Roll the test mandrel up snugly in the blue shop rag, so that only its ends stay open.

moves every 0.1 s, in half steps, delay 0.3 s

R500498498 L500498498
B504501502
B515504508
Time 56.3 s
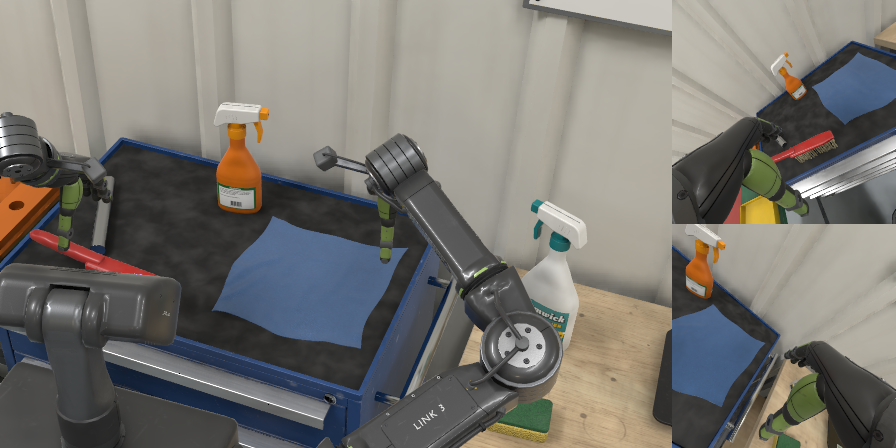C540 R530742537500600500530500595096t515488623i521606624m504606625r487607622l472604602e559716450 L416738535501600500470500405096t515512623i521394624m504394625r487393622l472396602e340726505

B528507514
B537510519
B541511521
B538510520
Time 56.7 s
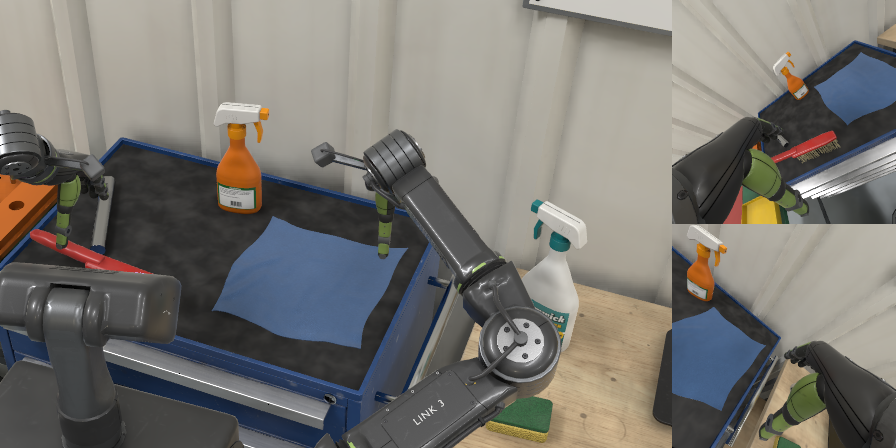C540 R528741540500600501529499596096t515488623i521606624m504606625r487607622l472604602e559716454 L414737537501600501471501404096t515512623i521394624m504394625r487393622l472396602e339726507

B529508515
B516505508
hold
hold
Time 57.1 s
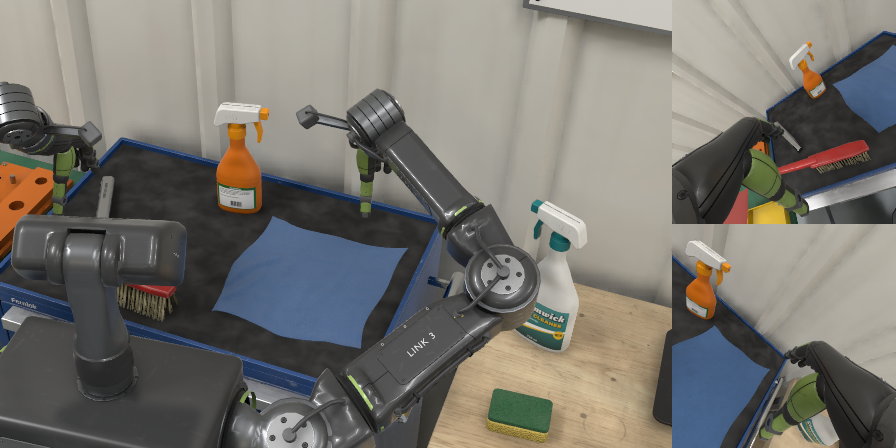C540 R521743567500600499523501597096t515488623i521606624m504606625r487607622l472604602e557716478 L408739556501600499477499403096t515512623i521394624m504394625r487393622l472396602e335726518

hold
hold
hold
hold
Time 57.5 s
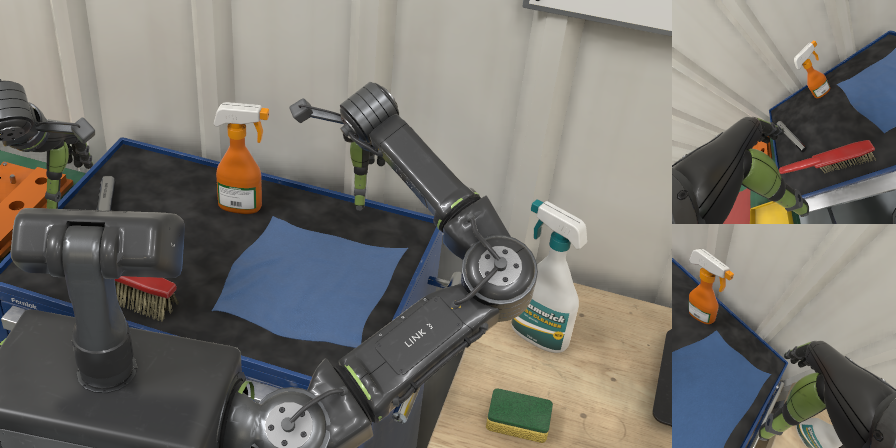C540 R520741566500600501522499597096t515488623i521606624m504606625r487607622l472604602e557716482 L406738555501600500478501403096t515512623i521394624m504394625r487393622l472396602e333725520

hold
hold
hold
R501498494t500501500i500499500m500499500r500499500l500499500 L500498498t500499500i500501500m500501500r500501500l500501500
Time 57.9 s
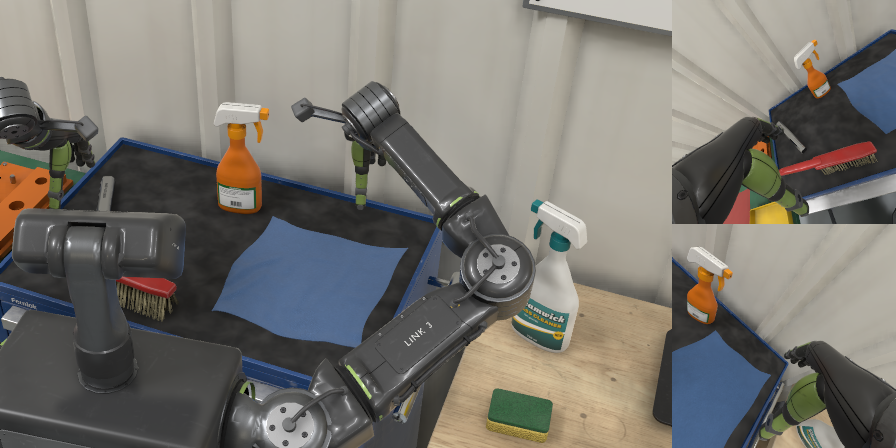C540 R520743568500600499522500598096t515488623i521606624m504606625r487607622l472604602e556716483 L407739557501600499478500403096t515512623i521394624m504394625r487393622l472396602e334726521

R503506491t500512501i500488501m500488500r500488500l500491505 L500508510500508500500t500489501i500512501m500512500r500512500l500509505
R506512483t500511501i500487501l500492504 L497520523500516500500i500513501
R509518468500500502500t500515501i500486501m500488500r500489500 L495532535500526500500t500485501i500514501m500512500r500512500
R512520458t500513500i500488500m500488500r500489500l501490504 L494540543500532498500t500487500i500512500m500512500r500512500l501510504
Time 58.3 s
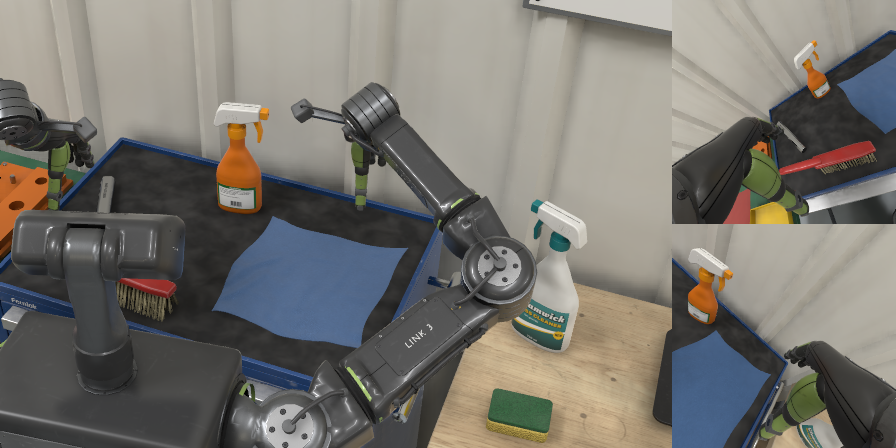C540 R520742567500600500522500598096t515489623i521605625m504606625r487606622l472603603e557716483 L407738556501600500477500403096t515511623i521396625m504394625r487394622l472397603e333726521

R515522453500498502500t500513500i500488500m500488500r500488500l500487502 L493544548500534498500t500487500i500512500m500512500r500512500l501511502
R515524453500498502500t500512500i500490500m500488500r500488500l500487501 L493544548500536500500t500488500i500510500m500512500r500512500l500512502
R514524457t500512500i500489500m500488500r500488500l500490500 L493544548502536500500t500490500m500511500r500511500l500511500
R514524457500500502500t500503500i500498500m500499500r500493500l500497499 L493544550502534498500t500491500i500504500m500502500r500506500l500505500
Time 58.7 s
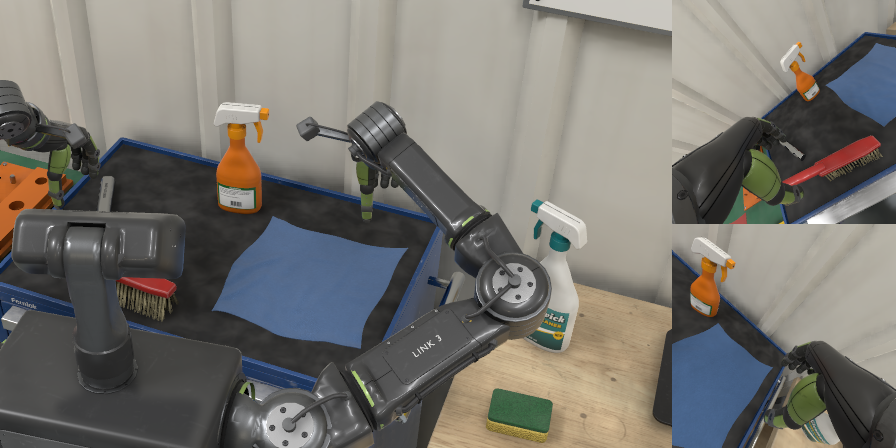C540 R522746561500600500522500597071t515504625i521589626m504592625r488592622l473593608e561719478 L406745564501600499461500408071t515496624i521411626m504409625r488408622l472406608e331731519

R513524455501498504500t501514498i500492499m500497499r500494500l500497500 L493544550500534498500t500499500i500504500m500504500r500504500
R513524455t500502500i500497500m500496500r500496500l500497500 L495544547500536500500t500499500r500502500l500501500
R515524455t500502500m500495500 L495544547502536500500t501485497i500510498m500507498
R515524455500500502500m500496500 L493544550502536500500t500499500i500501500m500501500
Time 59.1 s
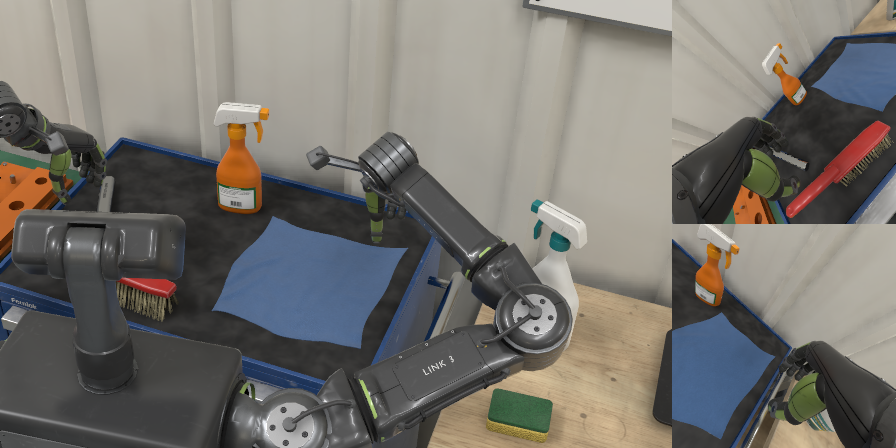C540 R525752552498600501521500598045t515517624i521576626m504578625r488578622l473579609e566723469 L405755575502600499438500422047t515483624i521421626m504422625r488422622l473421609e330738519

R513524455t500510498i500494499 L493544548500536500500m500501500
R513524455498498502500t500499500i500500499 L493544548500536500500m500499501
R513524455498498502500t500498500i500501500m500499500 L495544547502536500500
R513526455 L493544550502536500500
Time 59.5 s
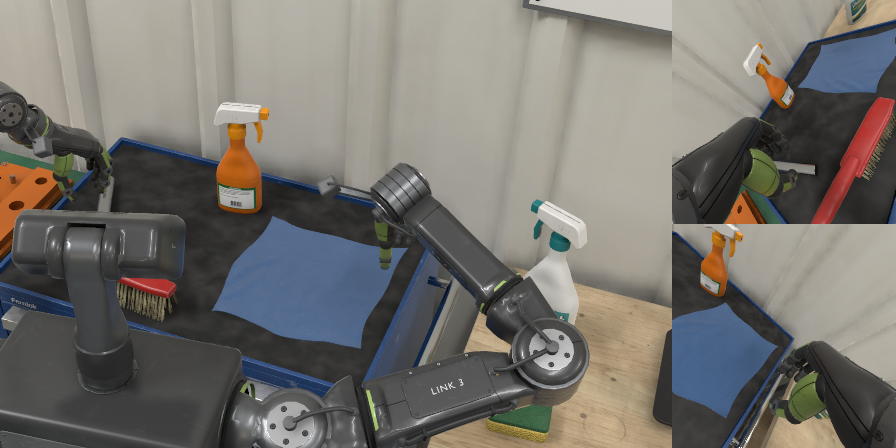C540 R528758542496600502521499598038t515521624i521573626m504574625r488574622l473576609e571728460 L403766587502600498418500443034t515476624i521428625m504425625r488424622l472422609e333743523

R515524455500500502500 L493542550500536500500
R515524455501500504500 L493542550500536500500
R513524455 L493540548500534500500
R512522460500498502500 L492538544502532500500
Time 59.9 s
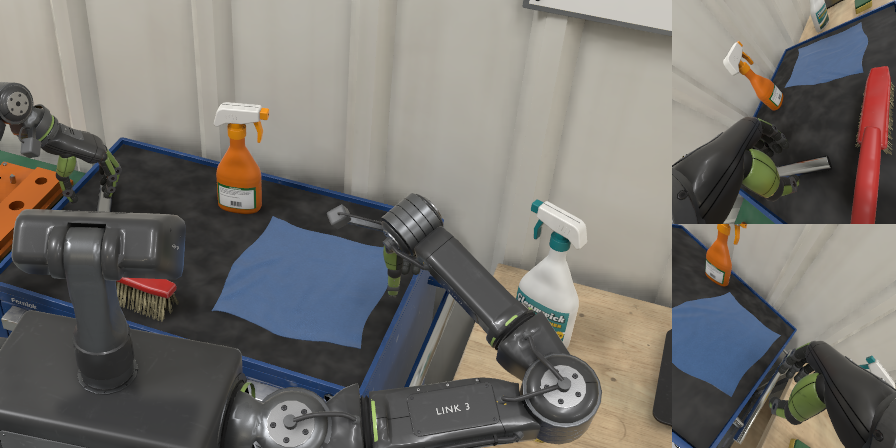C540 R531764533495600501520500598038t515521624i521573625m504573625r488574622l473576609e573733450 L402776598502600497405501467042t515482624i521425626m504425625r488424622l472422609e341747530

R508512472 L494524527502522500500
R502504488
L496498501
hold
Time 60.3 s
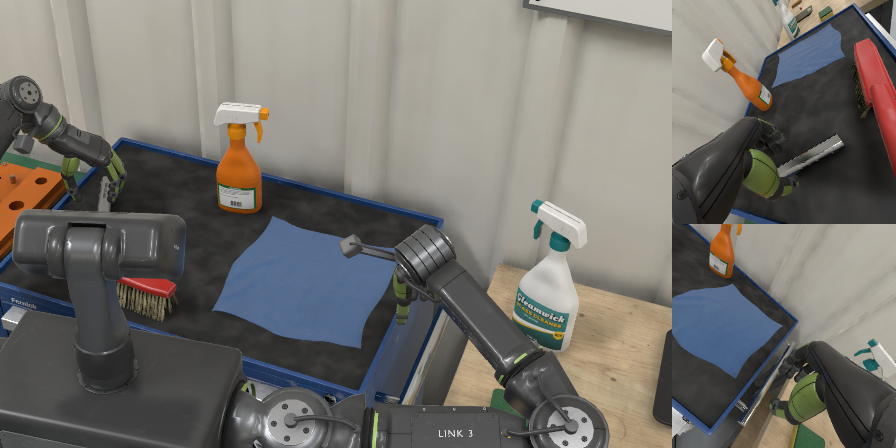C540 R534769524493600502519500598038t515520624i521573625m504573625r488574622l473576609e574738438 L402785608503600496400502491042t515482624i521425626m504425625r488424622l472422609e357748539

hold
hold
hold
hold
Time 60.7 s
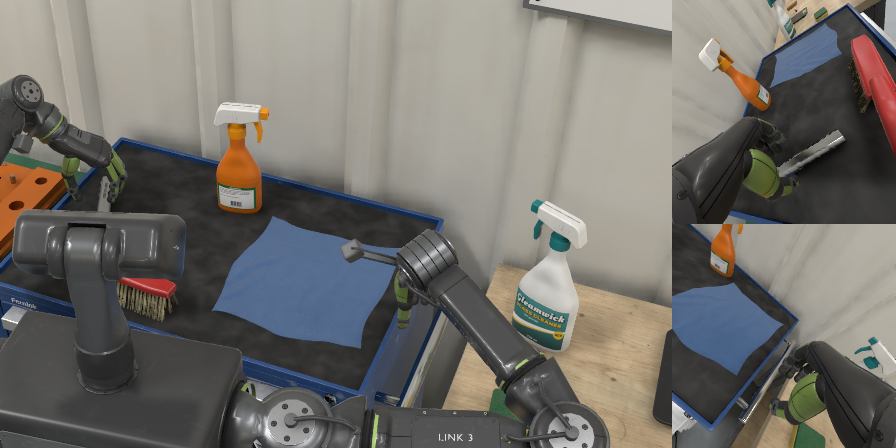C540 R534769523493600501519500598038t515520624i521573625m504573625r488574622l473576609e574739436 L401785609502600497400502493042t515482624i521425626m504425625r488424622l472422609e361748540

R499496496 L497496496
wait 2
L499498496
hold
L502500498
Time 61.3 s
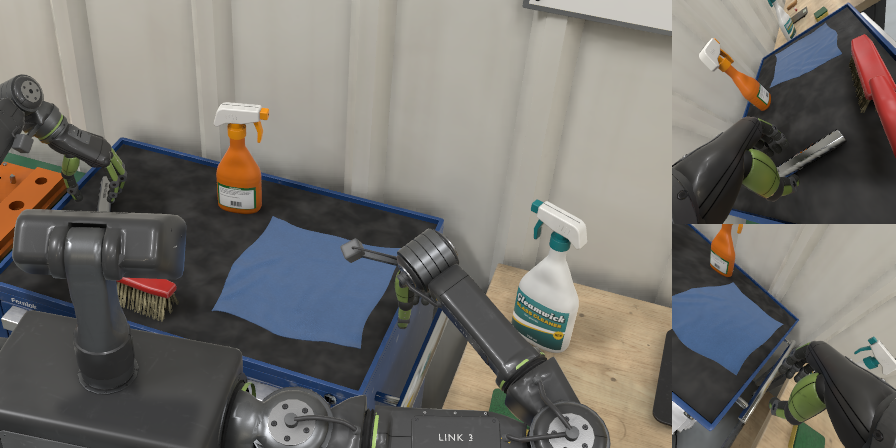C540 R534769523493600501519500598038t515520624i521573625m504573625r488574622l473576609e574739436 L401785609502600497400502493042t515482624i521425626m504425625r488424622l472422609e361748540

L508506501
L510516502
L506528501
L502534498
L500534498
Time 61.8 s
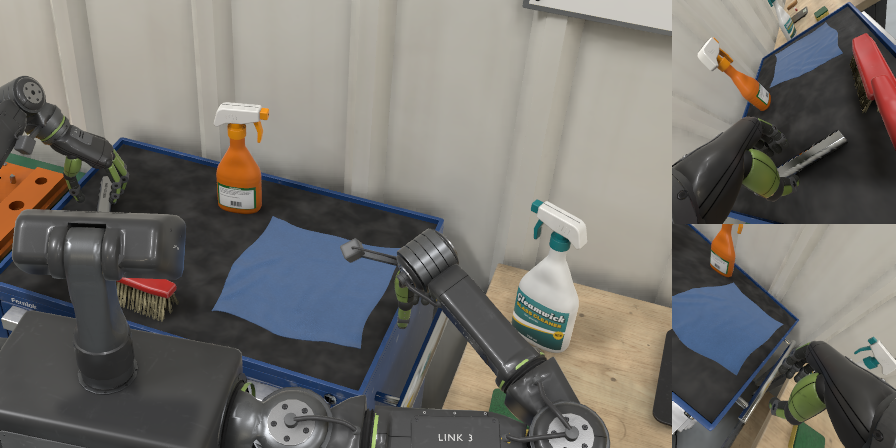C540 R534769523493600501519500598038t515520624i521573625m504573625r488574622l473576609e574739436 L403786609502600497400502493042t515482624i521425626m504425625r488424622l472422609e361748540

L498528498
L497520496
L499514496
L500510498
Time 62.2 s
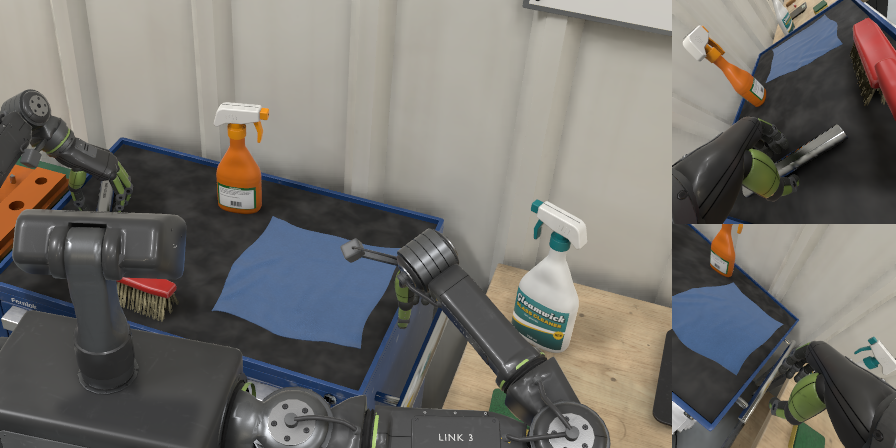C540 R534769523493600501519500598038t515520624i521573625m504573625r488574622l473576609e574739436 L403794610502600497400502493042t515482624i521425626m504425625r488424622l472422609e362751540

L500508498
L499508496
L497508496
R498498500 Lm500499500
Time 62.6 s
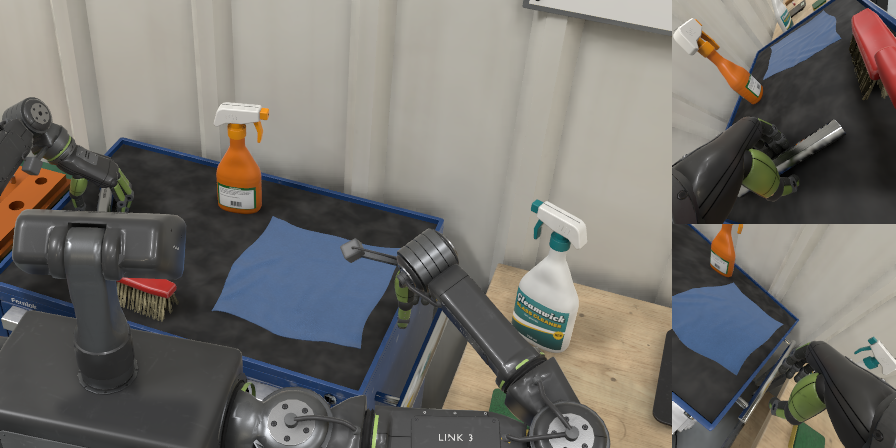C540 R534769523493600501519500598038t515520624i521573625m504573625r488574622l473576609e574739436 L403797610502600497400502493042t515482624i521425626m504425625r488424622l472422609e362753540

L498506498
hold
Lt500499500
hold
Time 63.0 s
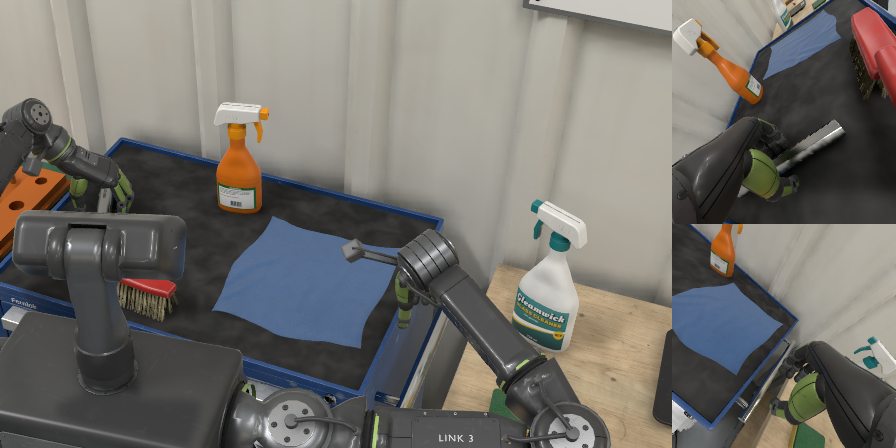C540 R534769523493600501519500598038t515520624i521573625m504573625r488574622l473576609e574739436 L403797609502600497400502492042t515482624i521425626m504425625r488424622l472422609e362754540

hold
L498506500t500495500i500506500m500504500r500505500l500504500
L496506503
Lm500505500r500505500l500504500
Lt499495500i500507500m500505500r500505500l500504500
Lt499495500i500506500r500505500l500504500
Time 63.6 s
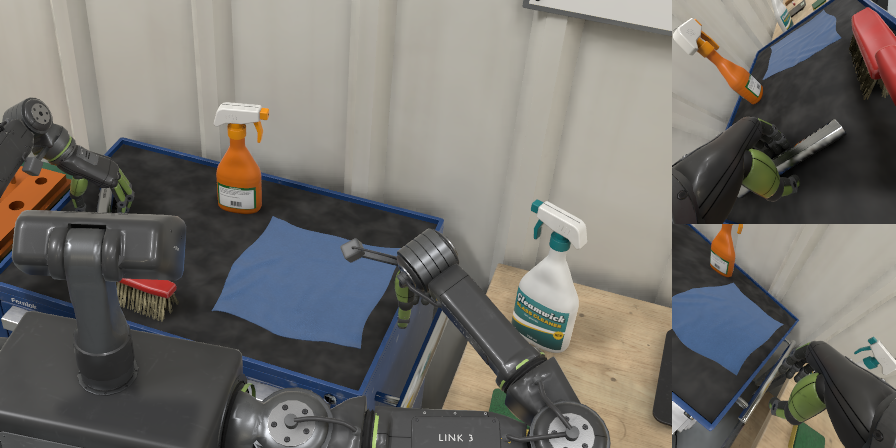C540 R534769523493600501519500598038t515520624i521573625m504573625r488574622l473576609e574739436 L403797610502600497400502493040t515482624i521426626m504426625r488426622l472424609e363753540

Lt499495500i500507500m500504501r500505500l500505500
L496506499t500494500i500508499m500505500r500505500l500505500
Li500508499m500505500r500501500l500505500
Lt500493499i500502499m500506499l500506500
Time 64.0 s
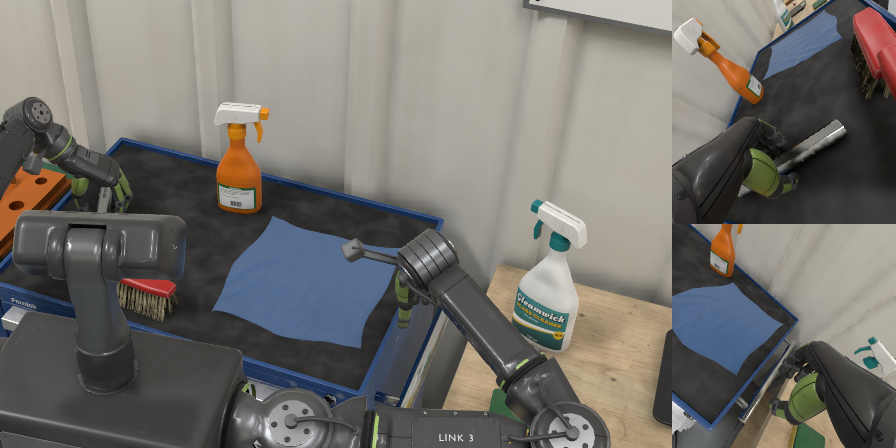C540 R534769523493600501519500598038t515520624i521573625m504573625r488574622l473576609e574739436 L404797610502600497400502493031t515478625i521432626m504432625r488432622l472429609e364753541

Lt500492499m500500499l500506500
Lt500491498i499505498m500502499r500501500l500507500
Lt501478494i499514496m500506498r500503499
Lt503466487i499521493m500511496r500505499
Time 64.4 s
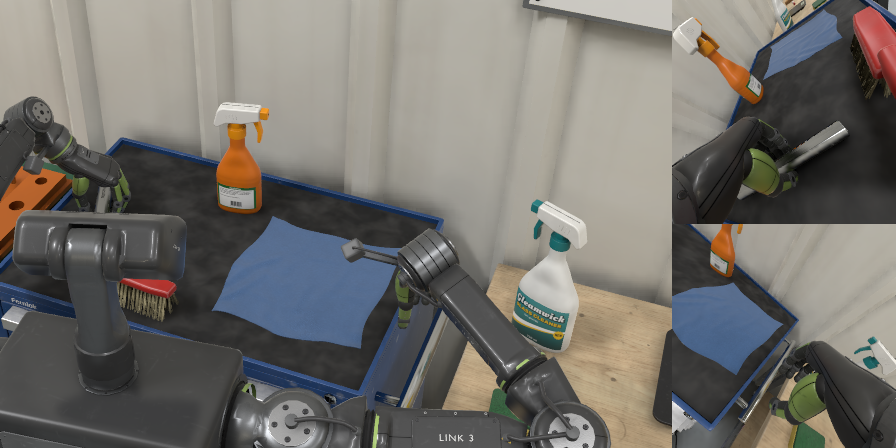C540 R534769523493600501519500598038t515520624i521573625m504573625r488574622l473576609e574739436 L404797610502600497400502493025t515476625i521436626m504436626r488434622l472435609e364753541

Lt504462484i499522492m500511496r500505498l501503499
Lt504462484i499522492
Lm501510496l501503499
Ll500502500
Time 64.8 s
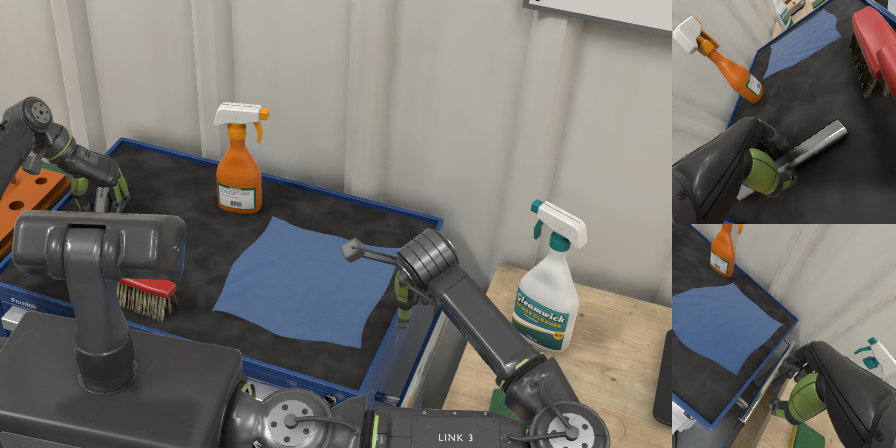C540 R534769523493600501519500598038t515520624i521573625m504573625r488574622l473576609e574739436 L403797610502600497400501493021t515474624i521438625m504437625r487436621l472440610e364753541

L497502496t503462483m501510496l500501500
L497490496
L501472496
L521452489500492500500
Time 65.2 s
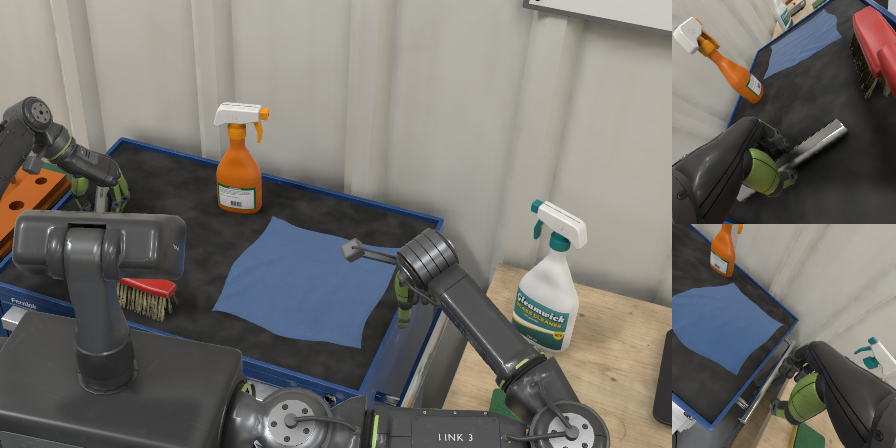C540 R534769523493600501519500598038t515520624i521573625m504573625r488574622l473576609e574739436 L403797610502600497400502493021t516473625i522438626m504437625r487437621l472442609e364753541

L545440479502484500500i498523490
L574456465502476500500
L594472455502470498500
L604484454500468498500e487506492
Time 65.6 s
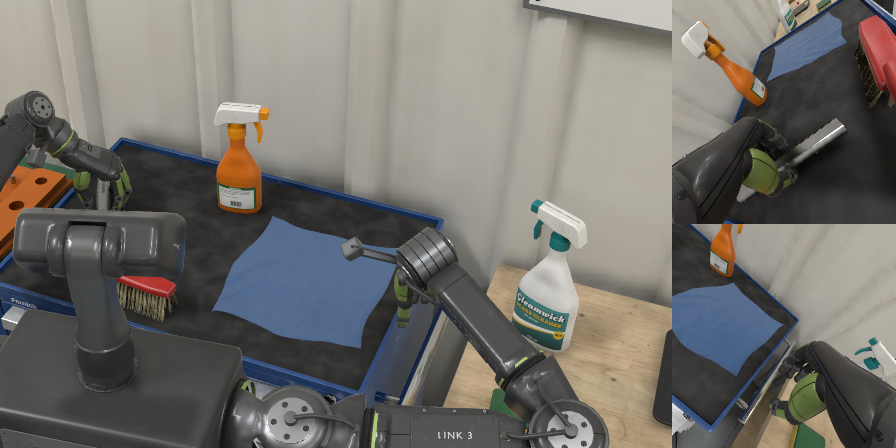C540 R534769524493600501519500598038t515520624i521573625m504573625r488574622l473576609e574739436 L406792609502600496401501489021t516473624i522437626m504437625r487437621l472442609e362752540

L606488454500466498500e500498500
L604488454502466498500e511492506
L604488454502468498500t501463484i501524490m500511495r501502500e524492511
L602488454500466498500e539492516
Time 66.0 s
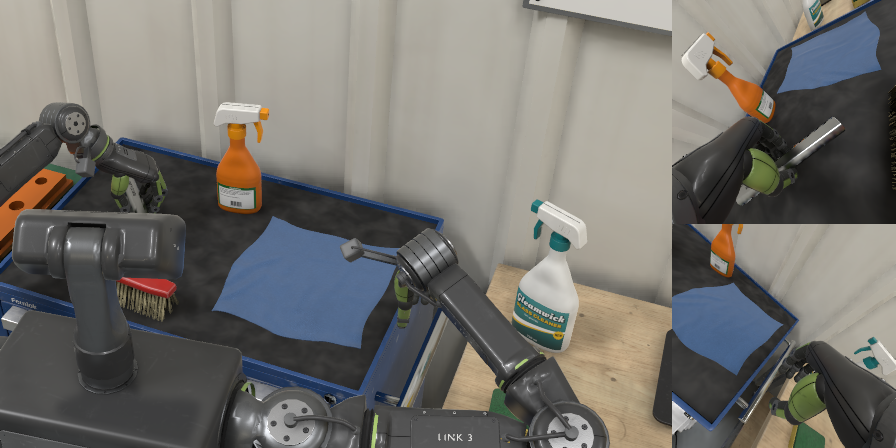C540 R534769523493600501519500598038t515520624i521573625m504573625r488574622l473576609e574739436 L425788601502600497405501467021t516472624i519437626m504437625r487437621l472442609e356754538

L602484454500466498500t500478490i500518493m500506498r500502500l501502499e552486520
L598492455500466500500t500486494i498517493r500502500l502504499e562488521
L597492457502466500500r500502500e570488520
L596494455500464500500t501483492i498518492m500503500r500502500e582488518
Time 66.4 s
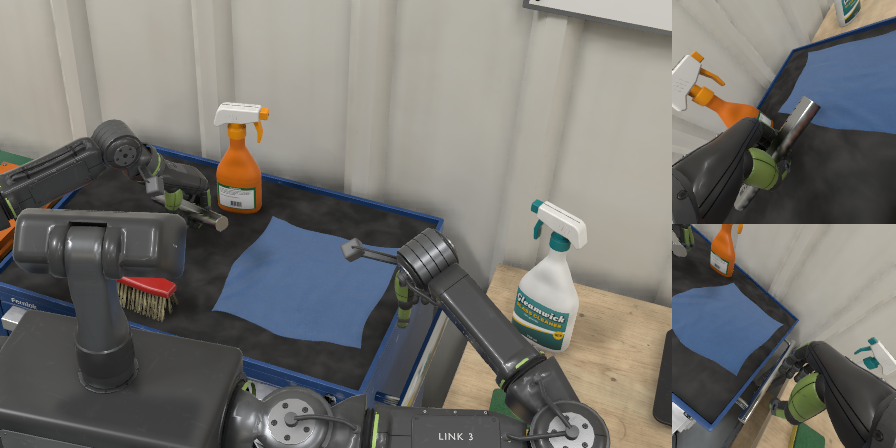C540 R534769523493600501519500598038t515520624i521573625m504573625r488574622l473576609e574739436 L448787591503600498416501445000t516454618i522446623m504447621r488439621l471440610e360752540

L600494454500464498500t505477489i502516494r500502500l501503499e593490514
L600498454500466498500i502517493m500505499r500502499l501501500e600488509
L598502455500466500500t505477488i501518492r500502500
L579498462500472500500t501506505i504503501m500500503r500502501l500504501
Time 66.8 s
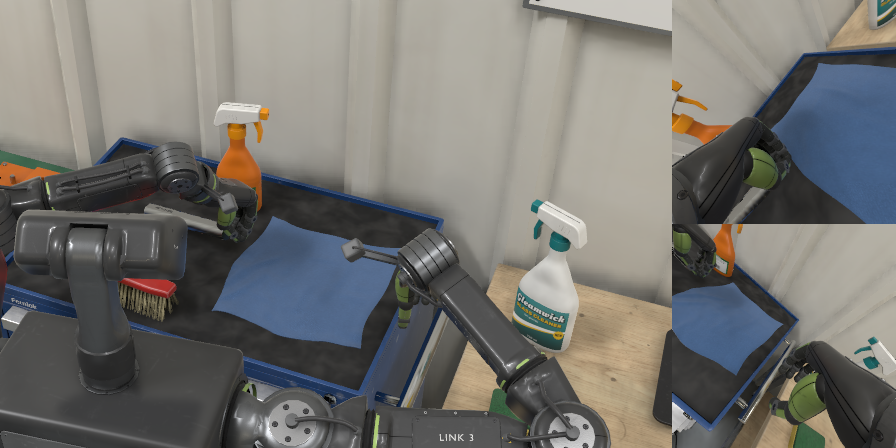C540 R534769524493600501519500598038t515520624i521573625m504573625r488574622l473576609e574739436 L470786581503600499433501426000t514455620i519447624m504448622r488442620l473443609e375749544

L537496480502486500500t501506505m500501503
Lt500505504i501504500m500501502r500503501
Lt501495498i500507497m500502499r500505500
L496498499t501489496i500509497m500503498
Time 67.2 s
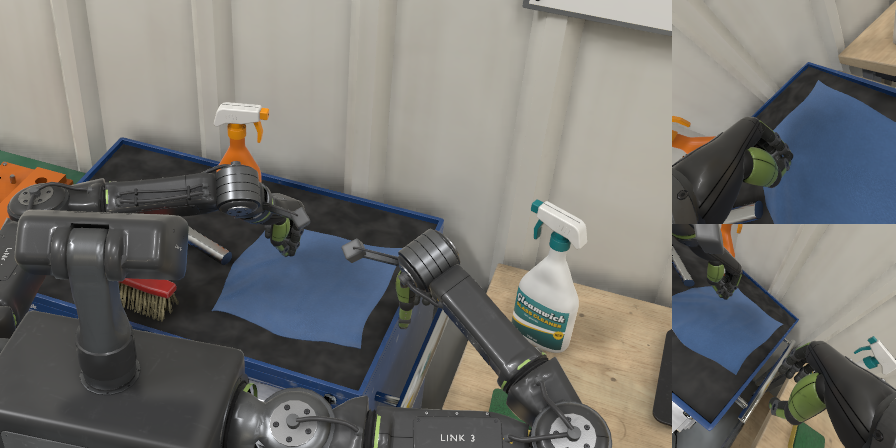C540 R535769523493600501519500598038t515520624i521573625m504573625r488574622l473576609e574739436 L489786573503600499450501413000t515455622i521446626m504448624r488444621l473445610e396747544

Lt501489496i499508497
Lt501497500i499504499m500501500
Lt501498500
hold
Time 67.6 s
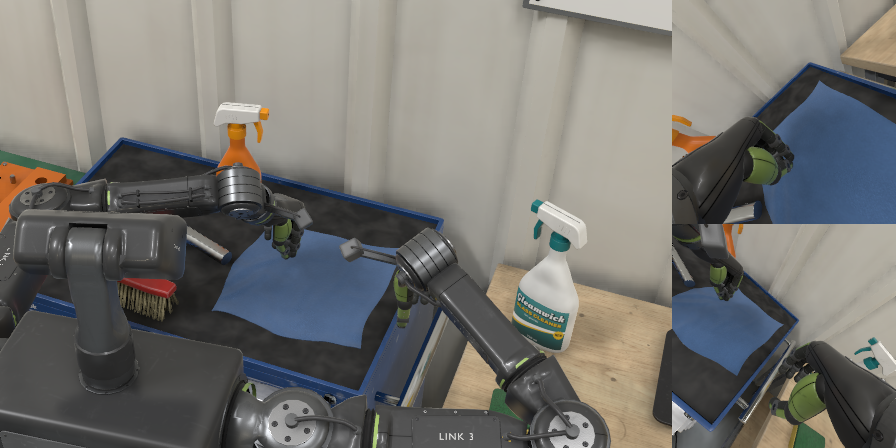C540 R534769524493600501519500598038t515520624i521573625m504573625r488574622l473576609e574739437 L489786573504600500451502413000t515457623i521448626m504450625r488448621l473447610e397747544

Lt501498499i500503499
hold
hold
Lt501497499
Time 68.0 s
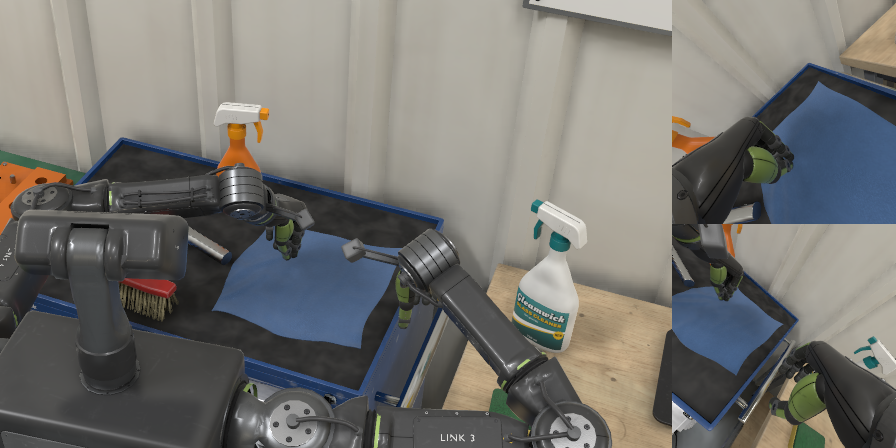C540 R534769523493600501519500598038t515520624i521573625m504573625r488574622l473576609e574739436 L489786573504600500450502413000t514458624i521448626m504450625r488449621l473447610e398747544

hold
L483498505500502500500t501500500i500499500m500497501r499497501l499496500
L462498516500504500500t500512501i501486502m500488501r500491501l497487501
L436498530500506500500t500522501i500481501m499475503r500479501l499482500
L413496539500508500500t500523500i500481500m500482500r501483500l501484500
L398496546500510500500t500515500i499485499m501487499r500489499l501489499
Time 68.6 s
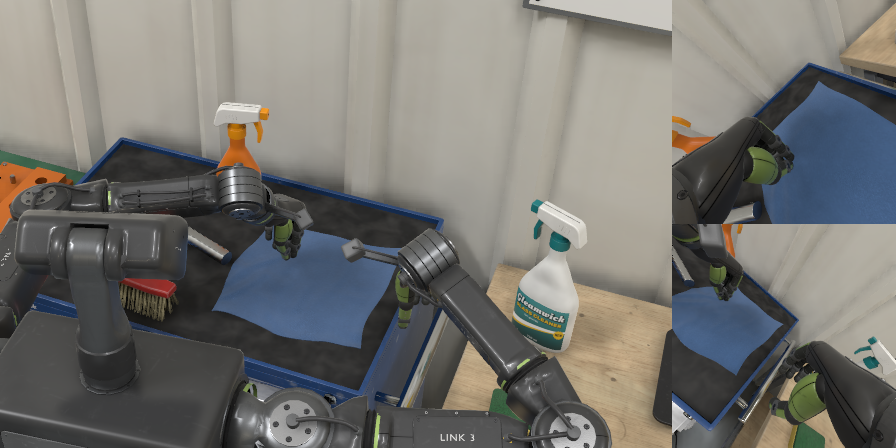C540 R534769523493600501519500598038t515520624i521573625m504573625r488574622l473576609e574739436 L488786573503600500450502413000t515458624i521448626m504450625r488449621l473447610e397747544

L398496546498510498500i499493498m501495498r500492499l501491499e412504491
L400498546498510498500t500502500e421502488
L400498548500510500500e427500485
L400498548500510500500
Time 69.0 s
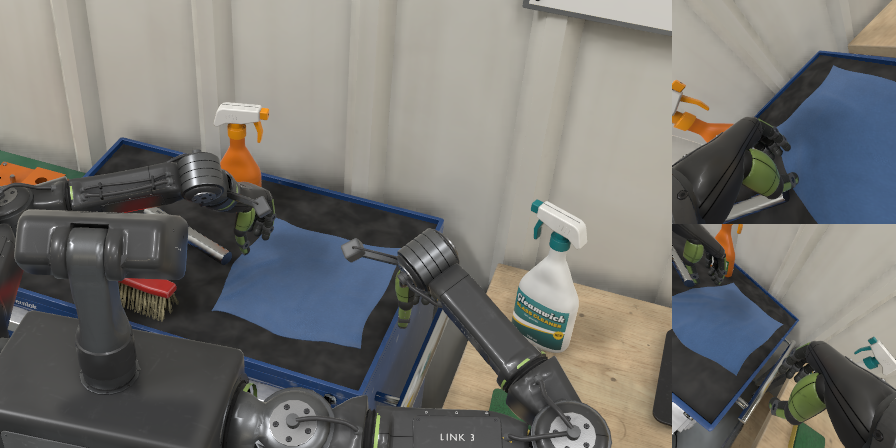C540 R534769523493600501519500598038t515520624i521573625m504573625r488574622l473576609e574739437 L471786582503600500445502416037t515480625i522428627m504428626r488430622l472428610e381749544

L402498545500510500500
L428496531
L470496513500502500500
L494498501
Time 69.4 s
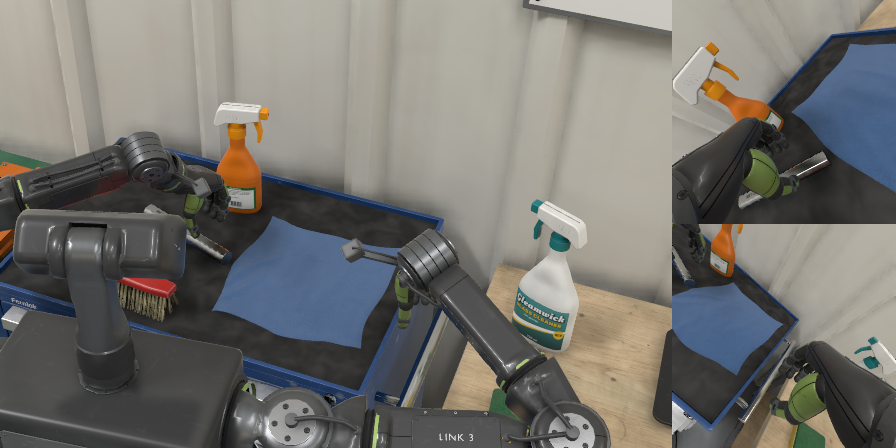C540 R534769523493600501519500598038t515520624i521573625m504573625r488574622l473576609e574739436 L450786592504600499439502421042t515482625i521425625m504425625r488424621l472422609e364749541

hold
hold
L498518498
L496544501500502500500
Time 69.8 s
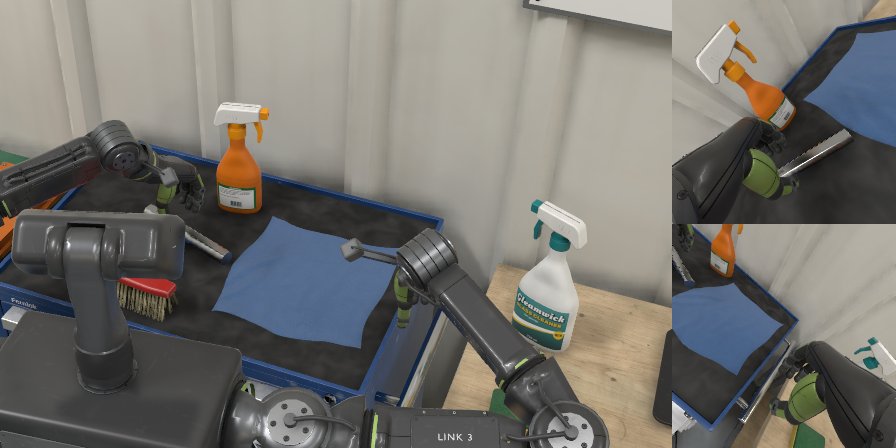C540 R534769523493600501519500598038t515520624i521573625m504573625r488574622l473576609e574739436 L441785597504600499436502423042t515482625i521425625m504425625r488424621l472422609e359750539

L496554501
L496544501
L498528500
L498516498
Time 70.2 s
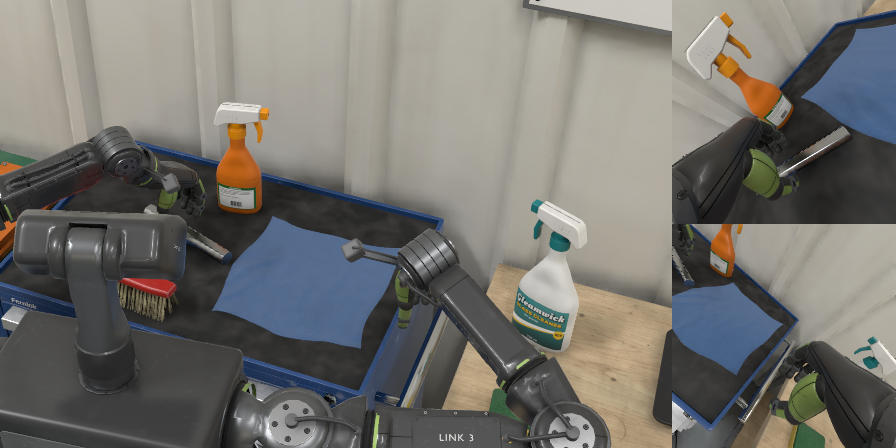C540 R534769523493600501519500598038t515520624i521573625m504573625r488574622l473576609e574739436 L441788597504600499436502423042t515482625i521425625m504425625r488424621l472422609e359752539

L500508498
hold
Lt501500500
hold
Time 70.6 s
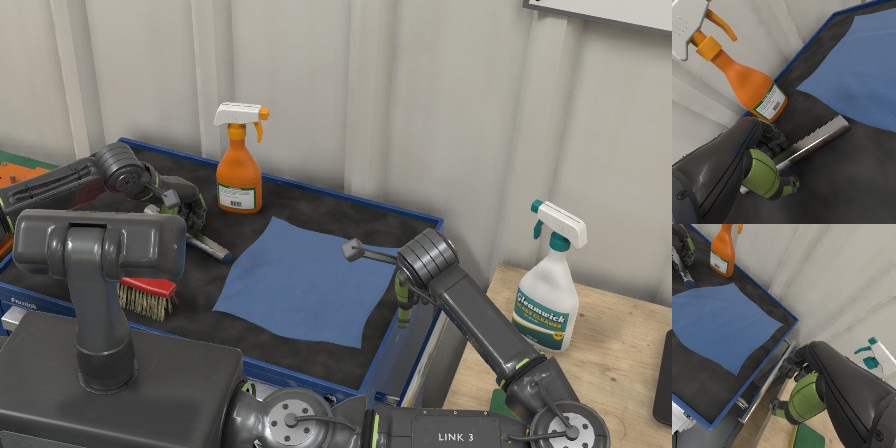C540 R534769523493600501519500598038t515520624i521573625m504573625r488574622l473576609e574739436 L441797598504600499436502423042t515482625i521425625m504425625r488424621l472422609e359755538

Lt502499500
hold
Lt502497500i500502500m500503500r500502500l500503500
L499506494t501494500i500504500m500505500r500505500l500506500
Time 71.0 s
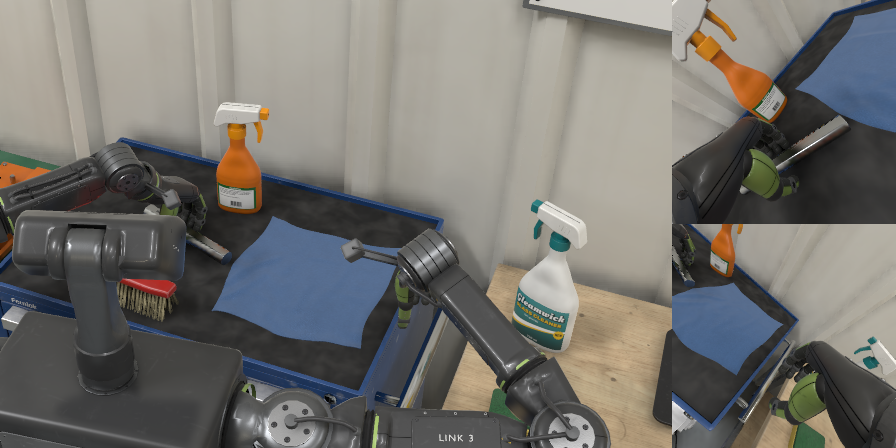C540 R534769523493600501519500598038t515520624i521573625m504573625r488574622l473576609e574739436 L441797598504600499436502423043t514483624i521425625m504425625r488424621l472422609e359755539

L503506493t501495500m500505500
L503506493t501495500i500504500m500505500r500504500l500505500
Lt502494500i500504500m500505500r500504500l500505500
Li500504500m500501500r500504500l500505500
Lt502494500i500501500r500505500l500505500
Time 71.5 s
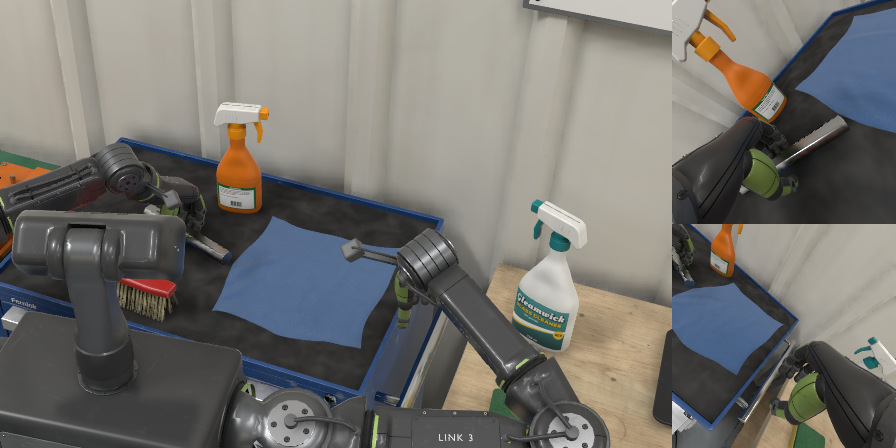C540 R534769523493600501519500598038t515520624i521573625m504573625r488574622l473576609e574739436 L442797597504600499436501423037t513481624i521428625m504429626r488429621l472428609e359755539

Lt502493500i500499500r500499500l500505500
Ll501505500
Lt502493500l501505500
Lt502492499l500505500
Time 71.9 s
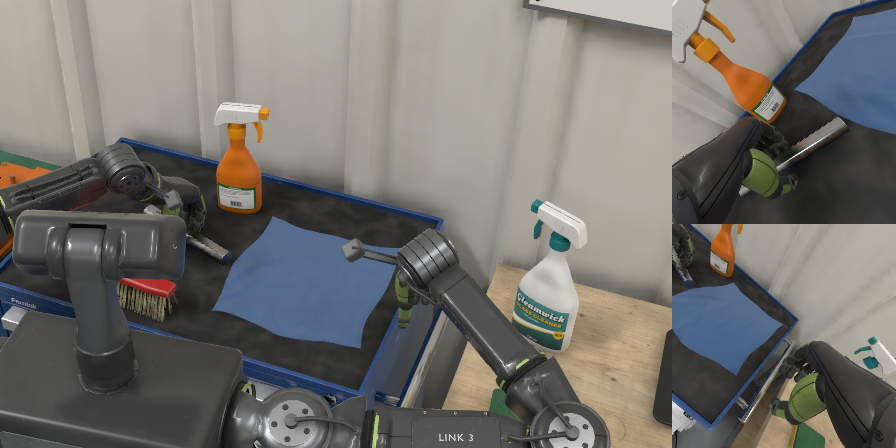C540 R534769523493600501519500598038t515520624i521573625m504573625r488574622l473576609e574739436 L442797597504600499436502423034t513479625i521431625m504431626r488432622l472433609e359755539

Lt502491499l500499500
Ll500499500
Lt501493500
Lt501494500
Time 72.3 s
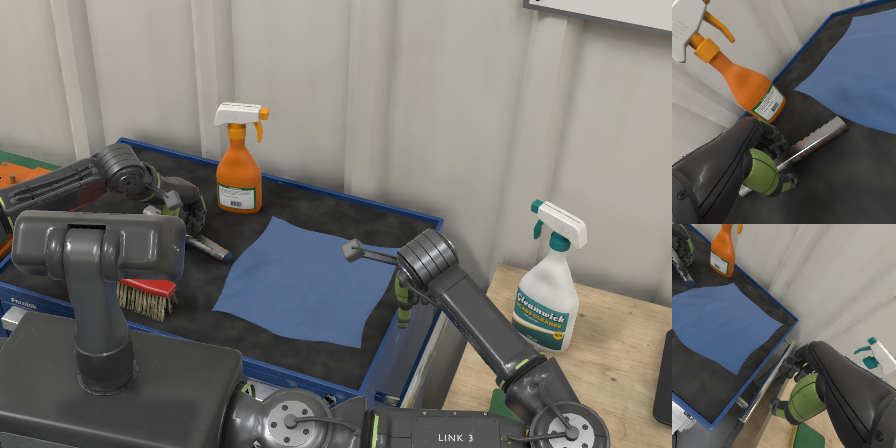C540 R534769523493600501519500598038t515520624i521573625m504573625r488574622l473576609e574739436 L442797597504600499436501423031t514476625i521430625m504430626r488430622l472438609e359755539

Lt501494500
Lt502490497i500504499m500503499r500501500l500497500
Lt503477491i500512497m500507497r500503499
Lt505465484i500518495m500511496r500504499
L500494498t505465483i500518494r500504499l500501500
L500476500t504466484
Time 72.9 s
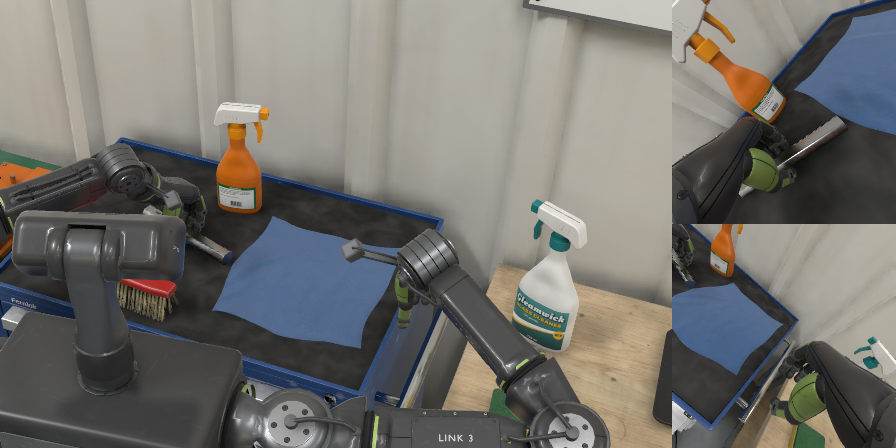C540 R534769523493600501519500598038t515520624i521573625m504573625r488574622l473576609e574739437 L442797597504600499436502423024t514470625i521431625m504431625r488430622l472435609e359755539

L502460500i499519494m501511496r500504499
L500446498t504467485
L499452494
L497470496
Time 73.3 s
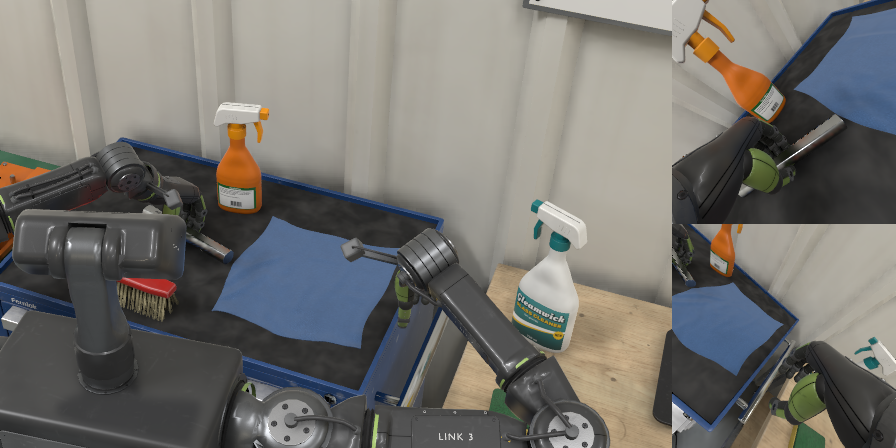C540 R534769524493600501519500598038t515520624i521573625m504573625r488574622l473576609e574739436 L442796597503600498436501423021t515468624i522431625m504432625r487431621l472435609e359755539

hold
hold
hold
hold
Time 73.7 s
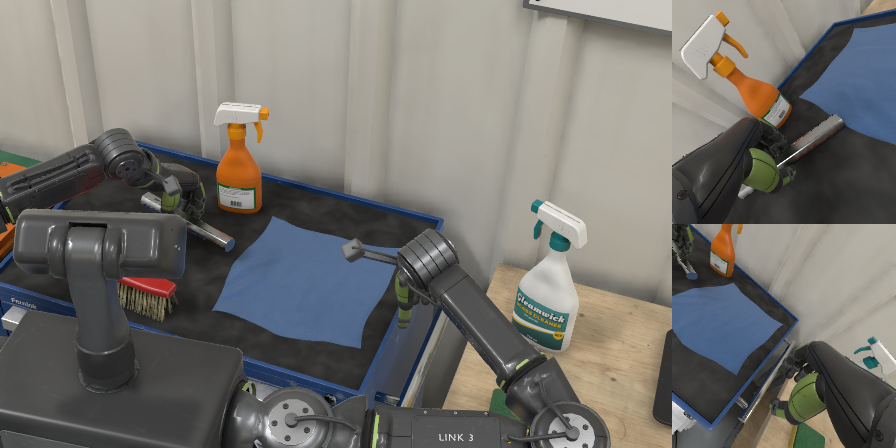C540 R534769523493600501519500598038t515520624i521573625m504573625r488574622l473576609e574739436 L442789597504600499436502423021t516468624i521431625m504432625r487432621l472435609e359752539

L518490487500498500500t502467485l500499500
L539488476502494500500
L567486464502492500500
L584486455500488500500e557492518
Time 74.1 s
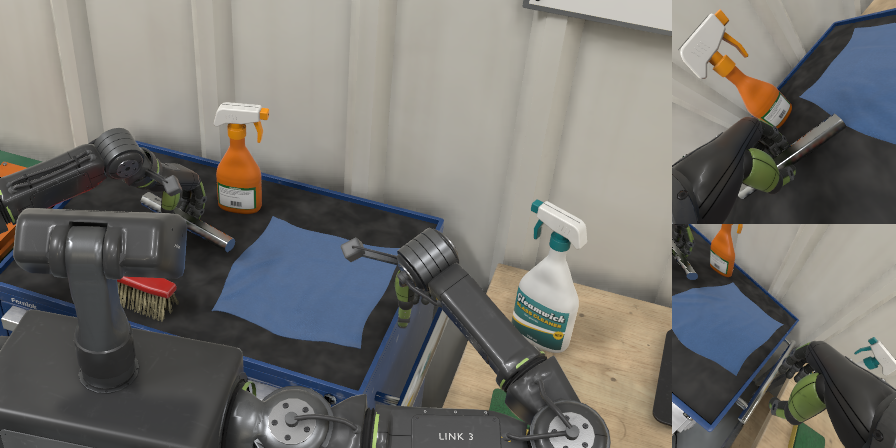C540 R534769524493600501519500598038t515520624i521573625m504573625r488574622l473576609e574739436 L442789597504600499436501423021t516468624i521431625m504432625r487432621l472435609e359752539

L593486449500488498500r501504499l500501500e572490519
L594484451502488500500e577490517
L592486452502488500500e585490513
L590486452502486498500e588490509
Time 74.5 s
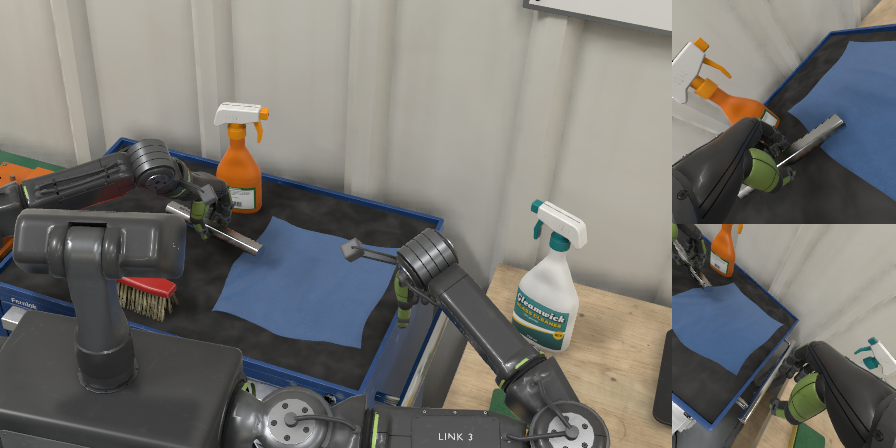C540 R534769523493600501519500598038t515520624i521573625m504573625r488574622l473576609e574739436 L455788590503600499441501419021t516467624i521431625m504432625r487432621l472434609e368752542

L588484454502486498500e587490503
L588484454502488500500t501468485e595488498
L590486452500488500500e598486491
L582486455500488498500e591490486
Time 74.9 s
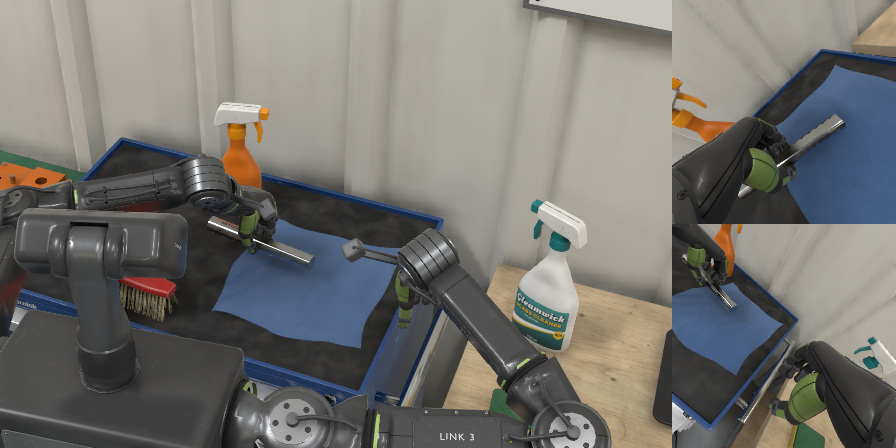C540 R534769523493600501519500598038t515520624i521573625m504573625r488574622l473576609e574739436 L475787580504600500449502414021t516468624i521431625m504432625r488432621l472435609e385750545

L550486472502492498500e559490489
hold
hold
L492492499
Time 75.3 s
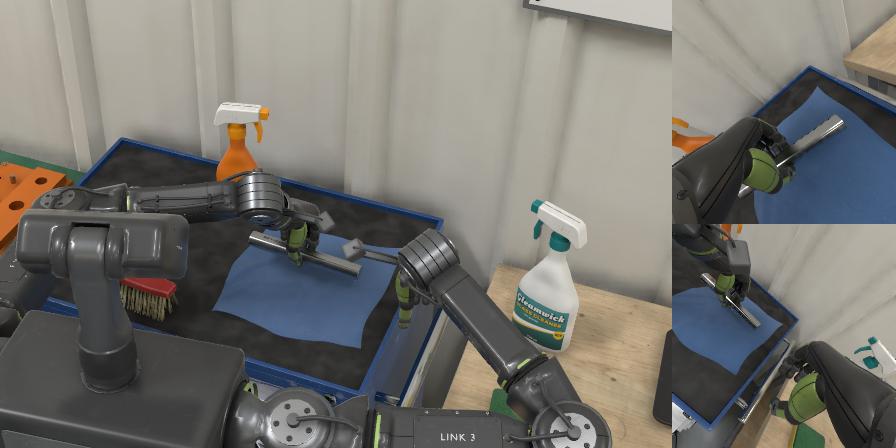C540 R534769523493600501519500598038t515520624i521573625m504573625r488574622l473576609e574739436 L495786570504600500457502410021t515468624i521431625m504432625r488432621l472435609e405748543

L495496497
L499510490500500500500
L498528486
L496538488
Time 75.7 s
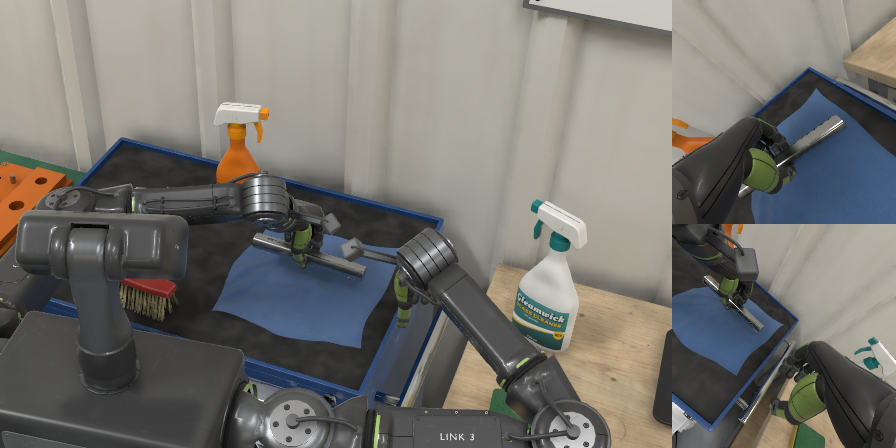C540 R534769524493600501519500598038t515520624i521573625m504573625r488574622l473576609e574739437 L497785569504600500458502409021t515468624i521431625m504432625r488432621l472435609e407747543

L495536497
L496530499
L498522500
L498514498
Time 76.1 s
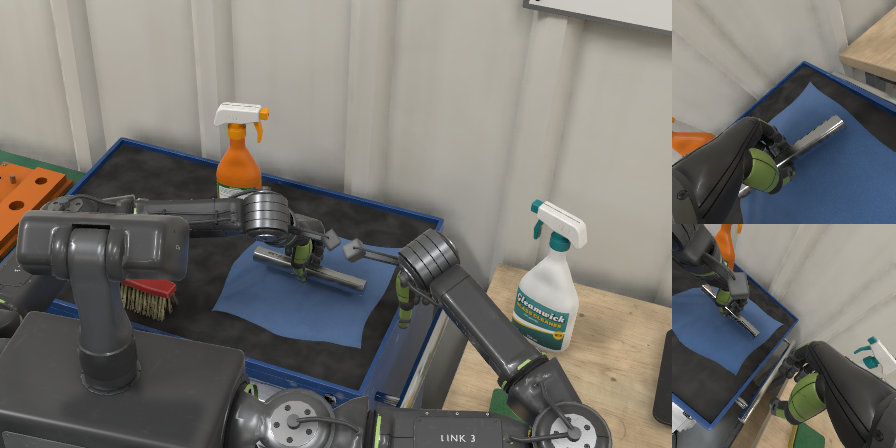C540 R534769523493600501519500598038t515520624i521573625m504573625r488574622l473576609e574739436 L497793568504600500458502409021t515468624i521431625m504432625r488432621l472435609e406751542

L497512496t504465483i499520494m500512496l500502499
L495514497
hold
hold
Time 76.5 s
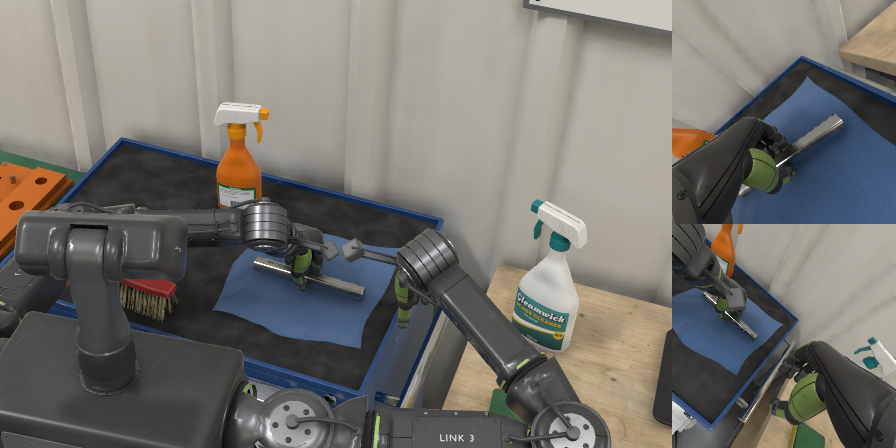C540 R534769523493600501519500598038t515520624i521573625m504573625r488574622l473576609e574739437 L497797568504600501459503409021t515467624i521431625m504432625r488432621l472435609e406754542

R494502503500498500500 L498516498t504467485i500519494m500511497r500503499
R491506505500496500500 L498512498t502480492i500513497m500507498r500501500l500497501
R483514511500494500500 L496510499t501500499i500502499m500499499r500497500l500494501
R478520515500492502500 L498508498t500512501i500496500m500495500r500495501l499492500
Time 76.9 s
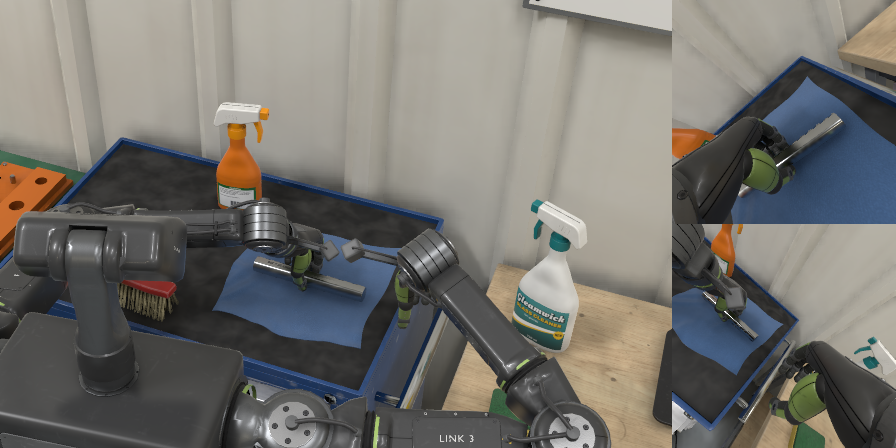C540 R534769523493600501519500598038t515520624i521573625m504573625r488574622l473576609e574739437 L497797568505600501458503409021t515467624i521431625m504432625r488432621l472436609e406754542

R474522518502490502500 L497504496t500513501i500496500l500491500
R474522518502490500500 L495494495t499514501i500496500m500495500
R474520516502490500500 L495468495t500513501m500498500l501496500
R474520514502490502500 L489444492t500507500i500499500
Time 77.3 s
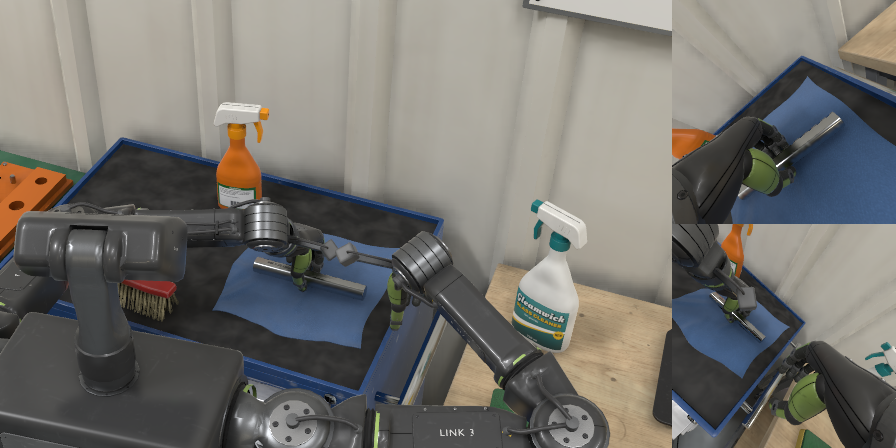C540 R531772526492600501514500599038t515520624i521573625m504573625r488574622l473576609e574739439 L497797568504600501459502409024t515469623i521430625m504430625r488429621l472431609e406754542

R467526519500488502500 L460452476500498502500t500499500i500501500
R460536528500484502500 L427478458501496504500e447484512
R454540533502482502500e497502545 L409496449501494504500
R456542531502484502500e496498541 L407508447499494504500t500498500
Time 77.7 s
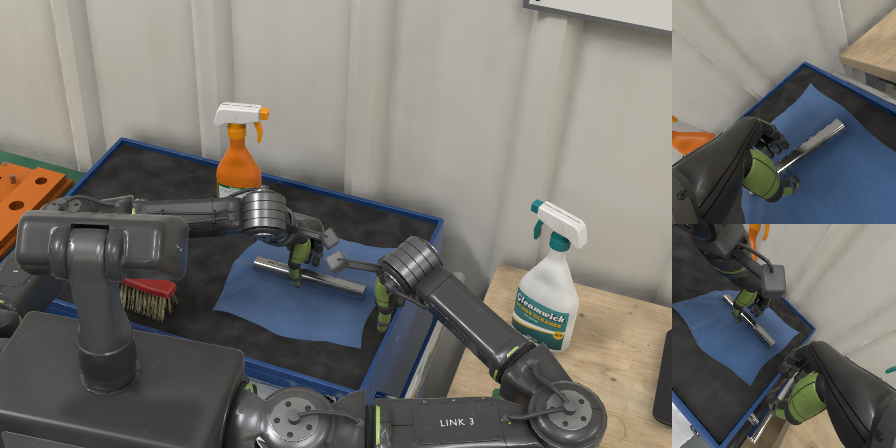C540 R526778530491600501506499600038t515520624i521573625m504573625r488574622l473576609e574739444 L496790567504600501459502409043t515484624i521426625m504426625r488426622l473424609e406751543

R467546523502488502500e495506535 L425526457
R478550513502490502500e497516523 L447546468499498504500
R489544506e498514512 L471546480
R496536501 L488540490
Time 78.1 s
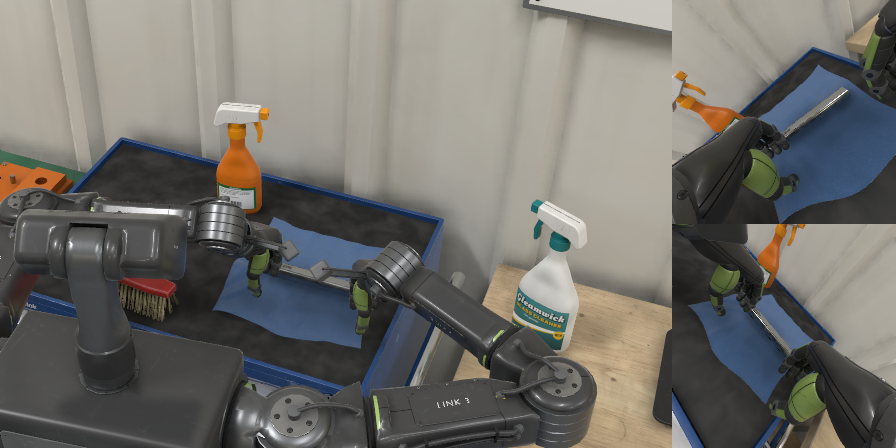C540 R517788537490599501493499600038t515520624i521573625m504573625r488574622l473576609e573739453 L477789557502600502462502408039t515480624i521427625m504426625r488426622l473424609e392749545

R498518498 L497522496
Lr500503500l500504500
Lt502496500i500502500m500501500r500505500l500505500
Lt502491499i500504500m500502500
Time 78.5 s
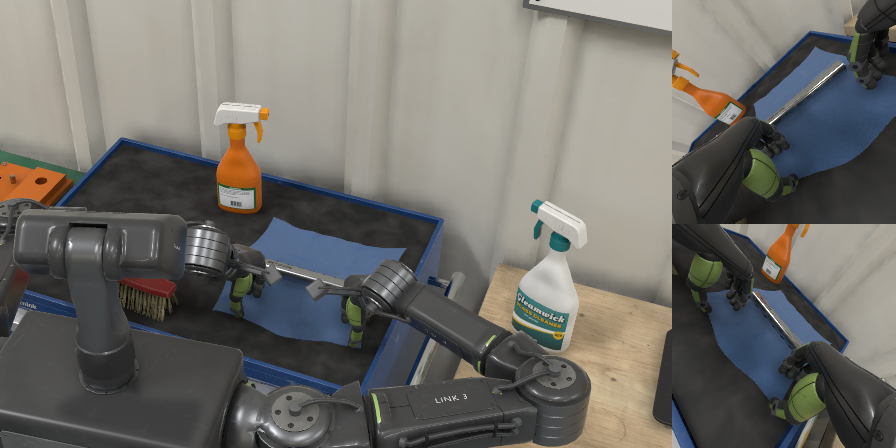C540 R515797539489599501490498599038t515520624i521573625m504573625r488574622l473576609e573742456 L472797554501600502463502407038t514480624i521427625m504426625r488426622l473424609e386754544

Lt502489499i500505500
Lt502490499m500502500
L496510499t501494500m500502500r500502500l500502500
R498500498 L496508499t500499500r500503500l500503500
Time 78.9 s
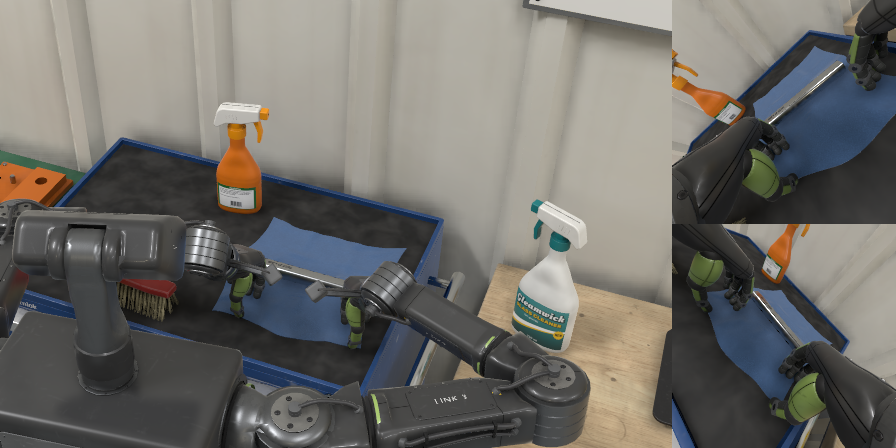C540 R515797539489599501490498599038t515520624i521573625m504573625r488574622l473576609e573742457 L472797554500600501463501407036t514478624i521428625m504427625r488431622l473429609e386754544

R498504498 L495506497t500501501l500503500
R498504498 Lm500501500r500502500l500503500
R498504498 L495504497t500502501
Lr500502500l500502500
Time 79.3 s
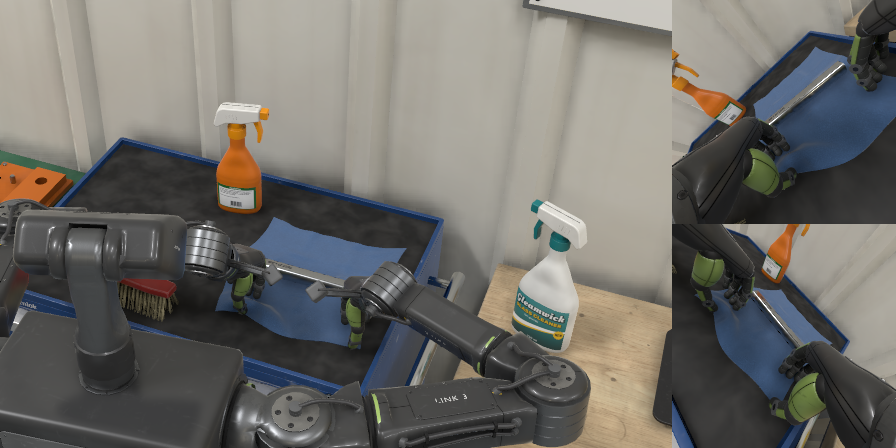C540 R515797539489599501490498599038t515520624i521573625m504573625r488574622l473576609e573742457 L473797554501600502463502407027t515472623i521430625m504429625r488433622l473431609e386754544

R497504496m500501501
Lm500501500
Rt500501501
hold
Ll500501500
R496504499t500505500i500495500m500496501r500495500l500495500 L496506499t500495499i500506499m500502500
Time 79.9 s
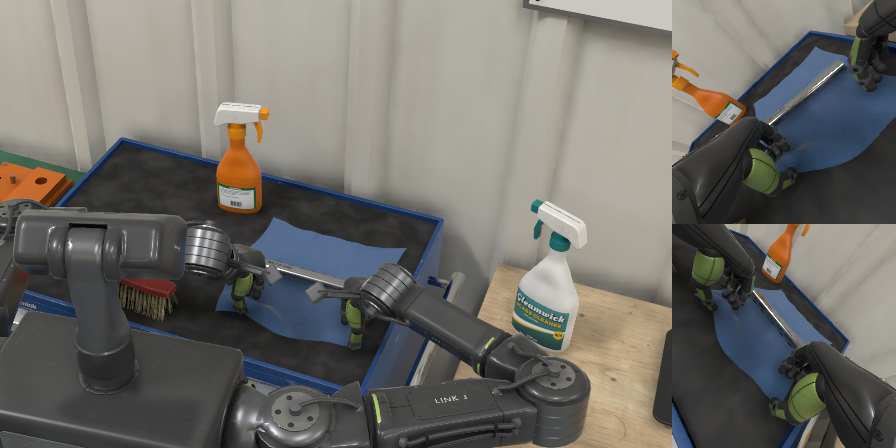C540 R515797539489599502490497599038t515520624i521573625m504573625r488574622l473576609e573742457 L472797554500600502463502407025t516471624i521430625m504431625r488436622l473434609e386754544

R496504503t500506500m500495500 L498504502t501483494i500513497m500506498
R497504505i500495500m500495500r500495500l500495500 L499504504t503470487i499519494m501509497r500501500
R499502504t500506500i500495500m500495500r500495500l500495500 L499504504t503470486i499519494m501510497r500502500l500501500
R498502502t500506499i500495500m500495500r500495500l500495500 L498502502t502482491r500503500l500502500
R497502505t500506499i500494500m500495500r500495500l500495500 L499502504t502483492i500514496m500505499r500503500l500503500
R497502505t500505500i500494500m500495500r500494500l500495500 L499502506t502482491i500515495m500505499r500503500l500504500
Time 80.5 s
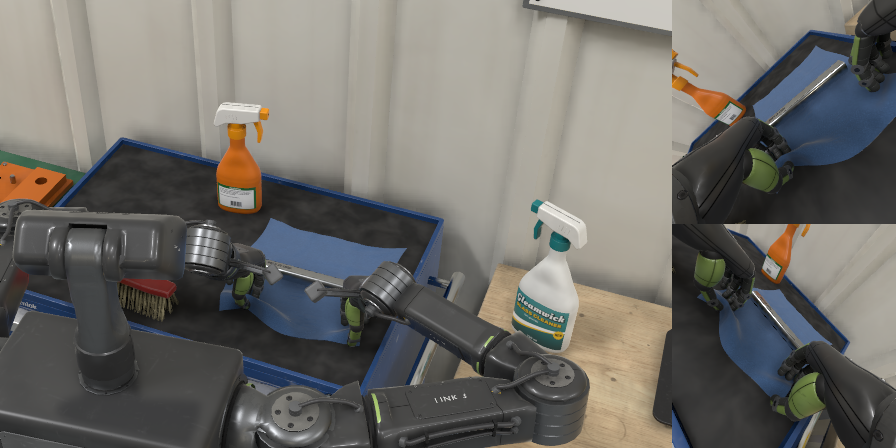C540 R514797540489599502490497599030t515524625i521569625m504569625r488569622l472571609e573742457 L473797555500600502463501407003t516456619i521440623m504436623r488436622l473435609e386754544

R499502504i500494500m500496500r500495500l500495500 L501502506i500516495m500505499r500503500
R499504504t500503500i500494499m500496500r500494500l500495500 L501504506t502480490i499517494m500506499r500503500l500503500
R497504505t500505500i500494500m500496501r500494500l500495500 L501502506r500503500l500503500
R497504505t500506500i500495500m500496501r500494500l500495500 Lt502479489i499518493m500506498
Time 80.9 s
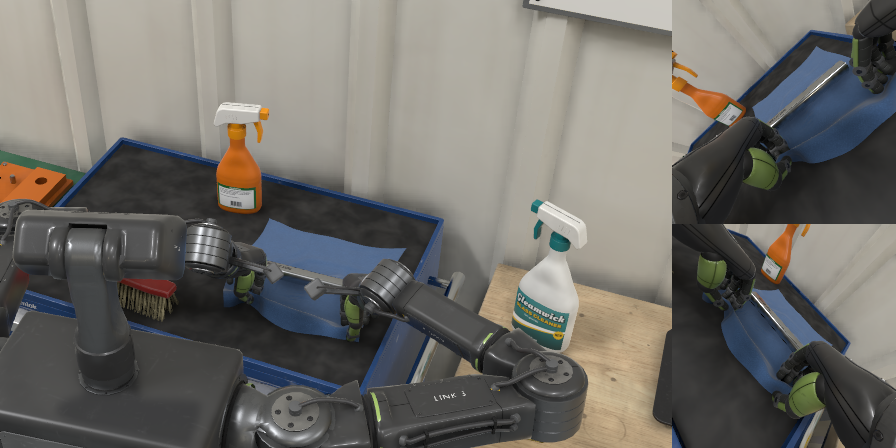C540 R514797541489599502490497599017t515531624i521562626m504564625r488563622l472565609e572742459 L473797556500600502463502407000t517454619i521440624m504441622r488440622l473438609e386754544

R499502504i500496500m500496501r500494500l500495500 L498504502t503478489m500506498r500503500l500503500
R499502504t500505500i500494500m500496501r500494500l500494500 Li499519493m500507498
R499504504t500506500i500495500m500496501r500494500l500494500 L498502500t502478488
R498504502t500506500i500494499m500496501r500494499l501494500 Lt502477487i499521492r500502500l500501500
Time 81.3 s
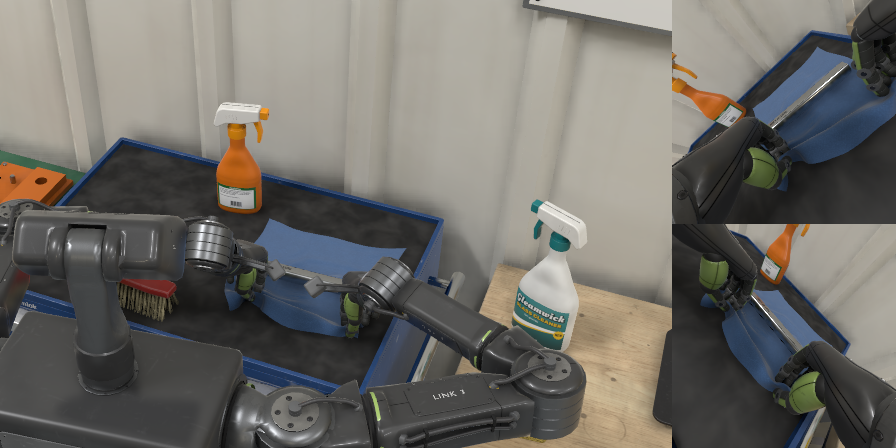C540 R514797542489599502490497599007t515535625i521555626m504558625r488556622l472559609e572742460 L474797557500600502463502407000t517454619i520440624m504443623r488443622l473441609e387754544

Rt500508499i500494498m500496500l501495500 Lm501507497l500502500
R498504498t500506499m500495500 Lt503476487i500522491
Rt501512496i499492497m500498499 Lr500501500
Rt502526489i498485494m500495497 Lm500506497r500501500l500501500
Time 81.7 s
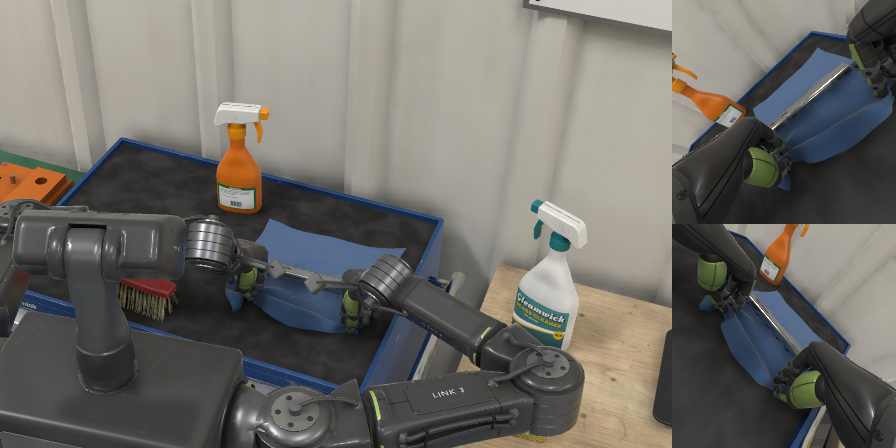C540 R514797543489599502490497599000t515538625i521552626m504553625r487550622l472553609e572742461 L474797557500600502463502407000t516453620i519440625m504445624r488445622l473443609e387754544

Rt505539480i497478490m500492495 Lt502476487i498522491
Rt505541477i496476488m501490495
R498502498
R500494500 L496494503t503476486m501507497r500501500l500501500
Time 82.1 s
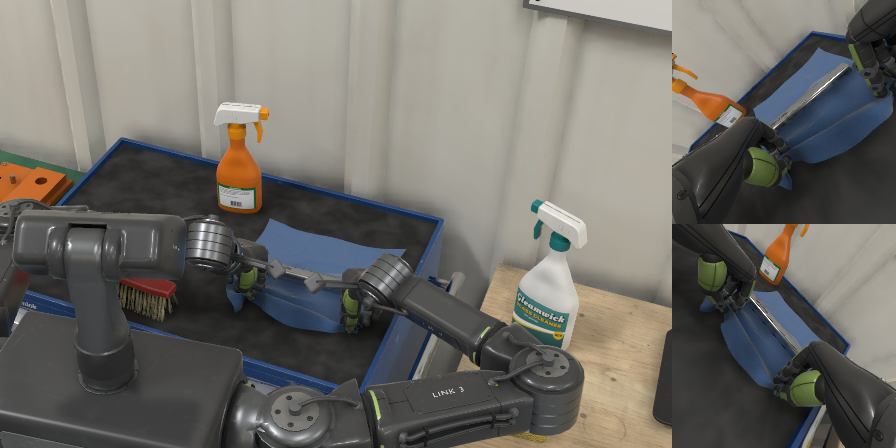C540 R514797544489599502490497599000t515539626i522552626m504552625r487547621l473549609e572742461 L474797558500600502463502407000t517453620i521440625m504446623r488447622l473445609e387754544

R501482506 L499482508i500523490
R505466521 L506466523i500524490
R512456537 L512456539
R520458554 L517460556t502476486r500501500
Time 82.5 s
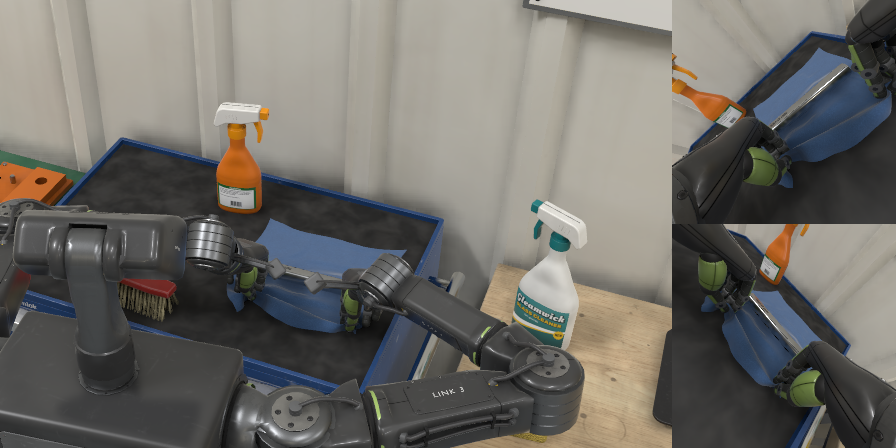C540 R514797544489599501490498599000t515541625i522552626m505552625r487547621l473549609e572742461 L474797558500600501462501407000t516452620i519440626m504446623r488448622l473446609e387754544

R524470565 L521470572i493521491l500501500
R524490565 L521488572
R523506559 L518506564m501507497
R517518546 L513520549502500500500e524504498
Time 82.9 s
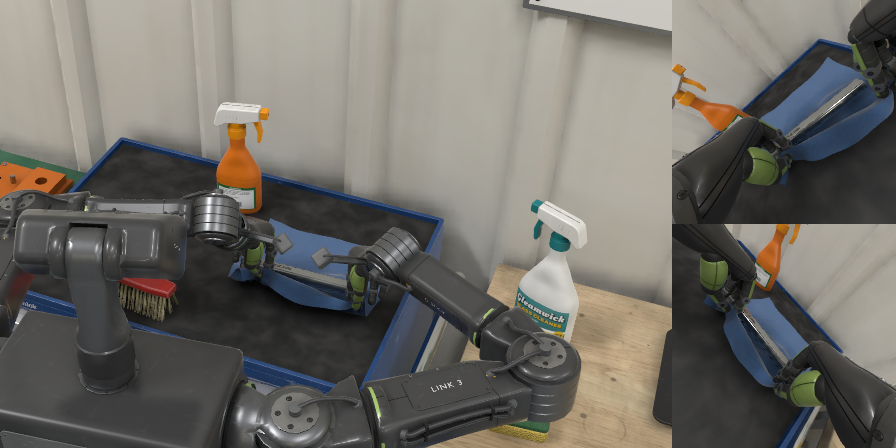C540 R517790551489599501490498599000t515541625i522552626m505552625r487547621l473549609e570740465 L477789566500600501463501407000t518451620i527443626m504447623r488449622l473447609e390750545

R511522531 L507526535
R504516514 L503518518m500507497r500501500
R500506502
L496500501
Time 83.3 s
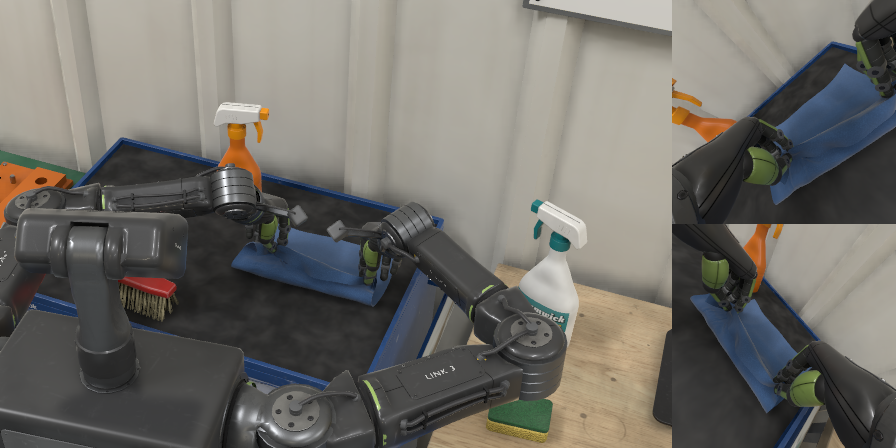C540 R522791565489599501490498599000t515541625i522552626m505552625r487547621l473549609e568740473 L481790580500600501462500407000t519450620i528443626m505447623r488449622l473447609e395749544

hold
Rr500501500
R500496502t504528486i497485493m499496497r499506501l498505501 L498496502t500486493i492514494m500500499r499495500l498496501
R501494504t501503497i499504499m499509500r499514502l498514501 L499494504t498509501i493500498m500489501r499489500l499490501
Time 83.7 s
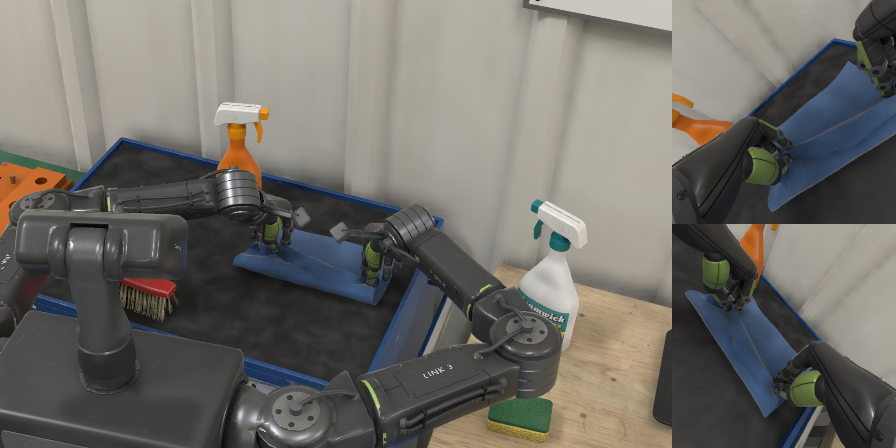C540 R523793567489599501490498599000t515541625i522552626m505552625r487547621l473549609e567741475 L482792582500600501462501407000t519450620i529443626m504448624r488450622l473447609e396750544

R499492504t500481500i500517500m499514500r499525502l500525500 L499490504t497527505i494487500m500481502r500479500l499481500
R499490504t502476500i502520499m500518500r500518500 L499490506t498532505i496485499m500483501r501484500l500483499
R499488506t501476500i501519499m500515500r501510499l501512499e495490509 L501490504t498528503i498485500m500485501l501491499
R499490506t500490500i500509499m500509500r501506498l501505499 L503490504t499511500i499493500m500494500r500494500l501493499
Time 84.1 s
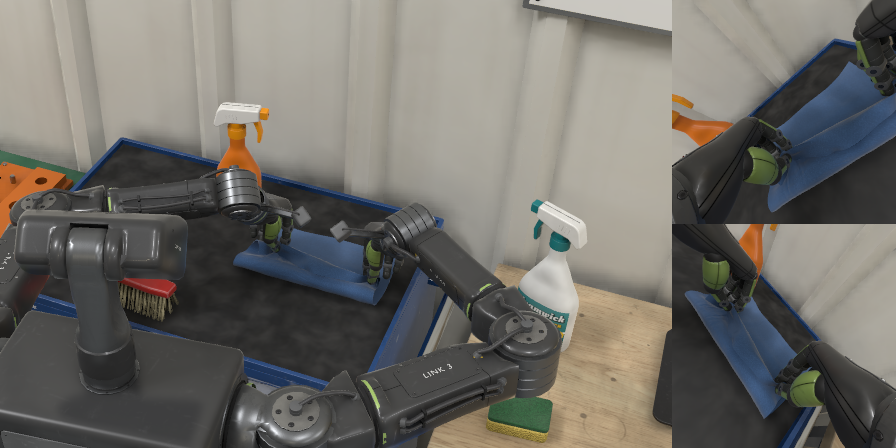C540 R523793567489599501490498599000t513542624i519554626m504555625r487552622l471554610e567741475 L483792583500600501462501407000t517450619i525441626m504446624r487446622l472444610e397750544

R500484512t500498500i500502500m500503500r501504499 L505484509i500499500
R504478524 L509476521
R517484544l500501500 L512482539t500498500
R525498561 L514498551
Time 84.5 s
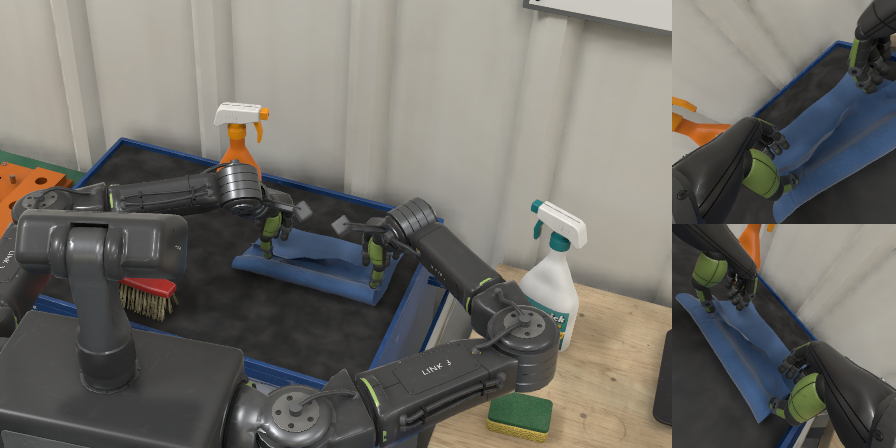C540 R524791569489599501490498599040t515519624i521574625m504573625r487570622l472574610e566740476 L483791584500600501463501407040t515481624i521426625m504426625r488430622l473428609e398749544

R527524557 L511524547
R518542540500498498500 L507542533502498500500
R509544519 L502542516
R501530504 L498532502
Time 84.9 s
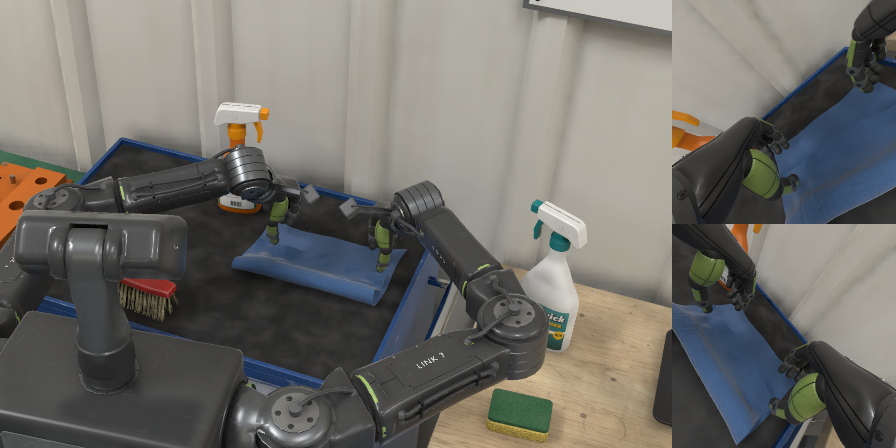C540 R528789578489599501490498599039t515520624i521574625m504574625r488573621l472576609e563740482 L486788592500600501462501407039t515480624i521427625m504426625r488427622l473424609e403748543

R497514496 L497516496
R497506496
Lt501501501
hold
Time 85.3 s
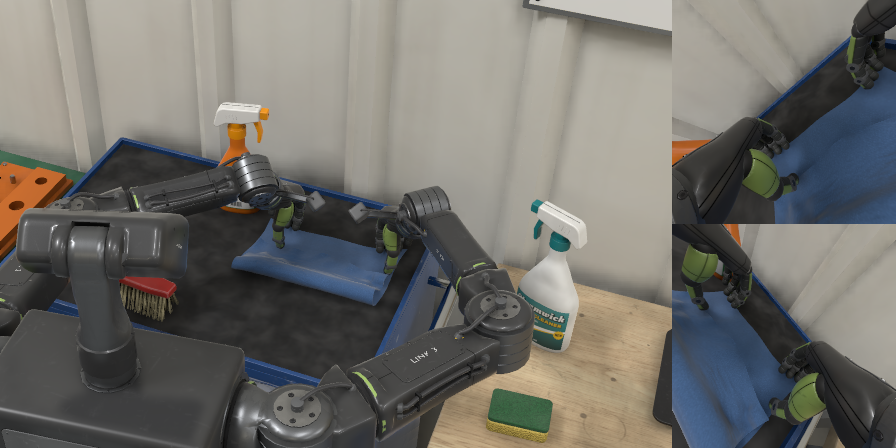C540 R531797584490599500489499599039t515520624i521574625m504574625r488573621l472576609e560744487 L488796597500600501463501407038t515480624i521427625m504426625r488427622l473424609e407752542

Rt500504500i500495500m500496501r500496500l500496500 Lt501498501i500504500m500504500r500506500l500506500
R495506497l500495500 L495504497t500496500m500505500
R495504493i500495500m500496500r500495500 L495504493i500504500r500506500
R493504491t500504500i500495500m500495500r500496500l500495500 L495504493t500495500i500504500m500505500r500506499l500505500
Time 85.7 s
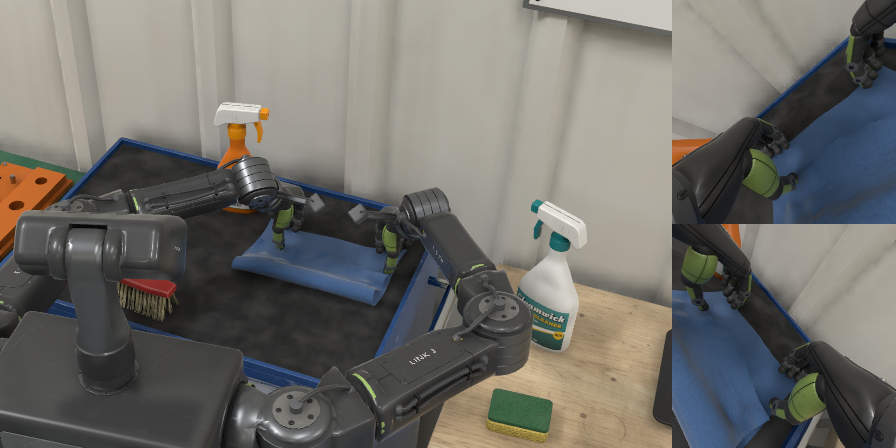C540 R531798584490599501489498599038t515520624i521574625m504573625r488573621l472576609e560744487 L488797597500600502463502407037t515478624i521427625m504426625r488427622l473424609e407752542

R493504491t500504500i500495500m500495500r500496500l500495500 L495504493i500504500m500505500r500506500l500505500
R493504493i500495500r500496500l500495500 L495504493t501496500i500504500r500506500
R493504493t501503500i500495500m500496500r500496500l500495500 L493504493t501496500i500504500m500505500r500505500l500504500
R491504491t501503500i500495500m500496500r500496500l500494500 L493504493t501496500i500504500m500505500r500506500l500504500
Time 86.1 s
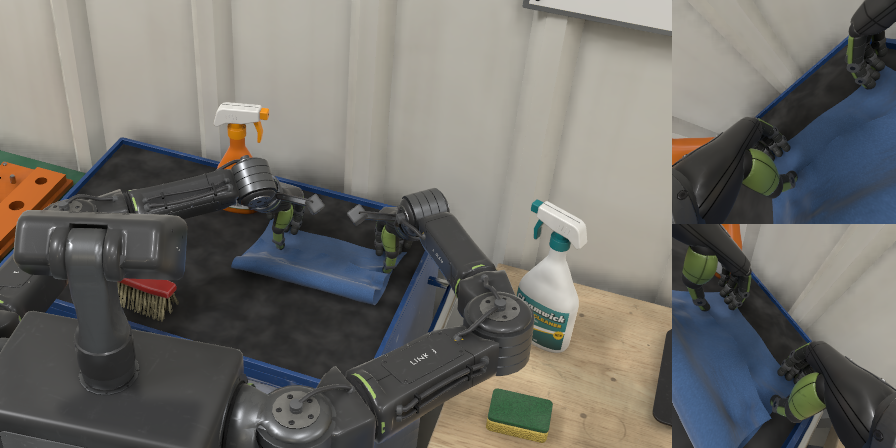C540 R530798583490599501489498599029t514524624i521568625m504569625r488568621l472570609e560744487 L488797596500600502463502407029t514475624i521431625m504432625r488434622l473431609e407752542

R491504491t501503500i500495500m500496500r500496500l500494500 L495504493t501497500i500504500m500505500r500506500l500504500
R493502493t500503501i500495500m500496501r500496500l500494500 L495504491t501497500i500505500m500505500r500505500l500504500
R493502493t500503501i500495500m500497501r500496500l500494500 L495504491t501497500i500505500m500505500r500506500l500504500
R493504491t500504501i500494500m500496501r500496500l501494500 L495504491t501497501i500505500m500505500r500506500l500504500
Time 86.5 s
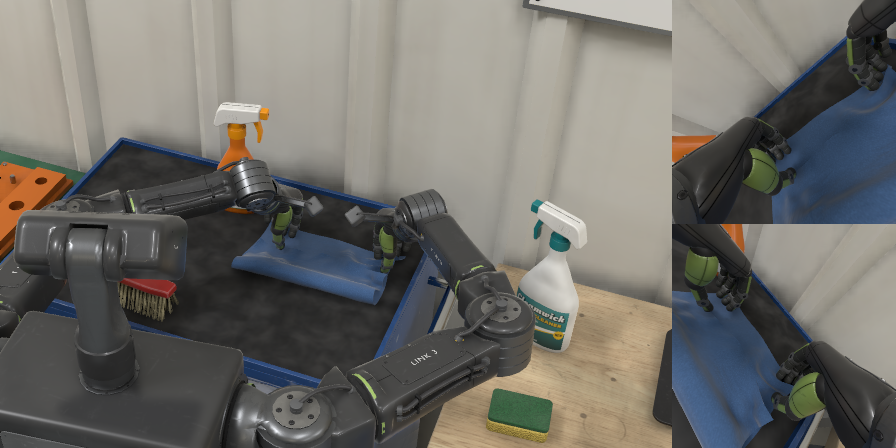C540 R529798582490599501489498599019t515529624i521562626m504563625r488563621l472564609e561744486 L487797595500600502463502407018t514470624i521436625m504438625r488441622l473436609e405753542

R493504491t501505500i500494500m500495500r500496500l501494500 L495504491i500505500m500505500r500506500l500504500
R493504491t501506500i500494500m500495500r500495500l501494500 L495504491t501497501i500505500m500505500r500505499l500504500
R495504491t500506500i500494499m500495500r500495500l500494500 L495504491t501497500i500505500m500505500l500504500
Rt500505500i500494499m500496501r500495500 Lt501496500i500505500m500505500l500504500
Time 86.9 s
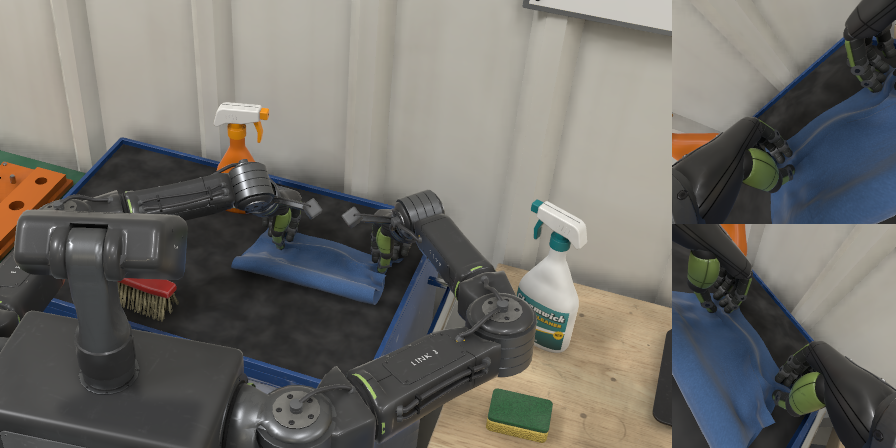C540 R528797581490599501489498599009t514533625i521556626m504558625r488559621l472556609e561743486 L487797594500600502463502407008t514465624i521442625m504444625r487448622l473441609e404753543

Rt500506499m500495500r500495500 Lt500496501i500505500m500505500r500501500l500504500
R497504496t500508499m500495500r500495500 Li500506499m500504500l500504500
Rt500509499m500495499r500495500 Lt500494500l500504500
Rt501509498i499499500m500498499 Lt501492498i499506498m500503498
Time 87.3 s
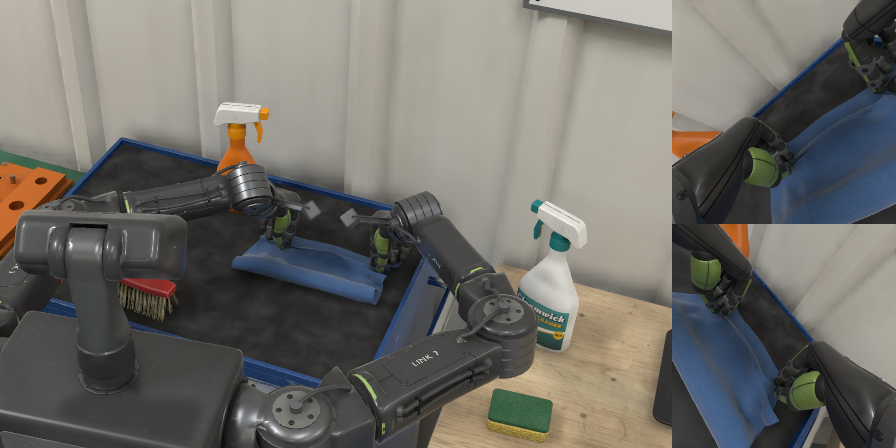C540 R527797581490599501489498599000t515537625i521551626m504553625r488554622l472550610e561743485 L486797593500600502463502407000t515461624i521447626m504449625r487452621l473445609e403753543

Rt502523490i498491496m500493496 Lt503479491i498513495m501508496
R497506496t505536481i497483492m501489494 Lt505466482i497521490m501511493
R497502496t505539478i498480490m501488494 L496502499t506461477i497524488m502513492
R497494492 L495492495t506463479m502513493
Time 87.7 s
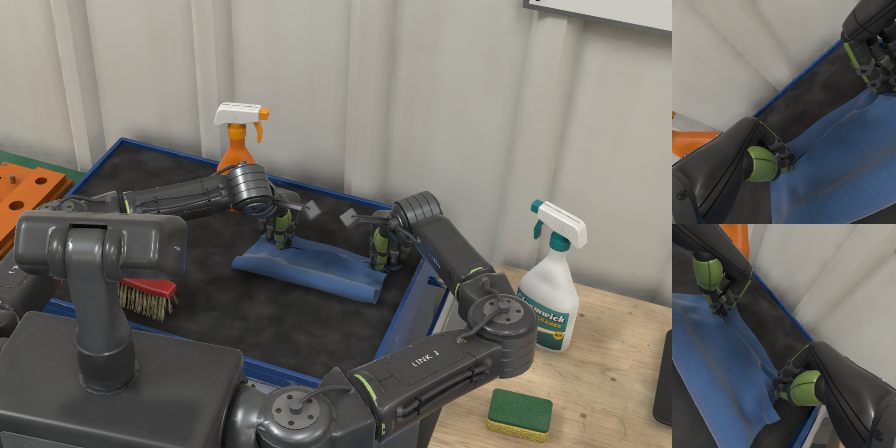C540 R527797581490599501489498599000t515539626i522548625m504550626r488548622l472548610e561743485 L486797592500600502463502407000t514459626i522448626m504451627r487453621l473450609e403753543

R494482485t505536479m499487493 L492478489t507467481m503512494
R488466474 L489464479
R484454460500500500500i497478489 L485458468t507468481
R477458445m496488493 L483460456
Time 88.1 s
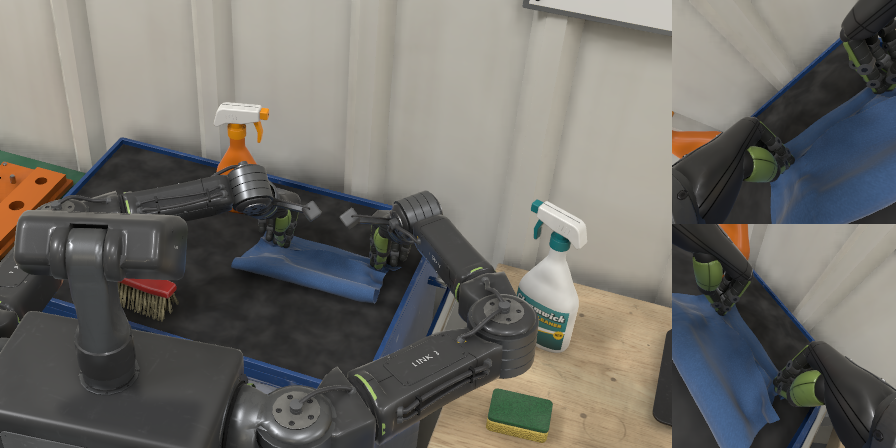C540 R527797580490599500489498599000t515544624i522550625m506551626r488547622l472548609e561743485 L486797592500600502463502407000t512453623i521454624m502452625r487453621l473451609e403753543

R474466433 L480468450i497518490
R471480430m498487493 L480482446
R474494433t507531482 L480494448498500498500e472500502
R477506445t507525485 L483508452e478504501
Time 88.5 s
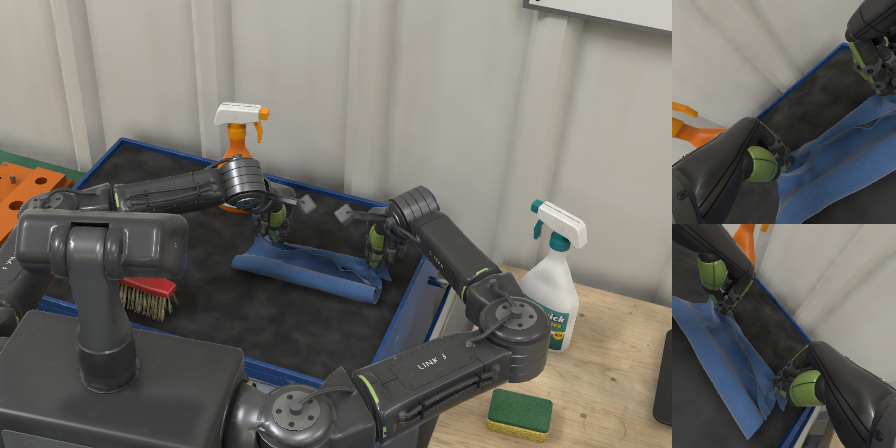C540 R524790572490599501489498599000t516544624i522550626m507551626r488547622l472548609e565740479 L484789586500600502463502407000t514452623i521454624m504451626r487453621l473451609e399750544

R482514460498500500500 L484514458i497518491
R485520470 L486520462
R488518475 L489518469
R492510485 L493512481
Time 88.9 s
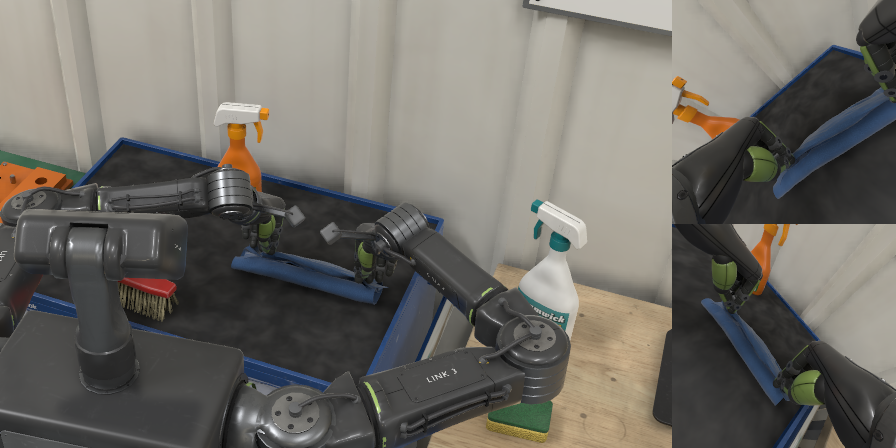C540 R519788559490599501489498599000t514554620i522547625m503548625r488547622l472548609e569739470 L480787575501600502463502407000t514452623i522454624m504451626r487453621l473451609e393750545

L495504493
hold
hold
hold
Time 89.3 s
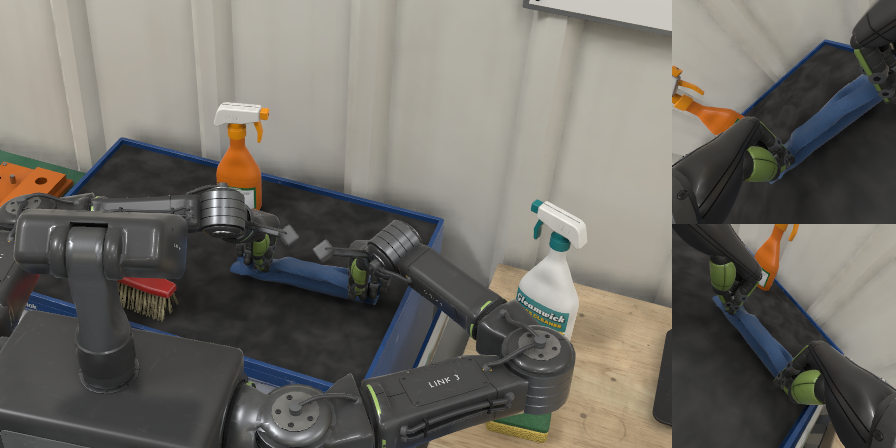C540 R517792554490599500489499599000t514555620i522547625m503549625r488547622l472548609e570741468 L478791569501600502463502407000t514453623i521454624m504451626r487453621l473451609e391752544

hold
R496498499
hold
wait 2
R497500496 L497504496
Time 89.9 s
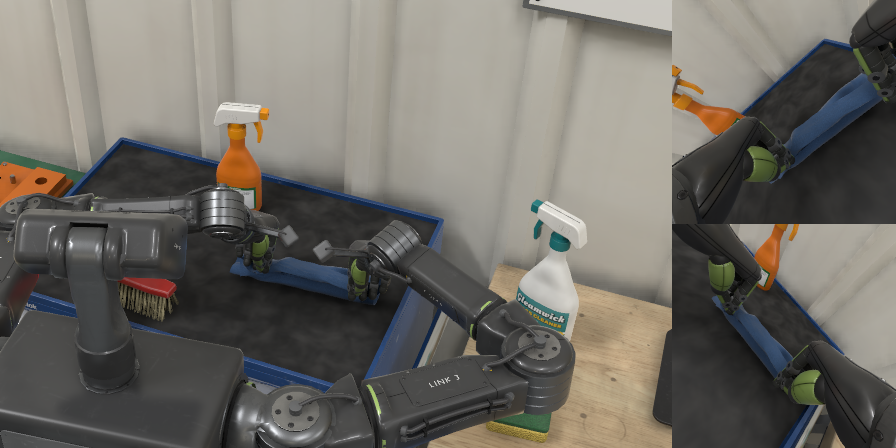C540 R517792554489599500489499599000t514555620i522547625m503549625r488547622l472548609e570741468 L478791569501600502463502407000t514453623i521454624m504451626r487453621l473451609e391752544

R495504495500502500500t505515491i498488494m501496496r499506501l498505501 L495508495500502500500t505477487i498511495m500506496r499494501l498495502
R495506495t502488502i500508501m500511501r498521503l497518502 L495510495t502505500i501488503m499487500r499479503l496482503
R497508494t502464505i501530502m499530501r499531502l499532501 L495514495t502528502i501468502m499473500r498470502l498468501
R497506494t501456506i501535501m500533501r500528500l502532499 L493520495t503534503i500463501m500468501r500472500l501469499
R497504492t501458506i500534502m500525501r502518498 L491526493t502535502i499467498m501471500r502478498
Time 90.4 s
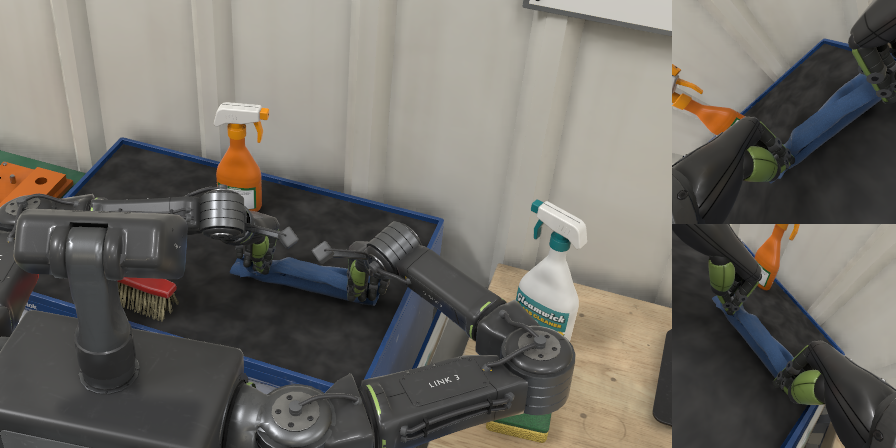C540 R517792554489599500490499599000t513555620i521548625m503549626r488547622l472549610e570741468 L478791569501600502463502407000t513453623i521454624m504451626r487453621l472450609e390753544

R497506490t501477501i499516499m502518499r502513497l502510498 L491530491t500519500i498476496m502476499r503483497l502491498
R498510486m502512498r502512497 L490526489i498484496m502483498r503485497l501497499
R494516477t501496500m502511499 L485520480m502489499r500494500
R491520469498500500500m502507499r501507499 L482514472i499495499m502495500r499501501
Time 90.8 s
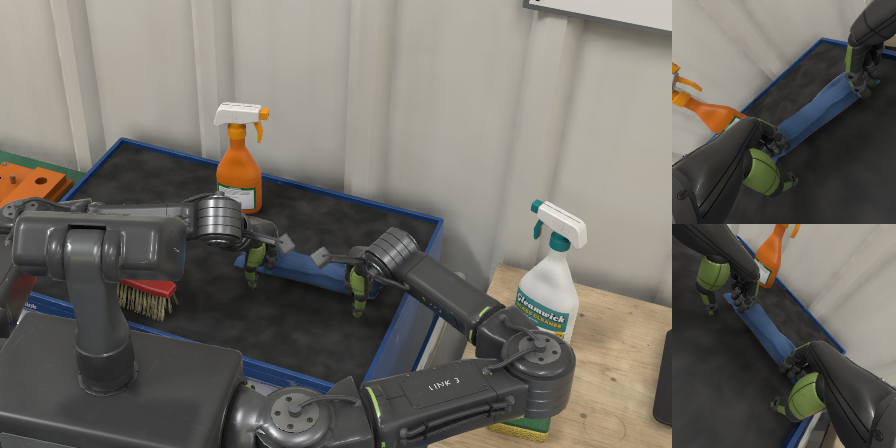C540 R516793552490599500490499600037t514523625i521575627m503576626r486576623l471581611e570741467 L477793568501600503463503407036t515478625i522427626m503427625r486425623l471419611e390754544

R488516461 L478504465i500503502m501500501r499505502e484498500
R487508455m500499500r500501500 L476504451i501507503m500506502r499504501
R484496448m499496501r499496501 L473500443498502500500t499504500i501508503m499509502
R484488446m498494501r499494501 L473494443t499506499i501506501m498508501
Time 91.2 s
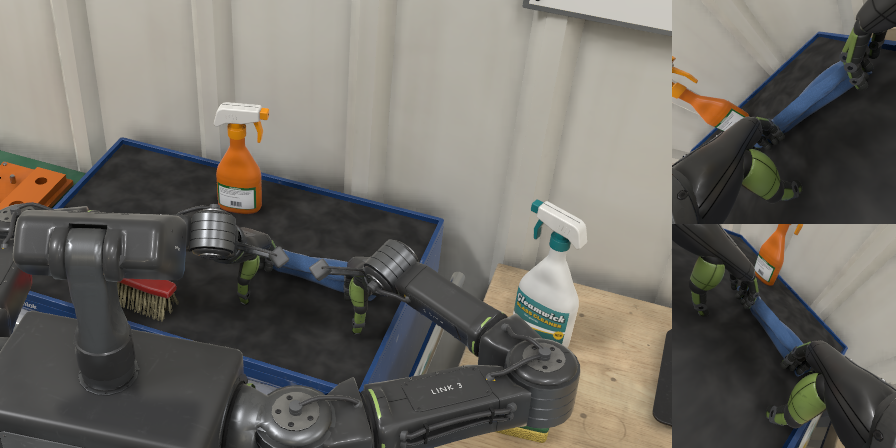C540 R516796549490599501490498600063t515509625i521584626m505589624r488589620l472587609e571743464 L475797565501600503463503407068t515490625i520407622m505406623r489410620l472414609e387756544

R489470467r499495501 L483476466
R497456496e500482498 L496458499t500501500
R509456533m500499500e495480521 L511454535m500501500
R517462562e492484538 L522462563
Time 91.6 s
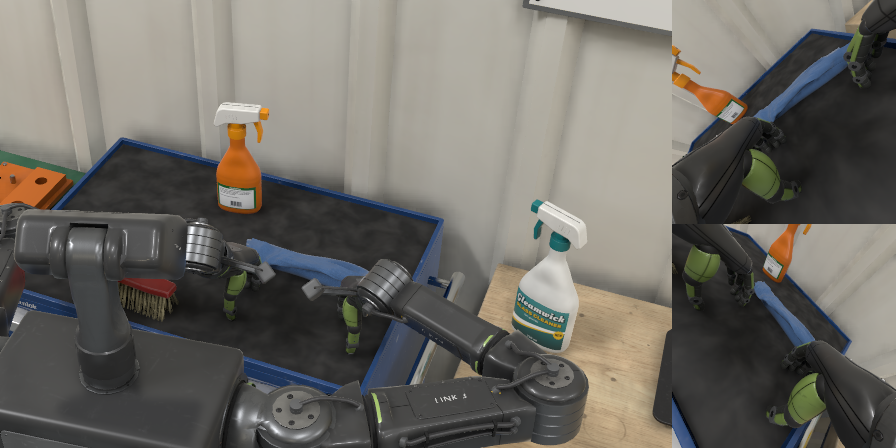C540 R513797538489599500491499600061t515510625i521584626m505588625r488588621l472587609e573743457 L470796553501600501462501408061t515490625i521414625m505413625r487415622l472414609e383756544

R514476577497502505500e486488553 L531476572495502497500
R506486580494506511500e479490564 L539484569491502491500t500499500
R498492581492508513500 L540492565488504490500
R493494576492508513500 L539494559488506490500
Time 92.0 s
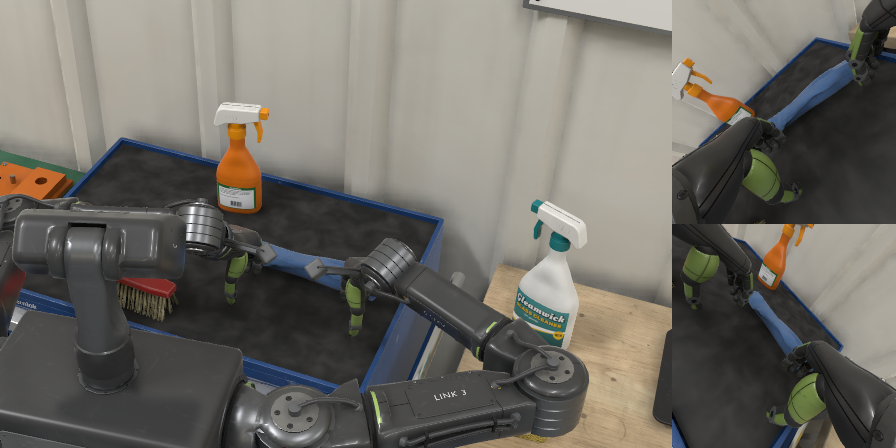C540 R515789543489599500491499600060t515509625i521584626m504585625r487585621l472587609e572740460 L471788559500600501462501408061t515492624i521416625m504415625r487415622l472414609e385752544

R495498545495506509500 L524498537493504493500
R498498514
L499498496
R497496494
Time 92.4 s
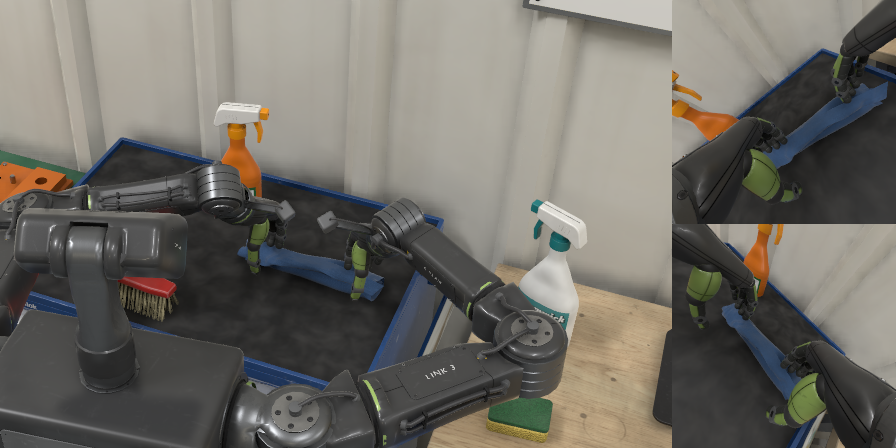C540 R516787561480598494495505600060t515509625i521584626m504585625r487585621l472587609e567739474 L481786573506599492459495409060t515491624i521416625m504415625r487415622l472414609e391751544

hold
hold
R498500500 L496500501
hold
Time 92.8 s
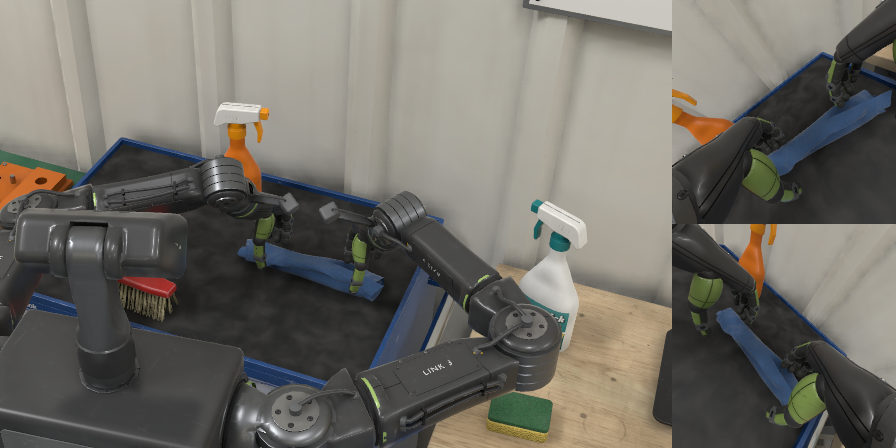C540 R516787562479598494496505600060t515509625i521584626m504585625r487585621l472587609e566739475 L482786575507599491458495409060t515491624i521416625m504416625r487415622l472414609e392752544

hold
hold
R495498493501506494500 L491498497502506500500
R493500483504516485500 L482500499506516501500
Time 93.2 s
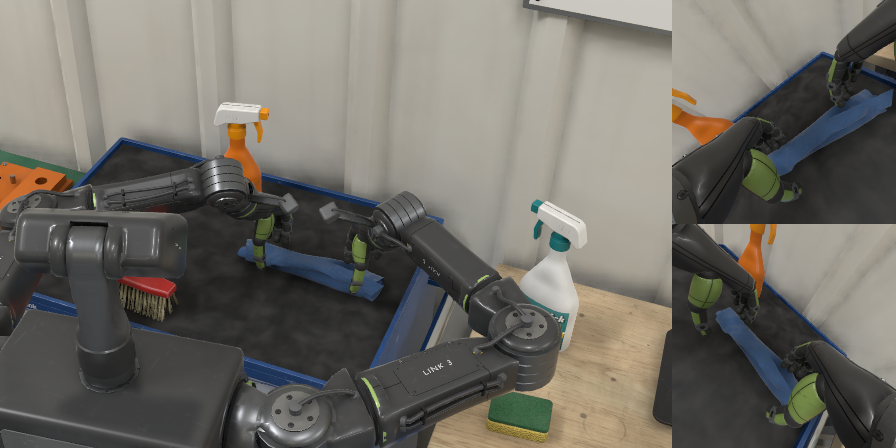C540 R516787563479598494496505600060t515509625i521584626m504585625r487585621l472587609e566739476 L482787575507599491458495409060t515491624i521416625m504416625r487415622l472414609e392752544

R490500477507520481500 L473502498510524502500
R490500477507520481500 L471502496513524504500
R491504481506516485500 L479504495509518503500
R495504491 L491504497504510501500
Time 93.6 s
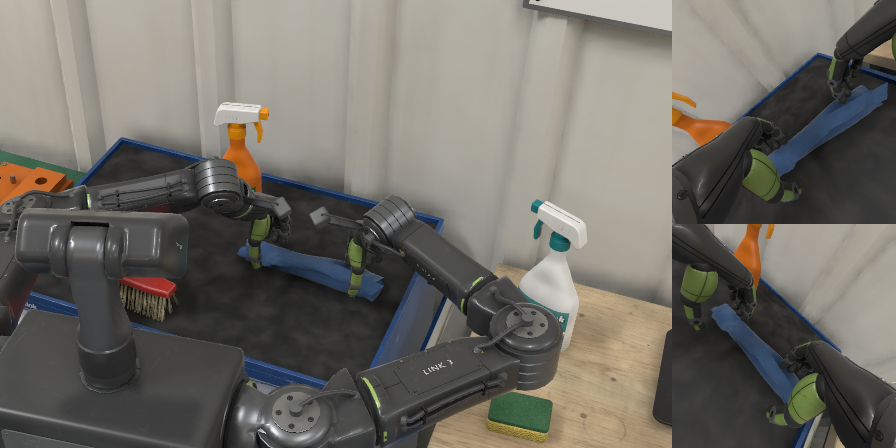C540 R515788561485599497504503600060t515509625i521584626m504585625r487585621l472587609e566738475 L480787575506600494452498413060t515491624i521416625m504416625r487415622l472414609e390752544

R498504498 L498504498
hold
R498500498 L498500498
hold
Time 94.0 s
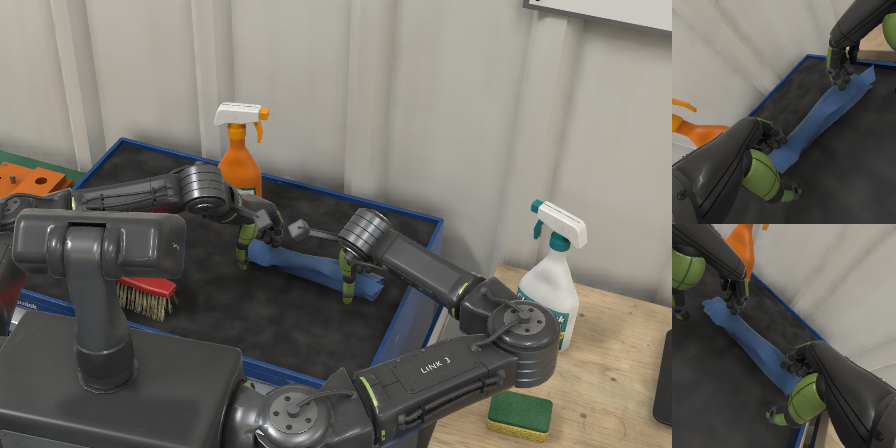C540 R514788558493600502513499599060t515509625i521584626m504585625r487585621l472587609e566737476 L476788575504600499442502418060t515491624i521416625m504416625r487415622l472414609e384753544

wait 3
R498500498 L498500498
R498502498 L498502498
R498502498 L498504498
R498502498
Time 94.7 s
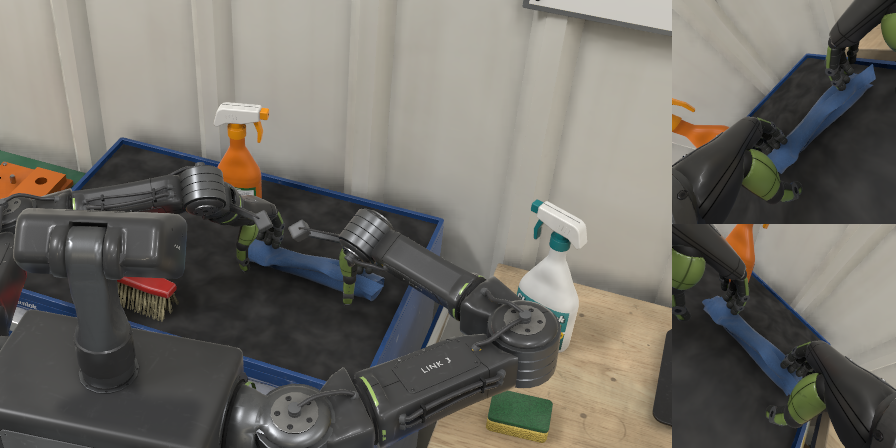C540 R515789558493600502513499599060t515509625i521584626m504585625r487585621l472587609e566737476 L477789575504600499442502418060t515491624i521416625m504416625r487415622l472414609e384753544

L498500498
L498500498
R498498498
hold
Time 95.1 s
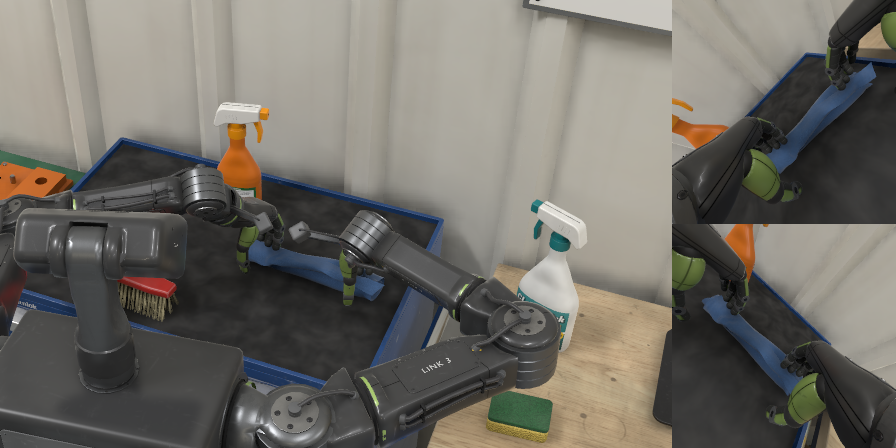C540 R515790558493600502513499599060t515509625i521584626m504585625r487585621l472587609e566738476 L477790575504600499442502418060t515491624i521416625m504416625r487415622l472414609e384754544

hold
R492498489 L495498491
R489498479 L491498483
R488496475 L489498479
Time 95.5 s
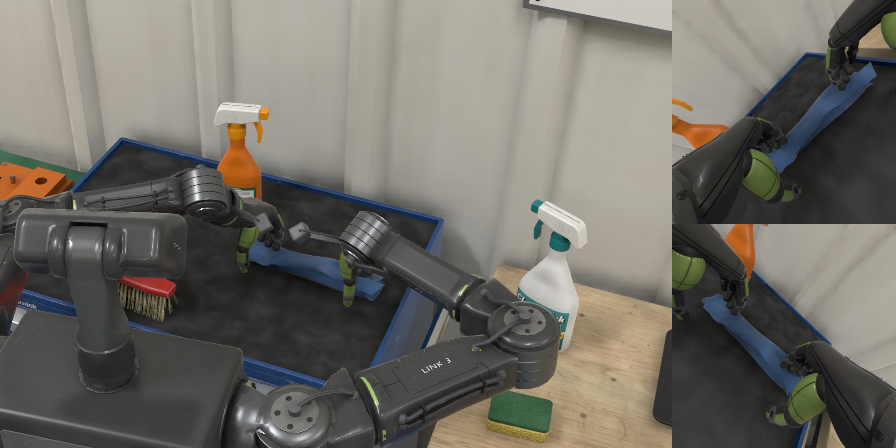C540 R515790558493600502513499599060t515509625i521584626m504585625r487585621l472587609e566738476 L477790575504600499442502418060t515491624i521416625m504416625r487415622l472414609e384754544

R489496479 L489498479
R489498481 L489502481
R489502483 L491506483
R491504483 L491510483
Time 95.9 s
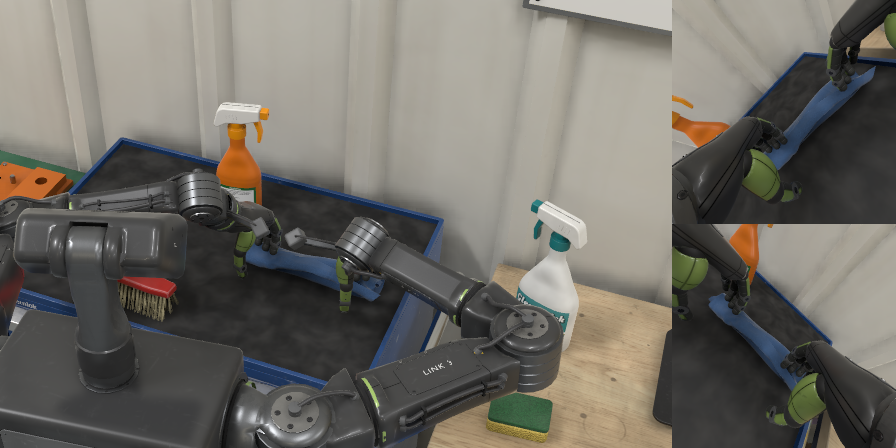C540 R513790555493600502513499599060t515509625i521584626m504585625r487585621l472587609e567738474 L475790572504600499442502418060t515491624i521416625m504416625r487415622l472414609e383754544

R491506483 L491514483
R492508485 L490520485
R490510485 L490522485
R492514487 L492516485
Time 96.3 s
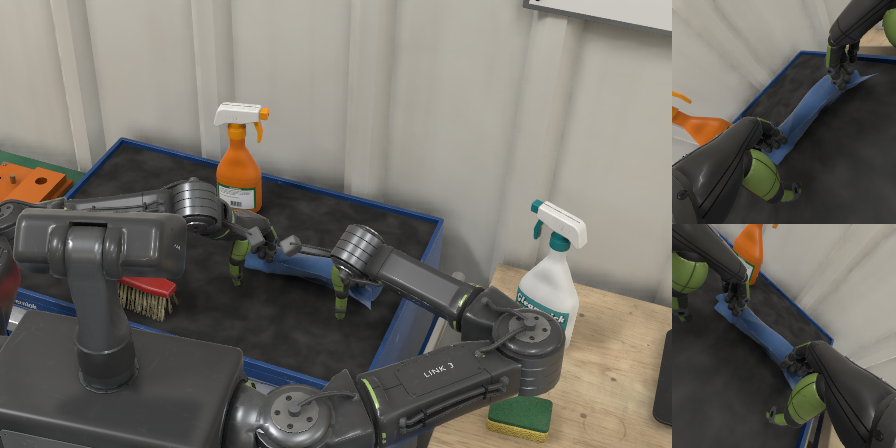C540 R511791551493600502513499599060t515509625i521584626m504585625r487585621l472587609e567738473 L474792569504600499442502418060t515491624i521416625m504416625r487415622l472414609e381756544

R492516487 L494510485
R491516483 L492506485
R489516481 L489504481
R488512477 L486502476
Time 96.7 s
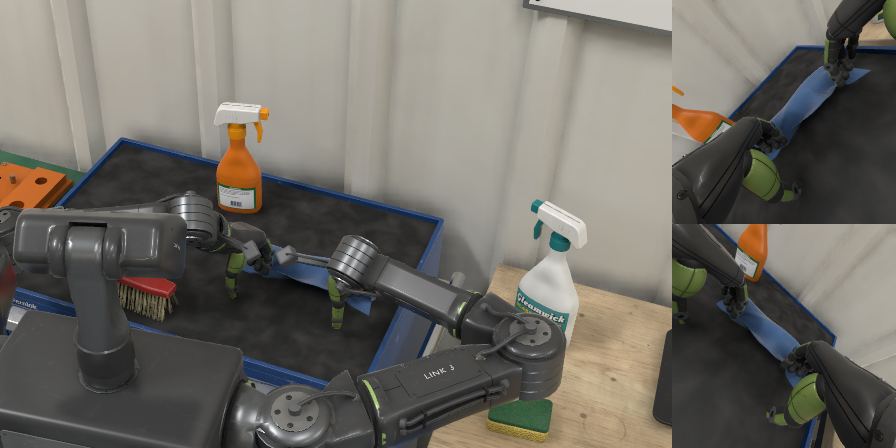C540 R510794549493600502513499599060t515509625i521584626m504585625r487585621l472587609e568740472 L472796566504600499442502418060t515491624i521416625m504416625r487415622l472414609e379758543

R486508474 L486500472
R483502470 L485502470
R483498468 L483500468
R485490470 L483490470
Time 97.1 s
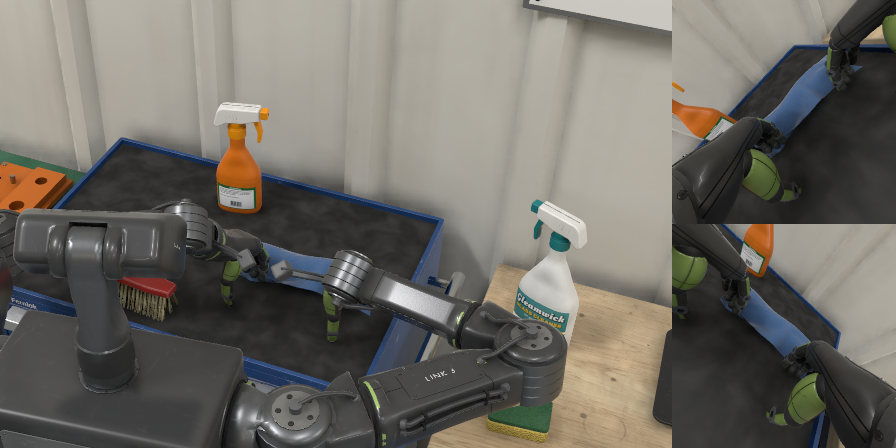C540 R508797545493600502513499599060t515509625i521584626m504585625r487585621l472587609e568741472 L471797563504600500442502418060t515490624i521416625m504415625r487415622l472414609e377760543

R488478477m500499501 L488478477t501502500e496484503
R498464498 L500466498
R510460523 L510460523t500501500
R519460548 L521460547
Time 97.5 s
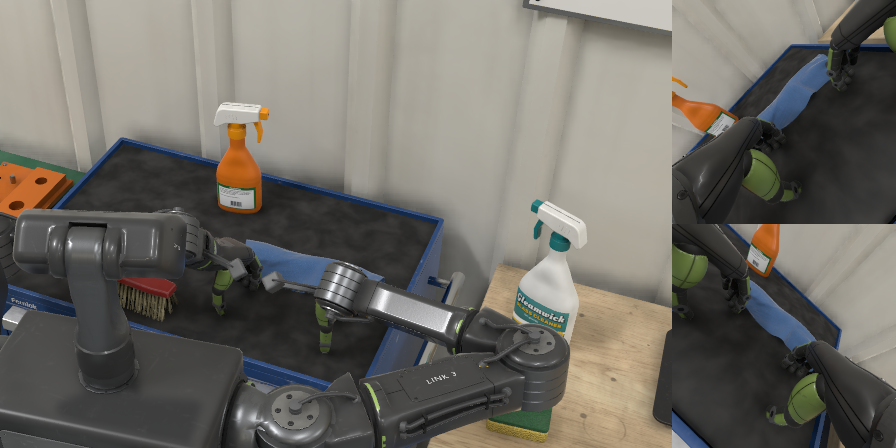C540 R505796538493600502513499599060t515509625i521584626m504585625r487585621l472587609e569742470 L468796556504600499442502418059t515490624i521416625m504416625r487415622l472414609e375760542

R526466563e493478517 L528466565
R527476569499502504500 L535478568495500497500
R525486571498504510500 L538484565491500495500
R521492572496504515500 L542492562487500494500
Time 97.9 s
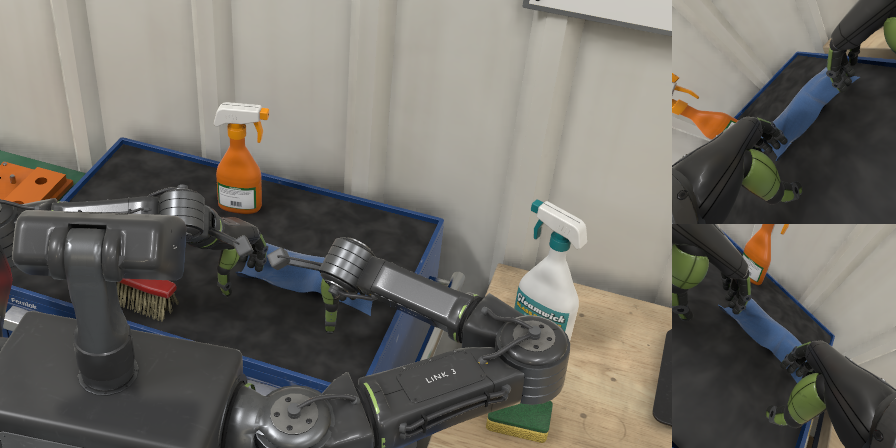C540 R508789545493600502513499599060t515509625i521584626m504584626r487585621l472587609e569739471 L471788562504600499442502418060t515491624i521416625m504416625r487415622l472414609e377755543

R520494568496504515500 L541496558487500492500
R510496541 L523498535
R502498514501500504500
L495496497
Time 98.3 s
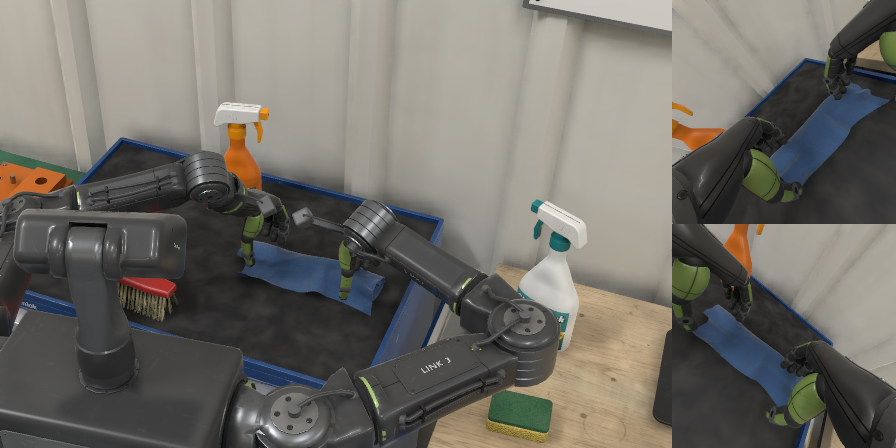C540 R514786561485599499515503599060t515509625i521584626m504584626r487585621l472587609e566737476 L480786577507599491442497419061t515491624i521416625m504416625r487415622l472414609e387753544

L495496497500498498500
hold
L498500500500500500500
L498500498
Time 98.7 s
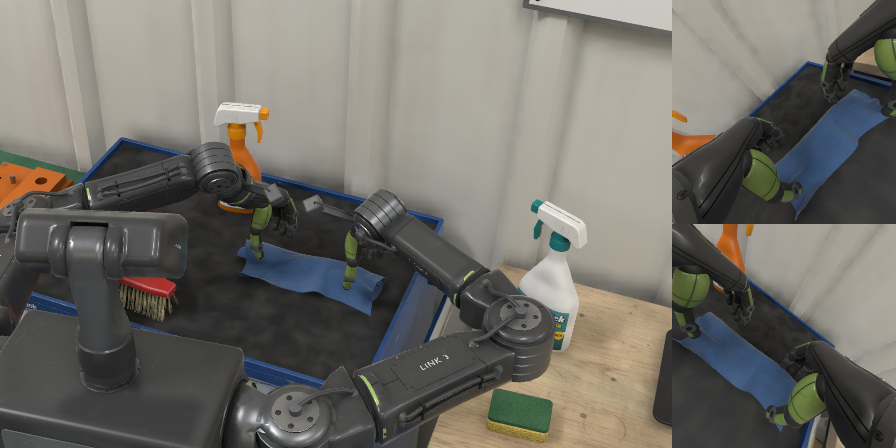C540 R515786564482598498515504599060t515509625i521584626m504584626r487585621l472587609e565738478 L482786579509599489442496419061t515491624i521416625m504416625r487415622l472414609e391753544

R497500494501502496500
R499506480504506485500
R503514467509508478500
R499520470507506483500
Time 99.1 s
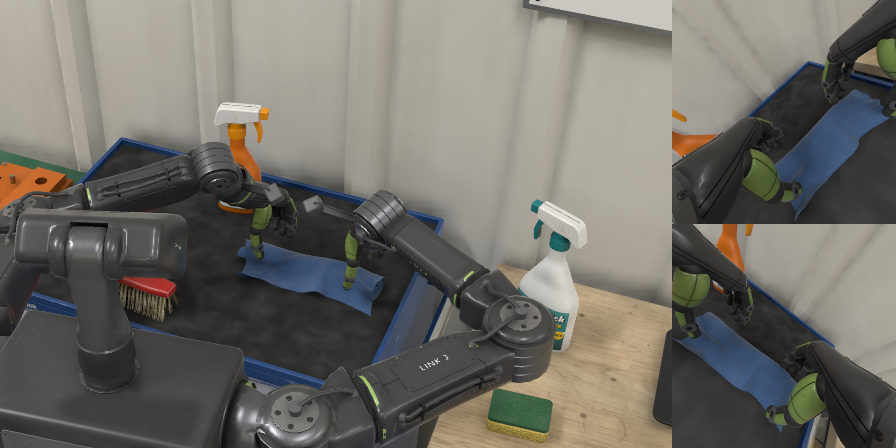C540 R515786564482598499516504599060t515509625i521584626m504584626r487585621l472587609e565738478 L483786580509599488442496419061t515491624i521416625m504416625r487415622l472414609e391753544

R495524479
R493512483
R491498481
R487494478
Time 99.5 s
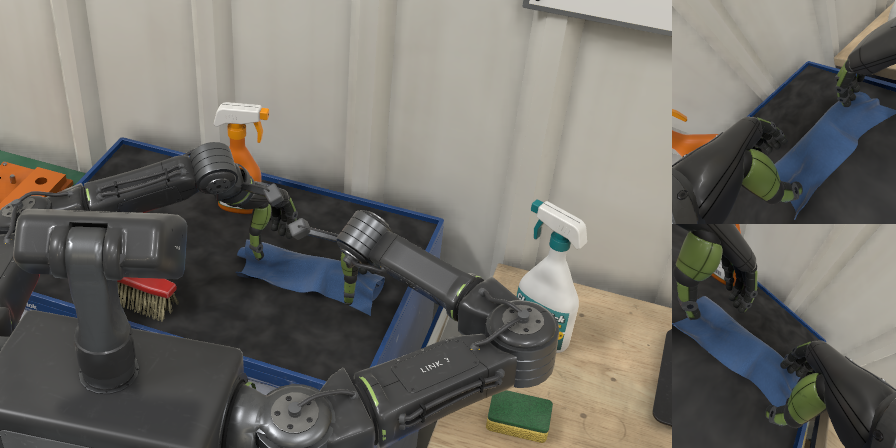C540 R516790559494600504520498598060t515509625i521584626m504584626r487585621l472587609e566738477 L482786579509599489442496419061t515491624i521416625m504416625r487415622l472414609e391753544

R486496476m500499499
R488500477
R489504479
R489508481
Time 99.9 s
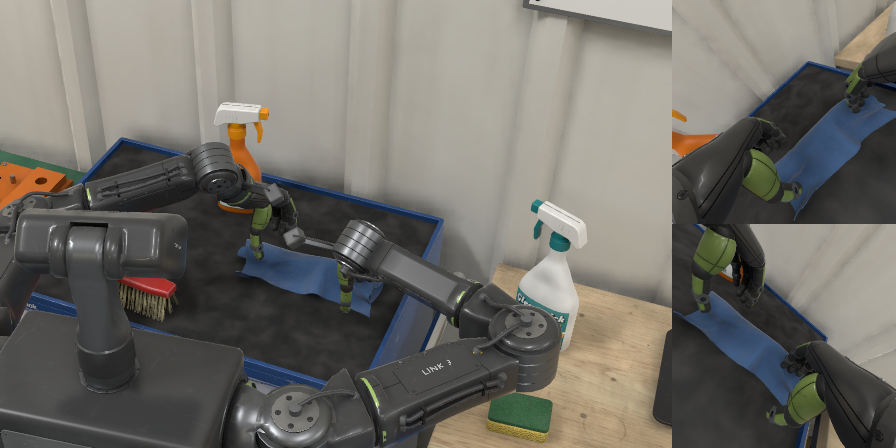C540 R514791555494600504520498598060t515509625i521584626m504585626r487585621l472587609e567739475 L482786580509599489442496419061t515491624i521416625m504416625r487415622l472414609e391753544

R490510485
R492512487
R492514487
R492514485
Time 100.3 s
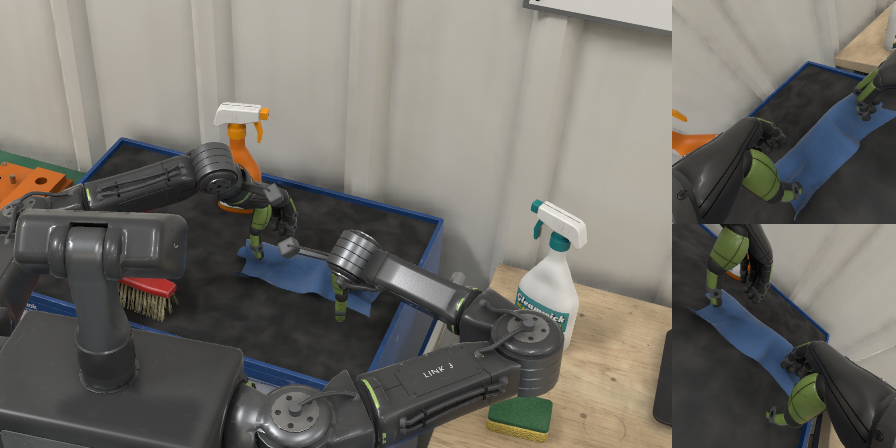C540 R512792551494600504520498598060t515509625i521584626m504584625r487585621l472587609e567740474 L482786579509599489442496419061t515491624i521416625m504416625r487415622l472414609e391753544

R492516485
R491514483
R489508479
R486500476
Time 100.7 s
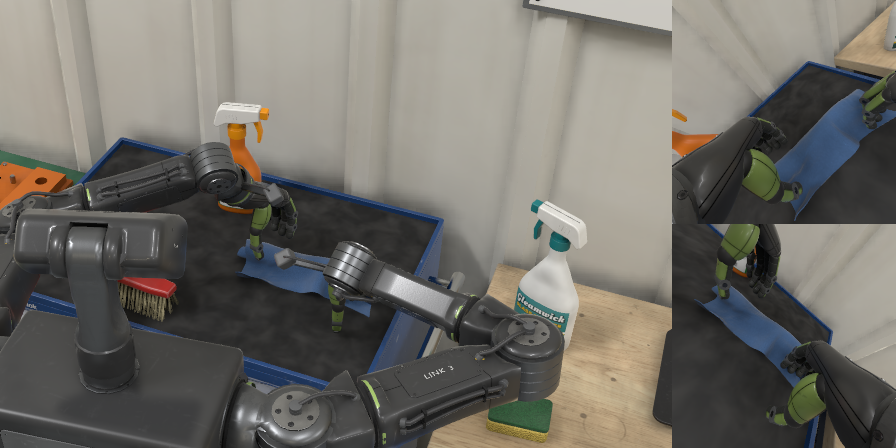C540 R511796549494600504520498598060t515509625i521584626m504584625r487585621l472587609e568741473 L482786580509599489442496419061t515491624i521416625m504416625r487415622l472414609e391753544

R486496474e501494496
R488482477m500500501e501486496 Le498494500
R492464485
R504454514
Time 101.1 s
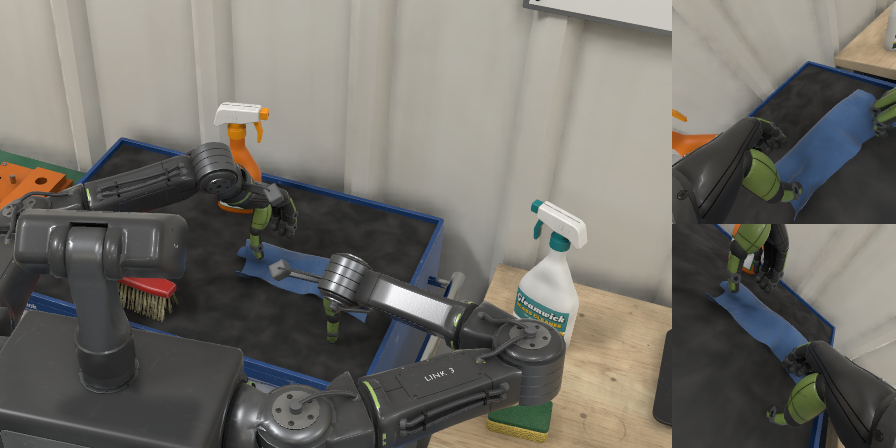C540 R509797545494600504520498598059t515510625i521584626m504584625r487585621l472587609e568742472 L482786579509599489442496419061t515491624i521416625m504416625r487415622l472414609e391753544

R517458544
R522462565499498504500
R523474571497496509500
R519484574496494515500
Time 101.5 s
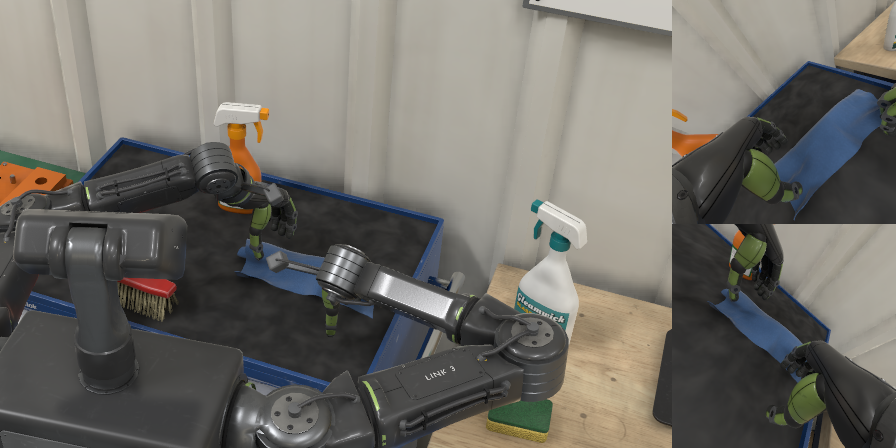C540 R509791545494600504520498598060t515510625i521584626m504584626r487585621l472587609e568739472 L482786579509599489442496419061t515491624i521416625m504416625r487415622l472414609e390752544

R517494570494494517500
R509496543498496510500
hold
R498496498
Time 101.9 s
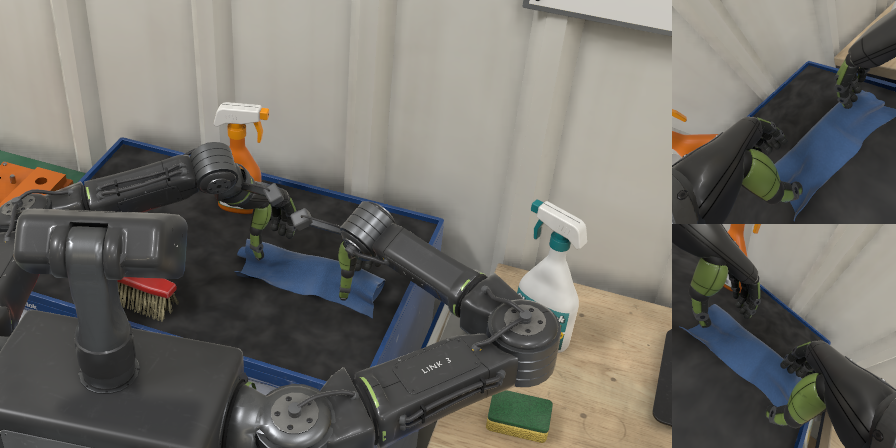C540 R513786559487599501517502598060t515510625i521584626m504584626r487585621l472587609e566737476 L482786580509599488442496419061t515491624i521416625m504416625r487415622l472414609e390752544

R497498496
R498498498500500500500
hold
R501504506506504499500 L500504502
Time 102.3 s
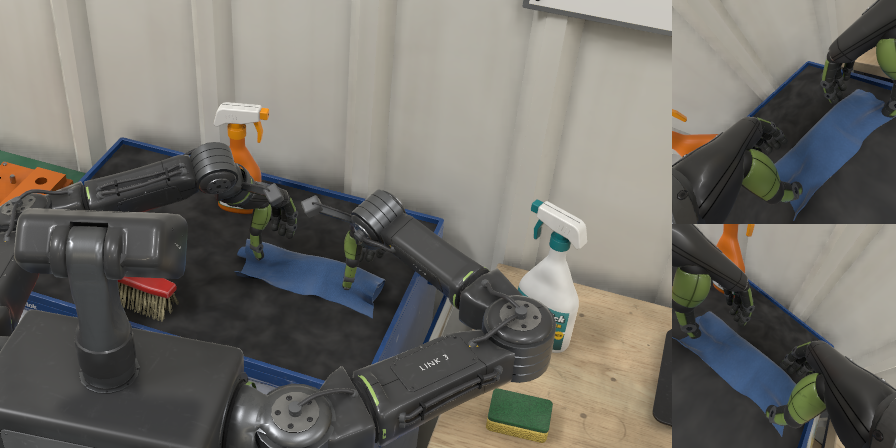C540 R515786564483598499515504599060t515510625i521584626m504584626r487585621l472587609e565738478 L482786579509599489442496419061t515491624i521416625m504416625r487415622l472414609e390752544

R507512519516512498500 L501512506500504500500
R507522519518512497500 L501524506500506500500
R501530508 L500532502
R496530499 L498534498
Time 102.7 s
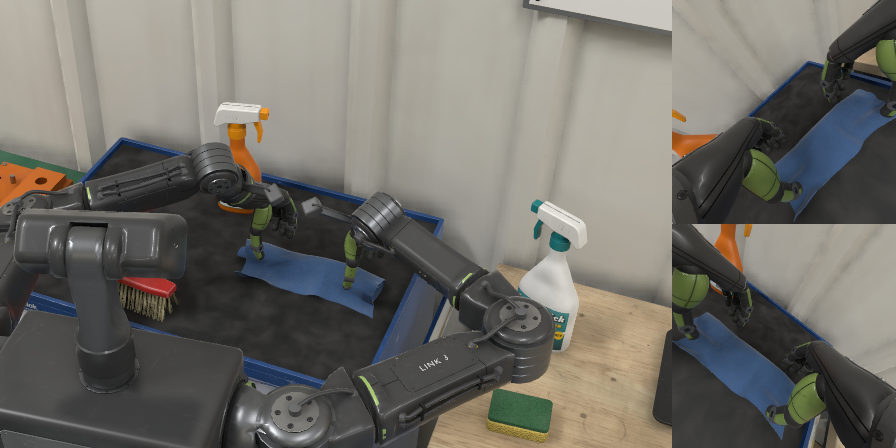C540 R515787566483598502518501598060t515510625i521584626m504584626r487585621l472587609e565738478 L483787580509599488442496419061t515491624i521416625m504416625r487415622l472414609e391752544

R495528495 L496528499
R495524493e498504502 L496522499
R495520493 L498516498
R495510495 L498508498
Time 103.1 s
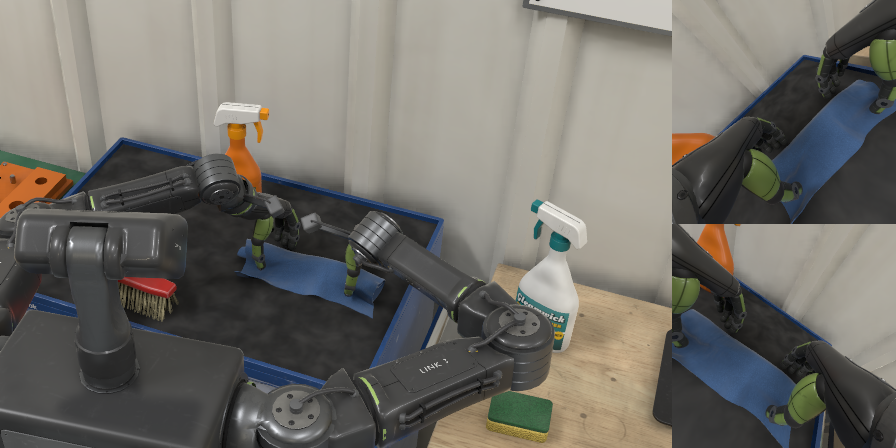C540 R516793568484598509522494597060t515510625i521584626m504584626r487585621l472587609e565742478 L483793581509599488440496420061t515491624i521416625m504416625r487415622l472414609e391756544

R495506495 L497506496
R495504493
R492504489
R491504483
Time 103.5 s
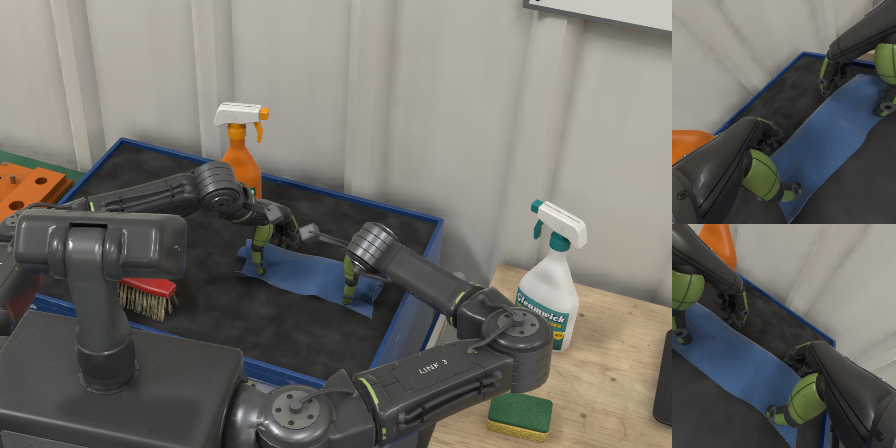C540 R515797567484598509521494597059t515510625i521584626m504584626r487585621l472587609e565743478 L483796581509599489440496420060t515491624i521416625m504416625r487415622l472414609e391758544

R488504477t500497500
R488504477 Lm500499501
R489504479t500496500
R489504483
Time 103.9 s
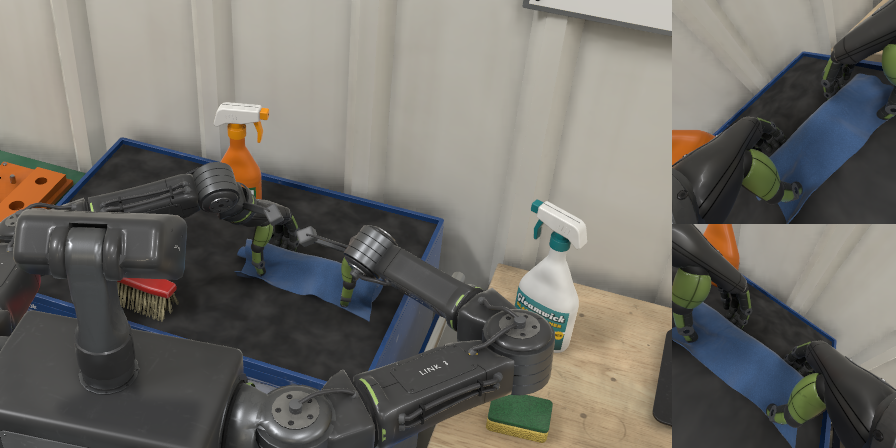C540 R515797565484598509521494598058t515511625i521584626m504584626r487585621l472587609e566743478 L483796581509599489440497420060t515491624i521416625m504416625r487415622l472414609e391758544

R492504487t500496500 Lm501499502
Rt500495500
Ri501498500 Lm501498502
hold
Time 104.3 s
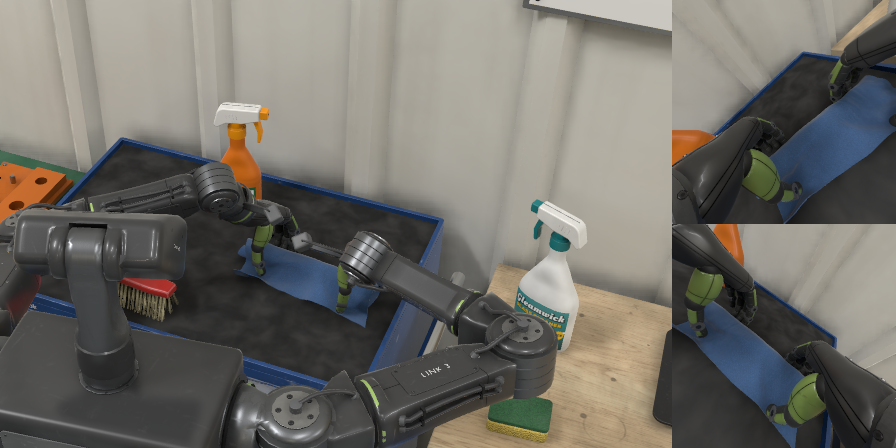C540 R513797562484598509522494597059t515511624i521586626m504584626r487585621l472587609e566743476 L483796581509599489440497420060t515491624i521416625m504416625r487415622l472414609e391758544

Ri501497500
hold
R497502496494498499500t499504500i500495500m500495500r500495500l500496500 L497504496t500495500i500506500m500505500r500505500l500504500
R500498500484494502500 L497502496
R501494504482494503500m500494500r500495500l500496500 Lr500505500l500504500
R499498504490496501500t500504500i500495500m500494500r500495500l500496500 Lt500496500i500505500m500505500r500505500l500504500
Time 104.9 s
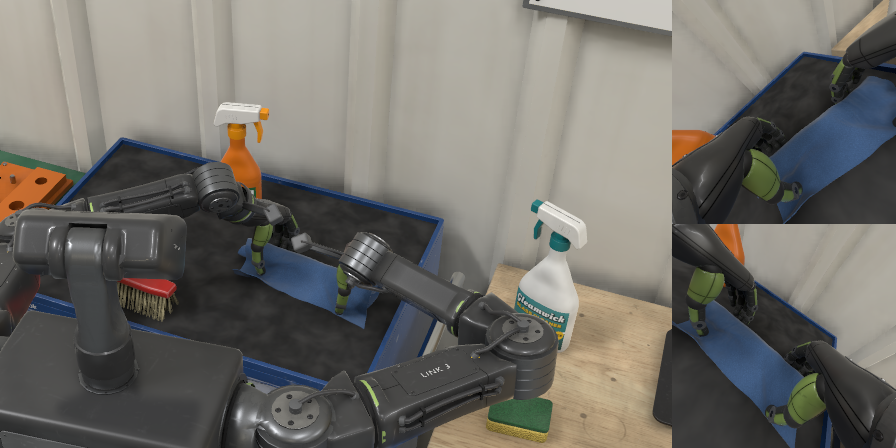C540 R513797561484598509522494597060t516510624i521585625m504584626r487585621l472587609e566743476 L483796581509599489440497420060t515491624i521416625m504416626r487415622l472414609e390758544

R497500505t500504500i500495500m500494500r500495500l500496500 Lt500496500i500505500m500505500r500505500l500504500
R496500503t500504500i500495500m500494500r500495500l500496500 Lt500496500m500505500r500505500l500504500
R498500502t500504500i500495500m500495500r500496500l500496500 L495500497t500496500i500504500m500505500r500505500l500504500
R499500504t500504500i500494500m500495500r500496500l500496500 Lt500496500i500504500m500505500r500505500l500504500
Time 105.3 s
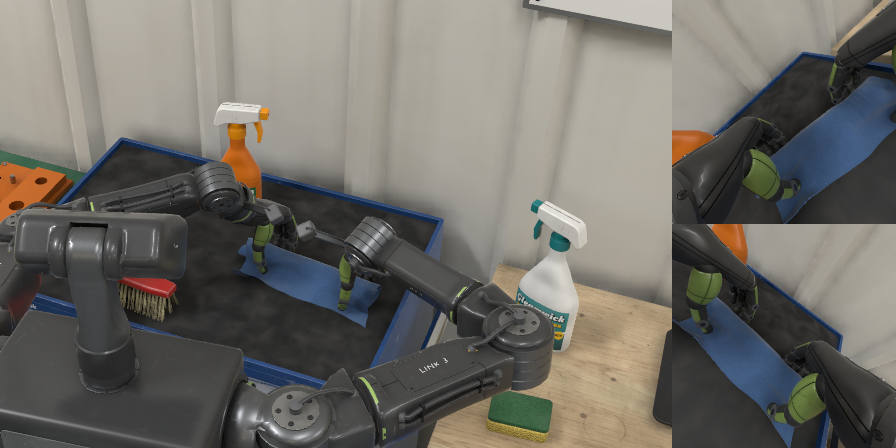C540 R513797562482598499518504598052t515513624i521581626m504579626r487580621l472582609e565741478 L483796581509599489440497420050t515486624i521422625m504420625r487421622l472419609e391758544

R499500504t500504500i500494500m500495500r500496500l500496500 Lt500496500i500504500m500505500r500505500l500504500
R499498504t500504500i500494500m500495500r500496500l500496500 Lt500496500i500504500m500505500r500505500l500504500
R498498502t500504500i500494500m500495500r500496500l500496500 Lt500496500i500505500m500505500r500505500l500504500
R498498502t500505500i500494500m500495500r500496500l500495500 Lt500495500m500505500r500505500l500505500
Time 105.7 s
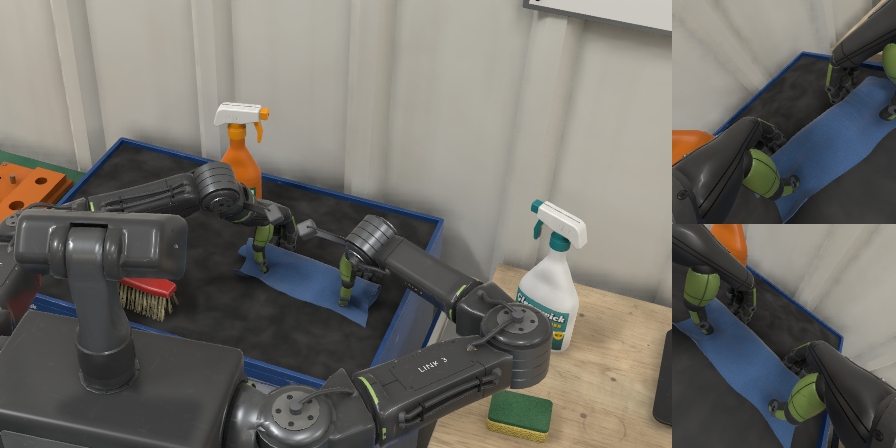C540 R513797563482598499518504598041t515518624i521576626m504573625r488574621l472577609e565742479 L483796581509599489440496420040t515482624i521427625m504425625r487427622l472424609e391758544

Rt500505500i500493500m500495500r500496500l500495500 Lt500495500i500505500m500505500r500506500l500505500
R496498501t500505500i500492499m500495500r500496500l500495500 Lt500495500i500506500m500505500r500506500l500505500
Rt500507500i500491499m500495500r500496500l500495500 Lt500495500i500506500m500505500r500506500l500505500
Rt500503499i500496499m500495500r500496500l501494500 Lt500494499i500507499m500505500r500506500l500506500
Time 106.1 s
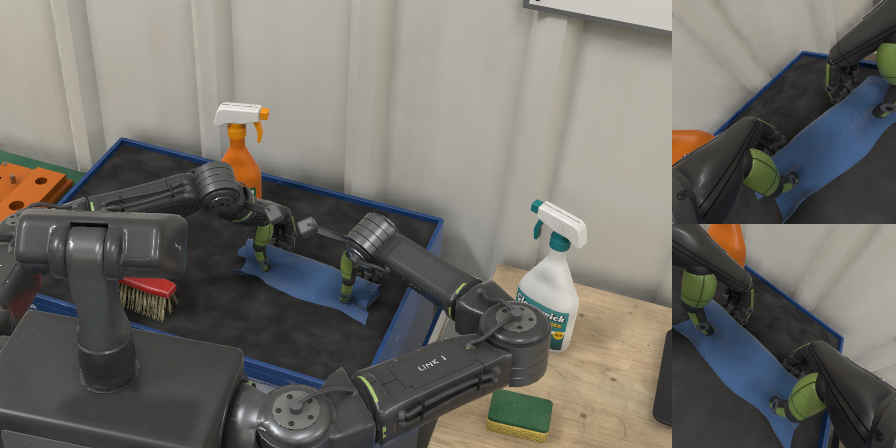C540 R514797564482598499518504598033t515521625i521571626m504568625r488570621l472572609e564742480 L483796581509599488440496420033t515478625i521430625m504430625r487432622l472428609e391758544

Rm500495500r500496500l501494500 Lt500497499i500508499m500505500r500506499l500506500
Rm500494500r500496500l500494500 Li500503499m500505500r500507499l500506500
Rm500494499r500496500l500494500 Lm500506500r500508499l500506500
Rt499504499m500496499r500496500l500494500 Lt499495499m500506499l500506500
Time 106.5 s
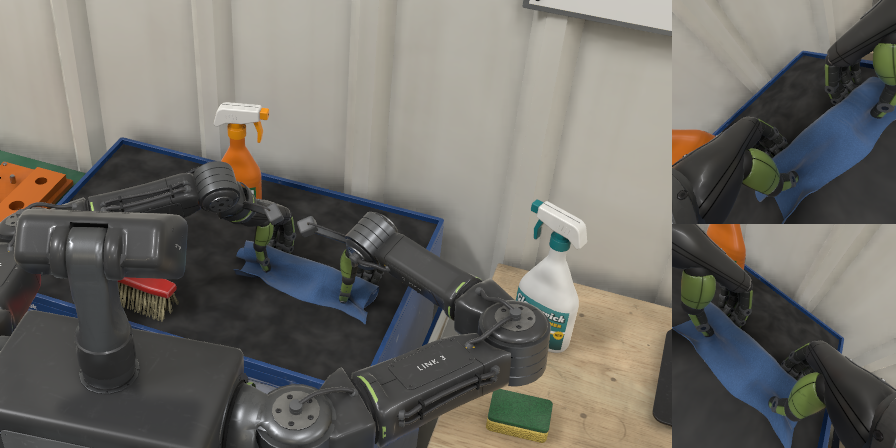C540 R514797565482598499518504598029t515521626i521568626m504563626r488564621l472565609e564742480 L483796581509599488440496420027t515477625i521433626m504436625r487438622l472435609e391758544

R497500496t501518496i499491497m500495497r500496500l500499500 Lm500506500l500506500
Rt502531491i499483495m500491496 Lt499495499m500507499r501502498l500506500
Rt504542484i499478492m501487494 Ll500506500
Lt500487498i500503499m500504498l500499500
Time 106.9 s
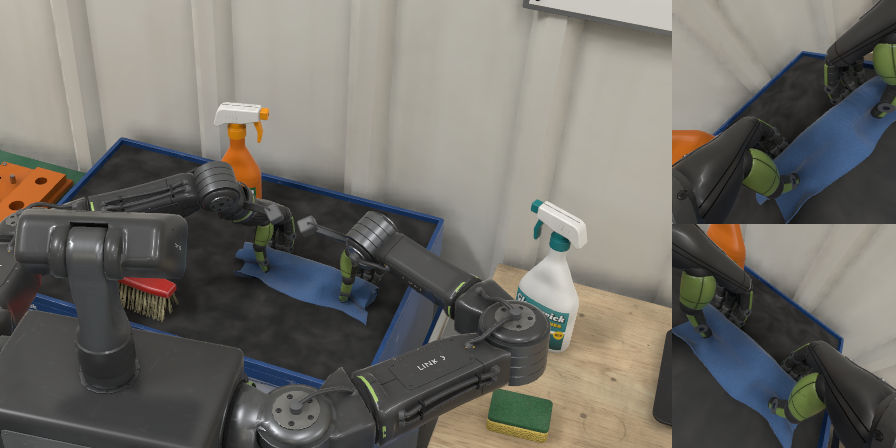C540 R514797565482598500518504598029t516520625i521567626m504561627r488559621l472558610e564741480 L483796581509599488440496420028t516480625i521435625m504439626r486442623l472443610e391758544

Ri499477492 Lt502473493i499510497m500507496r501504499l501494499
Rt502541484i499476492m500486494r500498500l500499500 Lt503460486i499517494m500511494r501505498
Rt502542483m500485494r500497500l500498500 Lt504456483i499519493m501513494l500496500
Lm501513494r501506497
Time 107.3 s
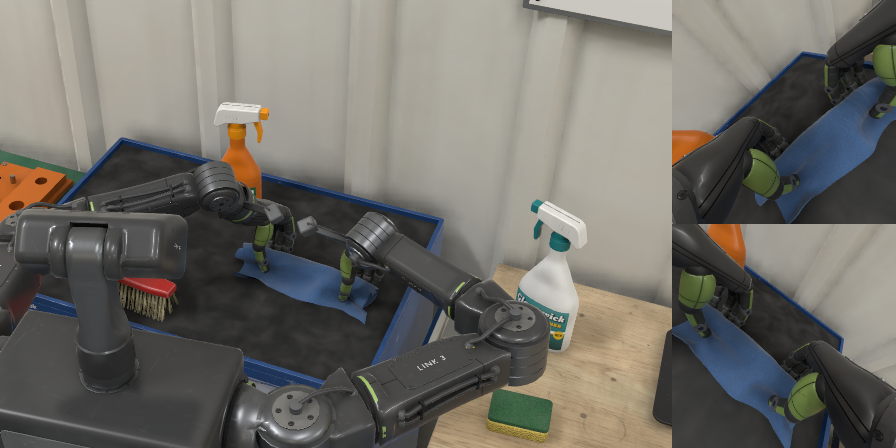C540 R514797565482598499518504598027t517522625i521567626m504562626r487558621l472558610e564742480 L483796581509599489440496420028t515481625i521436625m504441627r487443622l472449610e391758544

Ri499475491m501484494
Rr500497499 Lt504457483i499520493m500515494l500502500
Rl500499500 Lr501506498
Ri499475491r500497499
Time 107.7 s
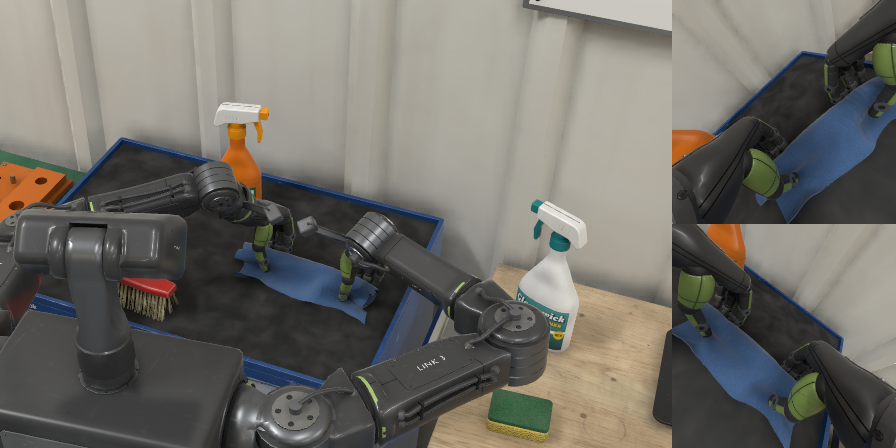C540 R514797565483598499518504598027t517523625i521567626m504562626r487557622l472557610e564742480 L483796581509599488440496420025t516478625i521437625m504440626r487442622l472442609e391758544

Lt504456483i500521493l500501500
hold
R498492498t502543483 L496494503l500501500
R500482500r501497499 L497484505t504455482m502516493l500501500
R505466505i499474491m500483493r501496499 L498466510i500522491
R510450511t501543482r501493497l501499500 L500450516m502517493l500501500
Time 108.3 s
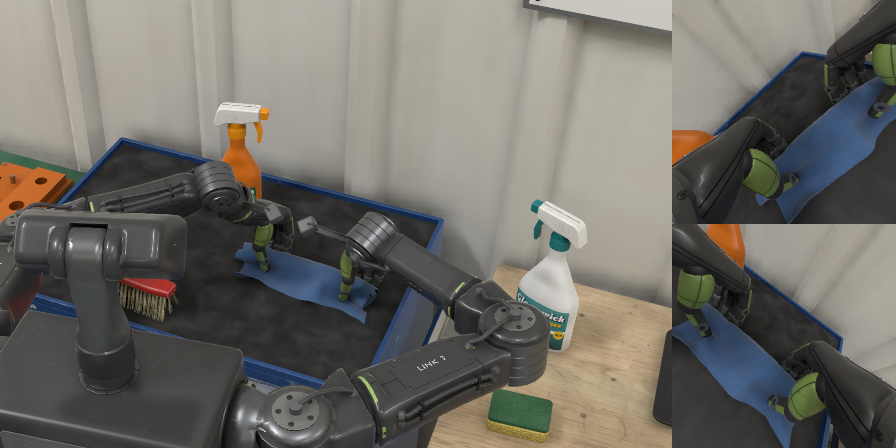C540 R514797565483598499518504598027t518523625i521567626m505562626r487557622l472556610e564742480 L483796581509599488440496420025t516478625i520437625m503440627r488442622l472444609e391758544

R513440518i498473490 L504438526i500523491l500501500
R516438526t500543482m500482492 L509436533
R519436533l500499500 L512434539l500501500
R521440533 L512438539t503455481m501518492
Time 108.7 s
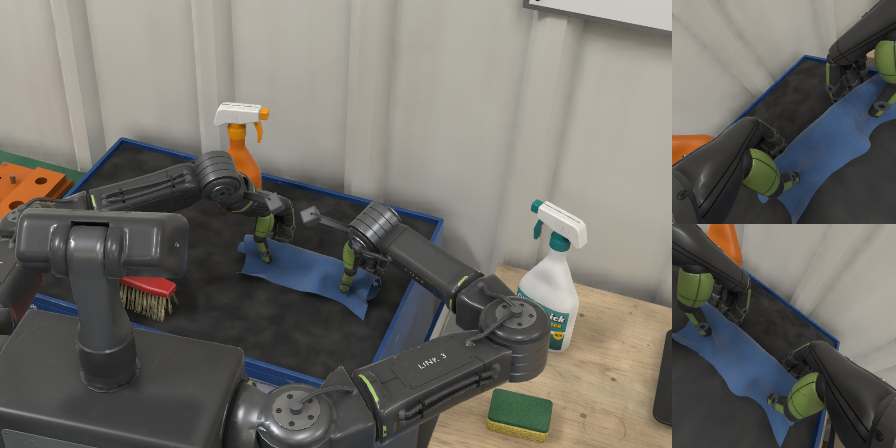C540 R515793566482598499518504598026t519524625i523568627m504562627r487557623l472556610e564740480 L483793582508599488440495420025t517478625i520437626m504440627r488442622l472445609e392755544

R513458520i498473490 L506456525
Rm503483493 L498476510m500518492
R502490498
Ri500473490 Lt502455482l500501500
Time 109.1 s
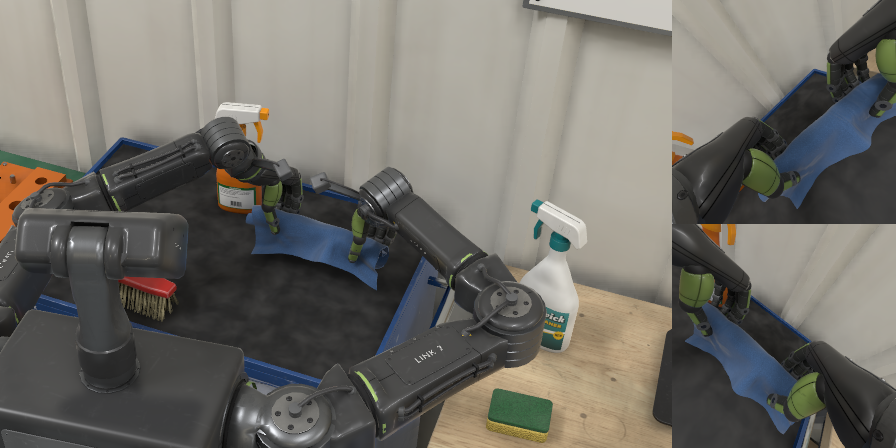C540 R518782572482598499518504598026t520523625i522567626m502561627r487556622l473554610e562736483 L487781589508599487439495421024t517478625i520438626m504440627r488443622l472446609e400748544

Rl500499500 Lt502458483i500521492
R499498494 L492496499t502458482i500522491
R496510488t499544482e500498500 L491508493t502461485i500520493m502518492l500501500
R493524479 L485522484i501520493l500501500
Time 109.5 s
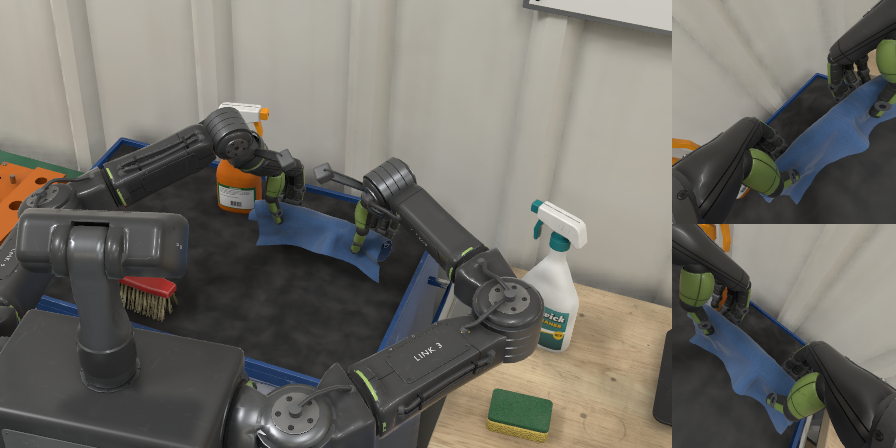C540 R519779574482598499518504598025t521523625i519566626m504561628r487556622l472554610e562735484 L488778591509599487439495421021t517475625i520438626m503440628r488444622l473447609e401747544

R487534470 L480534473t501467489i502517495m501517493r500504498e470520503
R482538460i499472490m500482492 L476538463t500472491i501515495m500516493r500503499l500501500
R479536455 L475536457t499477494i499512496m499515494r500501499l500501500
R478532451t499544481 L473532454t498482496i499509497m500513495l500502500
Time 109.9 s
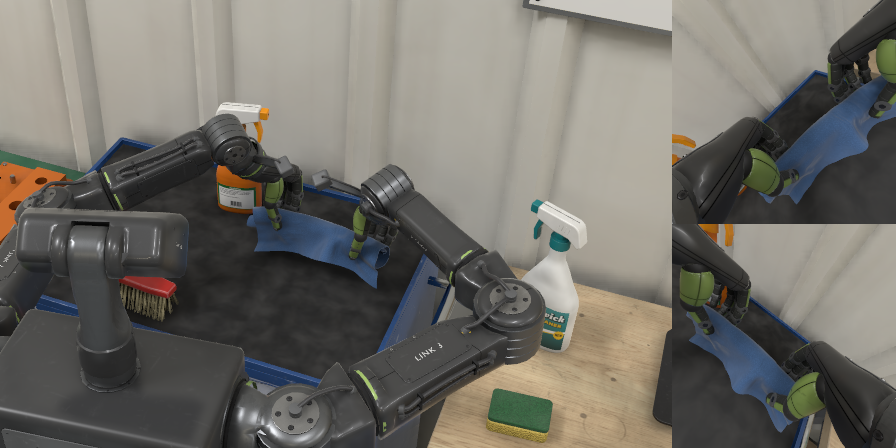C540 R518782573482598499518504598025t522524625i520567626m504561628r487555622l472553610e562735483 L487781589508599488439495421021t517475625i519439626m505439629r488444622l472448609e398749544

R478526451m503482491l500499500 L470524452t498484497i499508498
R478520449 L470518450r500499501
R478514451i504479492 L472514452
R479522455t498525488i504485494m502486494l500499500 L475522455
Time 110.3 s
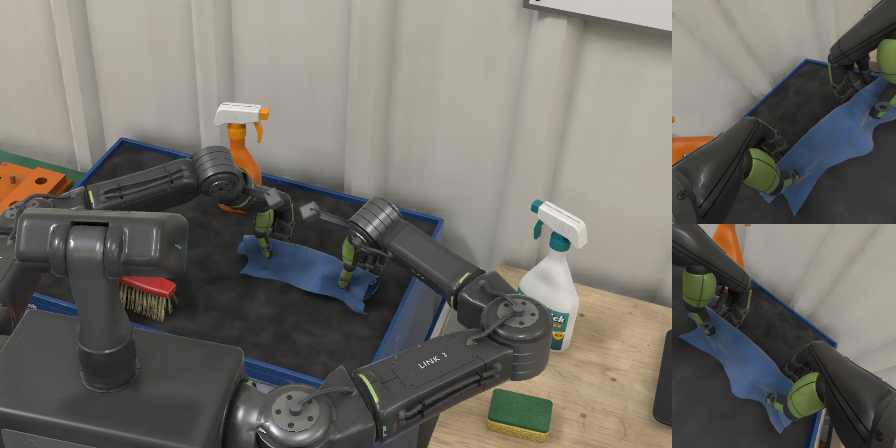C540 R514791564482598499517504598024t521524625i515565626m501560628r487555621l472553610e565739479 L482790580509599488440496420020t517475626i521440626m503439630r488445621l472449609e390755544

R485528466t497520492i503488496m502488495r500501501 L481528468
R488532477t496516494i501490496m501489496l500499500 L487532480r500501500
Rt494511497i500493498m500490497r500502501
Rt494506499i500495499m500492498l500499500
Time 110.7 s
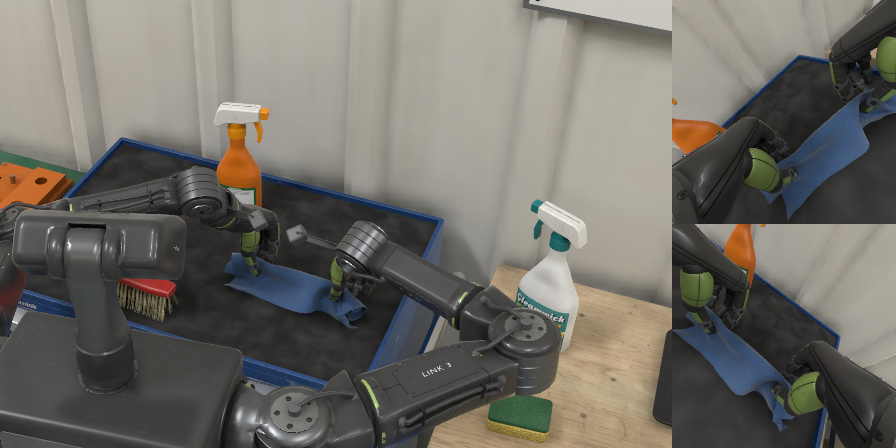C540 R509792555483598502518502598003t522538622i520556625m503556626r488550619l472552610e567740475 L477792571510599490440498420012t516471625i521445625m503442628r488444622l473450609e383758544

Rt493503500i500497500m500493499r500501501
Rt494504499i500497499r500501501 Lr500501500
Rr500501501 L495530493m501509497
Rt494499500i500504500m501501499r500507501l499506501 Lt499494498i500495501m500502498r499495500l498493501
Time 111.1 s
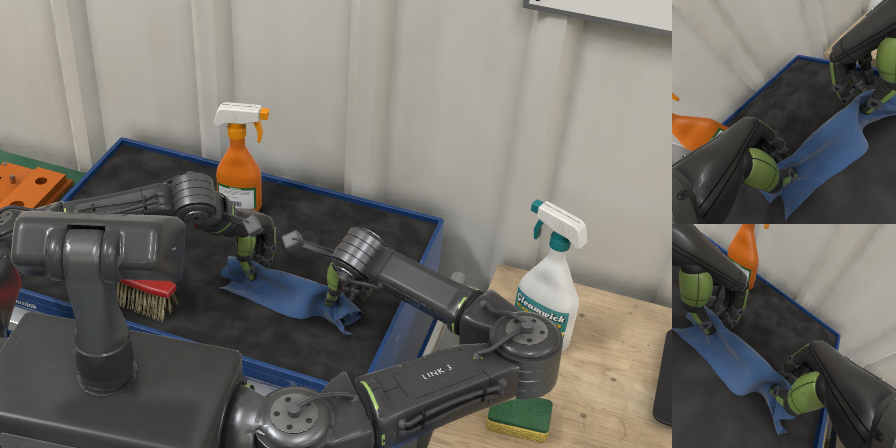C540 R508792553482598502518501598005t522536623i521555625m503555626r488552621l472551610e567740474 L476792570511599490440499420013t516472625i521446624m503443627r488445622l473450609e381759543

R499528490t493489501i500515501m501512500r500515501l498516501 L495528493t499504499i500485502m500492500r500488500l498480502
Rt493482501i500522501m501517500r500519500l499524500 Lt499512499i500477501m500483500r500477500l500472500
Rt494481500i500521500m500521499r500520499l501524499 L497522494t499513499i500480500m500478500l501477499
R497508496t496486499i500514499m500516498 L500504498t499511499i500486499m501485497r500487500
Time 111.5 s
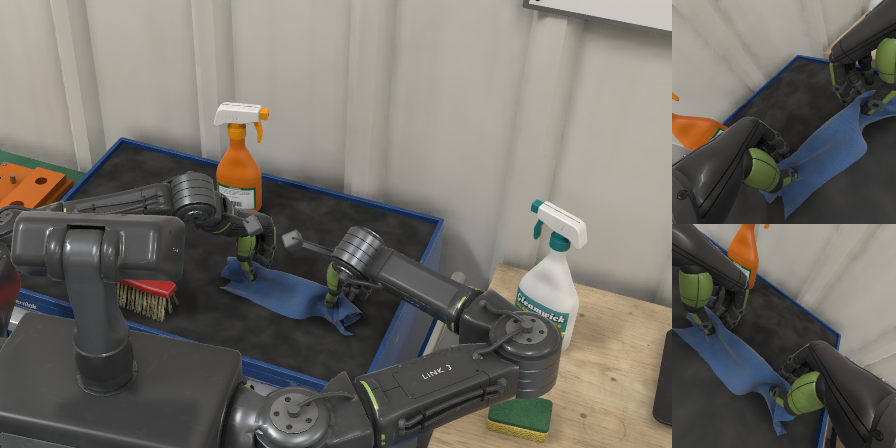C540 R508792553482598502518501598006t522534624i521555625m503555626r488553622l472551610e567740474 L476792570511599490440499420012t516472626i521446624m504443627r488446622l472450609e381759543

R497492496t499495499i500505499m500508499l502508499 L497492496t500504500i500495500m501489498l501494499
R497480496i500499500m500502500 L497480496
R497466494t501502500 L495466497t500499500i500502500m500501500e501478504
R496448486 L489448492t500499500e495470505
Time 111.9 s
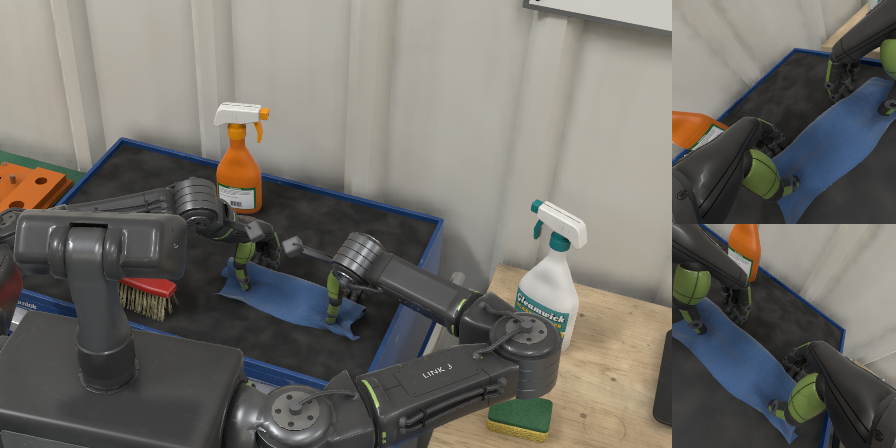C540 R508797552482598499518504598048t515515624i521579625m504577625r488577621l472578610e567741474 L476796569508599488440496420047t515484624i521422625m504423626r488423622l472422610e381760543

R496434472 L477436481e486466504
R495430454 L463430471
R495426440 L454428462
R496428434 L447428457
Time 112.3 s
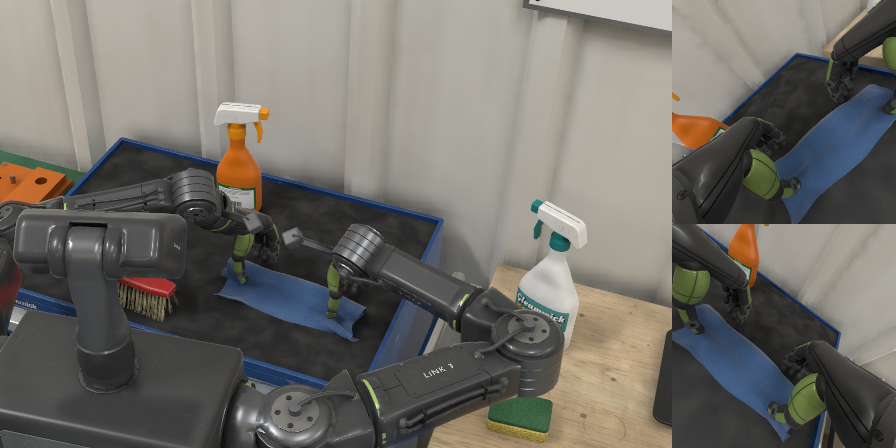C540 R508790551482598499518504598049t515515624i521578625m504579625r488579621l473581609e567739473 L475789568508599489440496420049t515485624i521422625m504420625r488422622l473419609e381756544

R497432438 L451432459
R496458462e505482477 L470458476498500500500
R498484486 L489484492
hold
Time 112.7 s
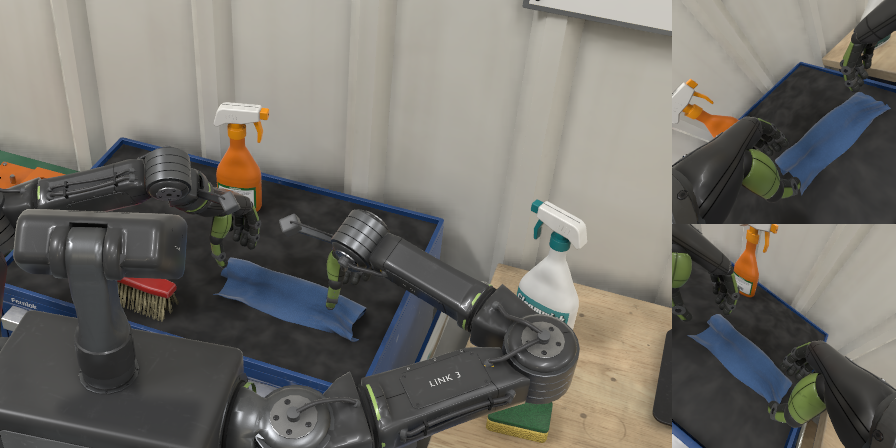C540 R508775540482598500518503598049t515515624i521578625m504579625r488579621l473581609e570734465 L466774561509599489440496420049t515485624i521422625m504421625r488421622l473419609e373749543

hold
R497522523499500496500 L514522512502502500500
R497542545503500493500 L528542526506504499500
R498552557503500491500 L535554533506506501500
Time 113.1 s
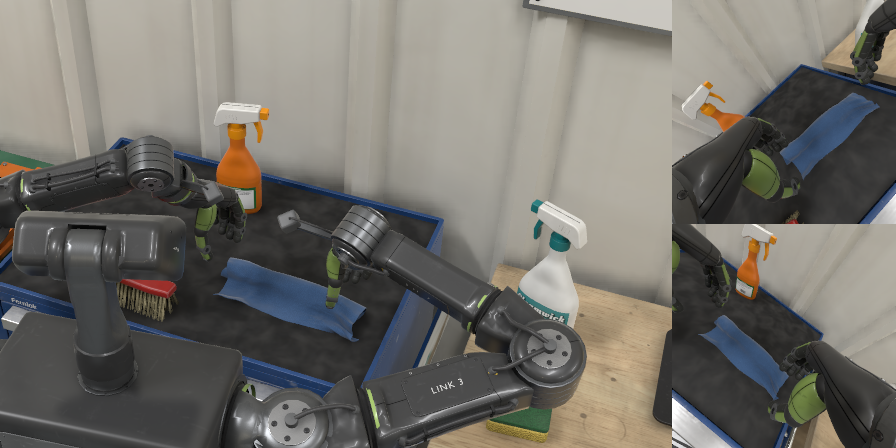C540 R508770535482598500518504598049t515515624i521578625m504579625r488579621l473581609e571732462 L462769558508599488440496420049t515485624i521422625m504421625r488421622l473419609e371747543

R500552557503500491500 L538552535508506501500
R500552555503500491500 L537550533508506501500e529520502
R499548549505500491500 L532546527508506499500e529516502
R496528529 L519528515
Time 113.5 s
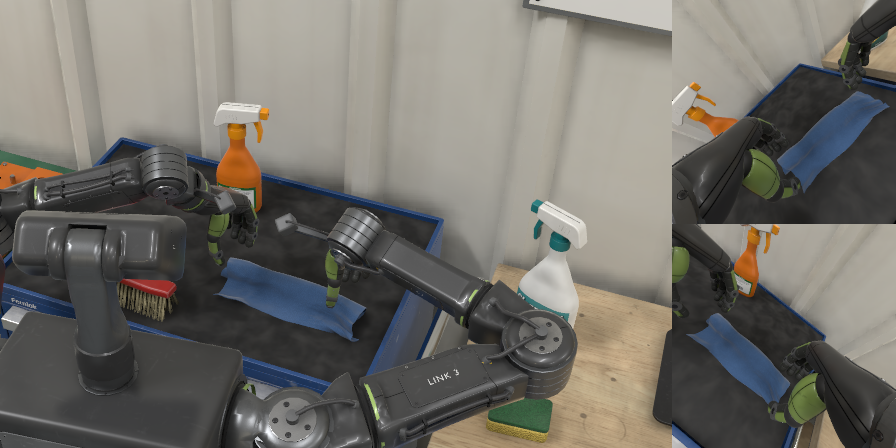C540 R508776541485599500518502598049t515515624i521578625m504579625r488579621l473581609e569733469 L467775562508599490438498421049t515485624i521422625m504421625r488421622l473419609e375751544

R497508509 L503510504
hold
L498496498500500500500
L498498498
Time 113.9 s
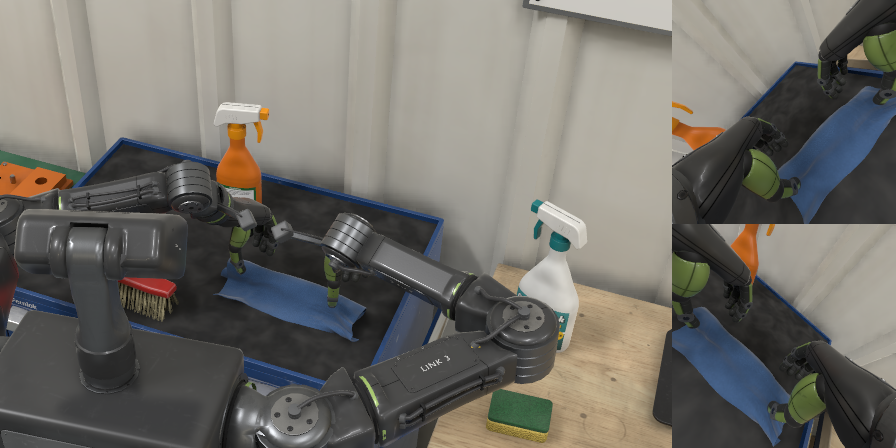C540 R509787553491600502518500598049t515515624i521578625m504579625r488579621l473581609e566737477 L475786569507600495435501424048t515485624i521422625m504421625r488421622l473419609e380754544

R498500498 L498500500
R498514500 L498514500
R498528498 L498528500
R498532498 L498534498
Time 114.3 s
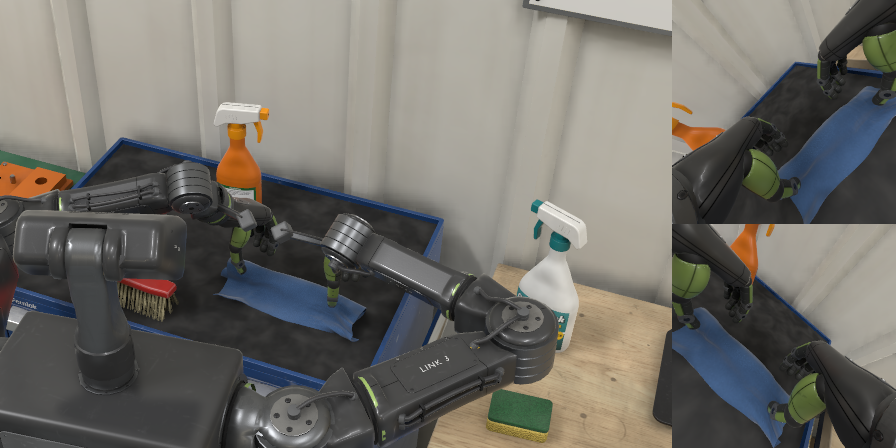C540 R509787553491600502518499598049t515515624i521578625m504579625r488579621l473581609e566737477 L475786570508600495435501424048t515485624i521422625m504421625r488421622l473419609e380754544

R497530496 L497530496
R497526496 L497526496
R495520497 L497520496
R496512499 L497514496
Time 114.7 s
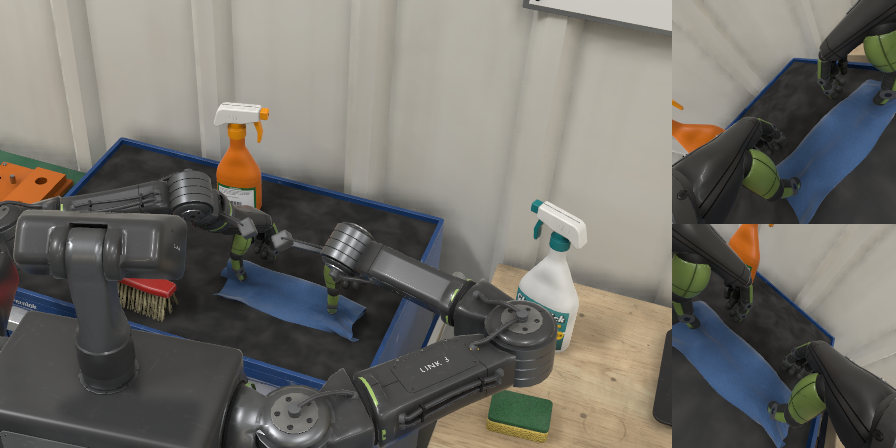C540 R509792554491600502518499598049t515515624i521578625m504579625r488579621l473581609e566739477 L475791570508600495435501424048t515485624i521422625m504421625r488421622l473419609e380757543

R498508498 L498508498
R498504498 L498504498
hold
Rt500500501
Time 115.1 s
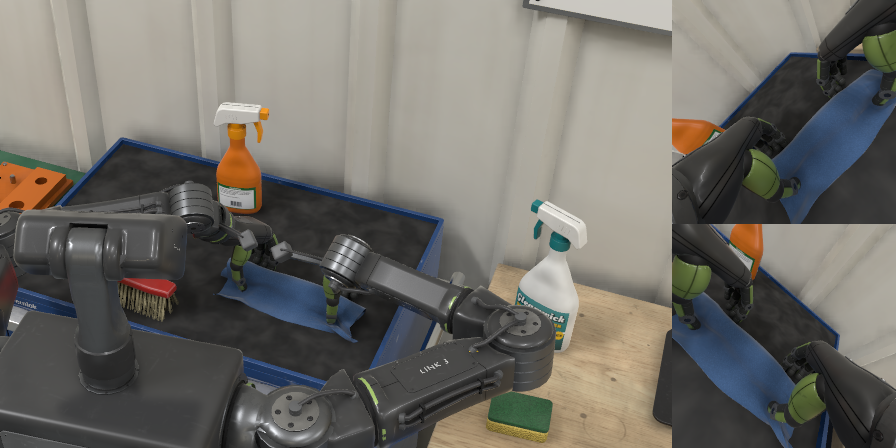C540 R508797553491600502518499598049t515515624i521578625m504579625r488579621l473581609e566741477 L475796570508600495435501424048t515485624i521422625m504421625r488421622l473419609e379760543

hold
Rm500499501
R498502498t500501500 Lm500500501
Lt500499500
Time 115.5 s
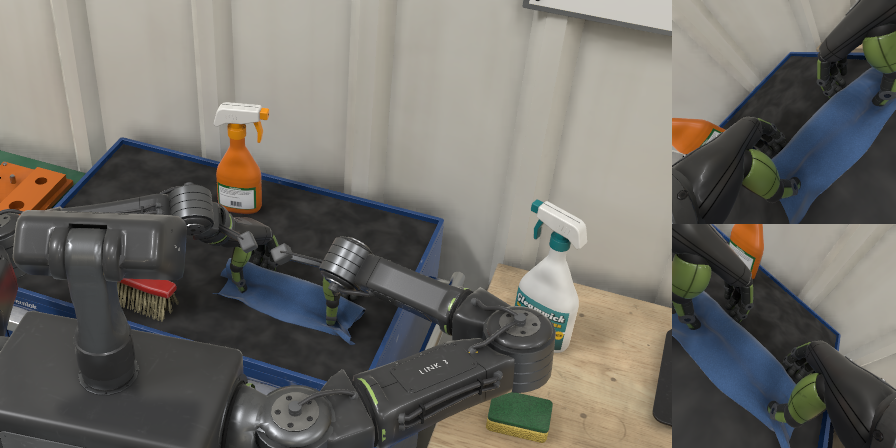C540 R508797553491600503518499598049t515515624i521578625m504579625r488579621l473581609e566741477 L475797570508600495435501424048t515485624i521422625m504421625r488421622l473419609e379760543

L498504498
R497504496
hold
hold
R497504494t500505500i500495500m500495500r500495500l500496500 L495504497t500495500i500505500m500505500r500505500l500504500
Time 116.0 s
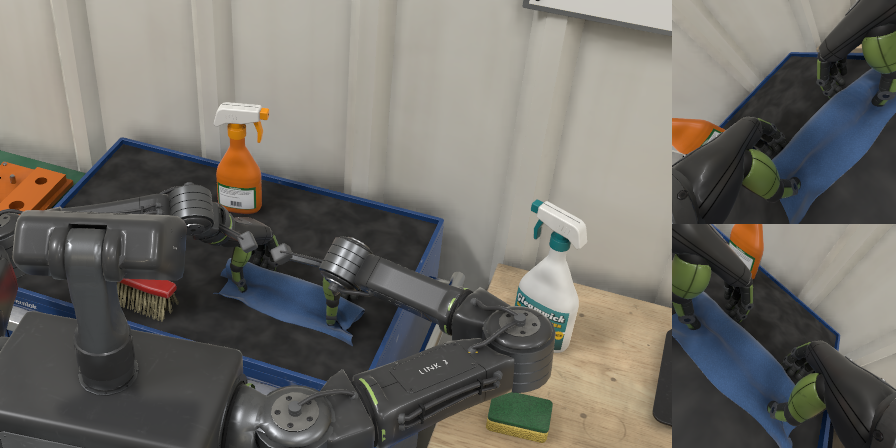C540 R508797553492600503518499598048t515515625i521578625m504578625r488579621l473581609e566741478 L475797570508600495435502424048t515485624i521422625m504422625r488421622l473419609e379760543

R497504492 L493504493
R497504490t500505500i500495500l500496500 L493504493r500505500l500504500
R497504490t500505500i500495500m500495500r500496500l500496500 L493504493t500496500i500505500m500505500r500506500l500504500
R499504490t500505500i500495500m500495500r500496500l500495500 L493504493t500496500i500505500m500505500r500505500l500504500
R499504490t500505500i500495500m500495500r500496500 L493504493t500496500m500505500r500506500l500505500
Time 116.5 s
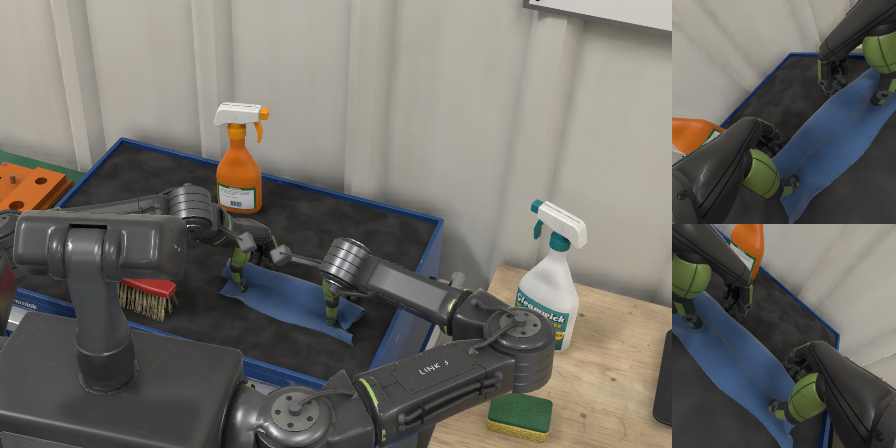C540 R508797553492600503518499598042t515518625i521574625m504575625r488575621l473577609e566742477 L475797569508600495435502424041t515481624i521426625m504425625r488426622l473423609e379760543

R497504492t500505500i500495500m500495500r500496500l500495500 L493504493t500496500i500505500m500505500r500506500l500505500
R497504492t500505500i500495500m500495500r500496500l500495500 Lt500496500i500505500m500505500r500506500l500505500
Rt500505500i500494500m500495500r500496500l500495500 Lt500496500i500506500m500505500r500506500l500505500
Rt500506499i500493499m500495500r500496500l500495500 L495504497t500496500i500507500m500505500r500506500l500505500
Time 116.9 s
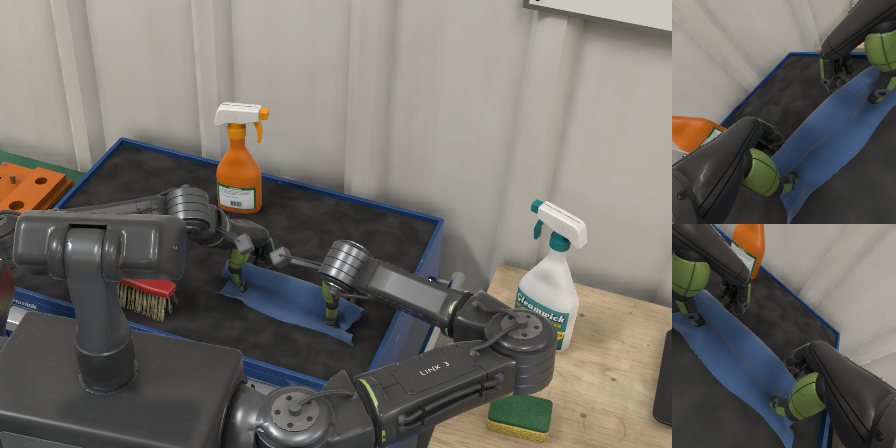C540 R508797552492600503518499598033t515523625i521570625m504571625r488571621l473573609e566742476 L474797568508600495435502424033t515478624i521429625m504429625r488431622l473427609e378760543

Rt500506499i500497499m500495500r500496500l500495500 Lt500495500i500508499m500505500r500506500l500505500
Rt500502500m500495500r500496500l500495500 Lt500495500i500503499m500505500r500506500l500505500
Rm500495500r500496500l500495500 Lt500499500m500506500r500506499l500505500
Rm500494500r500496500l500495500 Lr500507499l500505500
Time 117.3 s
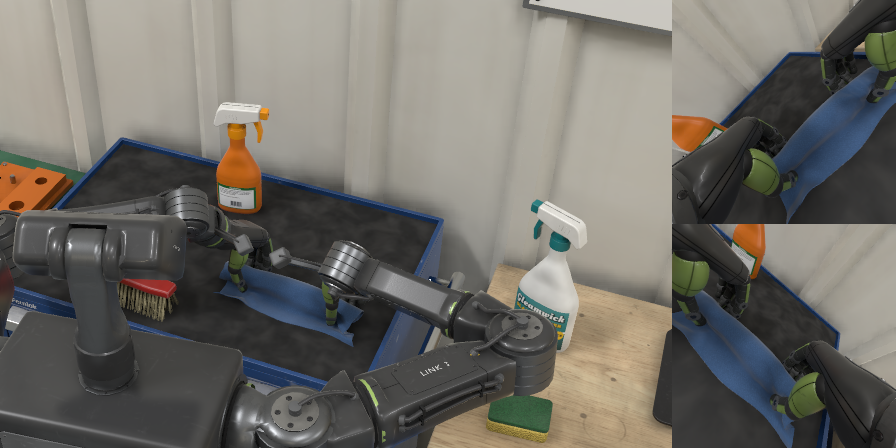C540 R508797551491600503518499598027t515525625i521569626m504565625r488565621l472566609e566742476 L474796568508600495435501424027t515476625i521432627m504435625r488439622l473434609e378761543

Rr500496500l500495500 Lm500507499r500502499l500505500
Rm500494499r500496500l500494500 Lm500507499l500505500
Ri500499500m500493499r500496500l500494500 Lm500507499l500505500
Rr500495500l500494500 Lt500489498i500504499m500504498l500499500
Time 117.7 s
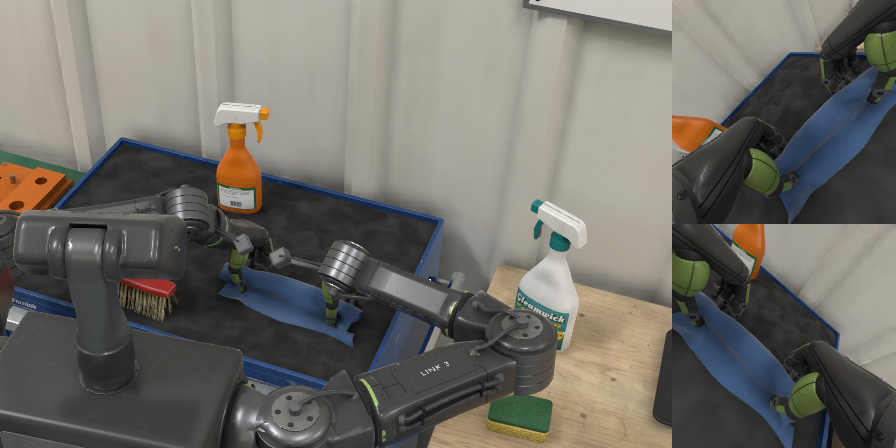C540 R508797551492600503518498598028t515524625i521569626m504563626r488561621l472560609e566742476 L474796568508600495435502424028t516478625i521433626m504437626r487443623l473440609e378760543

Rm500493499r500495500l501494500 Lt501474493i500512497m500507497r501501499
Rt500513497i500495499m500496498r500500499l500504500 Lt503461486i500519494m501511495r501503499
Rt502528492i499488497m500492497r500501499l501508500 Lt504458482i499521492m501513494r501505498
Rt503541484i499481494m501489495
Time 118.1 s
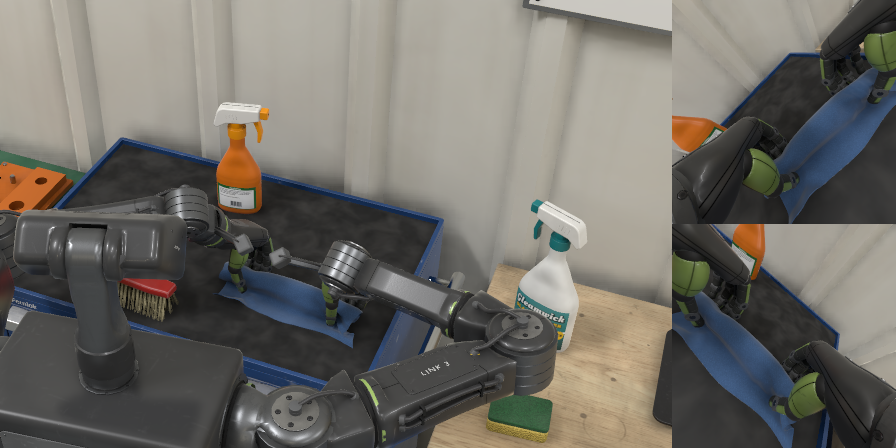C540 R508797551492600503518498598028t516522625i521568626m504562626r487557622l472553609e566742476 L474796568508600496435502424027t516478625i521434626m504438626r487443622l473443609e378760543

Rt504543482i499479493m501487495 Li499522492
Lm500514495
Lt503461483
Rr500498500 Ll500501500
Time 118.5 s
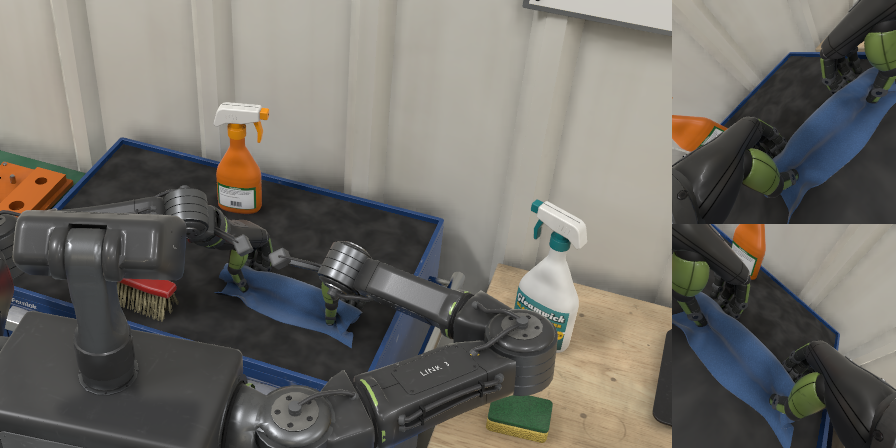C540 R508797551492600503518498598025t516525625i521568626m504563626r487559622l473559610e566742476 L474796568508600496435502424024t517474624i520433626m504437626r487442622l473441609e377761542

Rl500499500 Lt502461483i499523492m501515495
hold
R498502498 L497502496
R498494498 L500496498
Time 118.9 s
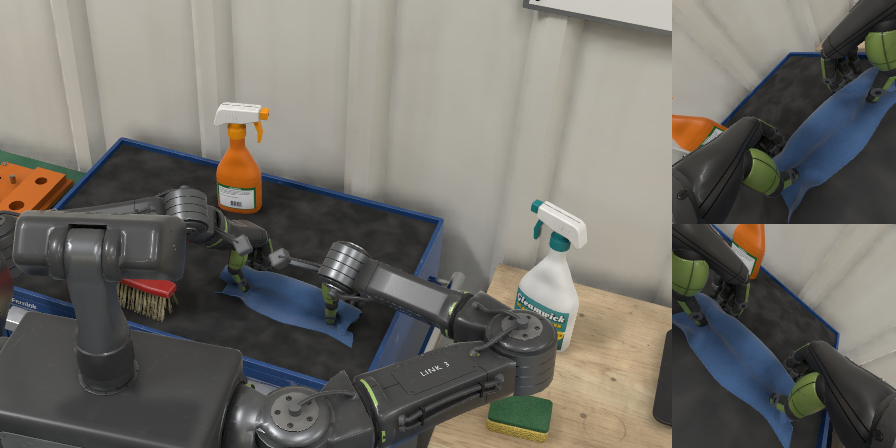C540 R508797551492600503518498598024t517526625i520568626m504563626r487559622l473560610e566742476 L474796568508600496435502424024t518474624i521433626m503437626r488443622l473441609e377761542

R500484500m501486495 L500486500m501515494
R503468506t503541482i500478492 L503470506t502460483r501505498l500501500
R506452515m501485494r501497499 L506456513i499524492
R510446525i500477492 L510450525
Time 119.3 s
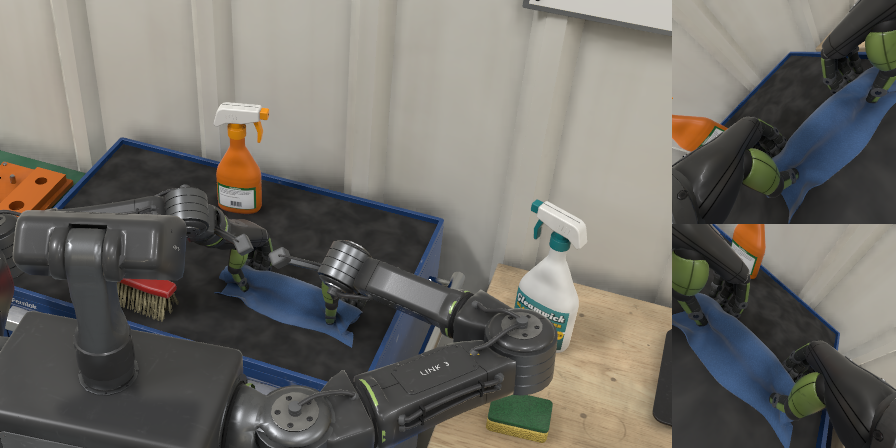C540 R508797551492600503518499598024t517526625i520568626m504563626r487559622l473559610e566741476 L474796568508600495435502424023t518474624i521433626m504437626r488443622l473442609e378760543

R516446536 L516448536m501516493
R519450544 L519450544i498525491
R516458538 L516458540
R507474521 L507474521r500502499
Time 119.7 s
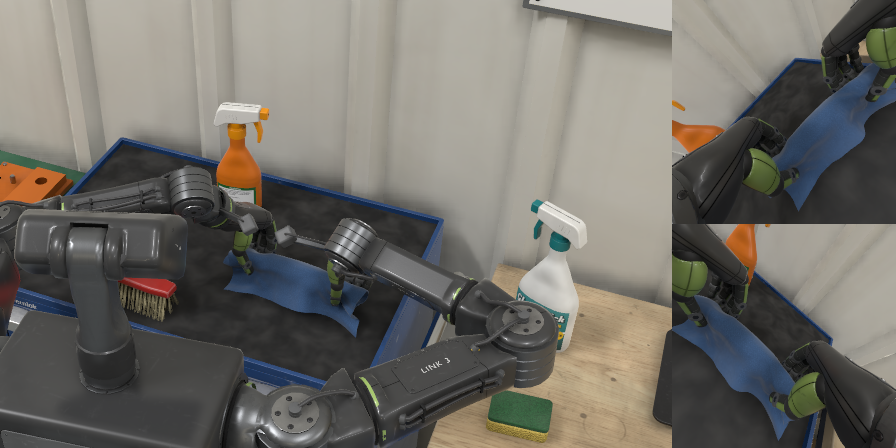C540 R510790554492600502519500598024t518527625i521568626m505563627r487560622l473559610e566739477 L475790571507600495435501424023t518473624i522432626m504437627r488445621l473443609e380757544

R501488504
L495494497502500500500l500501500
hold
hold
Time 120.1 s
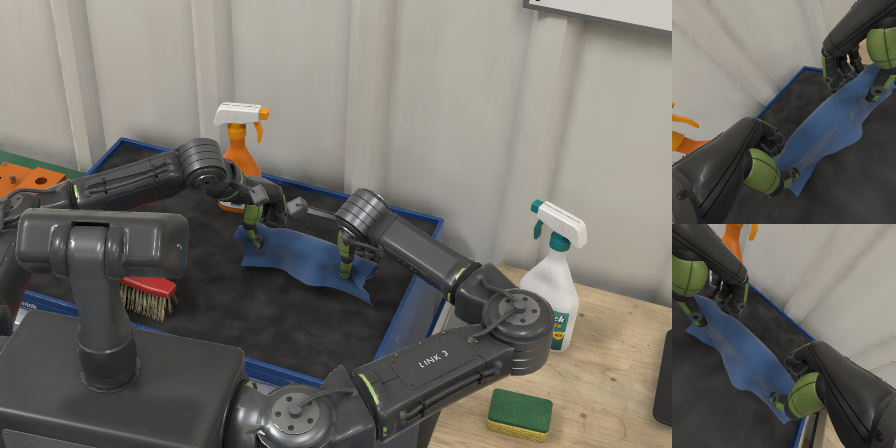C540 R514783563491600502519500598024t518527625i521568626m505563627r487560622l473559610e564736479 L479782579507600494435501424024t518473624i521432626m504437627r488446620l473443609e386752545

hold
hold
R497496496
hold
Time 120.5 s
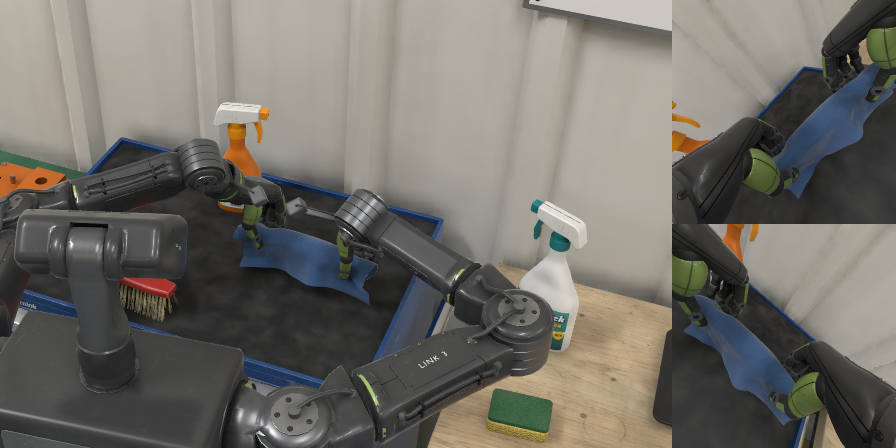C540 R514783562491600502519499598024t518527625i521569626m505563627r487560622l473559610e564736479 L479782579508600495435501424024t518473624i521432626m504437627r488447620l473444609e386752545

hold
R497494496
hold
R497498494 L495498495
R492508487 L492508487
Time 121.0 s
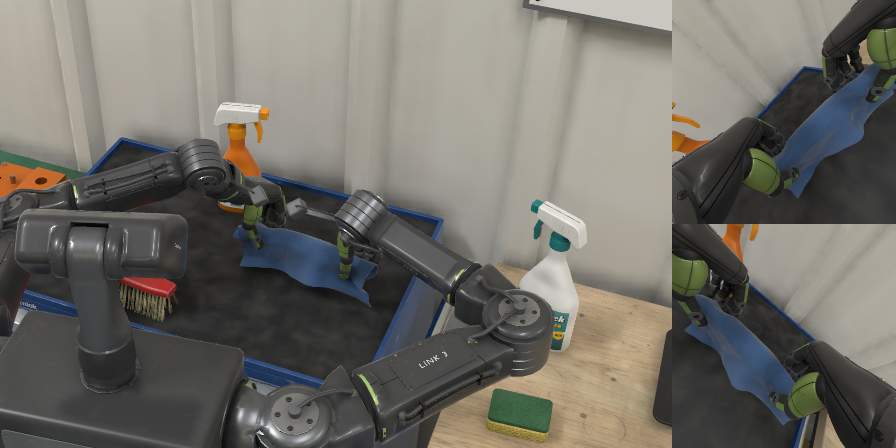C540 R514783562491600502519499598024t518527625i521569626m505563627r487560622l473559610e564736479 L479782579507600495435501424024t518473624i521432626m504437627r488447620l473444609e386752545

R486520476 L486520476
R480528461 L480530461e473516496
R474532447 L474534447
R471532442 L471532444
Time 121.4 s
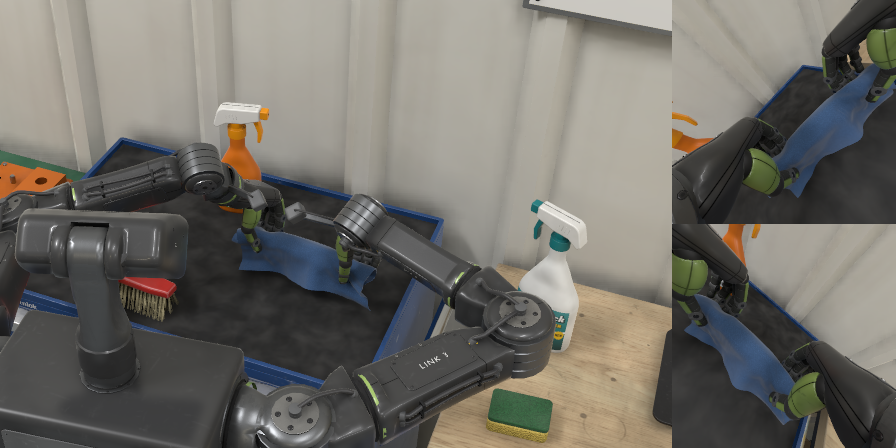C540 R513785561491600502519499598024t518527625i521569626m505563627r487560622l473559610e565736479 L478784578507600495435501424024t518473624i521432626m504437627r488447620l473444609e385753544

R471528444 L471528442
R474520445e503502491 L474520445m501517493
R476514451 L476514451
R482512464 L480512465
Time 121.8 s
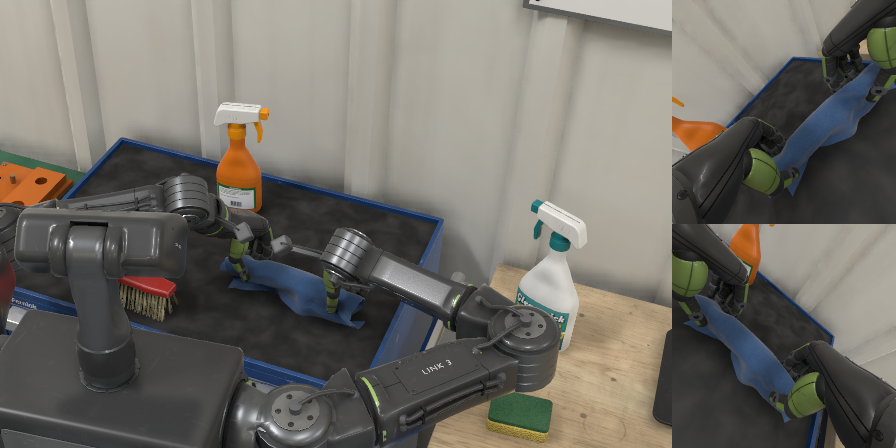C540 R508793550491600503519499598024t518527625i521569626m505563627r487560622l473559610e566739476 L473792567508600495435502424024t518473624i521432626m504437627r488447620l473444609e378757543

R488510477 L489510479
R495506491 L495506491
hold
hold
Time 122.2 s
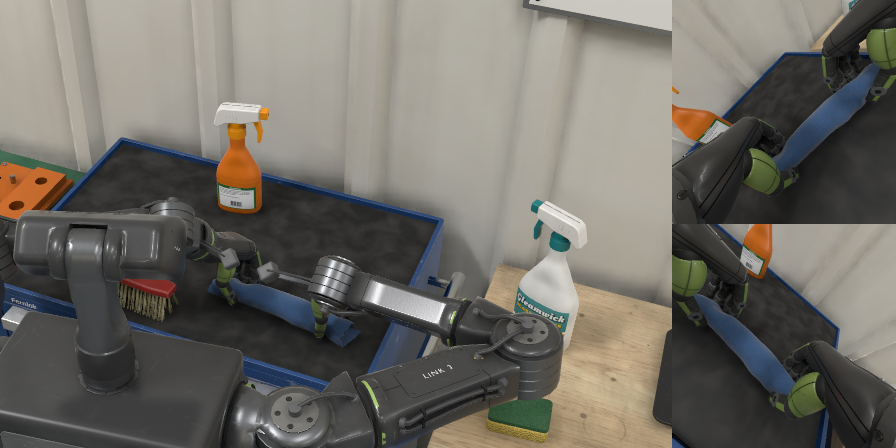C540 R504796541491600503519499598023t518528625i521568626m505563627r487560622l473559610e567741474 L469796558508600496435502424024t519473624i521432626m504437627r488447620l473444609e373761542

hold
R497500496t501539484 Lt501461484i499524492m501515494
Rt499528490i499485495m500492496r500503500l499505500 Lt499471490i499517494m500509495r500495501l499494501
R498498498t497506498i499499499m499506499r500512500l500510501 Lt497494498i499502498m500494499r500483502l499487501
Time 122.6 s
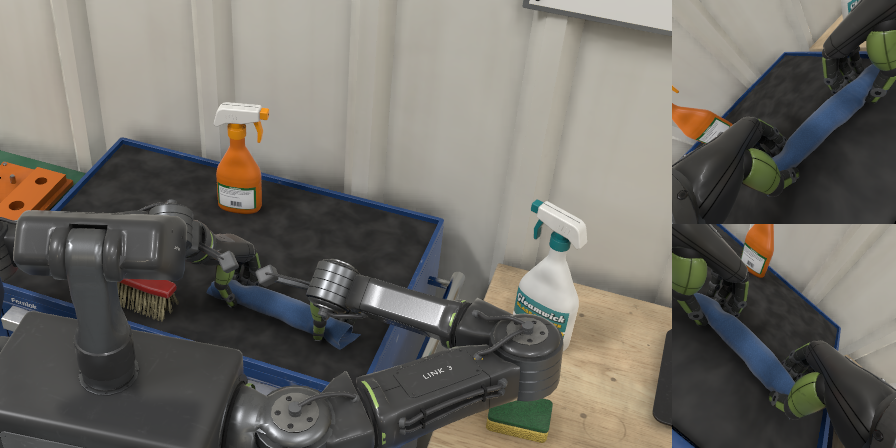C540 R503797541491600503519499598023t519528625i521568626m505563627r487560622l473559610e567741474 L469796558508600496435502424023t519473624i521432626m504437627r488447620l473444609e372762541

Rt496489499i500508499m499511499r500517499l498519500 L498500498t496510500i499491499m500489499r500478502l499478500
R498496498t496486500i500510500m500510499l500516500 L498498498t496514500i500490499m501490499r500481501l500485500
R498492498t497484500i500509500m500513499r500509499l500512499 L498494498t496515500i500490500m501486499r500488500l501490499
R498482498t499492500i500504500 L498484498t499507500i500496500m500492499l501494499
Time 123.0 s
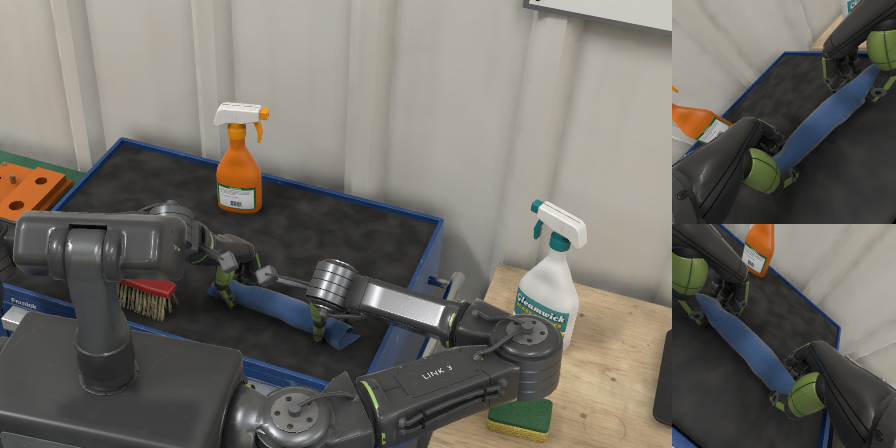C540 R503797541491600502518499598024t518529624i521571626m504565626r487566622l472566610e567741474 L469796558508600496435502424025t519472624i521430626m504434626r488438621l472435610e372762541

R498472498t500498500m500504500 L498472498t500501500m500496500e501480504
R497458496t500501500i500499500r500501500 L497460496
R499448490i500499500 L493448493i500501500m500501500
R498440476t500501500 L481440485
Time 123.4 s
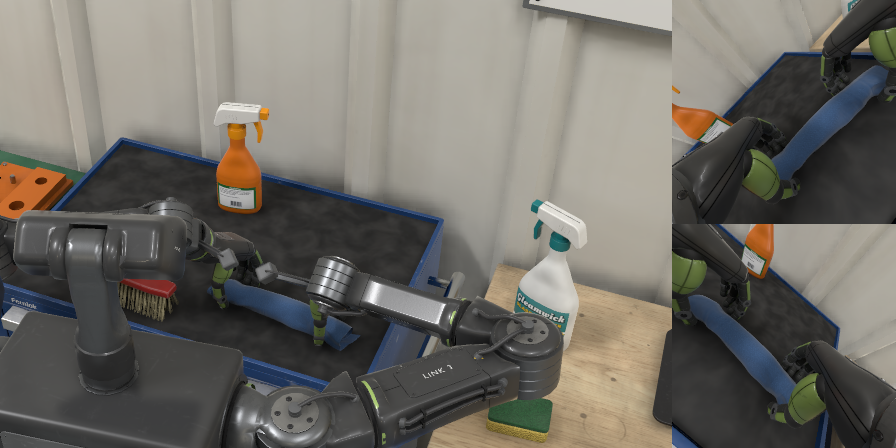C540 R503795541491600502518499598051t515514624i521580625m504579625r487578621l472580609e567741474 L468794558507600495435501424051t515486624i521421625m504420625r488422622l472421609e372761542

R496436460 L470436474
R496436448 L460436466
R498438444 L456438462
R497438442 L454438462498500500500
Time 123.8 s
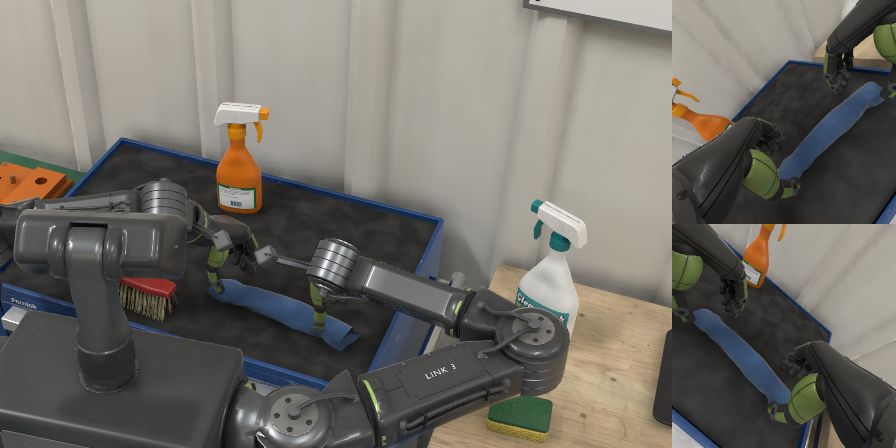C540 R503784537491600503518499598049t515515624i521578625m504578625r487579621l472581609e568736471 L466783556507600496435501424049t515485624i521422625m504421625r488421622l473419609e372755542

R498442446 L458442466
R497464466 L472464478
hold
hold
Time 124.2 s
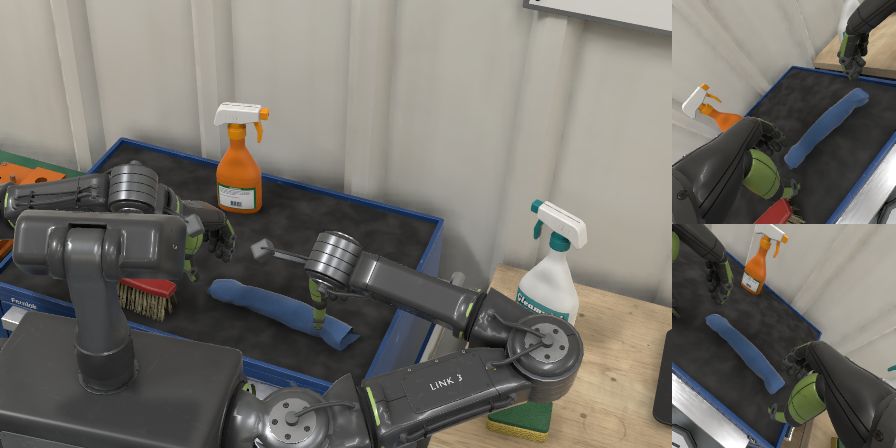C540 R503771526491600503518499598049t515515624i521578625m504578625r487579621l472581609e570731464 L457770548508600495435501424049t515485624i521422625m504421625r488421622l473419609e365749542

hold
hold
hold
R497496496 L497496496
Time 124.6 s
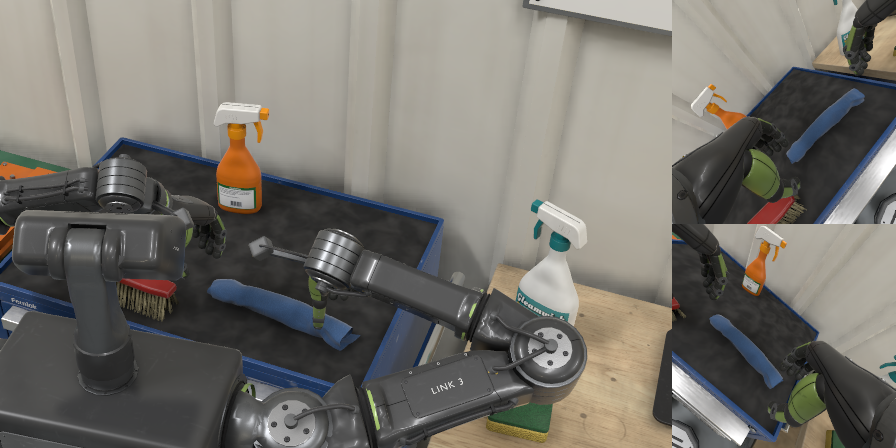C540 R503768523492600503518499598049t515515624i521578625m504578625r487579621l472581609e570730462 L455768547507600495435501424049t515485624i521422625m504421625r488421622l473419609e363746541

R497494496 L499496496
L499496496e500492500
hold
hold
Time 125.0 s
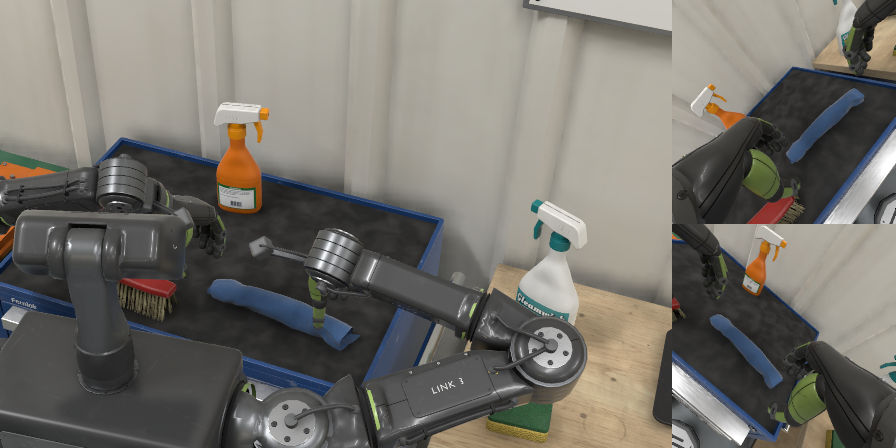C540 R503768523491600502518499598049t515515624i521578625m504578625r487579621l472581609e570730462 L455768547507600495435501424049t515485624i521422625m504421625r488421622l473419609e363746541

hold
hold
hold
hold
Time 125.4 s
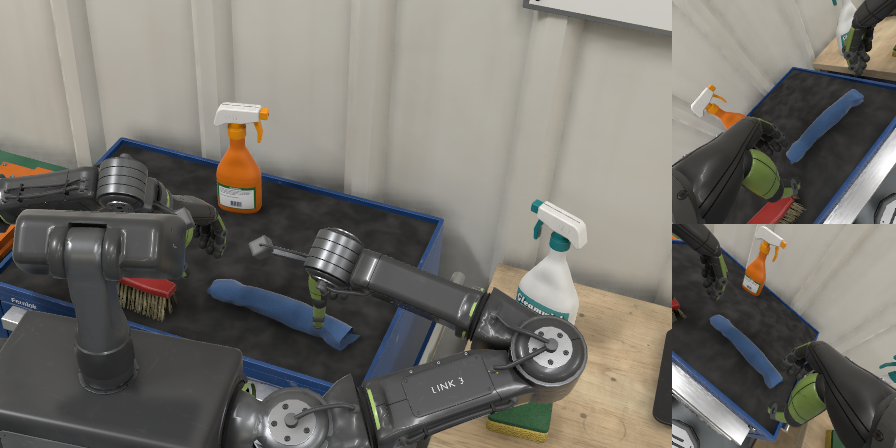C540 R503768523491600502518499598049t515515624i521578625m504578625r487579621l472581609e570730462 L455767546507600495435501424049t515485624i521422625m504421625r488421622l473419609e363745541

hold
hold
hold
hold
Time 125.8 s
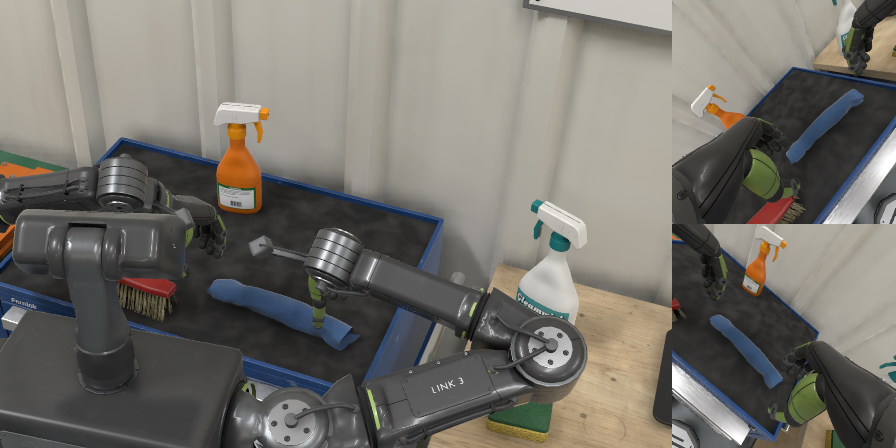C540 R503768523491600502518499598049t515515624i521578625m504578625r487579621l472581609e570730462 L455767546507600495435501424049t515485624i521422625m504421625r488421622l473419609e363745541

hold
hold
hold
hold
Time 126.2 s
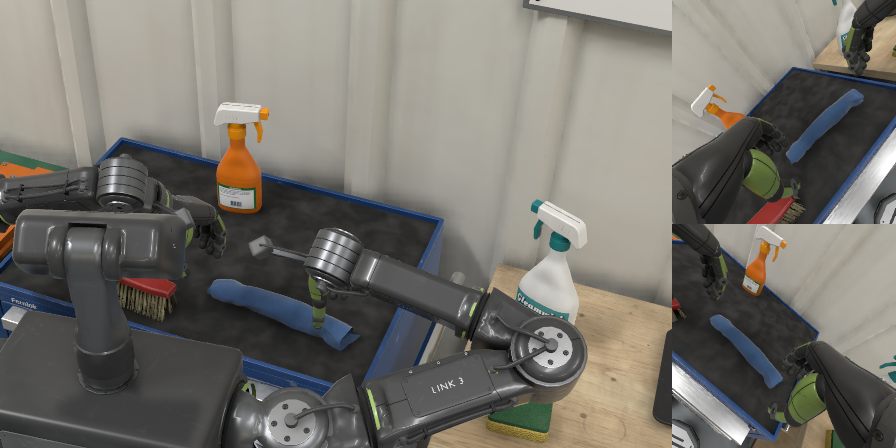C540 R503768523491600502518499598049t515515624i521578625m504578625r487579621l472581609e570730462 L455767546507600495435501424049t515485624i521422625m504421625r488421622l473419609e363745541

done
